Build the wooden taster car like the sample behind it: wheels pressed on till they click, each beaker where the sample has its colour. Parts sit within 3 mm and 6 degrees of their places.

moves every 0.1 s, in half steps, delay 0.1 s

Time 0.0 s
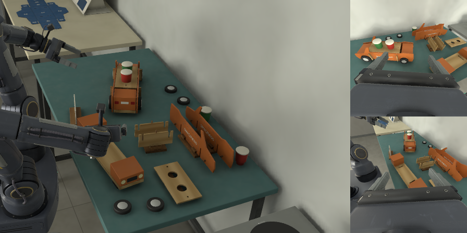C534 R458722560500542591599491504110e385675493 L412730693591541506505503400110e347670622

hold
R500496500 L500496500
R500484500e500486500 L500484500e500486500
R500470500e500470500 L500470500e500470500
R498458500e500458500 L498458500e500458500
R498448500e498458498 L498448500e499456496
R500446498e498456498 L500446500e499456496
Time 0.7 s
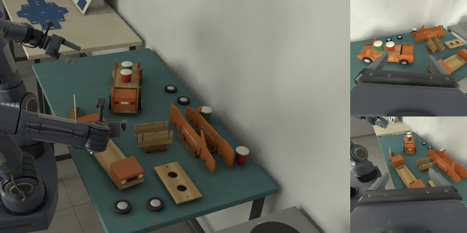C534 R458717560500542591599491504110e385670493 L412725693591541506505503400110e347665621

R500450498e498456500 L500450498e499456496
R500454500e500456500 L500454498e500456498
R498456500e500456500 L498456500e500456500
R498456500e500456500 L498456500e500456502
R500460500e500456500 L500460500e500456502
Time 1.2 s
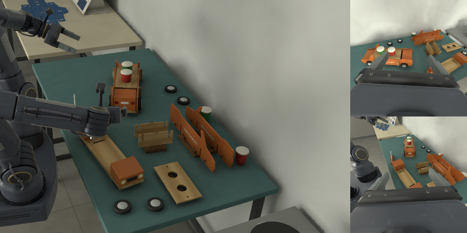C534 R458704560500542591599491504110e384659493 L412712693591541506505503400110e347653621

R500458500e502456500 L500458500e500456500
R500458500e500456500 L500456500e500456500
R498454500e500456500 L498454500e500456500
R500458500e500456502 L498460500e500456502
R500470498e504456501 L500470500e501458506
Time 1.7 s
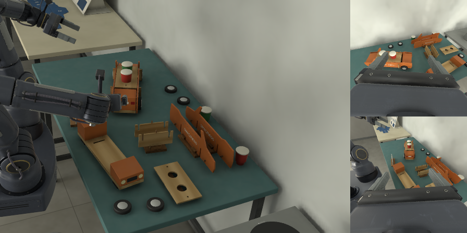C534 R458693560500542591599491504110e384647493 L412701693591541506505503400110e347642621

R500486500e504472501 L500484500e501472506
R498494500
hold
hold
hold
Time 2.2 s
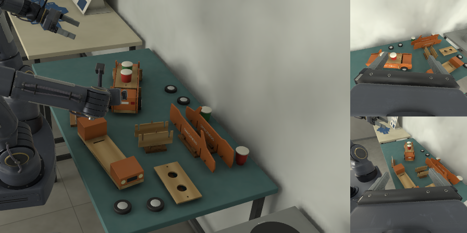C534 R458689560500542591599491504110e385641493 L412697693591541506505503400110e347636622

L514510489496498501460
L532526477492496502460
L553546460487496505460
L569560451483494508500
L580570442482496512460
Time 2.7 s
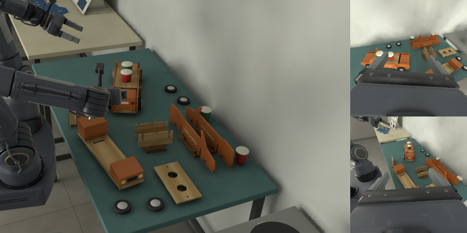C534 R458689560500542591599491504110e385642493 L418702689590543505507498400107e346637622

L587578437483498516460
L589580435484500520460
L587580435486500523470
L587580435491502524500
L585580435495502526500
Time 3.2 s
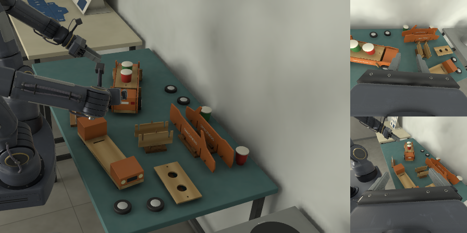C534 R458689560500542591599491504110e384642493 L440722673583556499510485402035e348637634

L582574440499500525500
L578568445501500522500
L571562450502498520500e592526579
L564556456504496518500e601524553
L562556454506494517500e607526535
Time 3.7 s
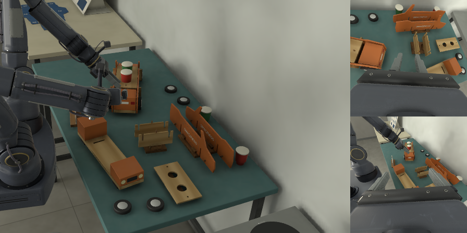C534 R458689560500542591599491504110e384641493 L460741659569572498513485402034e366641659

L566560454508490517500
L579570447510486518500
L581572446512484516500
L574568452511484514500
L555554470508488509500
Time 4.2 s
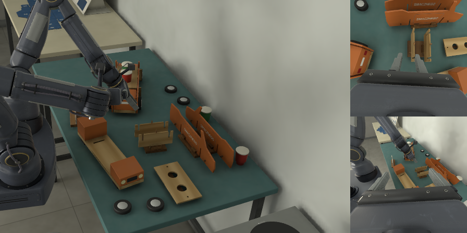C534 R459689560500542591599491504110e384641493 L479758646556582510524495403034e399652665

L536542488505494503500
L519524502
hold
hold
hold
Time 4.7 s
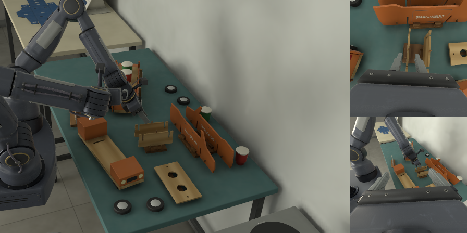C534 R458689560500542591599491504110e384642493 L488768642552584516529500404034e414661663

hold
hold
hold
L496496501
hold
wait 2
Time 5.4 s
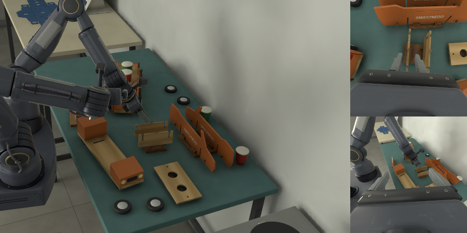C534 R458689560500542591599491504110e384641493 L488767643552584516529500404034e413660663

L507512503
L513528505
L522542508
L524544509500498500500
L524540507
L520534506
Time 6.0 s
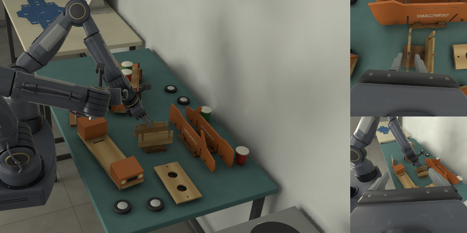C534 R459689560500542591599491504110e384641493 L492775644552584516529500404034e420666664

L513528505
L511520506
hold
hold
hold
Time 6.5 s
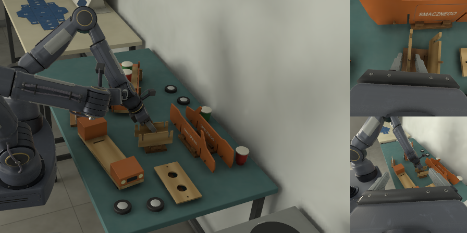C534 R459689560500542591599491504110e384642493 L496782645552584516530500405034e424672664

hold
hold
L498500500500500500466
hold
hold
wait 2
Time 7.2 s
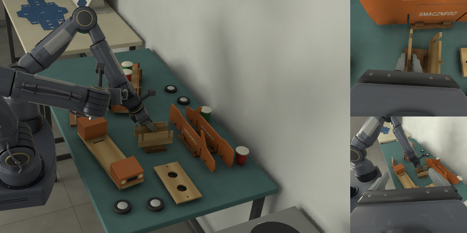C534 R459689560500542591599491504110e384642493 L496782646552584516530500405010e424672664

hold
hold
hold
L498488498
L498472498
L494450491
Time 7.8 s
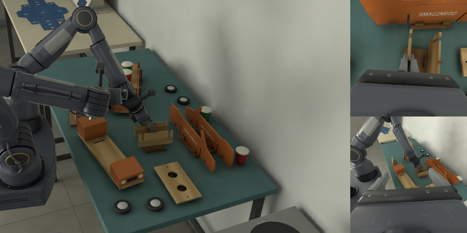C534 R459689560500542591599491504110e384642493 L496781645552584516530500405005e424672664

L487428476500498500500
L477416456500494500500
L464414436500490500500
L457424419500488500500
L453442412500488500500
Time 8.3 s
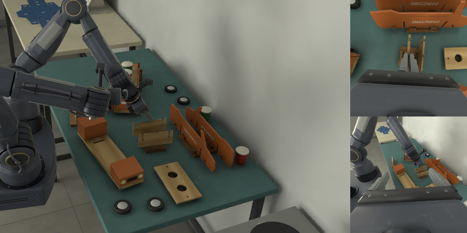C534 R458689560500542591599491504110e384641493 L492764637551584518533500406004e416660659

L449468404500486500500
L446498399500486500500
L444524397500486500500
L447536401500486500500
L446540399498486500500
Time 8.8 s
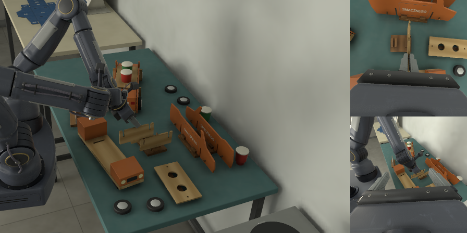C534 R459689560500542591599491504110e384641493 L480758613549584524544500410004e418655645

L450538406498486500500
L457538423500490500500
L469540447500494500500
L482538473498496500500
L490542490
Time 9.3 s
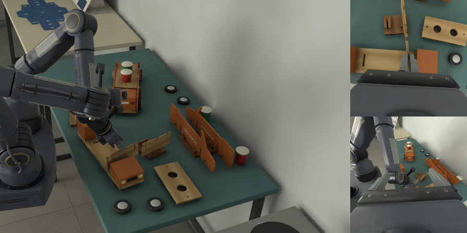C534 R459689559500542591599491504110e384641493 L469768591547583530553500415004e428661625

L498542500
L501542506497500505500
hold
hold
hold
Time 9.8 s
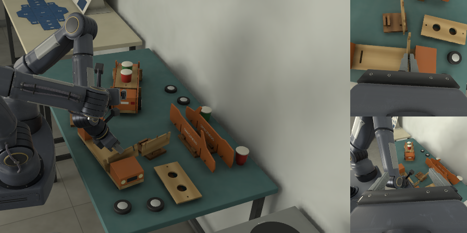C534 R458689559500542591599491504110e385641493 L468769589548582531554500416004e429662622

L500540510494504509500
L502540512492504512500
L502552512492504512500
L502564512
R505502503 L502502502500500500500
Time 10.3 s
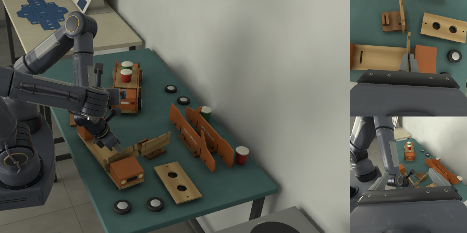C534 R457689559500542591599490504110e385641493 L468769589547583529553500415004e429662623

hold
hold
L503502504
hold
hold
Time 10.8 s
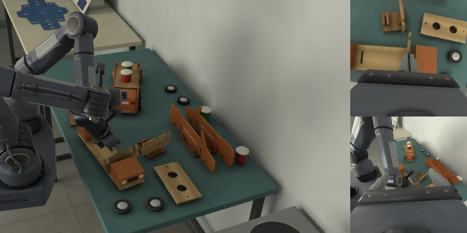C534 R459689560500542591599491504110e385642493 L468769589546583530553501415004e429662623

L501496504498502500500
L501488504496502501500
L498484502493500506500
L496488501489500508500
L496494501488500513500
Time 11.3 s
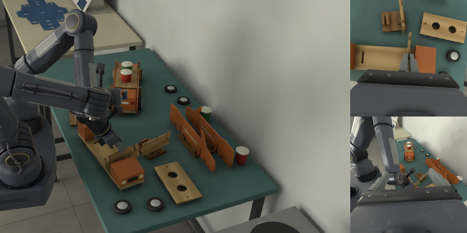C534 R459689560500542591599491504110e385641493 L468767589544586527553500415004e428661625

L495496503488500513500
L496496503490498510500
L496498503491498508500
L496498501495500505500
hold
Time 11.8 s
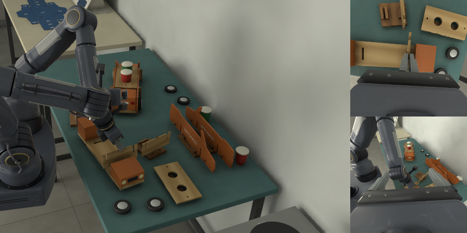C534 R459689560500542591599491504110e385641493 L467766589536591519554497416004e427660632

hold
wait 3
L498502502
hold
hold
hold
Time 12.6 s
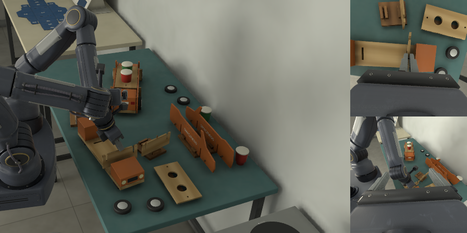C534 R459689560500542591599491504110e385641493 L467767589535592519553497415004e427660633

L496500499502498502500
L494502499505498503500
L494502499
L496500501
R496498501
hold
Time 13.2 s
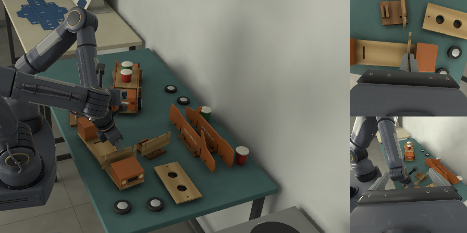C534 R458689559500542591599491504110e385641493 L467767589534592521554499416004e428661632

hold
L498502500
L500506500
L500510500
L498510502
L498510502
L498510500
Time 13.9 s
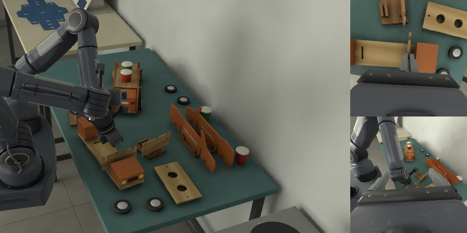C534 R459689559500542591599491504110e384641493 L467769589534592521554500416004e429662631

L498512500
L498512500
hold
hold
L498498500
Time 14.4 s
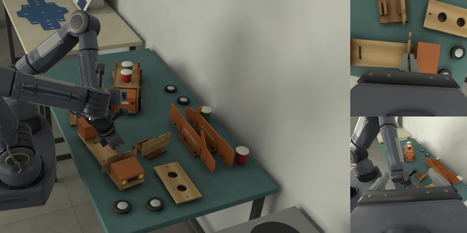C534 R458689559500542591599491504110e384641493 L467772589534592521554500416004e430663630

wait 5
L498498500500500500530
hold
hold
hold
hold
L498502502
hold
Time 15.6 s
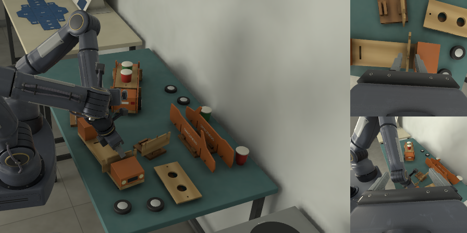C534 R458689559500542591599491504110e384641493 L467771589534592521554500416034e430663630

hold
hold
hold
hold
hold
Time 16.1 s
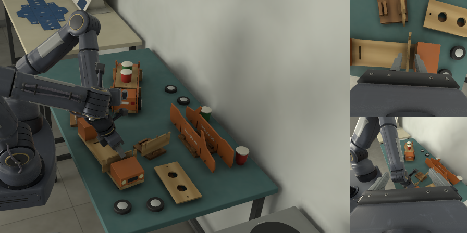C534 R458689559500542591599491504110e384641493 L467772589534592521554500416034e430663630

L496490501
L496474501
L504458507500498498500
L519446521502496498500
L539452539504492497500
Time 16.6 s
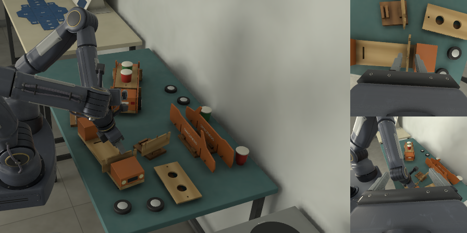C534 R458689559500542591599491504110e384641493 L468766590534591522555499416034e428661632

L562476561503488495500
L578500578505486495500
L585510586507484494500
L582512579505486493500
L570514569505488493500
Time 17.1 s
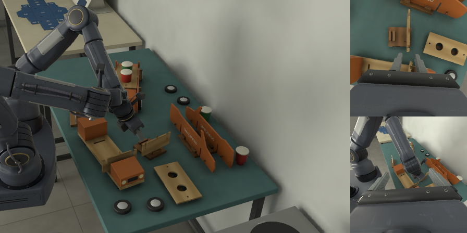C534 R459689559500542591599491504110e385641493 L486763607534589529564501423034e427662638

L552518553503492495500
L533522532
L515520515
L503510505502500498500
hold
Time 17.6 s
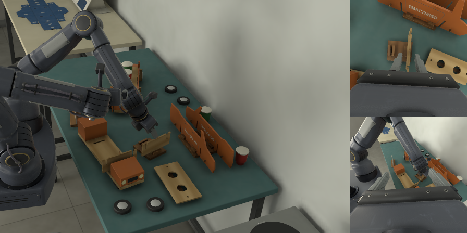C534 R459689559500542591599491504110e384642493 L496768616535588532567500426034e431667641

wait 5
L498498500
hold
hold
L503510505
L508526511
L513540516
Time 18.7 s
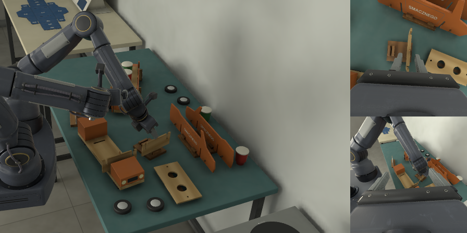C534 R458689559500542591599491504110e384641493 L496768616536587533567500426034e432668640

L516544517
L515542515
L513536514
L508526511
L506518509500500500500
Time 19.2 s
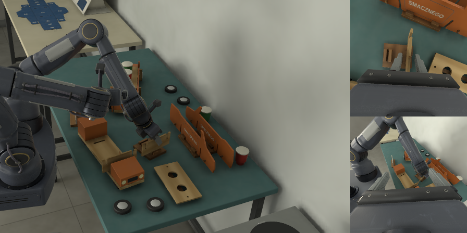C534 R459689559500542591599491504110e384642493 L500779620535587533567500426034e437675640

hold
L498504502
hold
hold
L498498500500500500466
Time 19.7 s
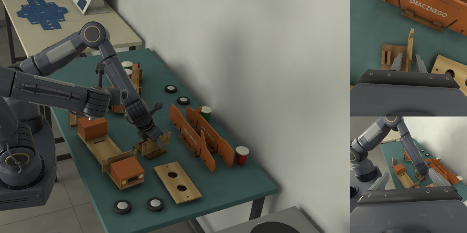C534 R458689559500542591599491504110e384642493 L501782621535588533567501426034e438677640

hold
hold
hold
hold
hold
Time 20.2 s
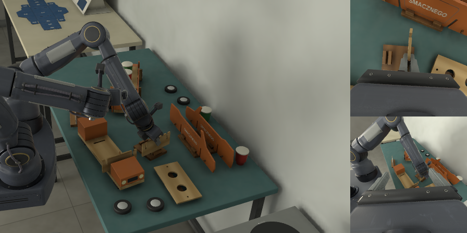C534 R458689559500542591599491504110e384642493 L501782621535588533567501426005e438677640

hold
L499498504500504500500
L497498507500510500500
L498498511500518500500
L499498513500522500500
L499498515500524500500
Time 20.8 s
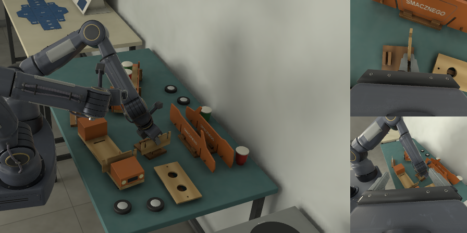C534 R458689559500542591599491504110e384642493 L501782622538588530561501420005e437676642

L497498515500526500500
L499498515500528498500
L497498515500528498500
L499498515500526500500
L497498513500522500500
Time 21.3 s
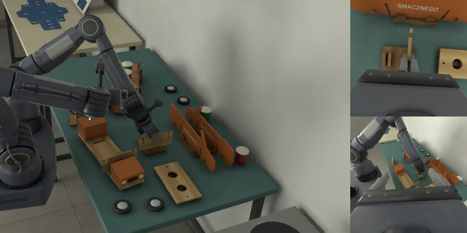C534 R458689559500542591599491504110e384642493 L501782626544587520540500408005e434674649

L498498509500516500500
L497498507500512500500
hold
hold
L498498500
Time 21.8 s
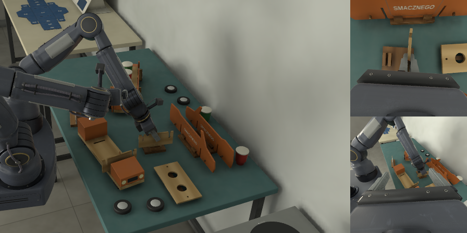C534 R458689559500542591599491504110e384642493 L501782628546588515530500405005e432674653

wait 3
L498496500
L496480501
L490464500
L461454500500496500500
L429456501500490500500e457454509
L398466501500486500500
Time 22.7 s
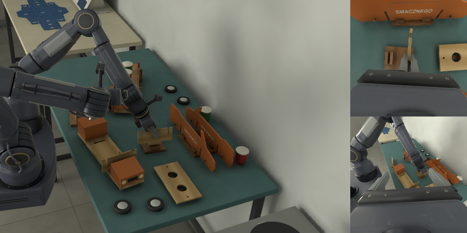C534 R459689560500542591599491504110e384642493 L498776628546588515531500405005e428669654

L384476502500484500500
L375480499500484500500
L373480500500484502500
L374480502500482502500
L378482501500482500500
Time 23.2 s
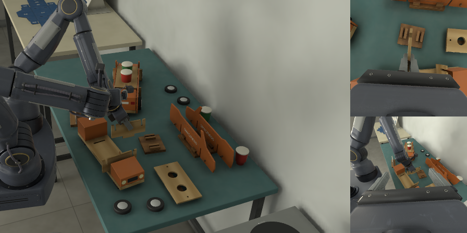C534 R458689559500542591599491504110e384642493 L470769628544587521543500410005e415656654

L387488499498484500500
L402498500500486502500
L437518501500492502500
L467534499
L490540500
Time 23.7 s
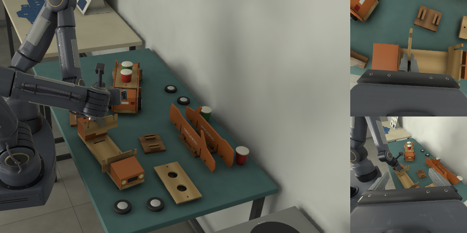C534 R458689560500542591599491504110e385642493 L444768627541587526554500416005e407650652

L496534501
L496520501
hold
hold
hold
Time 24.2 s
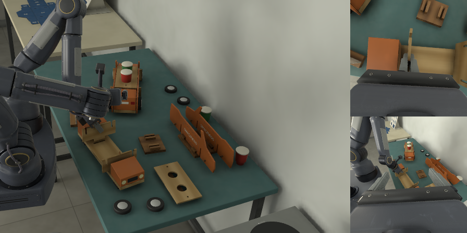C534 R459689560500542591599491504110e384642493 L443775628540588526554500416005e415656651

L500504500
L500508500
L498508500
hold
hold
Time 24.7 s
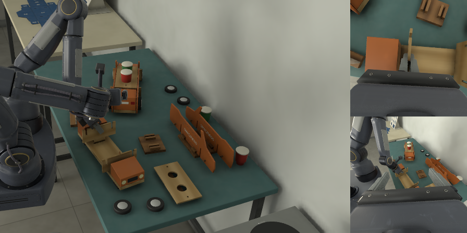C534 R459689560500542591599491504110e384642493 L443776627540588526554500416005e417657651

L498498498
hold
L498502498
L498506500
L498510500
L498510500
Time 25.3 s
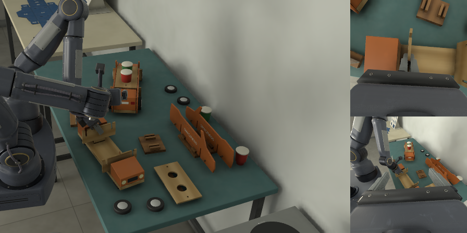C534 R458689560500542591599491504110e384642493 L443777627540588526554500416005e418657651

L498510500
L498510500
L498512500
L498510500
L498508500
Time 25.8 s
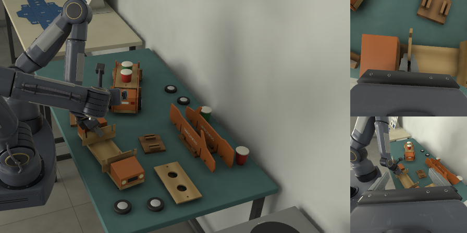C534 R459689560500542591599491504110e384642493 L443780627540588526554500416005e421661651

hold
L498498500
hold
hold
hold
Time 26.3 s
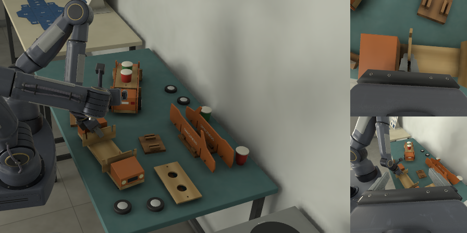C534 R459689560500542591599491504110e384642493 L443780627540588526554500416005e422661651

hold
hold
L498500500500500500510
hold
hold
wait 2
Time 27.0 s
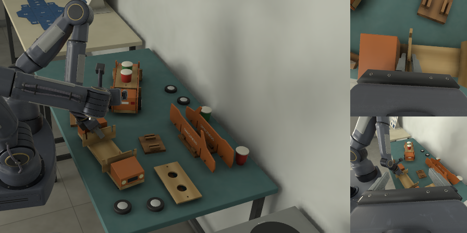C534 R459689560500542591599491504110e384642493 L443780627540588526554501416015e422661651

hold
hold
hold
L498498500
L498482498
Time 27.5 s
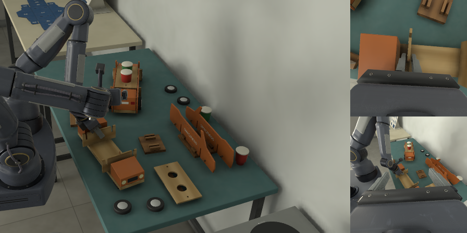C534 R458689560500542591599491504110e384642493 L443780627540588526554501416015e422661651

L498462498
L496434503500498500500
L494416511498494500500
L485426544492480502500
L473454587485464507500
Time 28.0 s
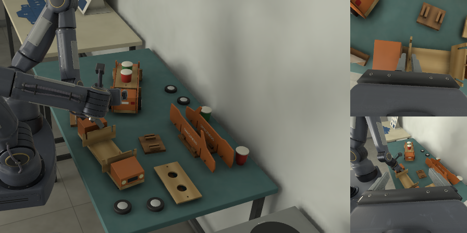C534 R458689559500542591599491504110e384642493 L443766629539588527557500418015e408650652

L463476618482450510500
L461484627482444510500
L461488627484442510500
L461488627486442509500
L459488629490440510500
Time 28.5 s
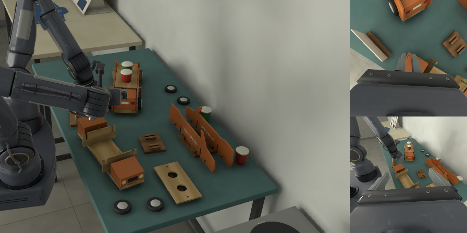C534 R458689560500542591599491504110e385642493 L434761659520595526588495452015e380643659

L459488625492442512500
L460488623494442511500
L460488623496442511500
L460488623500442510500
L461486625502442512500
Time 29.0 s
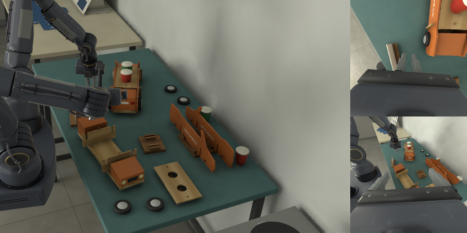C534 R458689560500542591599491504110e384642493 L424758691497597524600502503015e374644662

L461486625504442511500
L461486625507440513500
L459486627509440512500
L461484625511442512500
L461484625515444513500
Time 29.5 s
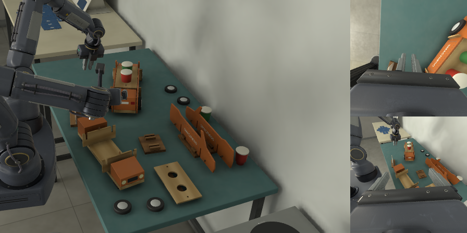C534 R458689560500542591599491504110e384642493 L414755723475595521584511553015e381650670

L461484625517442515500
L461484625519444514500
L462484622521446514500
L463484618523450514500
L467484607523454514500
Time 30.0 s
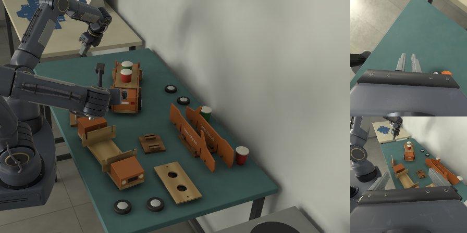C534 R458689560500542591599491504110e384642493 L404751755454587516547509588015e392664683

L474486581519466510500
L483490555513478505500
L489492527509488502500
hold
hold
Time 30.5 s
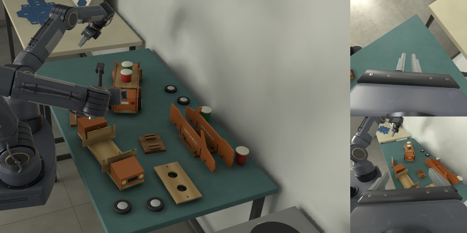C534 R458689560500542591599491504110e384642493 L399749771445582514525500597015e398682693

L500498498
hold
B500498494
B500493480
B499486463
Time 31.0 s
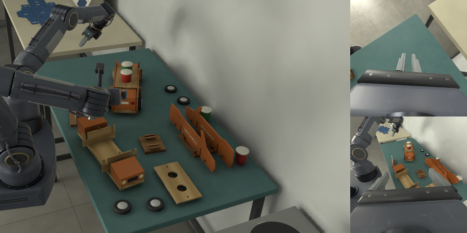C534 R458689559501543590600491503110e384642493 L401750770445582515526500596015e399683693

B499480449
B498476437
B498474429
B497473427
B498473428
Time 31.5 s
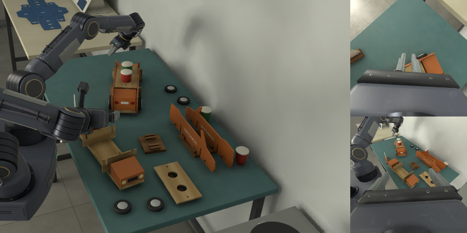C534 R455689528520542588598491482110e371642481 L443749747449582526546500589015e423682674

B498474432
B499479444
B499484457
B499490473
B500496487
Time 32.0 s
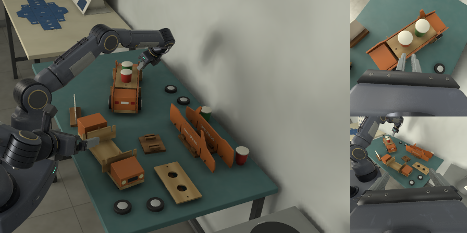C534 R446689500537542583593491463110e352642470 L478749716455582536563500578015e445683648

B504498487
B510498475
B516495458
B521493444
B524492435
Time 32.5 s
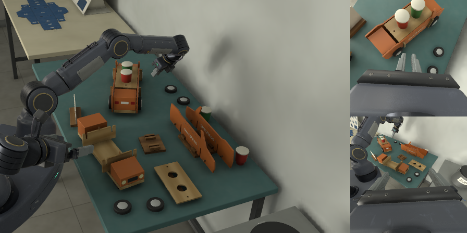C534 R445689491545543579589491455110e349642469 L498749703459582540570500572015e456683638

B526491427
B527491426
B526491429
B523492435
B518493448
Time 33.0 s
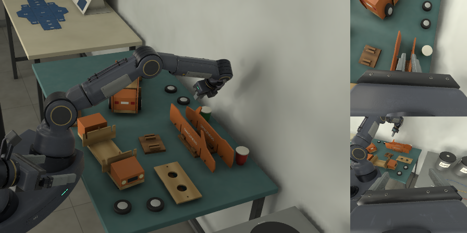C534 R440689464563542565574491434110e341642468 L544749657470582549586500552015e487683606

L495496503500500500500 B513496463
B508498479
hold
hold
hold
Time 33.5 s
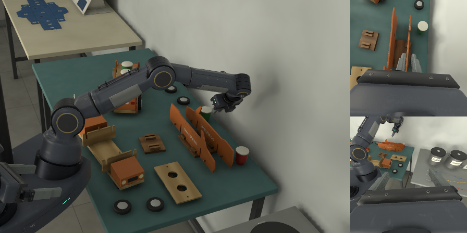C534 R436689456569542559568491427110e337642469 L558749638475582552590500544015e499683588

hold
hold
L496516503500500500525
L493534508e501512516
L490552512
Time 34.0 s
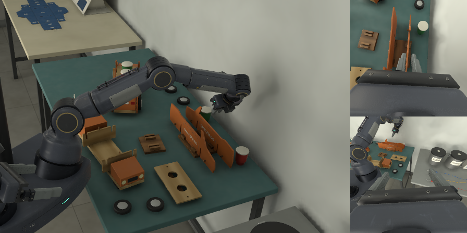C534 R436689456569542559568491427110e337642469 L558751638475582552590500544015e499683588

L493556514
L490562512
L490562512
L489560517
L488558521
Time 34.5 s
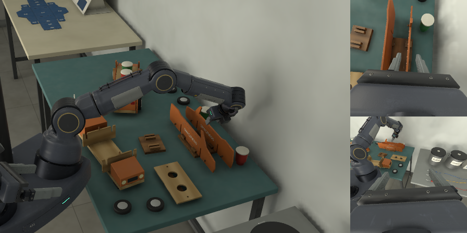C534 R436689456569542559568491427110e338642469 L556767642475582552590500544040e500689592

L487550525
L485542526
L488530521
L491522514
L495510507
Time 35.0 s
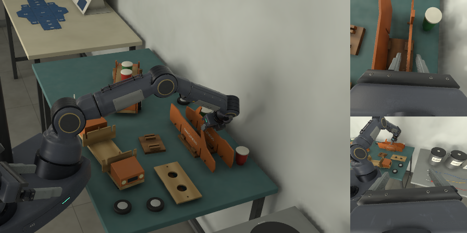C534 R436689456569542559568491427110e337642469 L553779647475582551590500544040e501695595

hold
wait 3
L496496499
L495496497
hold
hold
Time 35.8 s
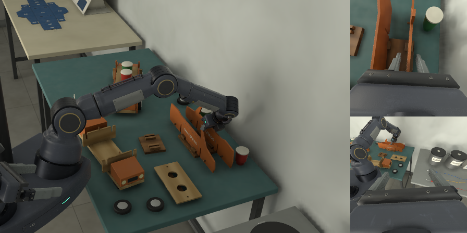C534 R436689456569542559568491427110e338642469 L553780648475582551590500544040e501695596

hold
L498498500500500500460
hold
hold
hold
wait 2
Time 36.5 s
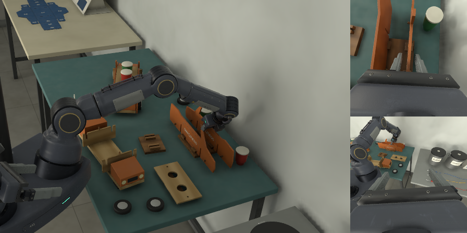C534 R436689456569542559568491427110e338642469 L553780648475582552590500544027e501695596

hold
hold
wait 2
L498476498500502500500
L498454492500504500500
L501426473500514500500
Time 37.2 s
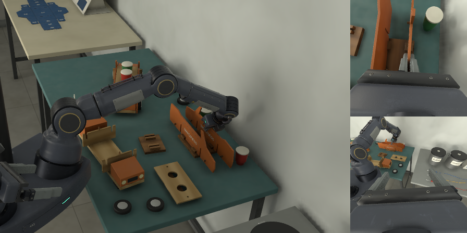C534 R436689456569542559568491427110e338642469 L553779648475582552590501543005e501695596

L502414451500528500500
L505404427500542500500
L504406413500548500500
L504418409500552500500
L503426405500554500500
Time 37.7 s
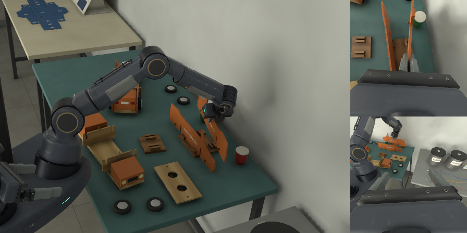C534 R436689456569542559568491427110e338642469 L554758634490582557599500517005e492672589

L501440406500554500500
L500448404500554500500
L498452402500556500500
L496452403500556500500
L494452401498556500500
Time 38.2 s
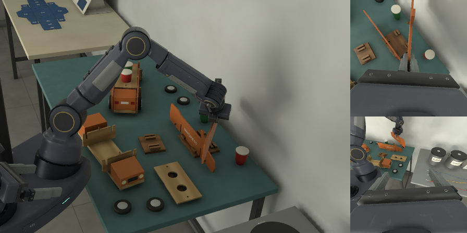C534 R436689456569542559568491427110e338642469 L555743610518582555595500468005e477655585

L490454404498556500500
L488452402500556500500
L486454405500554500500
L484454405500556500500
L480454404500556500500
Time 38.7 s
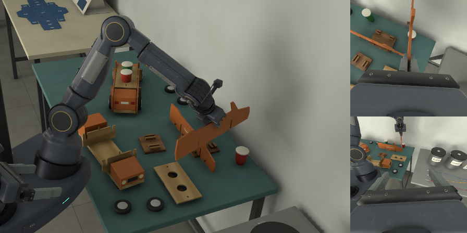C534 R436689456569542559568491427110e338642468 L553731584542582539568500427005e464646585

L476452405500556500500
L474454405500556500500
L473456408500556500500
L470458406498556500500
L467464409498554500500
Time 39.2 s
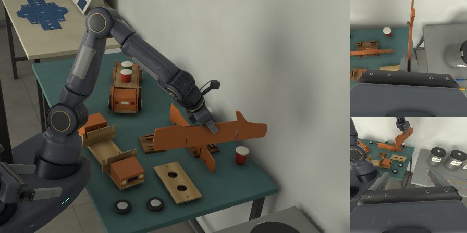C534 R436689456569542559568491427110e338642468 L548720560556582514523501403005e452641588

L464468407500556500500
L460476408500558500500
L459482411500556500500
L455488411500556500500
L451492410500556500500
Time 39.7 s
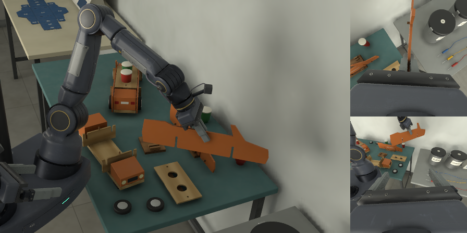C534 R436689456569542559568491427110e338642468 L539713536555582485474500403005e447640590

L449494413500556500500
L448498415500558500500
L444498416500558500500
L442500416500558500500
L438498417500556500500
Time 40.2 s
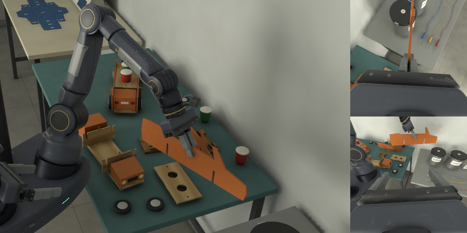C534 R436689456569542559568491427110e338642468 L526712513541582460431500428005e449640589

L436498419500556500500e541514500
L435498422500556500500e554522503
L434498426500556500500e562528501
L427498423500558500500e571534496
L425498426500558500500e582544491
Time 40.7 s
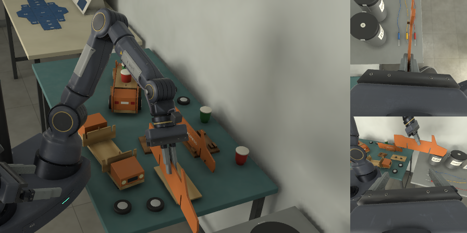C534 R436689456569542559568491427110e338642468 L511712492517582446405500470005e460644588

L428498431498554502500e587550484
L434498438498548502500e585554476
L447498452498538500500e570550475
L465498469500526498500e549540482
L481498488500512500500e527522490
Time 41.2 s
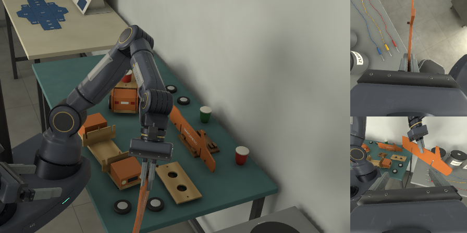C534 R436689455569542559568491427110e338642469 L494712475491582443401500515005e480657584

hold
hold
hold
L498498500
hold
B498500504
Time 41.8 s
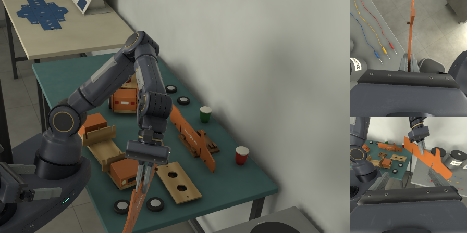C534 R436689456569542559568491427110e337642469 L492712473488582444402500521005e483660583

L498498502 B491501515
B481502532
B472502548
B464502562
B459502570
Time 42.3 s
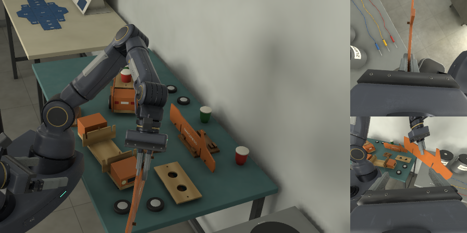C534 R437689466562542566575491435110e337642469 L491712489494582443401500510005e474659595

B459503572
B460503570
B464502563
B470502553
B479501537
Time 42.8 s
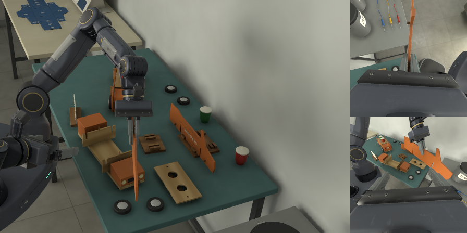C534 R435689493545543579589491454110e338641471 L482712528508582443401500486005e440660626

B489501518
B497504511
B503511518
B506521535
B507531551
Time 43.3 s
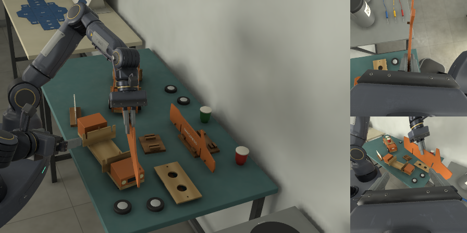C534 R437689502539542582592491462110e341641473 L480712541512582445402500478005e428659636

B507538563
B507542570
B507542571
B507542570
B507536561
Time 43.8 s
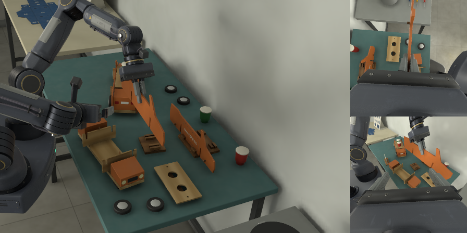C534 R453689542518542589598491484110e364642490 L486712590525582448410500456005e414659668

B506530551
B504520535
B502510517
hold
hold
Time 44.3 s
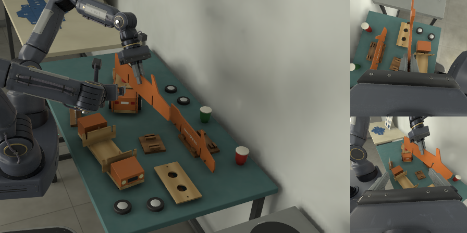C534 R457689566506543590600491497110e378642504 L484712618531582452417500445005e400659688

hold
hold
hold
hold
hold
L489518498e502510510
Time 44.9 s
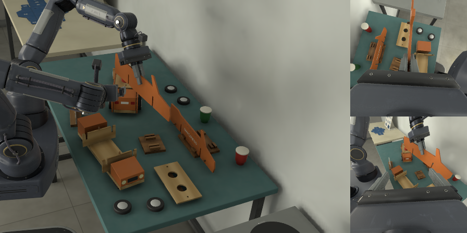C534 R457689565507542590600491497110e379642504 L484712617531582452417500445005e400659688

L479542496e502520520
L468572494
L459592490
L449612488
L447618489
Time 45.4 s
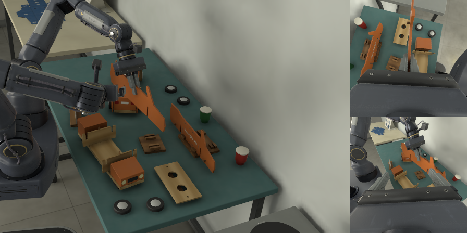C534 R457689565507542590600491497110e379642504 L479725616531582452417500445005e400663692

L451612490500502500500
L457600491
L470576494
L483552497
L494524499
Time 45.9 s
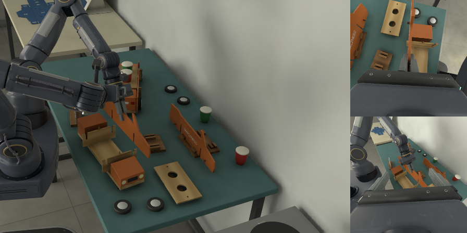C534 R457689565507542590600491497110e379642504 L468752613531582452416500445005e404666693

hold
L498498500
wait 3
L498498500
hold
L496500503
hold
L498498500
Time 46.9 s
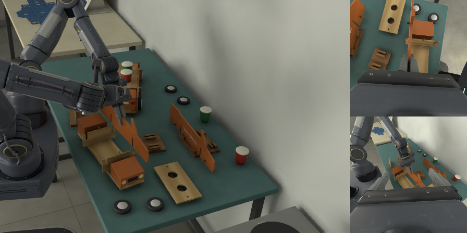C534 R457689565507542590600491497110e379642504 L467756613531582452416500445005e406667692

hold
L498502498
L497514496
L497522496
L498528498
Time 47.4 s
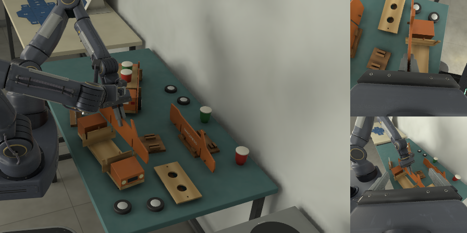C534 R457689565507542590600491497110e379642504 L467758613531582452416500445005e406667692

L498532500
L498534500
L498536500
L498536500
L498536500
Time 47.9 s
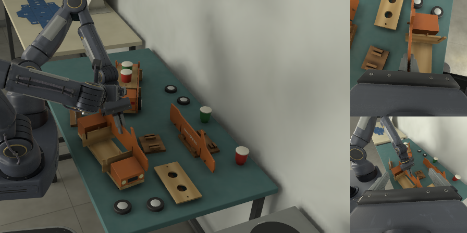C534 R457689565507542590600491497110e379642504 L467767613531582452416500445005e412669690

L498536500
L498534500
L498530500
L498524500
L498518498
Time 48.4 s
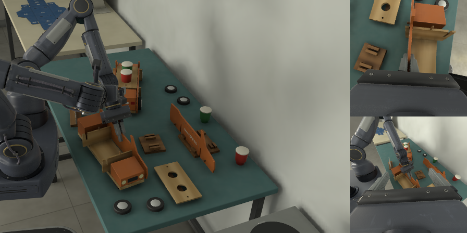C534 R457689565507542590600491497110e378642504 L467776613531582452416500445005e418670686

L498512500
hold
hold
hold
L498502500500500500540
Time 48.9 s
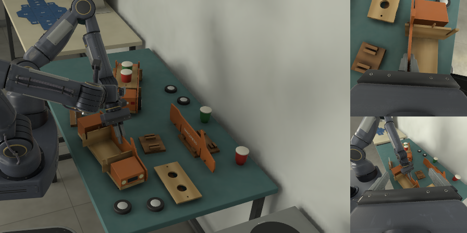C534 R457689565507542590600491497110e378642504 L467778613531582452416500445005e420670683

L498502500500500500540
L498502500500500500540
L498502500500500500540
L498502500500500500540
L498498500500500498540
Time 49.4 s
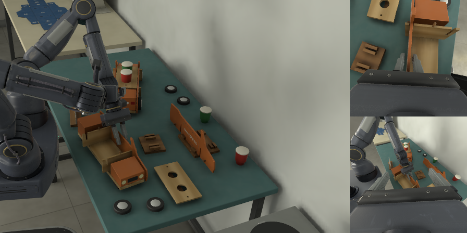C534 R457689565507542590600491497110e379642504 L467778613531582452416500445028e421671683

L498498500500500498540
L498498498500500500539
hold
L498498500
hold
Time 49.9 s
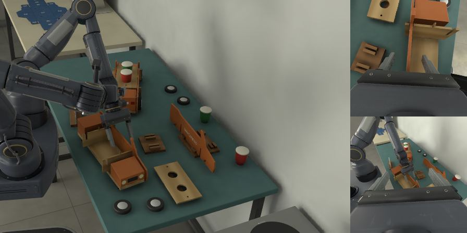C534 R457689565507542590600491497110e378642504 L467778613531582452416500445081e421670683

hold
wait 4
L496496501
L492484510
L488468521e460500541
L486448540500496500500e431498559
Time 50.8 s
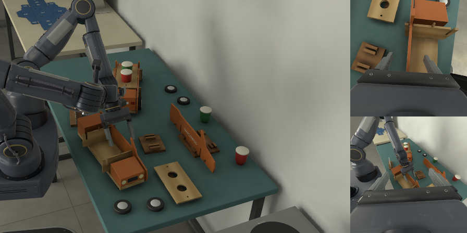C534 R457689565507542590600491497110e379642504 L466777613531582452416500446084e419670685

L488436558502490502500e412494559
L505440585506476507500e412488547
L528456605506464511500e431480523
L541482616506456511500e458482507
L544504622508454509500
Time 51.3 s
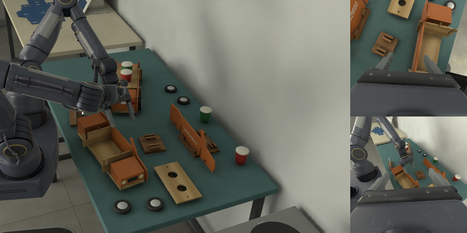C534 R457689565507542590600491497110e379642504 L467764631535585460426498433084e400667696

L545514626508450509500
L544516624508450507500
L542516624507452503500
L543516626508450500500
L542516624506450501500
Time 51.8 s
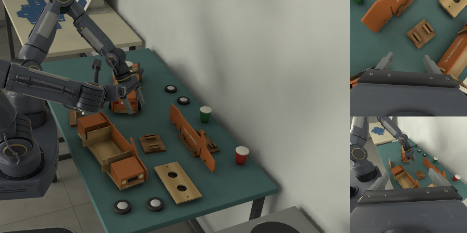C534 R457689565507542590600491497110e379641504 L479767662541589481460499408084e397666696

L544514624506450499500
L542516624505452495500
L542518622507452492500
L542518622505452493500
L543516620504452491500
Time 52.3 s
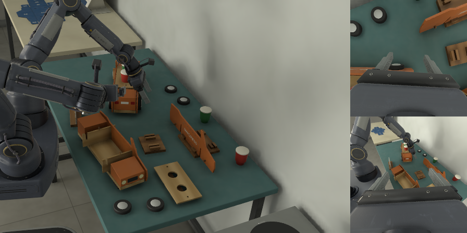C534 R457689565507542590600491497110e379641504 L490772695546589504503503400084e403668695

L542518622506452489500
L541516620505454487500
L541516620505454485500
L541516620505454483500e552550493
L540516606505460483500e550554494
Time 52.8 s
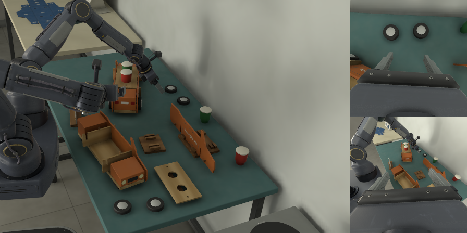C534 R457689565507542590600491497110e378641504 L500777727547584527544504410084e414677695

L535516591503468483500e541556500
L527520562502480489500e529552502
L519522533501490496500e521544504
L510514510
hold
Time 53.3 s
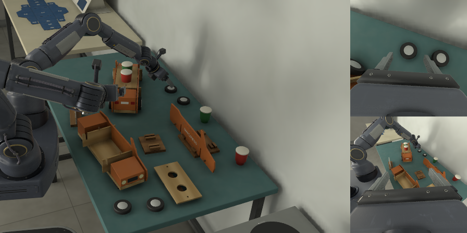C534 R457689565507542590600491497110e378642504 L509782747547578540565500424084e422691696

hold
hold
hold
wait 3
L507512505
L517528513
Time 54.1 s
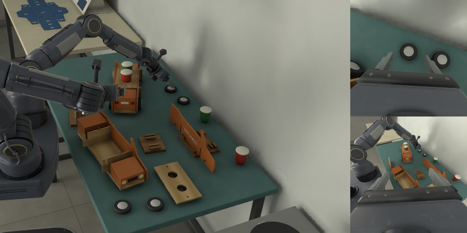C534 R457689565507542590600491497110e378642504 L509783747548578541565500424084e423692696

L523542520
L525540521502500500500
L520534516
L513522512
L506512507
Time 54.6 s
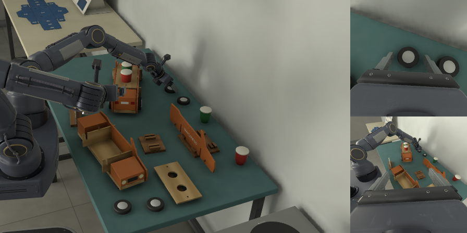C534 R457689565507542590600491497110e378642504 L515792752547578541565501424084e426705698

hold
hold
hold
hold
L500496498500500500460
L500496498500500500460
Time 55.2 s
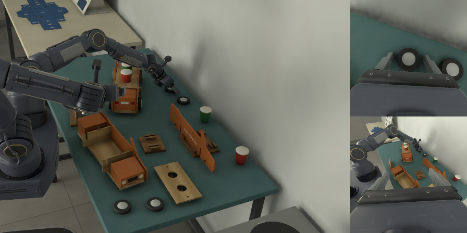C534 R457689565507542590600491497110e378642504 L516794753548578541565501424084e427709698

L498498498500500498460
L498498498
L498498500500500500460
L500498498500500500460
L498498498500500500490
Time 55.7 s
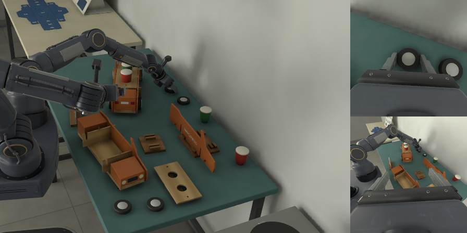C534 R457689565507542590600491497110e378642504 L516793753548578541565500424063e427709698

L498498498500500500490
L498498498500500500490
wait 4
R494510511503502504460 L496480493498500500500
R488524529508504509460 L490462484496500503500
R480542551513508514460 L475448460488498509500
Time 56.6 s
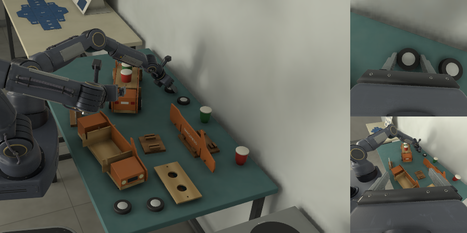C534 R457690566507542591600492496110e378642504 L515793752548578541565500424063e426708698

R477554564513510516460 L459448431479498515500
R473568577512510520460 L448444409473498520500
R470576584506510521472 L442442398472498522500
R469580588498508521500 L439442392472498524500
R469582586492506518500 L437442393472500524500
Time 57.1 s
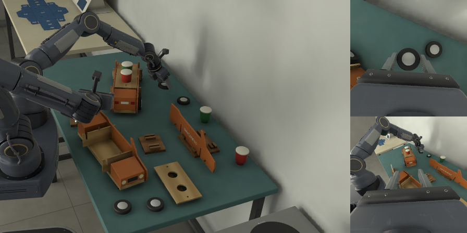C534 R452705583508534594599507489045e386640506 L506779735537589527567495426063e419688697

R469584586484502513500 L439442392474502524500
R467586587478500511500 L439440392477502525500e473440477
R467586585473498508500 L437442393479504525500e476444474
R468586582472496502500 L437446393479506527500
R469586584469492498500 L434454387477508529500
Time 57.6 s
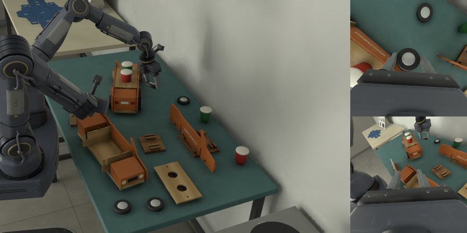C534 R444726606505549587597518485045e406639516 L491765708518598508567494426063e411671692

R470584584466492495500 L433466385478510531500
R471586586465492491500 L428484382475512536500
R469586584465494489500 L426500379472514543500
R472582579467496488500 L426520383469514547500
R474576573469496490500 L429528386467514550500e546556515
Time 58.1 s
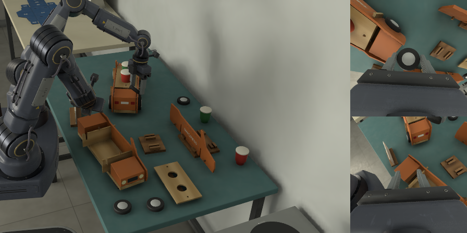C534 R436749627503572569599509487045e423642544 L474759679488599487561497421063e410666688

R481568557478498490500 L433530395466512552500e551582528
R489556535486500493500 L440528406466508552500e551598530
R493544518 L443530414466504554500e555608521
R499532504 L452538426472502551500e555602507
R500524498500500500500 L469556451481502535500e545588501
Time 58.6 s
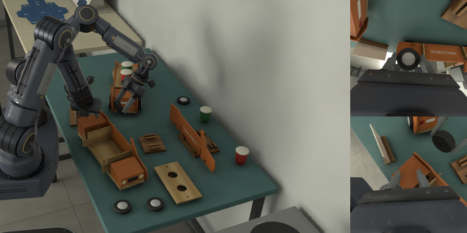C534 R432766640507583555599500488045e416648573 L458766654446576464555499416063e422685694

R499516496 L485574477491500516500
R500514498 L494578493
R498516498 L495572497e510564508
R498520498 L495554497e500554512
R500524498 L495540497
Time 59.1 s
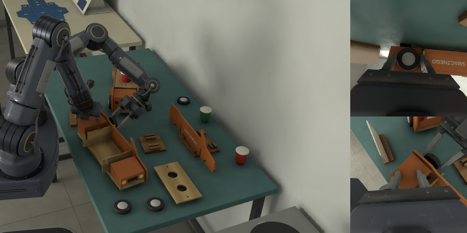C534 R432769640507582556599500488045e414649579 L453783648434563458554501416063e430704694

R500526498 L498520498
hold
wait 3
L500498498
hold
L497498496502500498500
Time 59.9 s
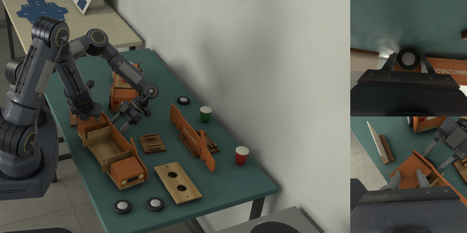C534 R432769640507582557599500488045e414650579 L453789647435563458555500416063e430709695

L495496495
L492496493
L492498493
L491500496
L491498496
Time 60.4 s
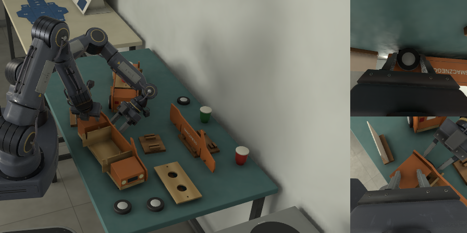C534 R432769640507582557599500488045e414650579 L452788646435564458555501416063e429708695

L489498494
L491498494
L491500494
L491500494
L488500492
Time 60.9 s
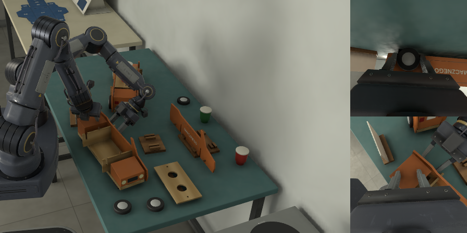C534 R432769640507582557599500488045e414650579 L450788645436564458555500416063e428707696

L486498491
L481498488
L479498486
L476498484
hold
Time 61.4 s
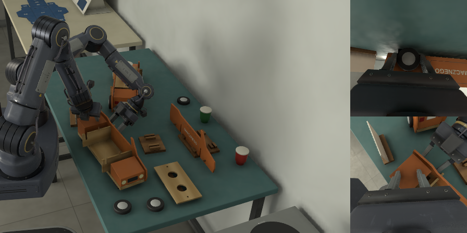C534 R432769640507582557599500488045e413650579 L449788644437565459555501417063e428706696

R500498498500500500500 L500500498498500502500
L502500500
R500500502
hold
hold
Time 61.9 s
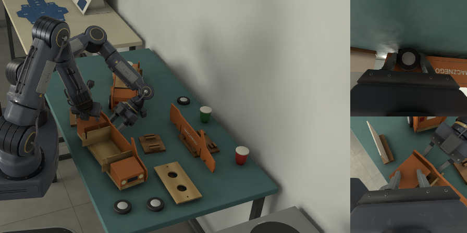C534 R432769640507582557599500488045e414650578 L448789644436565458555501416063e428706696

hold
L500498498498500500510
L498498498498500502504
hold
L500500498500500500500
hold
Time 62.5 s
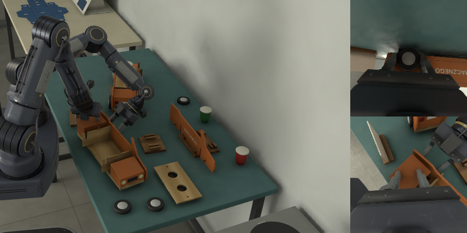C534 R432769640507582557599500488045e413649579 L448788644435564458555501416065e428706696

hold
hold
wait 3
R500490498 L504494501
R499474496 L516484509
R509460484500504500500 L526468515
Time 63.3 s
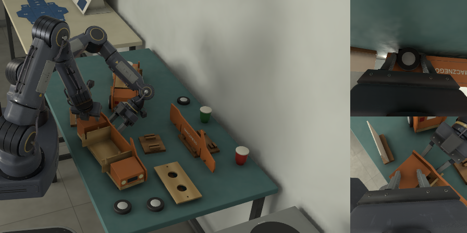C534 R432769640507582557599500488045e414649578 L449788645435564458555500416067e428706696

R528456457498514500500 L528448517
R551460430496522501500 L524428516502500500500
R565468409496528501500 L517412513504500497500
R573474399496532501500 L525420523514500489500
R574478397496534501500 L547448547532498479500
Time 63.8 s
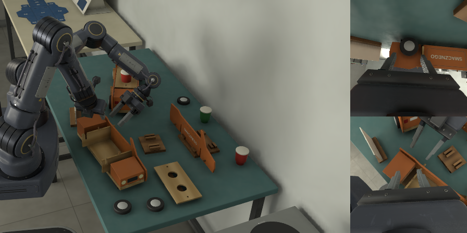C534 R442759628514583554597500475045e420643559 L455774649436565459555501416067e427699695

R573480399498532500500 L570476569545498470500
R574480397498532500500 L582488579550496465500
R575478399498532500500 L584490581551496461500
R574476397498534500500 L585490584551494459500
R573476397500534498500 L585492584548494457500
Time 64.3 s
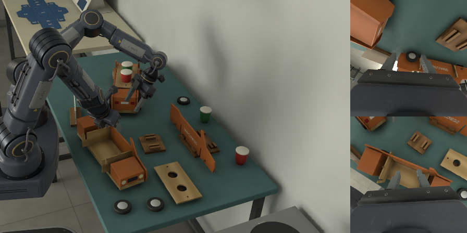C534 R461754602528584546585500448045e424642532 L473766666457589486559516421067e426685689

R573478399502532498500 L585492584546492456500
R576476396502532498500 L587494586546492454500
R576478396502532498500 L587496582543492452500
R573476399503532495500 L587504584543494450500
R563480411503530495500 L585516582540494449500
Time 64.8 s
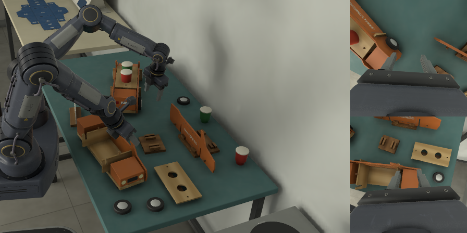C534 R481748576541584537567500426045e419643514 L495765688493597523572521434067e426679684

R550482428502524498500 L584534581538494449500
R536488450502516498500 L584548579536496448500
R522492469502510498500 L579556574533498450500
R509496486 L566558564526500458500e539562492
L551552549518500468500
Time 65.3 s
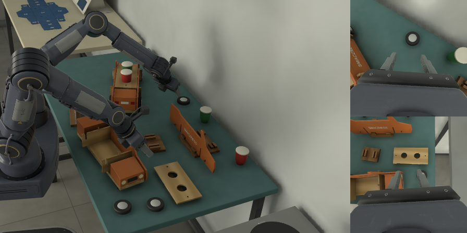C534 R493744560549582530552500414045e416644509 L517773709531578554582507443067e432684681

L534544536510500481500
L517528523
L504514509
hold
hold
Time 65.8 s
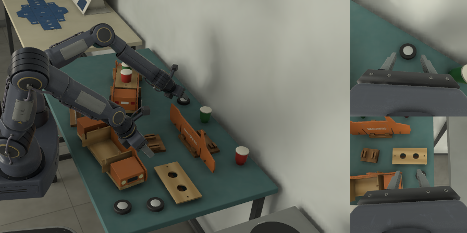C534 R494744559549582530551500414045e416644509 L525782717541568560582500443067e438695681

hold
hold
R498498498
L498500500
R496498499
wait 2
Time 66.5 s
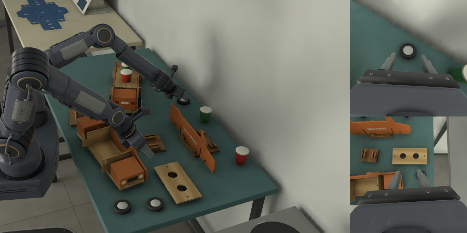C534 R493744559549582530551500414045e416644508 L525782717541568560582500443067e438695681

hold
L498498500500500500517
hold
hold
L498498498
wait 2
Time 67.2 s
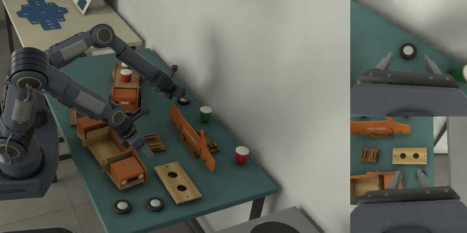C534 R493744559549582530551500414045e416644508 L525783717541568560582500443084e438695681

L501502504
L506512511
L510524520
L516532527
L519532531
L517530525
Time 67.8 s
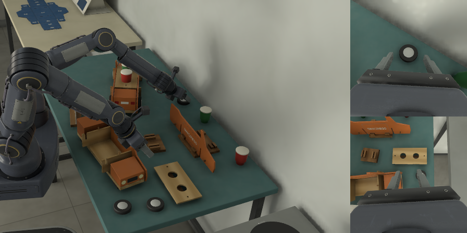C534 R493744559549582530551500414045e416644508 L527787721541568560582500443084e439701681

L513524522
L508518517
L504510511
hold
hold
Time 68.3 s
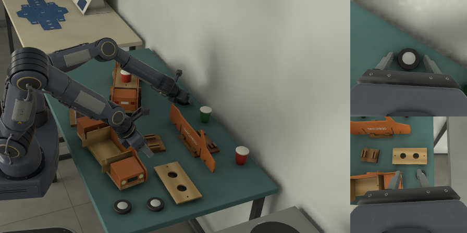C534 R493744559549582530551500414045e416644508 L531793727541568560582500443084e441711681

hold
hold
hold
L500496498
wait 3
L498498500500498500460
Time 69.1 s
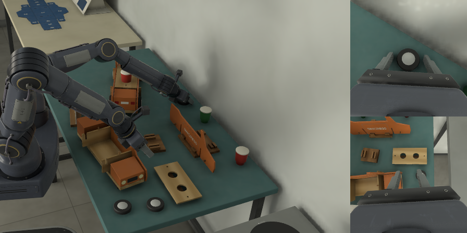C534 R493744559549582530551500414045e416644508 L531793727541568560582500443084e441711681

L498498500500498500460
L500498498500500500460
hold
L498498498
L498498498500500498460
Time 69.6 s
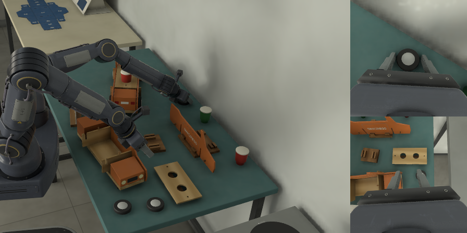C534 R493744559549582530551500414045e416644508 L531793727541568560583500444064e441711681

L498498500500500498490
L498498500500500500490
L498498500500500500490
L498498498
hold
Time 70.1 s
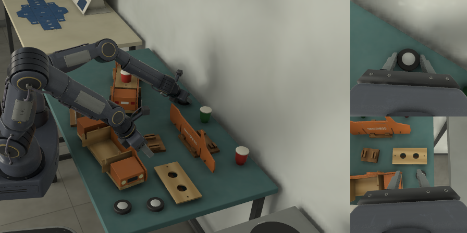C534 R493744559549582530551500414045e416644508 L531793727541568560583500444062e441711681

hold
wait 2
R489508506496488501500 L497478495
R481520516492474502500 L492456483498500502500
R468534525489458504500 L487434456493502506500
R459544531487448505500e543526481 L479426427488506511500
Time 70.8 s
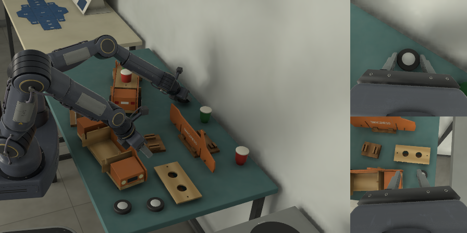C534 R491747562545583532561497421045e417645507 L530788725541569560582500443062e440707681

R454550536489440504500 L475420407486508513500
R451554541493436504500 L471418398485508515500
R449554541503436504500 L469422390485508515500
R449554541511438504500 L468428386483508516500
R456552536513448503500 L466440376481510518500
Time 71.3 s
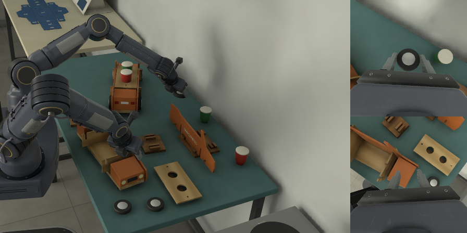C534 R479760571521586546593497464045e430656499 L524768700536580548578502438062e434686680

R467552529513460501500 L462454369478512523500
R481546516508478500500 L459472363475514526500
R491538506 L457486364473514528500
R496526503500498500500 L456494358470516531500
R498518500 L456502356466518534500
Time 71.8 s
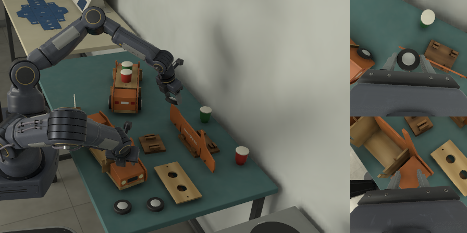C534 R473772576507583556599500487045e442673489 L515759666522594527570504429062e432677676

R500512500 L458504356464518534500
R498512500 L455506354461520537500
R500516500 L456504356459520537500
R500520500 L456504358457520538500
L456502358455520538500
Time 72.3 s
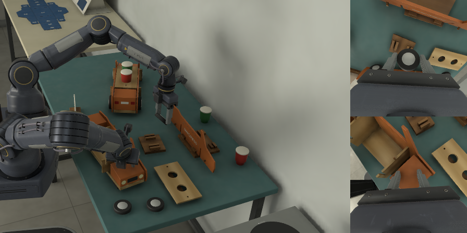C534 R474774577506583556599501488045e444676489 L504760629493599492556497417062e439684670

L455500362453520540500
L457496372454512546500
L459498382460504551500
L469522412471498545500
L477550439479498535500e521598453
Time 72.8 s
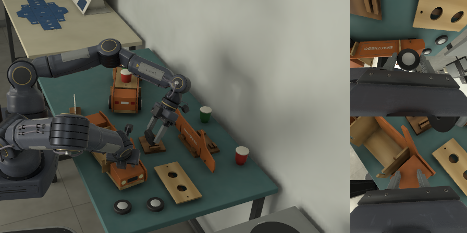C534 R474774577505582557599502488045e444677488 L494760596455580460551486415062e450702657

L488576470488498519500
L494588491
L498586500
L496582501
L496564499
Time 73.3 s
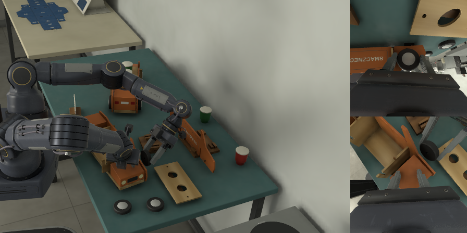C534 R474774577505582557599502488045e444677488 L492781590446570453554486417062e453721649

L496542499
L496520499
hold
hold
hold
L498498502
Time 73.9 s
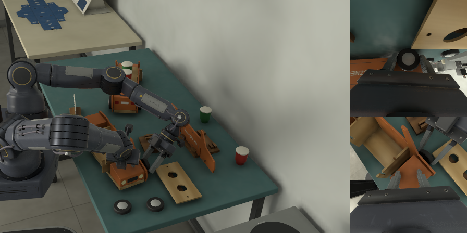C534 R474774577505582557599502488045e444677488 L491789590447571453554486417062e453727648

hold
L499498504
L499498504
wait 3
L496500499502498498500
L491500496503498495500
L489500496
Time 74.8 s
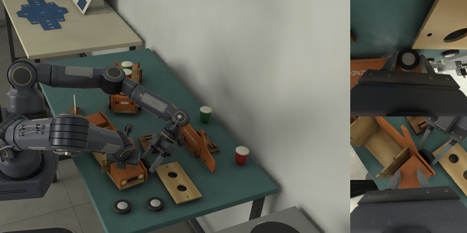C534 R474774577505582557599502488045e444677488 L491789590447571454554486417062e453726648

L489498496
L489498496
L491498494
L491500496
L489498496
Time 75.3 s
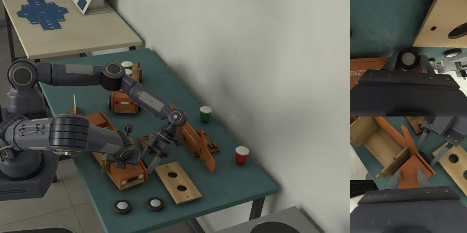C534 R474774577505582557599502488045e444677488 L488789588448572454554486417062e453725652

L489498496
L489498494
L491498494
L489498494
L486500491
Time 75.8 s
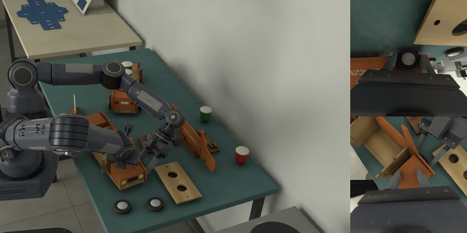C534 R474774577505582557599502488045e444677488 L487789587449573454554486417062e452724653

L481500490
L479498488
L477498486
hold
hold
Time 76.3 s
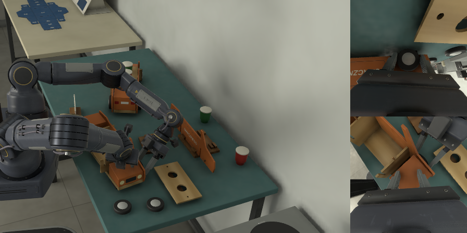C534 R473774576504582556599503489046e444677488 L485789587450573455554486417062e452723655

hold
L493498495
L498498498
L500498500
hold
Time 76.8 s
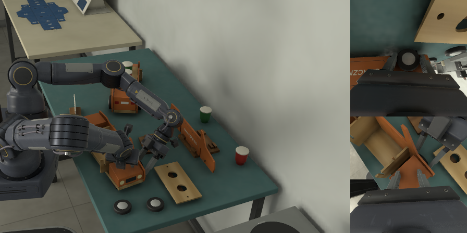C534 R473774576504582556599503489046e444677488 L485789587449573454554486417062e452723655

hold
L498500500500500502510
L498500500500500502505
hold
hold
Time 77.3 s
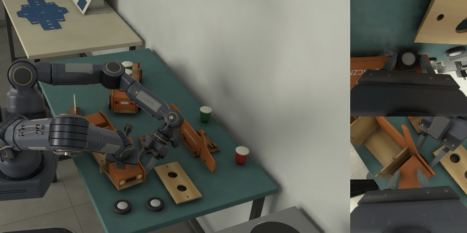C534 R473774576504582557599503489046e444677488 L485789586448572454554486417062e452724654

hold
hold
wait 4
R504516501 L500496502
R504500501 L512488510
R505480497496504493500 L524476517
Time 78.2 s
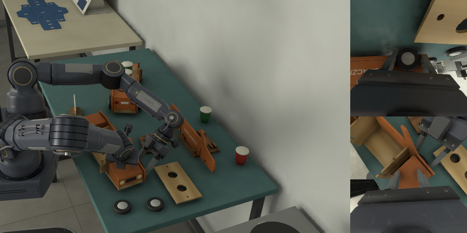C534 R473774576504582557599503489046e444677488 L485789586448572454554487417067e452724654

R511450483497514495500 L529454521
R513428463497528496500 L522432518500500498500
R520432439498542498500e421438486 L513416514497502496500
R527444425498554500500e419446486 L509412514494506491500
R534454417500558500500 L521434530487516476500
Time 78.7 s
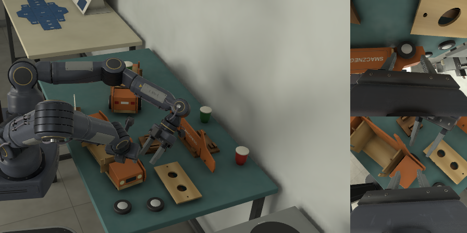C534 R476763570515583553596500471045e432666487 L491776591449572454554485417067e453718652

R534456417500558500500e426452505 L533464548480524461500
R533454415500558500500e428452517 L539486561474530452500
R531454416500558498500e431454523 L539494561475532450500
R528456419501556496500e441456531 L539496561477532450500
R526460427501550496500e454464532 L541494559482532451500
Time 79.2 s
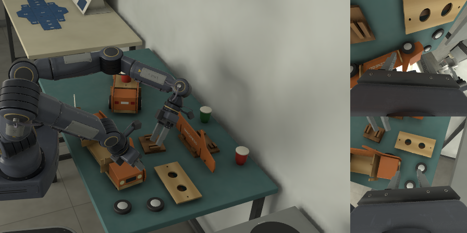C534 R486751548540583538569501427045e412653489 L500766602463579450526457413067e450712663

R521468443501540496500e466474525 L541494561483534448500
R512478461502526498500 L543494560485534448500
R504488479500514498500 L542494563487534448500
L541494559491534449500
L541494561495536448500
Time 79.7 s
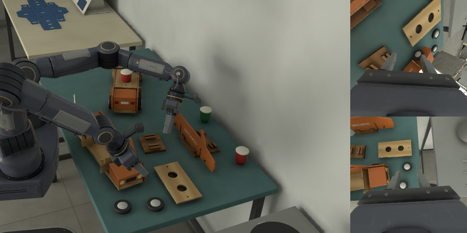C534 R490744535551582525544500410045e404647495 L511765617485583446478444420067e445712673

L541494561497536447500
L541494561497536446500
L541492559499534447500
L541492561504534448500
L541494561507534447500
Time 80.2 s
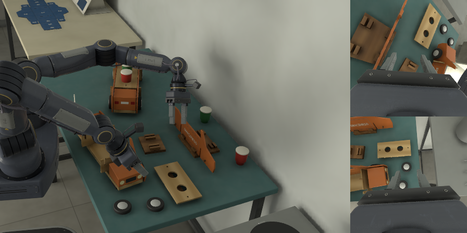C534 R490744535552582525543500410045e404647495 L522764633507583445433463436067e441713681

L540498555508532449500
L536502548509530453500
L527512523506520470500
L516520499503510485500
L506516489
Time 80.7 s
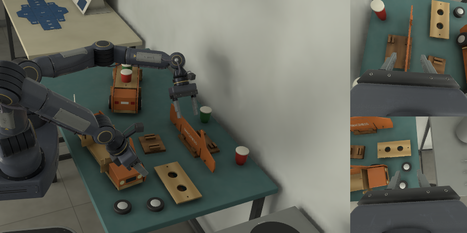C534 R490744535552582525544500410045e404647495 L532764645525580446410498456067e439717685

L501506496
hold
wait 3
L498498498
L497498496
hold
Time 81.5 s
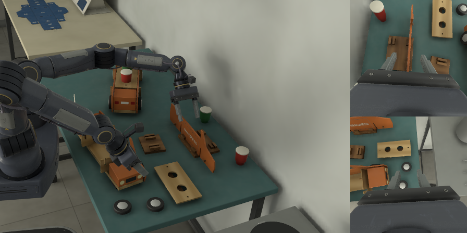C534 R490744535552582525544500410045e404647495 L533766644526580446410500457067e439718684

hold
hold
L500510492500500500473
L505524483
L508536472
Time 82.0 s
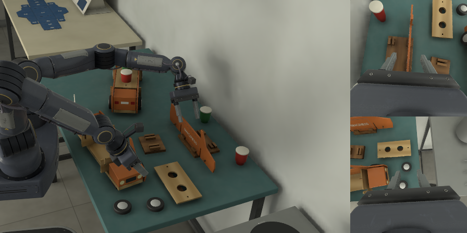C534 R490744535552582525544500410045e404647495 L533768642526580446410500457065e440719684

L512540469
L510538471
L508532478
L507526482
L504518489
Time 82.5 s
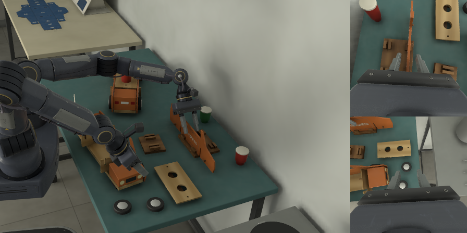C534 R490744535552582525544500410045e404647495 L536777636526580446410500457040e443724678

L500510492
L500502498
hold
hold
L498498500500500500460
hold
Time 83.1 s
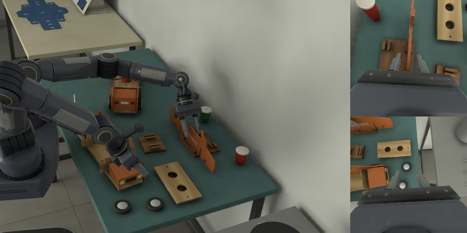C534 R490744535552582525544500410045e404647495 L537779634526580446410500457040e444726676

hold
hold
hold
hold
hold
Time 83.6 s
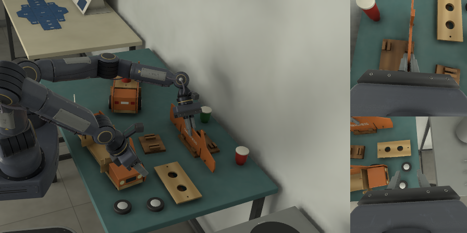C534 R490744535552582525544500410045e404647495 L537779634526580446410500457006e444726676

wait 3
L496480501
L491460498
L474442485500498500500
L451436469500496500500
L427434456
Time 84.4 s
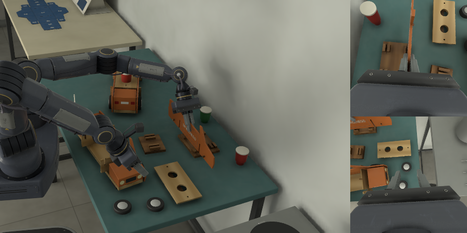C534 R490744535552582525544500410045e404647495 L534772632526580446410500456005e443722679

L411438447498496500500
L406440440498494500500
L406444440498494500500
L404442440500496500500
L404442440500496500500e464424516
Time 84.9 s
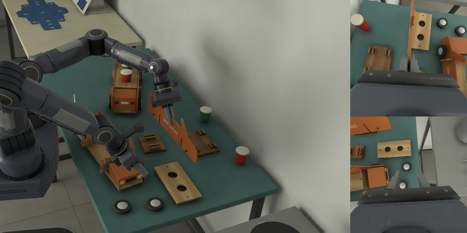C534 R490744535552582525544500410045e404647495 L512757619529580447413500451005e431708693

L406440440500494500500
L408444442498494500500
L418448448498496500500
L425454454
L446466466500498502500
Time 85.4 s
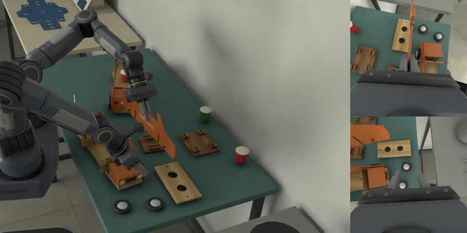C534 R490744535552582525544500410045e404647495 L490743604532580449415500447005e422688695

L465476477
L481486488500498500500
hold
hold
hold
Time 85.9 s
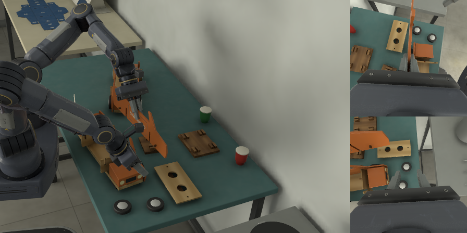C534 R490744535552582525544500410045e404647495 L483739600532580450416500446005e419681693

hold
hold
B492501500
B478503499
B462505498
B450507498
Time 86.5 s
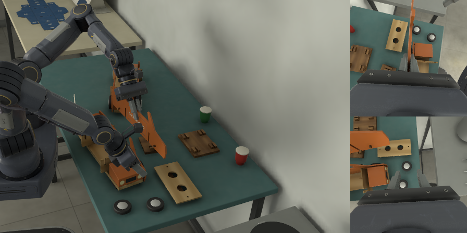C534 R488745535551582525544500410045e400647495 L481740600532580449416499446005e416681693

B443508498
R500498500 B440508497
B444507497
B450506498
B463505499
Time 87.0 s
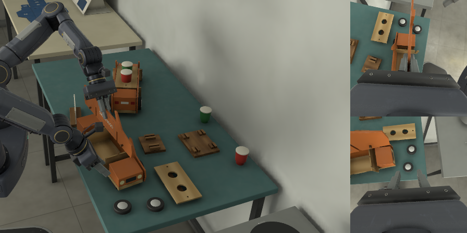C534 R458744532552582524543500410045e371647493 L451739597532580449415500447005e389681691

B478503499
hold
hold
hold
hold
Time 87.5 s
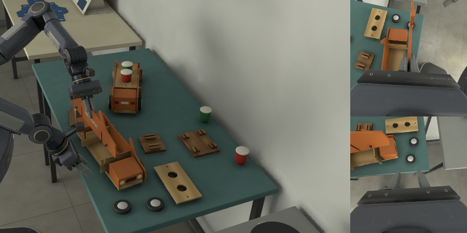C534 R447744531552582524542500409045e360647492 L442739596532580449415500447005e379681690

hold
hold
hold
hold
L498516502
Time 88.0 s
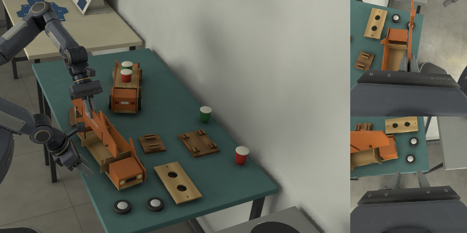C534 R447744531552582524542500409045e360647492 L441739596532580449415500447005e379681690

L499536504
L501558506
L501568506
L501560504
L498542502
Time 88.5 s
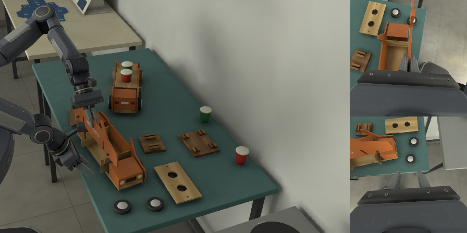C534 R447744531552582524542500409045e360647492 L442752597532580449415500447005e381685691

L498520500
hold
hold
hold
L498508500500498500500
L498518498
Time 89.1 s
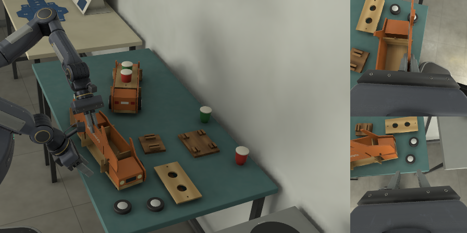C534 R447744531552582524542500409045e360647492 L442756597532580449415500447005e382688690

L496528499
L498530500
L496534501
L498534500
L498536500
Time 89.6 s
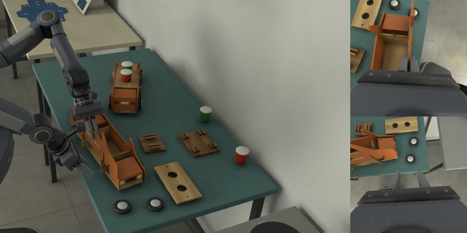C534 R447744531552582524542500409045e360647492 L442764597532580449416500446005e384690690

L498538500
L498538500
L498536500
L498532500
L496526501
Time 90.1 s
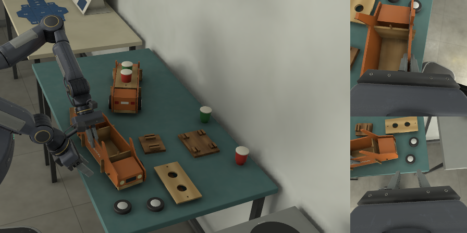C534 R447744531552582524542500409045e360647492 L442774597532580449416500446005e387694689

L496520501
L498516500
L498508500
hold
hold
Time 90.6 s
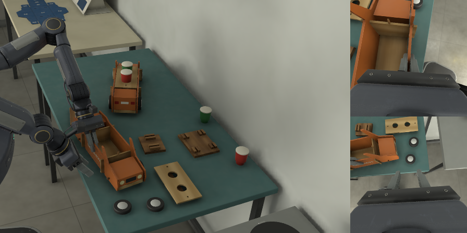C534 R447744531552582524542500409045e360647492 L442778597532580449416500446005e389696688

R498498500500500500539 L498500500500500500519
hold
hold
hold
L498500500
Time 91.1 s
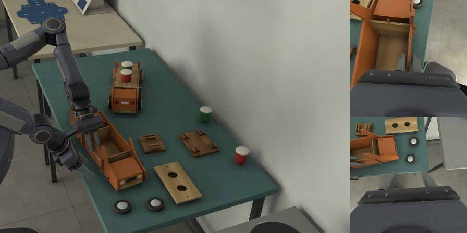C534 R447744531552582524542500409075e360647492 L442778597532580449416500446022e389696688

hold
hold
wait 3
R500500500 L498496502
R513512503502500498500 L492482510e487500515
R532526508503500495500 L486468519e474488524
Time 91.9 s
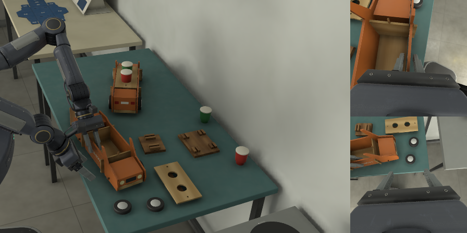C534 R448744531552582524542500409084e361647492 L442778597532580449416500446024e389696688

R556544513505500493500 L481454528
R575558515504500489500 L478446533
R575562517504500489500 L482448541500492500500
R569556518504500491500 L488450550502482500500
R568554514504500491500 L491450557502476500500
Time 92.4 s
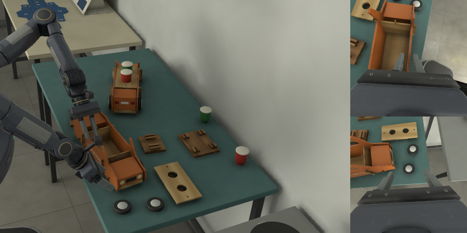C534 R464758535558577527543500410084e381653494 L438766606534580451418500443024e379690694

R581564516504500489500 L490448580502464502500
R593574517503500487500e608564555 L491448604503450504500
R596574519503500487500 L490448619503440504500
R585568515506502489500 L489450615501440504500
R564552515504502491500 L488450609500442502500
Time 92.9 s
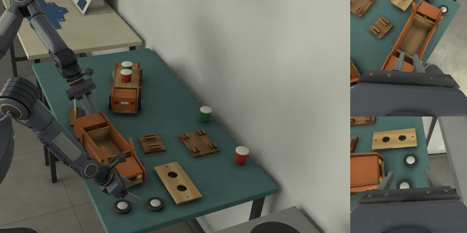C534 R486775539564571531543500410084e406666508 L436753630549582470446500416024e359670696

R543536511 L488454601500446500500
R522516506 L490464578500456498500e445456473
R506506501 L493476553500470498500
L496486527500484500500
hold
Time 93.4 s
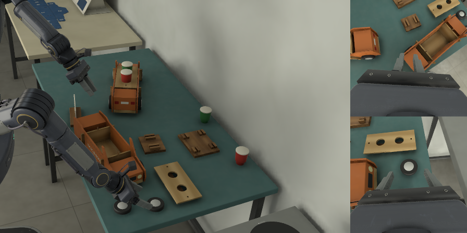C534 R494782542566568531543500410084e415676511 L434744650557582490482500402024e342656689

hold
hold
R507506505
R518518508
R527528513
R531532514
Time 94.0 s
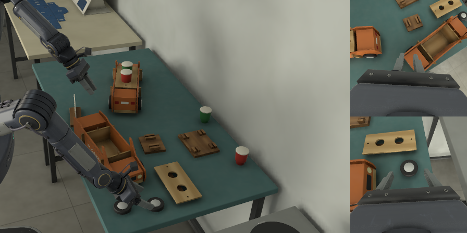C534 R496784543566568531543500410084e417678512 L434744651557582490483500401024e341655688

R530530514
R525524511
R518518508
R514514507
R507508505
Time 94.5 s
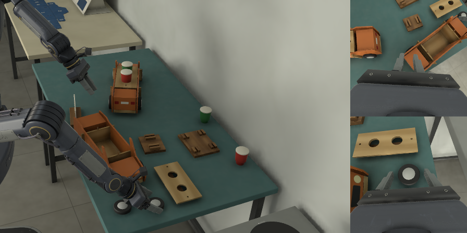C534 R503791546566568531543500410084e421687514 L434744651557582490483500401024e341655688

hold
hold
hold
R498498500500500500460
R498498500500500500460
R498498498500500500460
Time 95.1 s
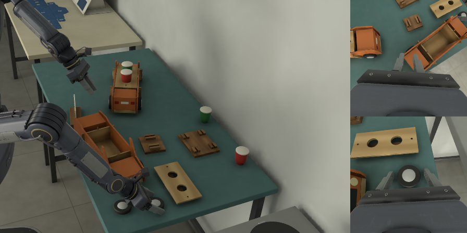C534 R504793547566568531543500410084e422689514 L434744651557582490483500401024e341655688

R498498498500500500460
R498498500500500500460
R498498500500500500490
R498498500500500500490
R498498500500500500490
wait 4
R494478501498498498500 L498498500500500500521
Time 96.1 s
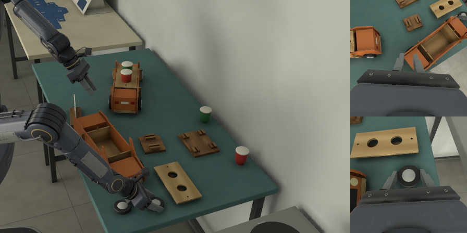C534 R504793547566569531543500410062e422689514 L434744651557582490483500401024e341655688

R487456507495492497500
R470430523485480497500
R452418536473468496500
R437408552464458493500
R430412555460454492500 L498500500
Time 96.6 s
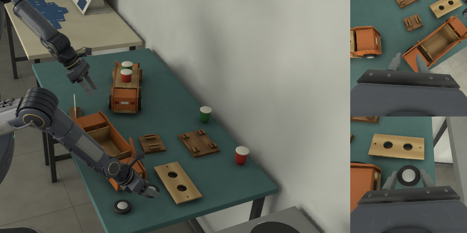C534 R498778552563571532557486419062e417677515 L434744651556582490483500401045e341655688

R428420556457450491500
R428432556457450489500
R430442555457450489500
R428448558456450487500e453450528
R431454553458452484500e453452538
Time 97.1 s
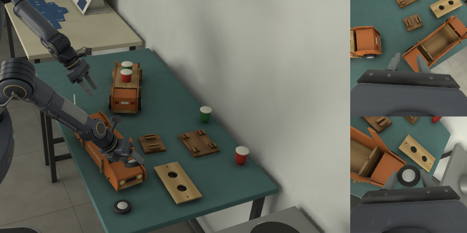C534 R480760566556577530581456461062e403658520 L434744651556582490483500401045e341656688

R431456553457450482500e451456541
R433458551457450480500e455464528
R434464548459452480500
R435470552459450478500
R437478552461450478500 L498498498
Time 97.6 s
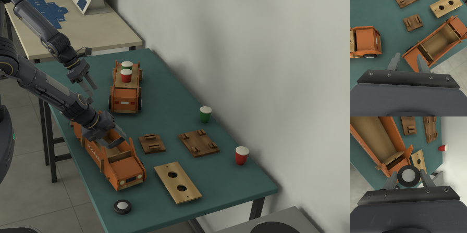C534 R464749579558578525576438517062e391647528 L434744651556582490483500401045e341656688

R439482551461452478500
R441484549463452477500
R441486549462452475500
R439486551464450473500
R439486551466452472500
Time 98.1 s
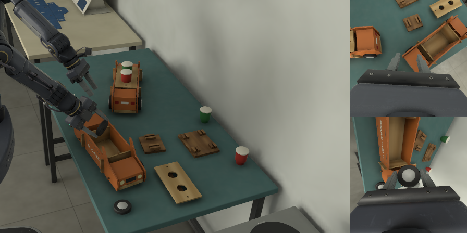C534 R448745593563573525544439566062e384643533 L434744651556582490483500401045e341656688

R439484551465452470500
R438482554467450468500
R438484554469450468500
R438486554472450465500
R438496554473452467500 L499502496
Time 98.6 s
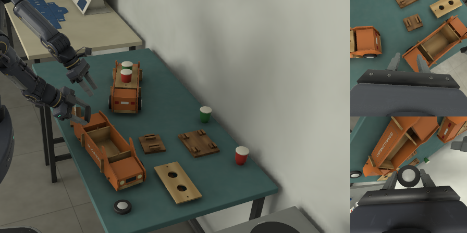C534 R433741606569563534494458590062e379641540 L434744651556582490483500401045e341656688

R439534551470456476500 L500516488500504500500
R444578544469462486500 L501536475500508500500
R456610534471470496500 L506560460500514502500
R465622526474476501500 L508576449500518502500
R466628521473480506500 L504578452500516502500
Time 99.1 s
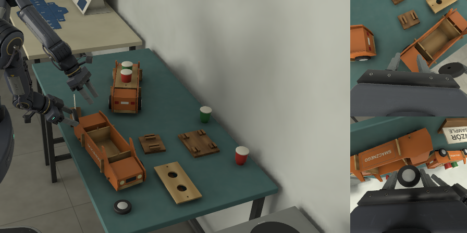C534 R419758618565563542457485589062e384647559 L435753645555582486476500403045e348659690

R467624519475482505500 L501570465502510500500e562556522
R475606517478486504500 L498554480502506500500e543552522
R488584513484490503500 L498540492
R502558510 L498524498500500500500
R508538507 L498516498
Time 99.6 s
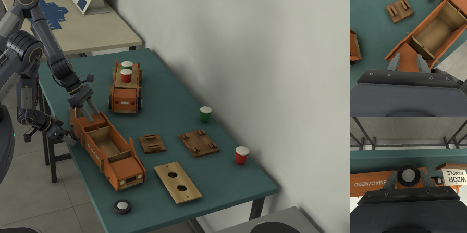C534 R414785623558573537446500584062e391666582 L435768639553583483469500405045e362672695

R507516503500500500500 L497512496
R502504500 L498510498
L498516498
L498520498
hold
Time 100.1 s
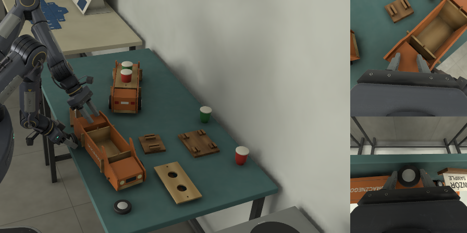C534 R415789624558573537446500584062e393671585 L435770639555582483470500405045e363674697

hold
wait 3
R502496498
hold
hold
hold
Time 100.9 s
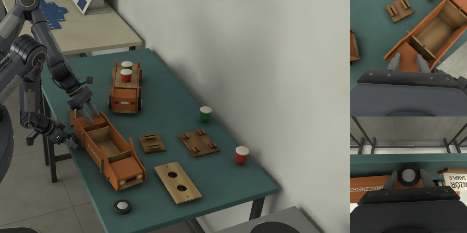C534 R416788624558573537446500584062e393670585 L435770639555582482470500405045e363675697

R502500498
R506498499
R510498500
R511498504
R509498504
R509498504
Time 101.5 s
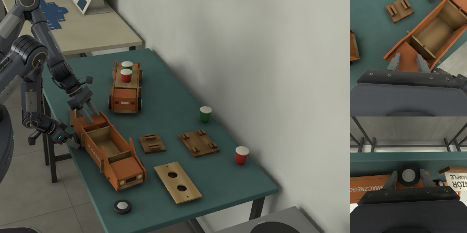C534 R417788625558573537446500584062e394670585 L435770639555582483470500405045e363675697

R509498502
R509500502
R509500504
R511498504
R509498504
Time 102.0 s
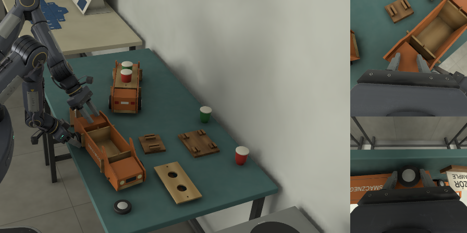C534 R420789626558573537446500584062e394671584 L435770639555582483470500405045e363675697

R509498504
R509498506
R511498506e507502494
R516498509
R519498510
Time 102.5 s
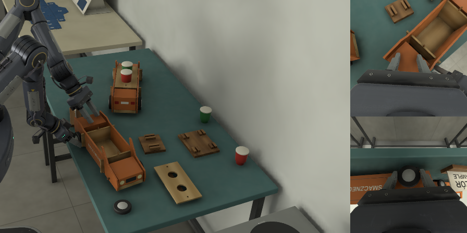C534 R421789627557574536446500584062e394670584 L435770639555582483470500405045e363675697

R520498510
hold
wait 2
R507498503
R500498498
hold
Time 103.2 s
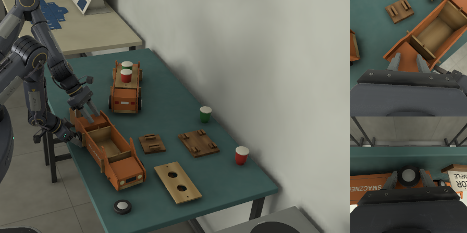C534 R421789627557574536446500584062e395671584 L436770639555581483470500405045e363675697

R500498498
R500498498
hold
R500498498500500500510
R500498498500500500505
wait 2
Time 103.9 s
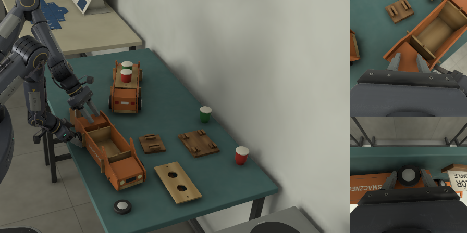C534 R421788627557574537446500584071e395671584 L436770639555582483470500405045e363675697

hold
hold
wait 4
R497498496 L493518497
R486488491 L493500497
R474474483 L493480497505502503500
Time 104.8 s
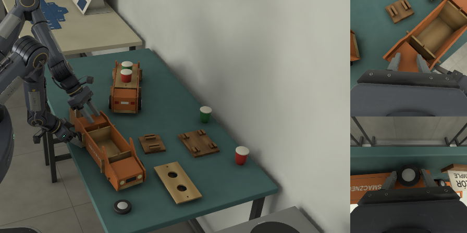C534 R421788627557573536446500584067e395671584 L436770639555582483470500405045e363675697

R467452480 L498456498513514495500
R473434479500498498500 L498442502522528489500
R488418480495494495500 L499454504529538484500
R507418474486488493500 L499474506533542481500
R524438458473476487500 L499486506535546481500e487492499
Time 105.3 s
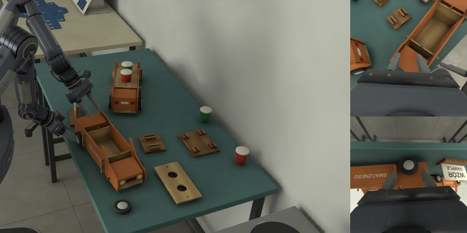C534 R416775622558573537445502583067e387658577 L435760640557581485455515412045e357664691

R534464440462466483500 L499486506537546480500
R541482430455460481500 L499484504537546482500
R542486428453458479500 L497484505538546484500
R540486428455458481500 L499484506536544484500
R540486428454458483500 L497486507536546484500
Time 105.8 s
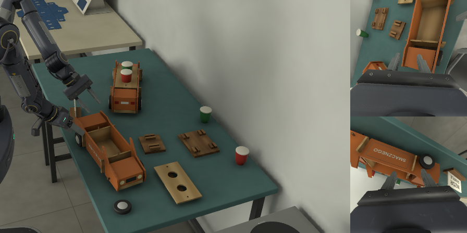C534 R424765609559575530426534558067e377648567 L436757642563576485430547446045e354660689

R540486428454458483500 L497486507538546486500
R539486431454458485500 L497486505538546486500
R538488429454458485500 L499486504536546488500
R540486428454458487500 L497486505538546488500
R541488430455458489500 L497486505539546490500
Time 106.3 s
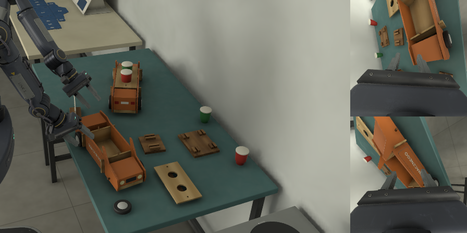C534 R435762591560577521420560508067e373644564 L435753644566573482425566496045e350655684

R541488430455458489500 L495488505539546490500
R540490428453458489500 L497486507539546490500
R539492431453458491500 L495488507539544492500
R541498430453456491500 L497486507539544492500
R540506428454456493500 L497488505540546494500
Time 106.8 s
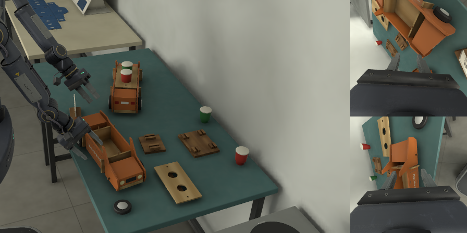C534 R446759573561579512433558454067e374644561 L435750646565574481440565548045e348649676

R540516428454458495500 L495488507540546494500
R539522431454458495500 L495488507540544494500
R539528431454458497500e551526500 L493488508540544496500
R539532431453456498500e555530499 L495488507542544495500
R539536431453456500500e556536505 L495488507542544495500
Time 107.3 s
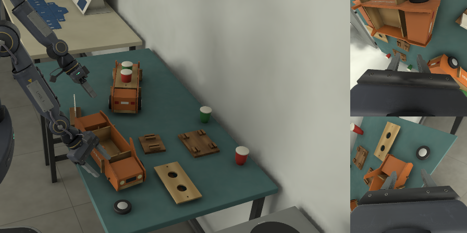C534 R457764555561579503462532413067e385648559 L434747648561577482471543586045e347644667

R536538435457460501500 L496488509540542498500
R529554451467470501500 L496488509540540498500
R518568470480482500500 L497490507536538499500
R516564487 L497494505528530498500
R515542495498498498500 L497494505520520500500
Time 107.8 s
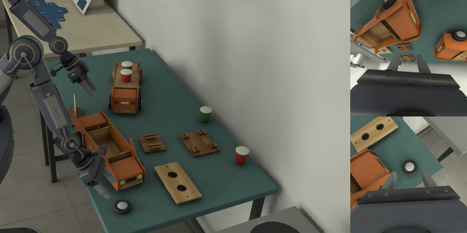C534 R465777541561579495491501400067e400660563 L434744650557581488508509599045e345641661

R510520498
L498498500504502499500
L498500500
hold
hold
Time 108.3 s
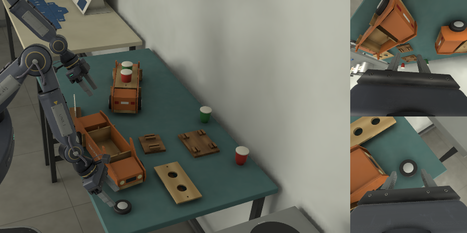C534 R468783541562579495492500400067e404666566 L434744651557582491517500599045e345640659

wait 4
R498498500500500500508
hold
hold
R498500498
hold
hold
R504506499
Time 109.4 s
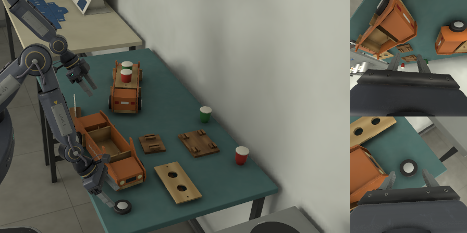C534 R468783541561579495492500400075e404666566 L434744651557582491517500599045e345640659

R516520499
R526534499
R532540497
R528536498
R522528497
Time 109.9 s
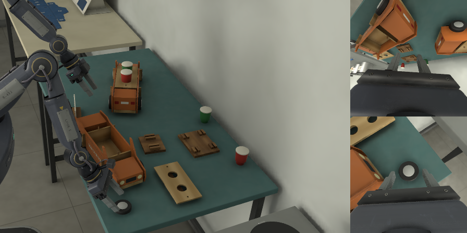C534 R472789541561579495492500400075e409672566 L434744651557582491517500599045e345640659

R514516497
R506508499
hold
L498498498
R498498498
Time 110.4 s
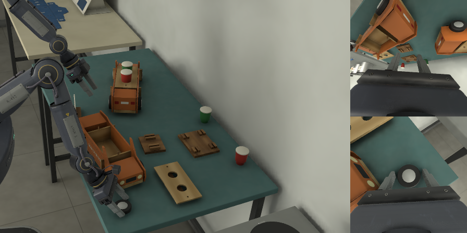C534 R476793541561579495492500400075e412677566 L434744651557582491517500599045e345640659

R498498498500500500460
R498498498500500500460
R498498498500500500460
hold
hold
R498498500500500500490
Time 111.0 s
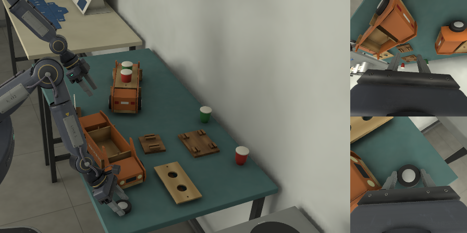C534 R476793540561579495492500400063e412677566 L433744651557582491517500599045e345640659

R498498500500500500490
R500498500500500500490
hold
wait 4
R498478498
R498454500502502500500
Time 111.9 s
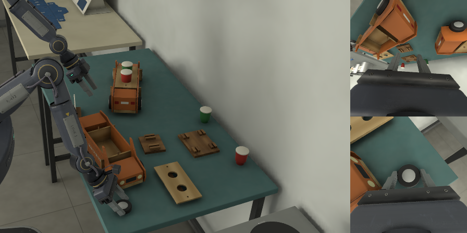C534 R476793540561579495492500400063e412677566 L434744651557582491517500599045e345640659

R495424503508506498500
R491414506516514499500
R486424511532528497500
R481446518544538495500e470446435
R477468519550542496500e481464441
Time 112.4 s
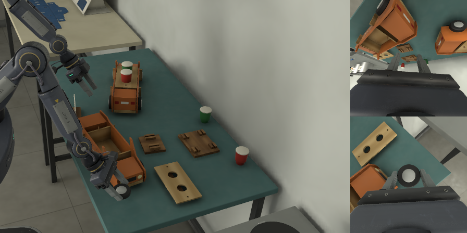C534 R474775542562578499478516404063e404661556 L433744651557582490517500599045e345640659

R477478519551544498500e487474446
R478484521553544499500
R478488521551542500500 L499498496
R476488521553542501500 L508502480500502500500
R478488521554542503500 L520506461
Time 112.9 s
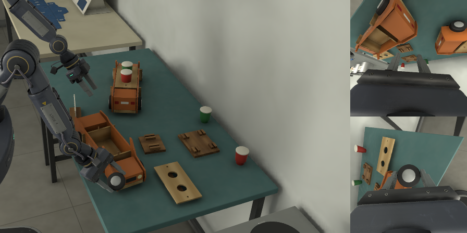C534 R469771548565575509447554435063e400654542 L434744650557582490517500599045e345640659

R477488519554542503500 L537510431500504500500
R477488519552540505500 L548514408500506500500
R477488519553540507500 L555518392500506502500
R478488521555540509500 L562518385500506500500
R478490521555538509500 L563518381500506500500
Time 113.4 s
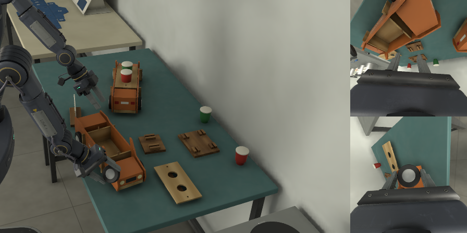C534 R463768553567572520429569490063e399653528 L445748630555583488521500598045e358641647

R476494521553538511500 L562518385500506500500
R476498521553538511500 L562518385500506500500
R476504521554536513500 L561520383500508500500
R476510521554534515500 L562520385500508500500e546546409
R476514521557536517500 L562524385500506500500e545554411
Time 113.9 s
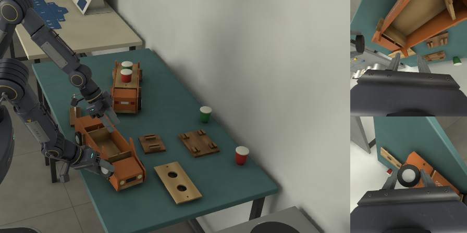C534 R458768558568567531428553545063e399656515 L462753600554583485527500596045e374649624

R476520521555536519500 L557538392500506500500e548564418
R476526523555534519500 L551556403498506500500e551572432
R476538523553532520500 L539564431e546570447
R478550521549528518500 L524560456500502498500e536558468
R489560517531518512500 L510550481e527540484
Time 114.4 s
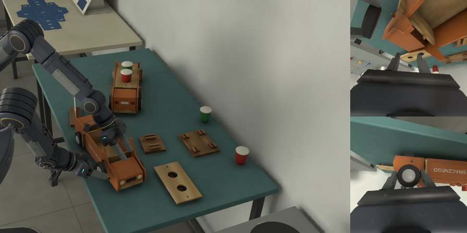C534 R452775563568561541443510581063e406669502 L476766576553583483531500595045e386665604

R500562512513508503500 L503538495e519528494
R508554511 L499526504e514518499
R510538508 L496516503e508512500
R507518505 L496510501e506508499
L496512501e506510499
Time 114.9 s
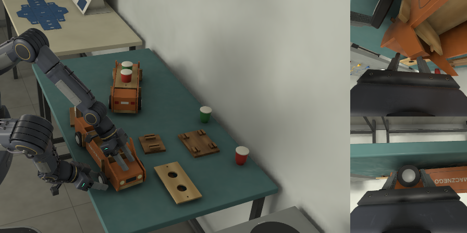C534 R453788566568559543447500585063e416687499 L477774574553583483531500595045e390671601

L496512501e508510498
L496516501e508512500
Le508510500
hold
hold
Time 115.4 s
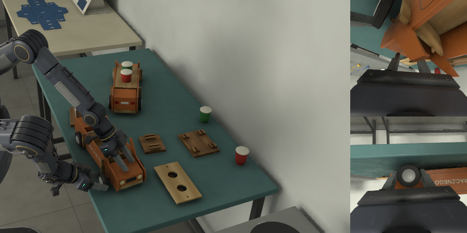C534 R453789566569559542447500585063e416688499 L477774574555582484531498595045e390672600

L495516503
hold
hold
R498498502
R499498504
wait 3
L495520503
L495522503
L495526503
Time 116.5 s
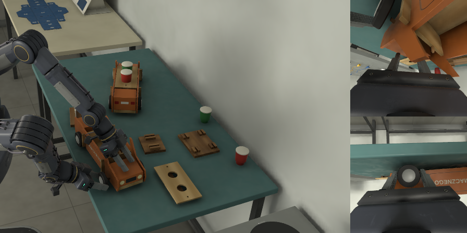C534 R453789566569559542447500585063e417688499 L477774574555582484531498595045e390672600

L495528503
hold
hold
R500498502500500502500
R505498505499500504500
R508498507
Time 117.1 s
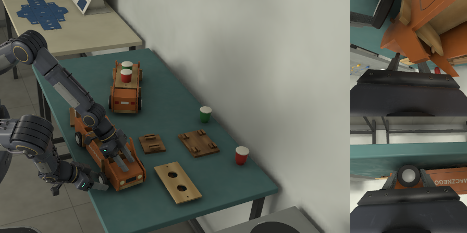C534 R453789566568559543447500585063e416688499 L477775574556581484531497595045e390672599

R509498506498500502500
R509498506
R509498506
R508498507
R508498507
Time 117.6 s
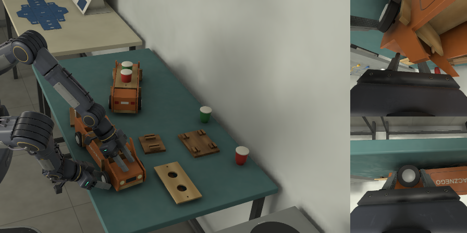C534 R456788568567561542447499585063e417687501 L477775574556581484531497595045e390672599

R510498508
R510500508
R508500509
R510498508e502504502
R512498510e503502504
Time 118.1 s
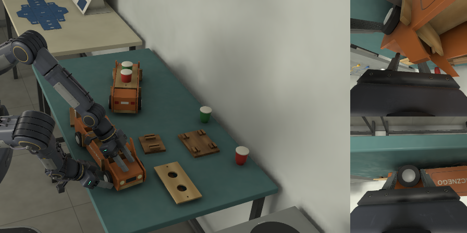C534 R457789569567561542447499585063e417687503 L477775574556581484531497595045e390673599

R517498511500500498500e503502505
R517498513e504502509 L490528500
R519498514e506502509
R517498515e506502509
Re503502505
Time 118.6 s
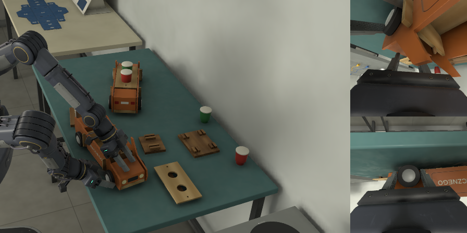C534 R460789570567562542447500585063e418687503 L478775574557581484531497595046e390673599

hold
hold
hold
R506496507500500498510
R506496507500500498504
hold
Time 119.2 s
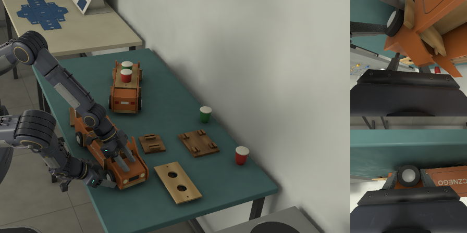C534 R460789570566562542447500585063e418687504 L478775574557581484531497595046e390673599

hold
hold
hold
R498498500
R489498494
R477500486
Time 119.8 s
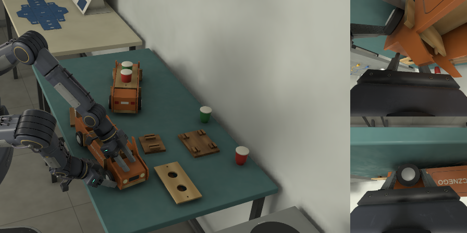C534 R460788571567561542447500585067e418687504 L478775574557581484531497595046e390673599

R470500482
R476500484
hold
hold
hold
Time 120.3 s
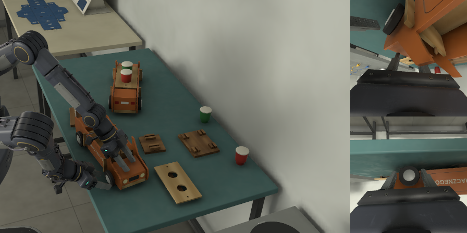C534 R456788568567561542447500585067e416687501 L478775574557581484531497595046e390673599

hold
hold
R498500500
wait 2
R498500500
hold
L486524501496500509468
L486508501
L488488502496498509500
L500460508496488511500
L516434519496474509500
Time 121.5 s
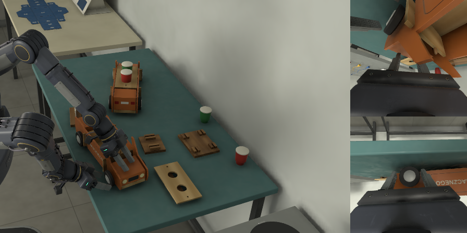C534 R456789567567561542447500585067e416687501 L477774574554583483531499595034e390672601

L526444527496458511500
L534468536497446513500
L541482539498438509500
L539488539501436504500
L534498536504438499500
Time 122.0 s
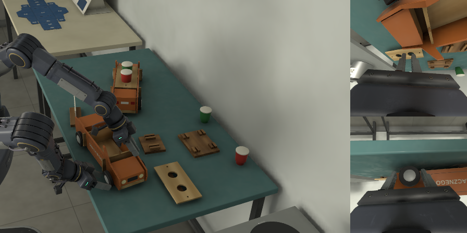C534 R456789567567561542447500585067e416687501 L484764581549587500493503600014e387675592

L532508534505440495500
L529524531507448494500
L522538526507460494500
L509544514503476495500
L502544508
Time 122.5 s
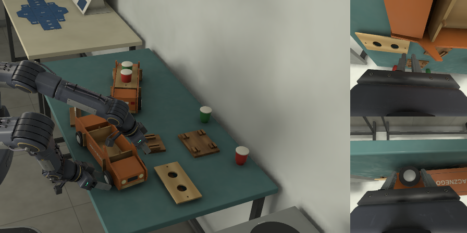C534 R456789567567561542447500585067e416687501 L493768589544585527448500586014e392694584

L498538502
L496532501
L491520498
L489506496500500500500
L487498495
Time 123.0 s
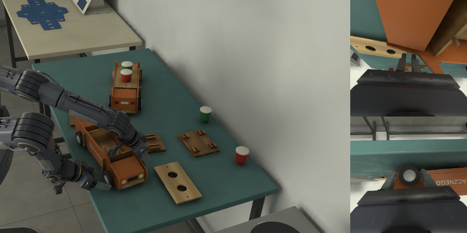C534 R456789567567561542447500585067e416687501 L493777590544585530444500583014e393700583

L489498496
L493498497
hold
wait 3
L497498505
hold
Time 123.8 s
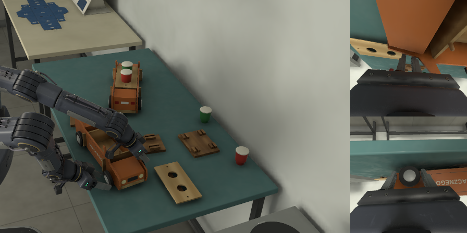C534 R456789567567561542447500585067e416687501 L491777588544585530444500583014e392700582

hold
hold
R498498500500500500463
hold
hold
hold
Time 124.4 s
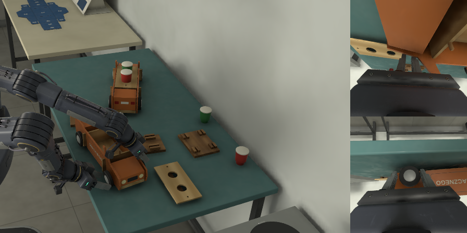C534 R456789567567561542447500585056e416687501 L491777589544585530444500583014e392699582

hold
hold
R501498504
R503498505
R506498509
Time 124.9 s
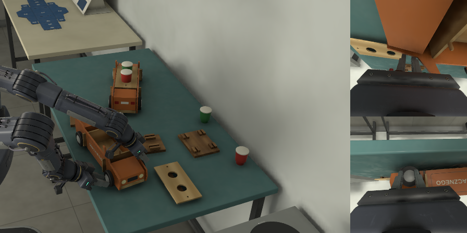C534 R456789567567561542447500585030e416687501 L491777589544585530444500583014e392699582

R508498509 L496500501
R510498510 L494502499
R510498508 L491504498
R514496509 L489504496
R517496511 L489506494e492508489
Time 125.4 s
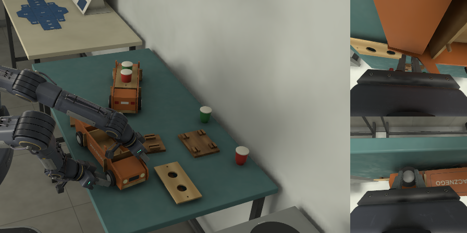C534 R457789569566562542447500585030e417687502 L491777589545584530445500583014e392699582

R519494512 L486508493e494508489
R521494514
R521494514 L483510489
hold
R498498500500500500500 L498498502500500500500
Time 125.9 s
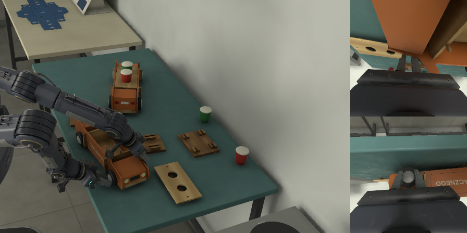C534 R458789569566563541447499585030e418686504 L491777589546584530445500584014e391700581

R500496500502500498500 L498498500498500502500
hold
hold
hold
R498496502500500498500
R500496502500500498534 L496498499498498500500
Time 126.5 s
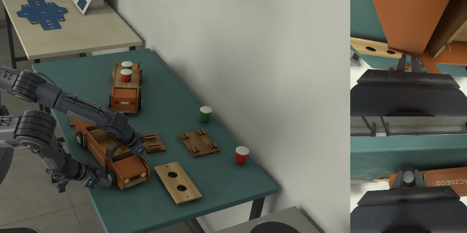C534 R458789569566563542447499585030e417686503 L492777589545584530445500584014e392700581

R500496502501500496500 L496484499
L496464499
R500496500 L495434503498496500500
L490410512493492497500
R494484499 L479404525484480491500
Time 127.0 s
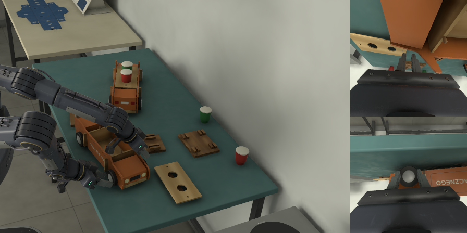C534 R458789569567561542447499585053e417687503 L491770589544585530444500583014e391696582

R489466496 L463412540473466487500
R489438496 L451432551466456485500
R491414498 L448452556464452483500
R496400501 L450476553464454483500
R498394502 L450486555464452483500
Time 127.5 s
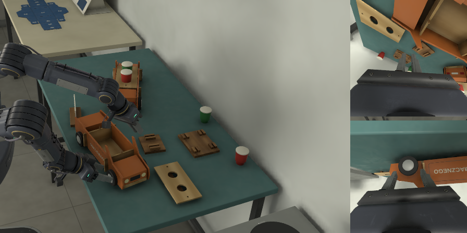C534 R457778568567561542447500585064e411676502 L482751599546586523424525560014e381675584

R515400503507508494500 L450492553462452485500
R538406504518522486500 L450494553463452487500e473458518
R554432505526538488500 L450494553463454489500e474460524
R562464503533546499500 L450494553463454489500
R562492503537550511500 L450492553461452490500
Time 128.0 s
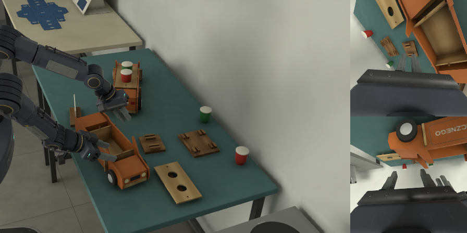C534 R463754568576553538460493591064e399660505 L470748612549586515413548512014e372663588

R556506503539550519500e536526517 L449492551461454490500
R550514504539548522500 L449494551461454492500
R548516504540548524500 L448494554460452494500
R546516505537546523500 L450494553460454496500
R546516503539548522500 L448492554460454494500
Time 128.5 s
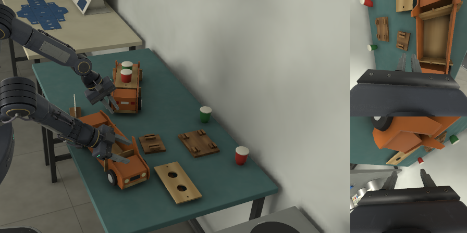C534 R478755569580556521505458591064e407665509 L457747625552585506424550459014e366651601

R544516503541548522500 L448494554460454496500
R544514503541548520500 L449494551459454498500
R542514504539546520500 L451494551459454498500
R540514504539546519500e524532509 L451494551459456500500
R540514504541548518500 L449494551459456500500
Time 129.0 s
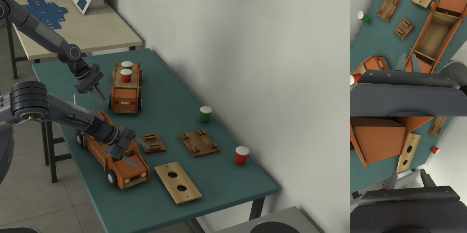C534 R490760570575566509549436559064e413671515 L445745638554584497451529418014e360641620

R542514504543550518500 L451494549462458502500
R540512506543548518500 L461494539470466502500
R540514504543548518500 L471496528478476501500
R540514504543548518500 L484498513488486500500
R538514504542546516500 L493498506
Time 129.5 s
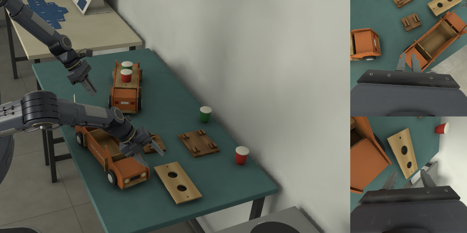C534 R501764571566575505575434507064e419680517 L434744649556582490481501402014e353638633

R538514506544546515500
R536518507544546515500
R536524507544548517500 L498498498500500500500
R536530507543546518500
R539532508543546518500
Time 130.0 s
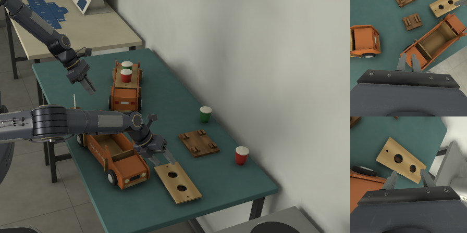C534 R511769573556582510575454452064e424691518 L434744650556582490484499401014e352638634

R537532509544546515500
R535530509542544514500
R534530507542544514500
R526530507531532512500
R515530503520520506500
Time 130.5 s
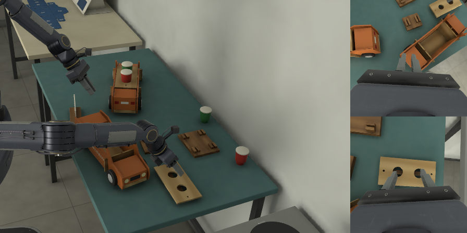C534 R521777575550584520551490415064e429707522 L434744650556582490484499401014e352638634

R507518503509510502500
R500508500 L498498500
R498498500
hold
hold
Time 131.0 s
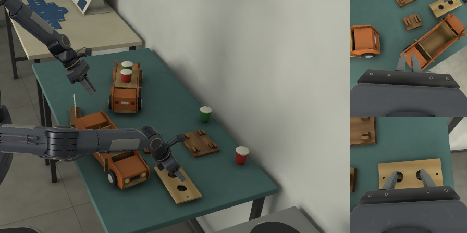C534 R523782576549584523543500410064e429712523 L434744650556582490484499401014e352638634

hold
hold
L498500498
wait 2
L498498500
hold
R498502498
R498520498
R498536500
R498542500
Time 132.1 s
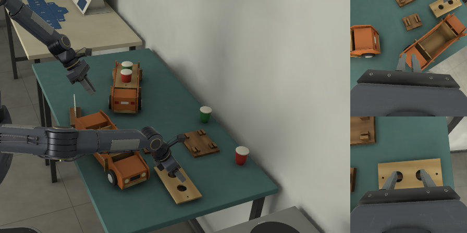C534 R524783576549584523543500410064e430713524 L434744650556582490484499401014e352638633

R498530500
R496516499
hold
hold
hold
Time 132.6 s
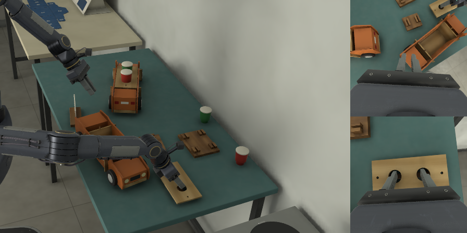C534 R523790576549584523543500410064e430717524 L434744650556582490484499401014e352638633

R498496500500500498460
R498498500500500498460
R498498500500500500460
R498498500500500500460
R498498500500500500460
R498498500500500500490
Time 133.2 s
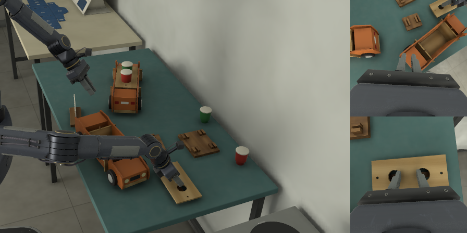C534 R523790576549584523543500410041e430717524 L434744650556582490484499401014e352638634

R498498500500500500490
R498498500500500500490
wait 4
R496480501
R492458502
R481430508
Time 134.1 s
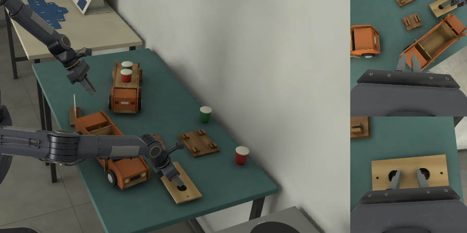C534 R523790576549584523543500410041e430716524 L434744650556582490484499401014e352638633

R470414514500498500500
R461396518
R453388522500496500500
R444388526500496500500
R437394531500496500500
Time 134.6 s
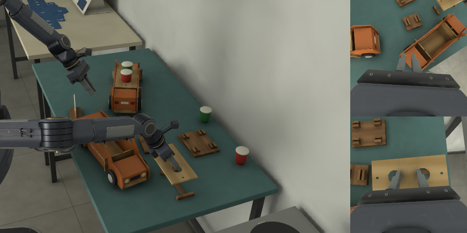C534 R516768579549584524544499410041e427699519 L434744650556582490484499401014e352638634

R426414538500496502500
R413432545500494502500
R398462552500492500500
R391492553500492500500
R387512556500492502500
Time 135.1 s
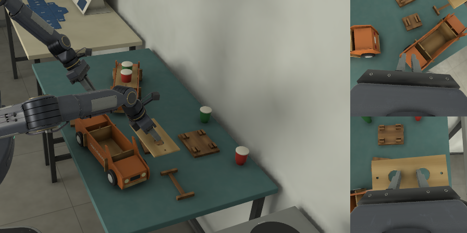C534 R497748589548584526548499412041e419680516 L434744650556582490484499401014e352638633

R389514556500492502500
R391514555500492500500
R391516553500494500500
R400516549500494500500
R413518543500494500500e497490527
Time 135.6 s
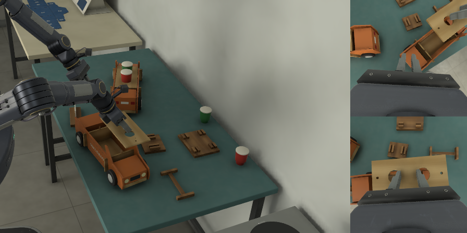C534 R469751603546584529554500416041e413670521 L434744650556582490484499401014e353638633

R445522528
R474526512500498502500
R492518502
hold
hold
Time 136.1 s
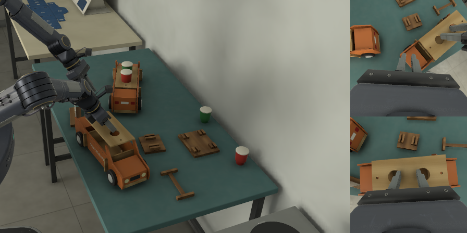C534 R456757609545584530556500417041e414669525 L434744650556582490484499401014e353638633

hold
R500500500
R502506500500500498500
R500518500
R498528500
R498534500
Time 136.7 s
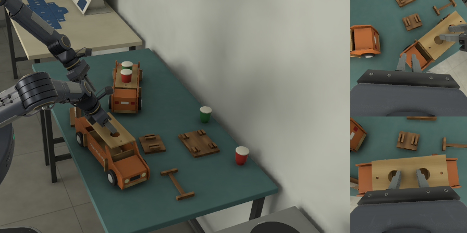C534 R457759609545584530556499417041e414670526 L434744650556582490484499401014e353638633

R498534500
R498536498
R498532498
R498524498
R498518498
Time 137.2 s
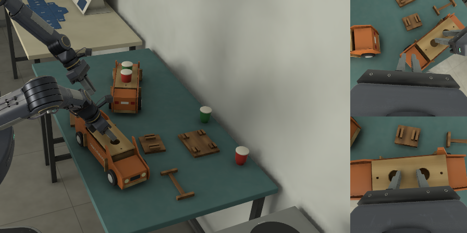C534 R457768610545584530556499417041e418674529 L434744650556582490484499401014e353638633

R498510500
hold
hold
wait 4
R500500498
hold
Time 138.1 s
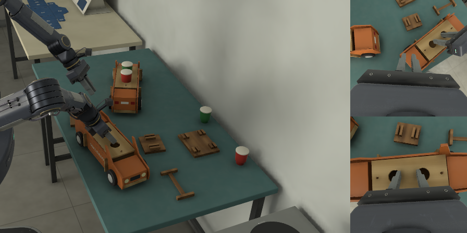C534 R457771610545584530556500417041e419676529 L434744650556582490484499401014e353638633

hold
hold
R498500500500500500523
hold
hold
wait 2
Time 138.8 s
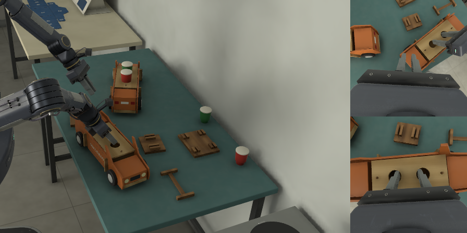C534 R457771610545584530556500417057e419676529 L434744650556582490484499401014e353638633

hold
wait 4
R500490498
R501472496
R519456484505506495500
R544448466510514488500
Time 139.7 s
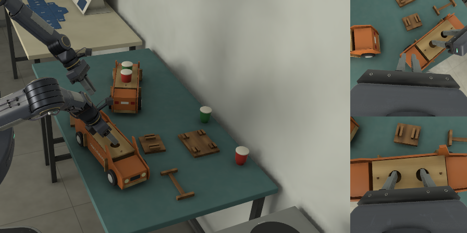C534 R457769609545584530556500417064e418675528 L434744650556582490484499401014e353638633

R571448446513520485500
R587448435517524482500
R596458429517524482500
R597470427518524486500e498514453
R598488422514522491500e506526458
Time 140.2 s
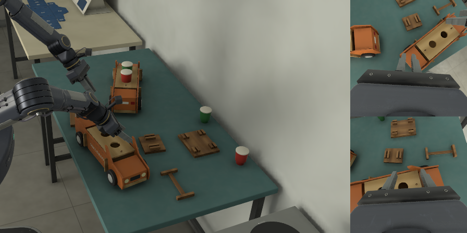C534 R475756596560574531542504409064e413670518 L434744650556582490484499401014e353638633

R598506422511520494500
R594522423507518496500
R596528423504516499500
R592532424498512500500
R593532426494510501500
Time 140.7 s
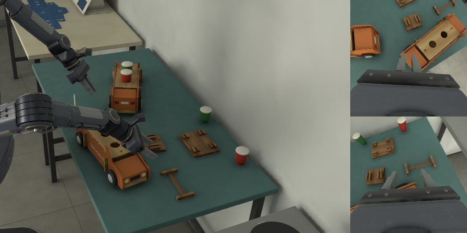C534 R501759577568568526526510404064e416678511 L434744650556582490484499401014e352638633

R587534427490510502500
R578530435486508503500
R560522447486506503500
R543514462490504500500
R522508479494502499500
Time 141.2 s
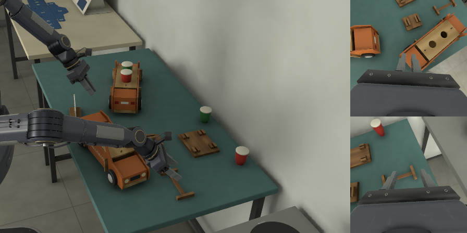C534 R522767559568572514518503402064e423691512 L434744650556582490484499401014e352638633

R509502492
hold
hold
hold
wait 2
R496496503
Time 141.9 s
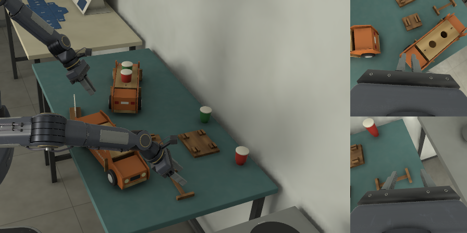C534 R525768556568572512517500402064e424694513 L434744650556582490484499401014e352638633

hold
hold
hold
B502500503
B507500513
B515500528
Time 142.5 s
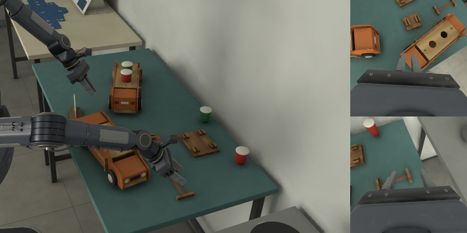C534 R525768557568572512518500402064e424694513 L434744650556582490484499401014e352638634

B523501543
B529502556
B535502566
B538502573
B540503576
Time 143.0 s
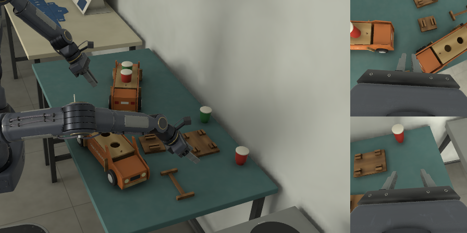C534 R538768593565572523533500406064e445694533 L433744670557582499500499400014e356638641

B540503577
B539503575
B535502567
B530502557
B524501545
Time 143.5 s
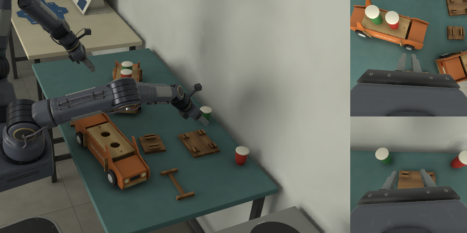C534 R547768655557572539557500418064e472694573 L425744702555582514526499403014e358638653

B517500532
B508500516
hold
hold
hold
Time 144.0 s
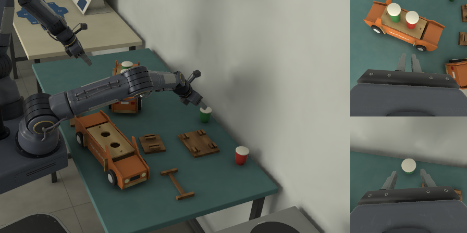C534 R546768679553572544564500423064e480693589 L420744713553582519535499407014e357638658

hold
hold
hold
hold
R508510509500500500510
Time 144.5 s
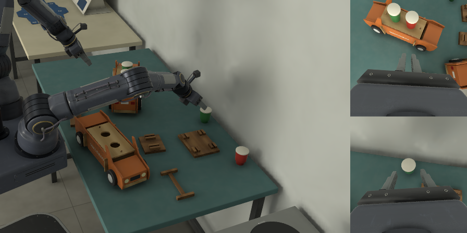C534 R546768678553572545564500423064e480694589 L420744713553582519535499407014e358638658

R520524518
R528538527
R532540528
R530540528
R527536523
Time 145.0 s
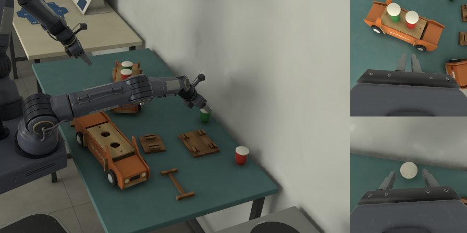C534 R552776684553572544564500424074e481704595 L420744713553582519535499407014e358638658

R522530518
R515522513
hold
R500500502
hold
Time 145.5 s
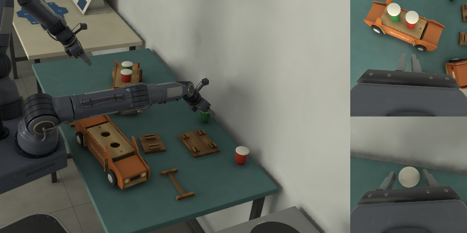C534 R556782688553572544564500423074e479716602 L420744713553582519535499407014e358638658

hold
R498498498500500500497
R498498498500500500496
hold
R498498498500500500497
hold
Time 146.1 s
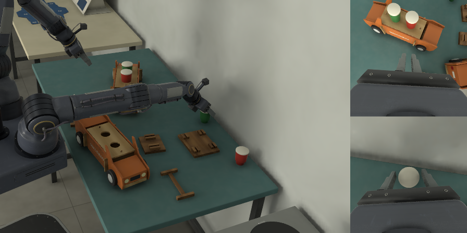C534 R557782688553572545564500424067e479717602 L420744713553582519535499407014e358638658

R498498498500500498497
hold
R498496498500500500497
hold
R498498498502500500497
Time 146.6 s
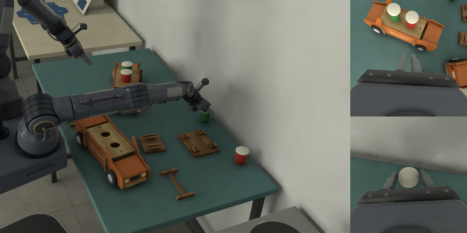C534 R557782688553572544564500424061e479716602 L420744713553582519535499406014e358638658

hold
R498498498500500500497
hold
R496498499500500500497
hold
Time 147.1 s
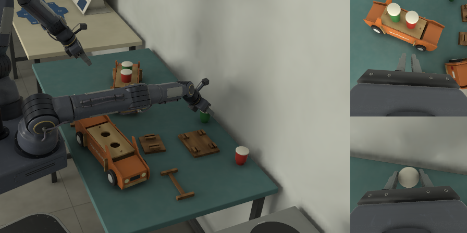C534 R557782688553572545564500423053e479716602 L420744713553582519535499406014e358638658

R498498498
hold
hold
hold
R493480495500502500500
R483464487500504500500
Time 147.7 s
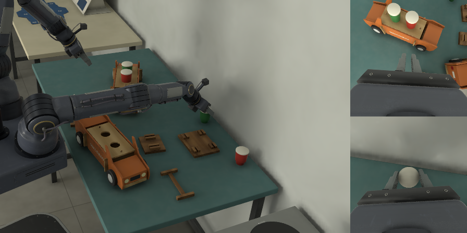C534 R557782688553572545564500423054e479716602 L420744713553582519535499406014e358638658

R464456467500514500500
R442462445500522500500
R426466430500530500500
R418466419500534500500
R411466414500536500500
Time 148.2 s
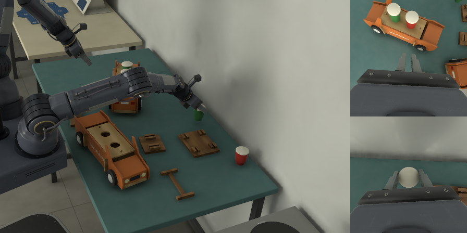C534 R547774678559572537553500415054e478695596 L420744713553582519535499407014e358638658

R407466409500538500500
R408466411498538500500
R408464413498538500500
R406466413500538500500
R404464412500538500500
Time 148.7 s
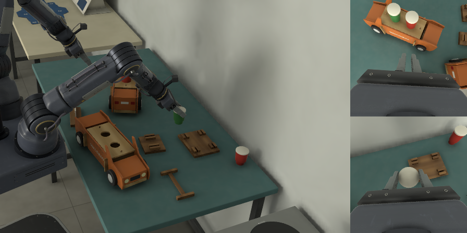C534 R524765655568572516523500403054e469671589 L420744713553582519535499406014e358638658

R404464410498538500500
R404464412498538502500e466456474
R404466412500538502500
R406466411500538500500
R402466410498540500500
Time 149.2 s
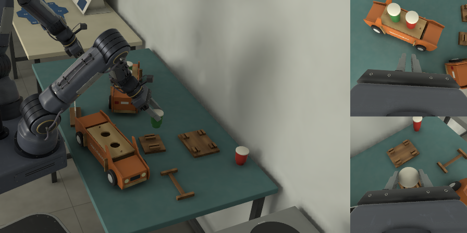C534 R500757633569572494491501400054e459658582 L420744713553582519535499406014e358638658

R400464411498540500500
R402470412498538500500
R402476412498538500500
R407494417498536502500
R417514427500532502500
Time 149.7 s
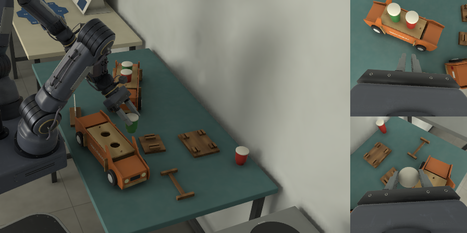C534 R476749610563572471458501409054e448649576 L420744713553582519535499406014e358638658

R440530449500524500500
R468534474498512500500e525520530
R486526491
hold
R496500499500502502500
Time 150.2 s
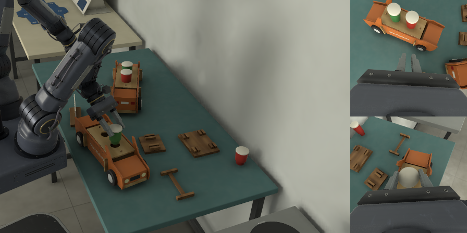C534 R464755599558572461443500417054e449650579 L420744713553582519535499407014e358638658

hold
R498498500500500500500
hold
hold
R500502498
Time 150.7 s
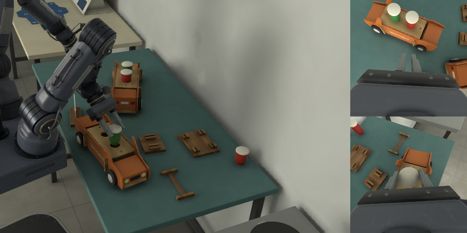C534 R463755599557572460443500418054e450650580 L420744713553582519535499407014e358638658

R502504498
R500508498
R498510500
R498514500
R500514500
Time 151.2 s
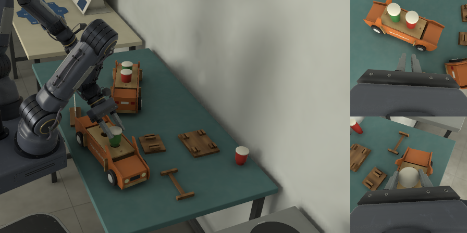C534 R464757599557572460443500418054e451651581 L420744713553582519535499407014e358638658

R498514498
R498512498
R498512498
R498512498
R498508498
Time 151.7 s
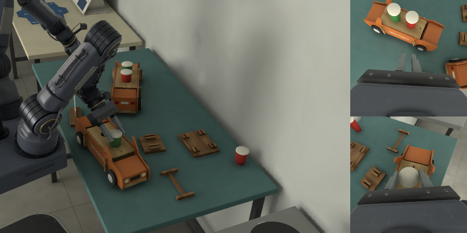C534 R464761599557572460443500418054e453654585 L420744713553582519535499407014e358638658

hold
hold
R500500498500500500521
hold
hold
R498500500
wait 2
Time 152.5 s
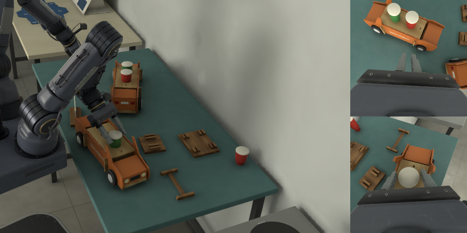C534 R464762599557572460443500418072e454655586 L420744713553582519535499407014e358638658

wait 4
R498498498
R491488504
R480474512
R470458521
R466448523502502500500
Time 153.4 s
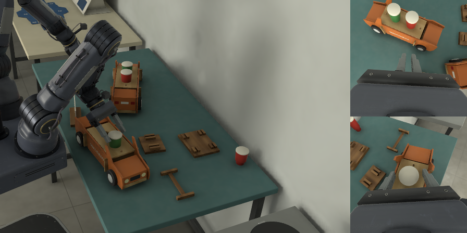C534 R462760600557572460443500418075e452653585 L420744713553582519535499406014e358638658

R506456519507506503500
R566476511512514510500
R611494503515514515500
R628504504516508517500
R632512505514498518500e527516455
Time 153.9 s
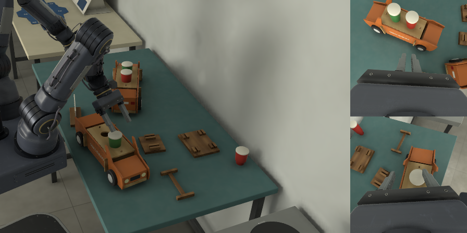C534 R470752604550578462437502422075e448649574 L420744713553582519535499406014e358638658

R628518506512490516500e534524468
R630522508511482512500e538530476
R628522508509474506500
R630522508509468502500
R631522510508466500500
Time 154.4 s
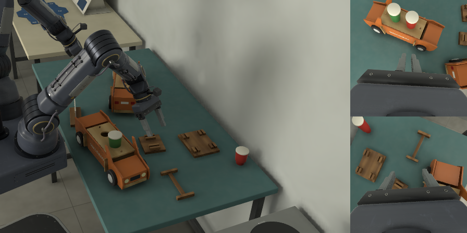C534 R504756606542587474445502417075e456655566 L420744713553582519535499407014e358638658

R633524509505462497500
R633522511504460491500
R635522511501456487500
R635520511501456484500
R633520509497456478500
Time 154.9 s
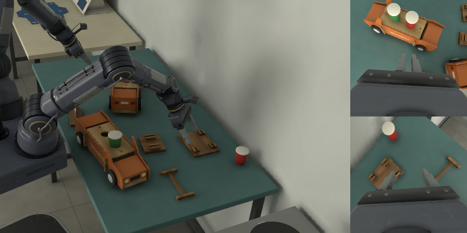C534 R538762609550586493476507403075e467666564 L420744713553582519535499406014e358638658

R635518511495454475500
R627518510490458473500
R617518510490464473500
R586522509494474479500
R553524507
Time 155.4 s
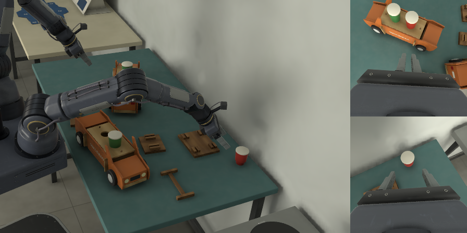C534 R572767611565575509512502401075e478684564 L420744713553582519535499406014e358638658

R524520505
R507508505
hold
R496498503
hold
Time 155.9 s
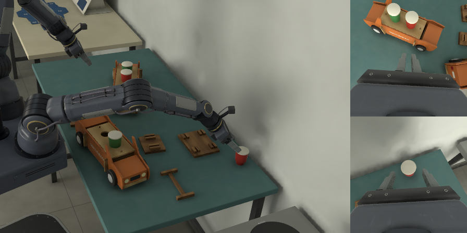C534 R579771612568572512518500402075e482692565 L420744713553582519535499406014e358638658

R503506504
R515516503
R526526505
R534532505
R532534506500498498500
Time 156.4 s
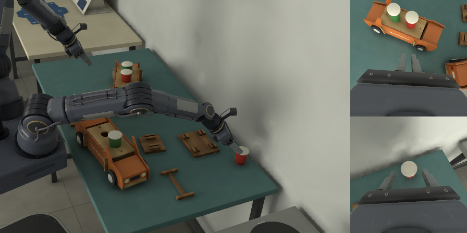C534 R582774613568572512518500402075e483697567 L420744713553582519535499407014e358638658

R526530507
R521520504
R515516505
R509508502
hold
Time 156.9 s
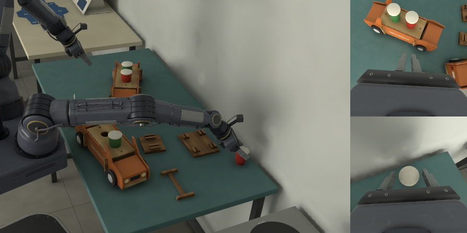C534 R590781614568572513519500402075e486710571 L420744713553582519535499406014e358638658

hold
hold
R498498498500500500497
R498498498500500500496
hold
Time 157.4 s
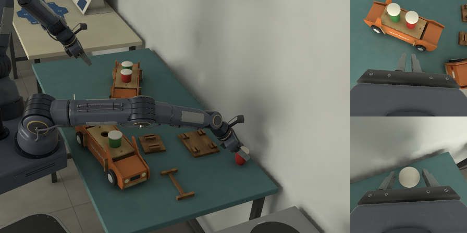C534 R590782614568572513519500402075e486711571 L420744713553582519535499406014e358638658

hold
hold
R496496501500500500497
hold
R496498501500500500497
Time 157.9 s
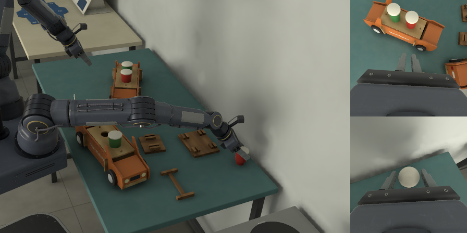C534 R590782614568572513519500402068e486711571 L420744713553582519535499407014e358638658

hold
R498498500500500500497
hold
R496496501500500500497
R496496499
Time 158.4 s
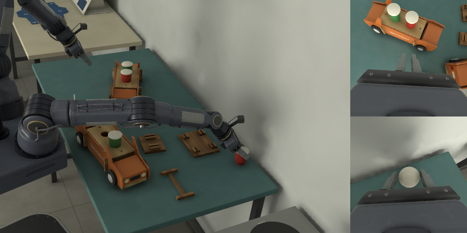C534 R590782614568572513519500402058e486711571 L420744713553582519535499406014e358638658

R498496498500500498497
hold
R498498500500500500497
hold
hold
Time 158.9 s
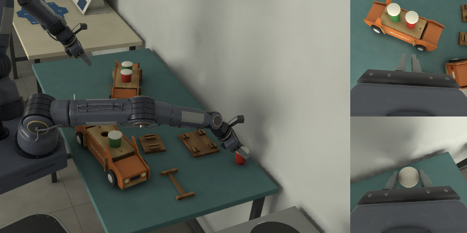C534 R590782614568572513519500402054e486711571 L420744713553582519535499406014e358638658

hold
hold
R488480500500498500500
R476462501500494500500
R447450503500484498500
R413458506500472500500
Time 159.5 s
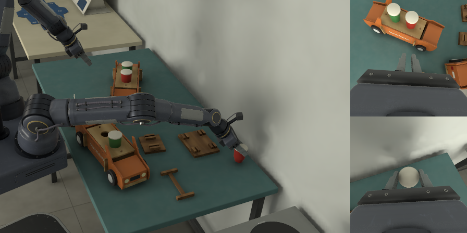C534 R587778614568572515521500402054e485707569 L420744713553582519535499406014e358638658

R386460510500464500500
R373460508500460500500
R368460511500458500500
R368460511500458500500
R366460512500456500500
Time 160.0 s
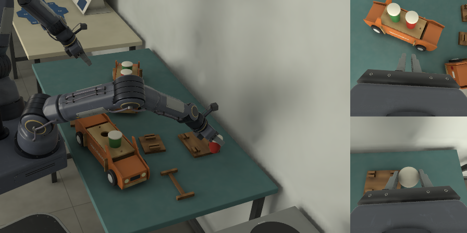C534 R558768616560572535551499414054e476683554 L420744713553582519535499406014e358638658

R367460509500456500500
R369462509500458500500
R369462509500458500500
R365460510500456500500
R367460509500458500500
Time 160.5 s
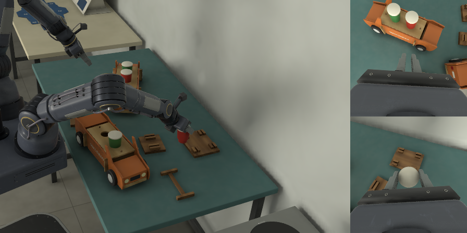C534 R525759618543572554579499438054e463672535 L420744713553582519535499406014e358638658

R367458509502458500500
R365458508502456500500
R368460505502456500500
R366460505500456500500
R368458505500458500500
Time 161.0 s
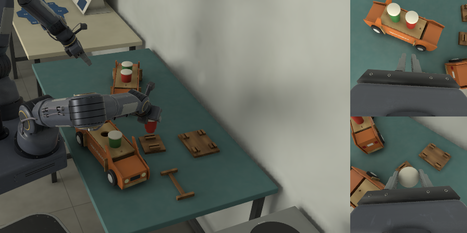C534 R491749619521572567596499471054e451677515 L420744713553582519535499406014e358638658

R368462505500458502500
R366480503502456502500
R370504505502458500500
R388532503502464500500
R411550502500470500500
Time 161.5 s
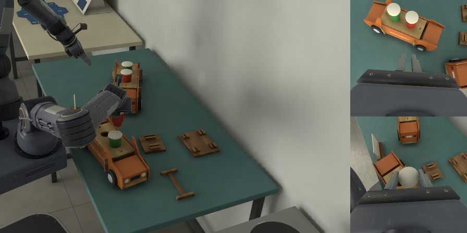C534 R459746620496572569600499507054e445685505 L420744713553582519535499406014e358638658

R443550502500480502500
R476538501
R490522500
R496506499
hold
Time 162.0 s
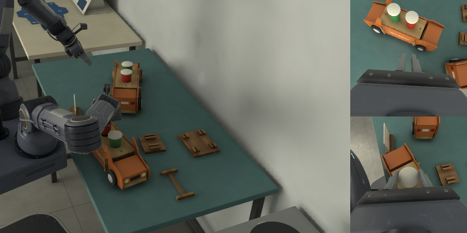C534 R449756620487572569598500518054e449690506 L420744713553582519535499406014e358638658

hold
R498500500
R498502500
R498508498502500500500
R498512498
R498512498
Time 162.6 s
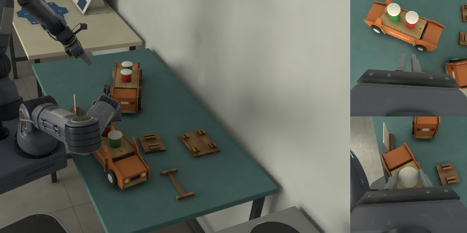C534 R449757620488571569598500518054e449691505 L420744713553582519535499407014e358638658

R498512500
R498512500
R498514500
R498514498
R498512498
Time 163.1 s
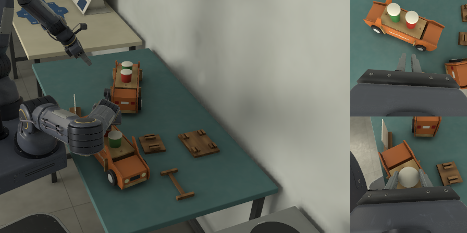C534 R449761620488571569598500518054e451692506 L420744713553582519535499407014e358638658

hold
hold
hold
R496500501500500500509
hold
hold
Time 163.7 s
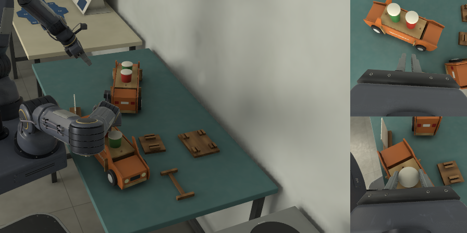C534 R449762620487571569598500518054e452693506 L420744713553582519535499406014e358638658

hold
hold
hold
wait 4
R500490492
R502478479
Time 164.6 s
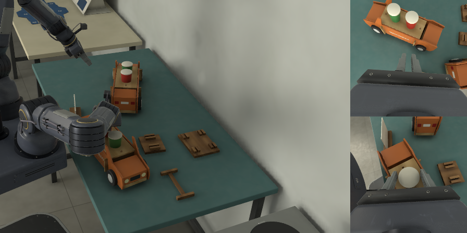C534 R449762620487571569598500518063e452693507 L420744713553582519535499407014e358638658

R503464467
R504454460
R524454468496510501500
R553464489490526502500e479436515
R579472506484542503500e500396547
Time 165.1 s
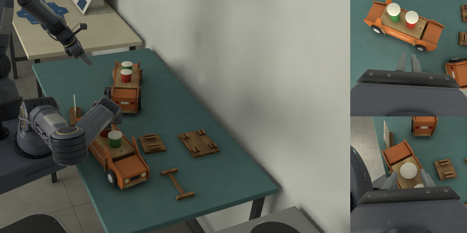C534 R451754613489572569599500516063e440694498 L420744713553582519535499406014e358638658

R591476514484550503500e508384568
R595478515486554503500
R593480513488554500500
R588482512490552500500
R586480511493550497500
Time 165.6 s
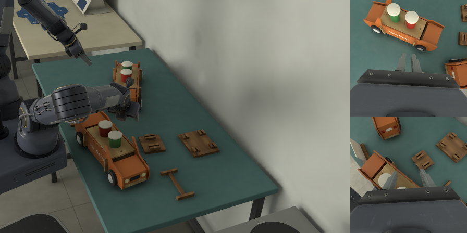C534 R474748615514580558596503473063e441667515 L420744713553582519535499406014e358638658

R571482508495542497500
R552484504498532498500
R529490502500520498500
R512494500
hold
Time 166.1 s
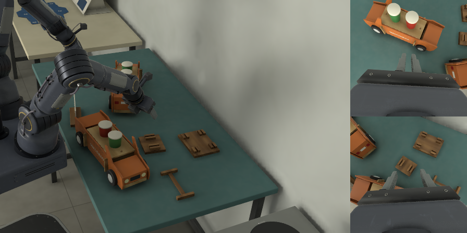C534 R491744617532582548583500443063e440653532 L420744713553582519535499407014e358638658

hold
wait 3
R496500499
R496502499
hold
hold
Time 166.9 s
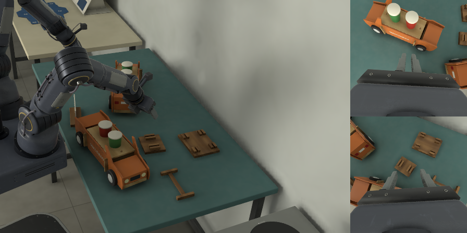C534 R491744617533582547582500443063e439652533 L420744713553582519535499407014e358638658

R498498500
R498498498500500500527 L498498500500500500540
R502498481 L498498500500500500540
R506498460 L498500498500500500540
R510498432 L498500498500500500540
R514498411 L498498498500500500540
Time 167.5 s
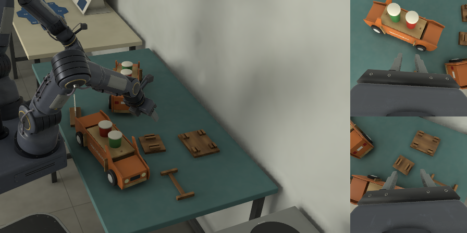C534 R492744612533582547582500443065e438653530 L420744713553582519535499406041e358638658

R520498392 L498498500500500500540
R523498383 L498498498500500500527
R520500390
R517500405
R512500428e468536462
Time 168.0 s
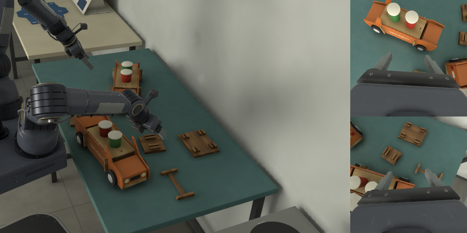C534 R498744585533581548582500443090e427666508 L420744713553583519535499406090e358638658

R507498454
R502498479
R500498492
hold
hold
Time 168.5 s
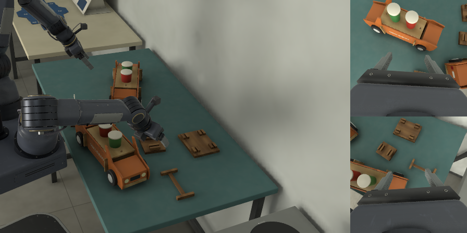C534 R499744577533582548582500443090e422672502 L420744713553583519535499406090e358638658

hold
hold
R498498502 L496500501
hold
hold
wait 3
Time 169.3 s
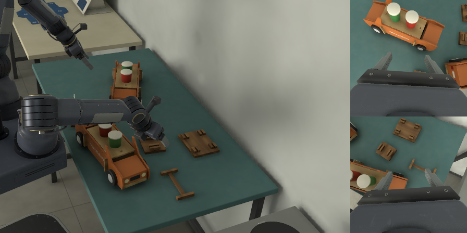C534 R500744577533582547582500443090e422672502 L420744713553583519535499407090e358638658

hold
hold
hold
hold
hold
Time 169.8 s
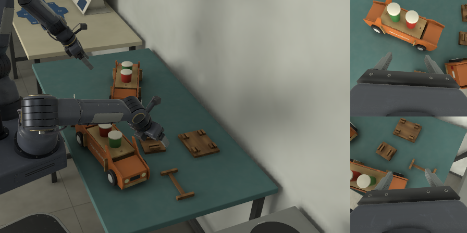C534 R500744577533582547582500443090e422672502 L420744713553583519535499407090e358638658

done
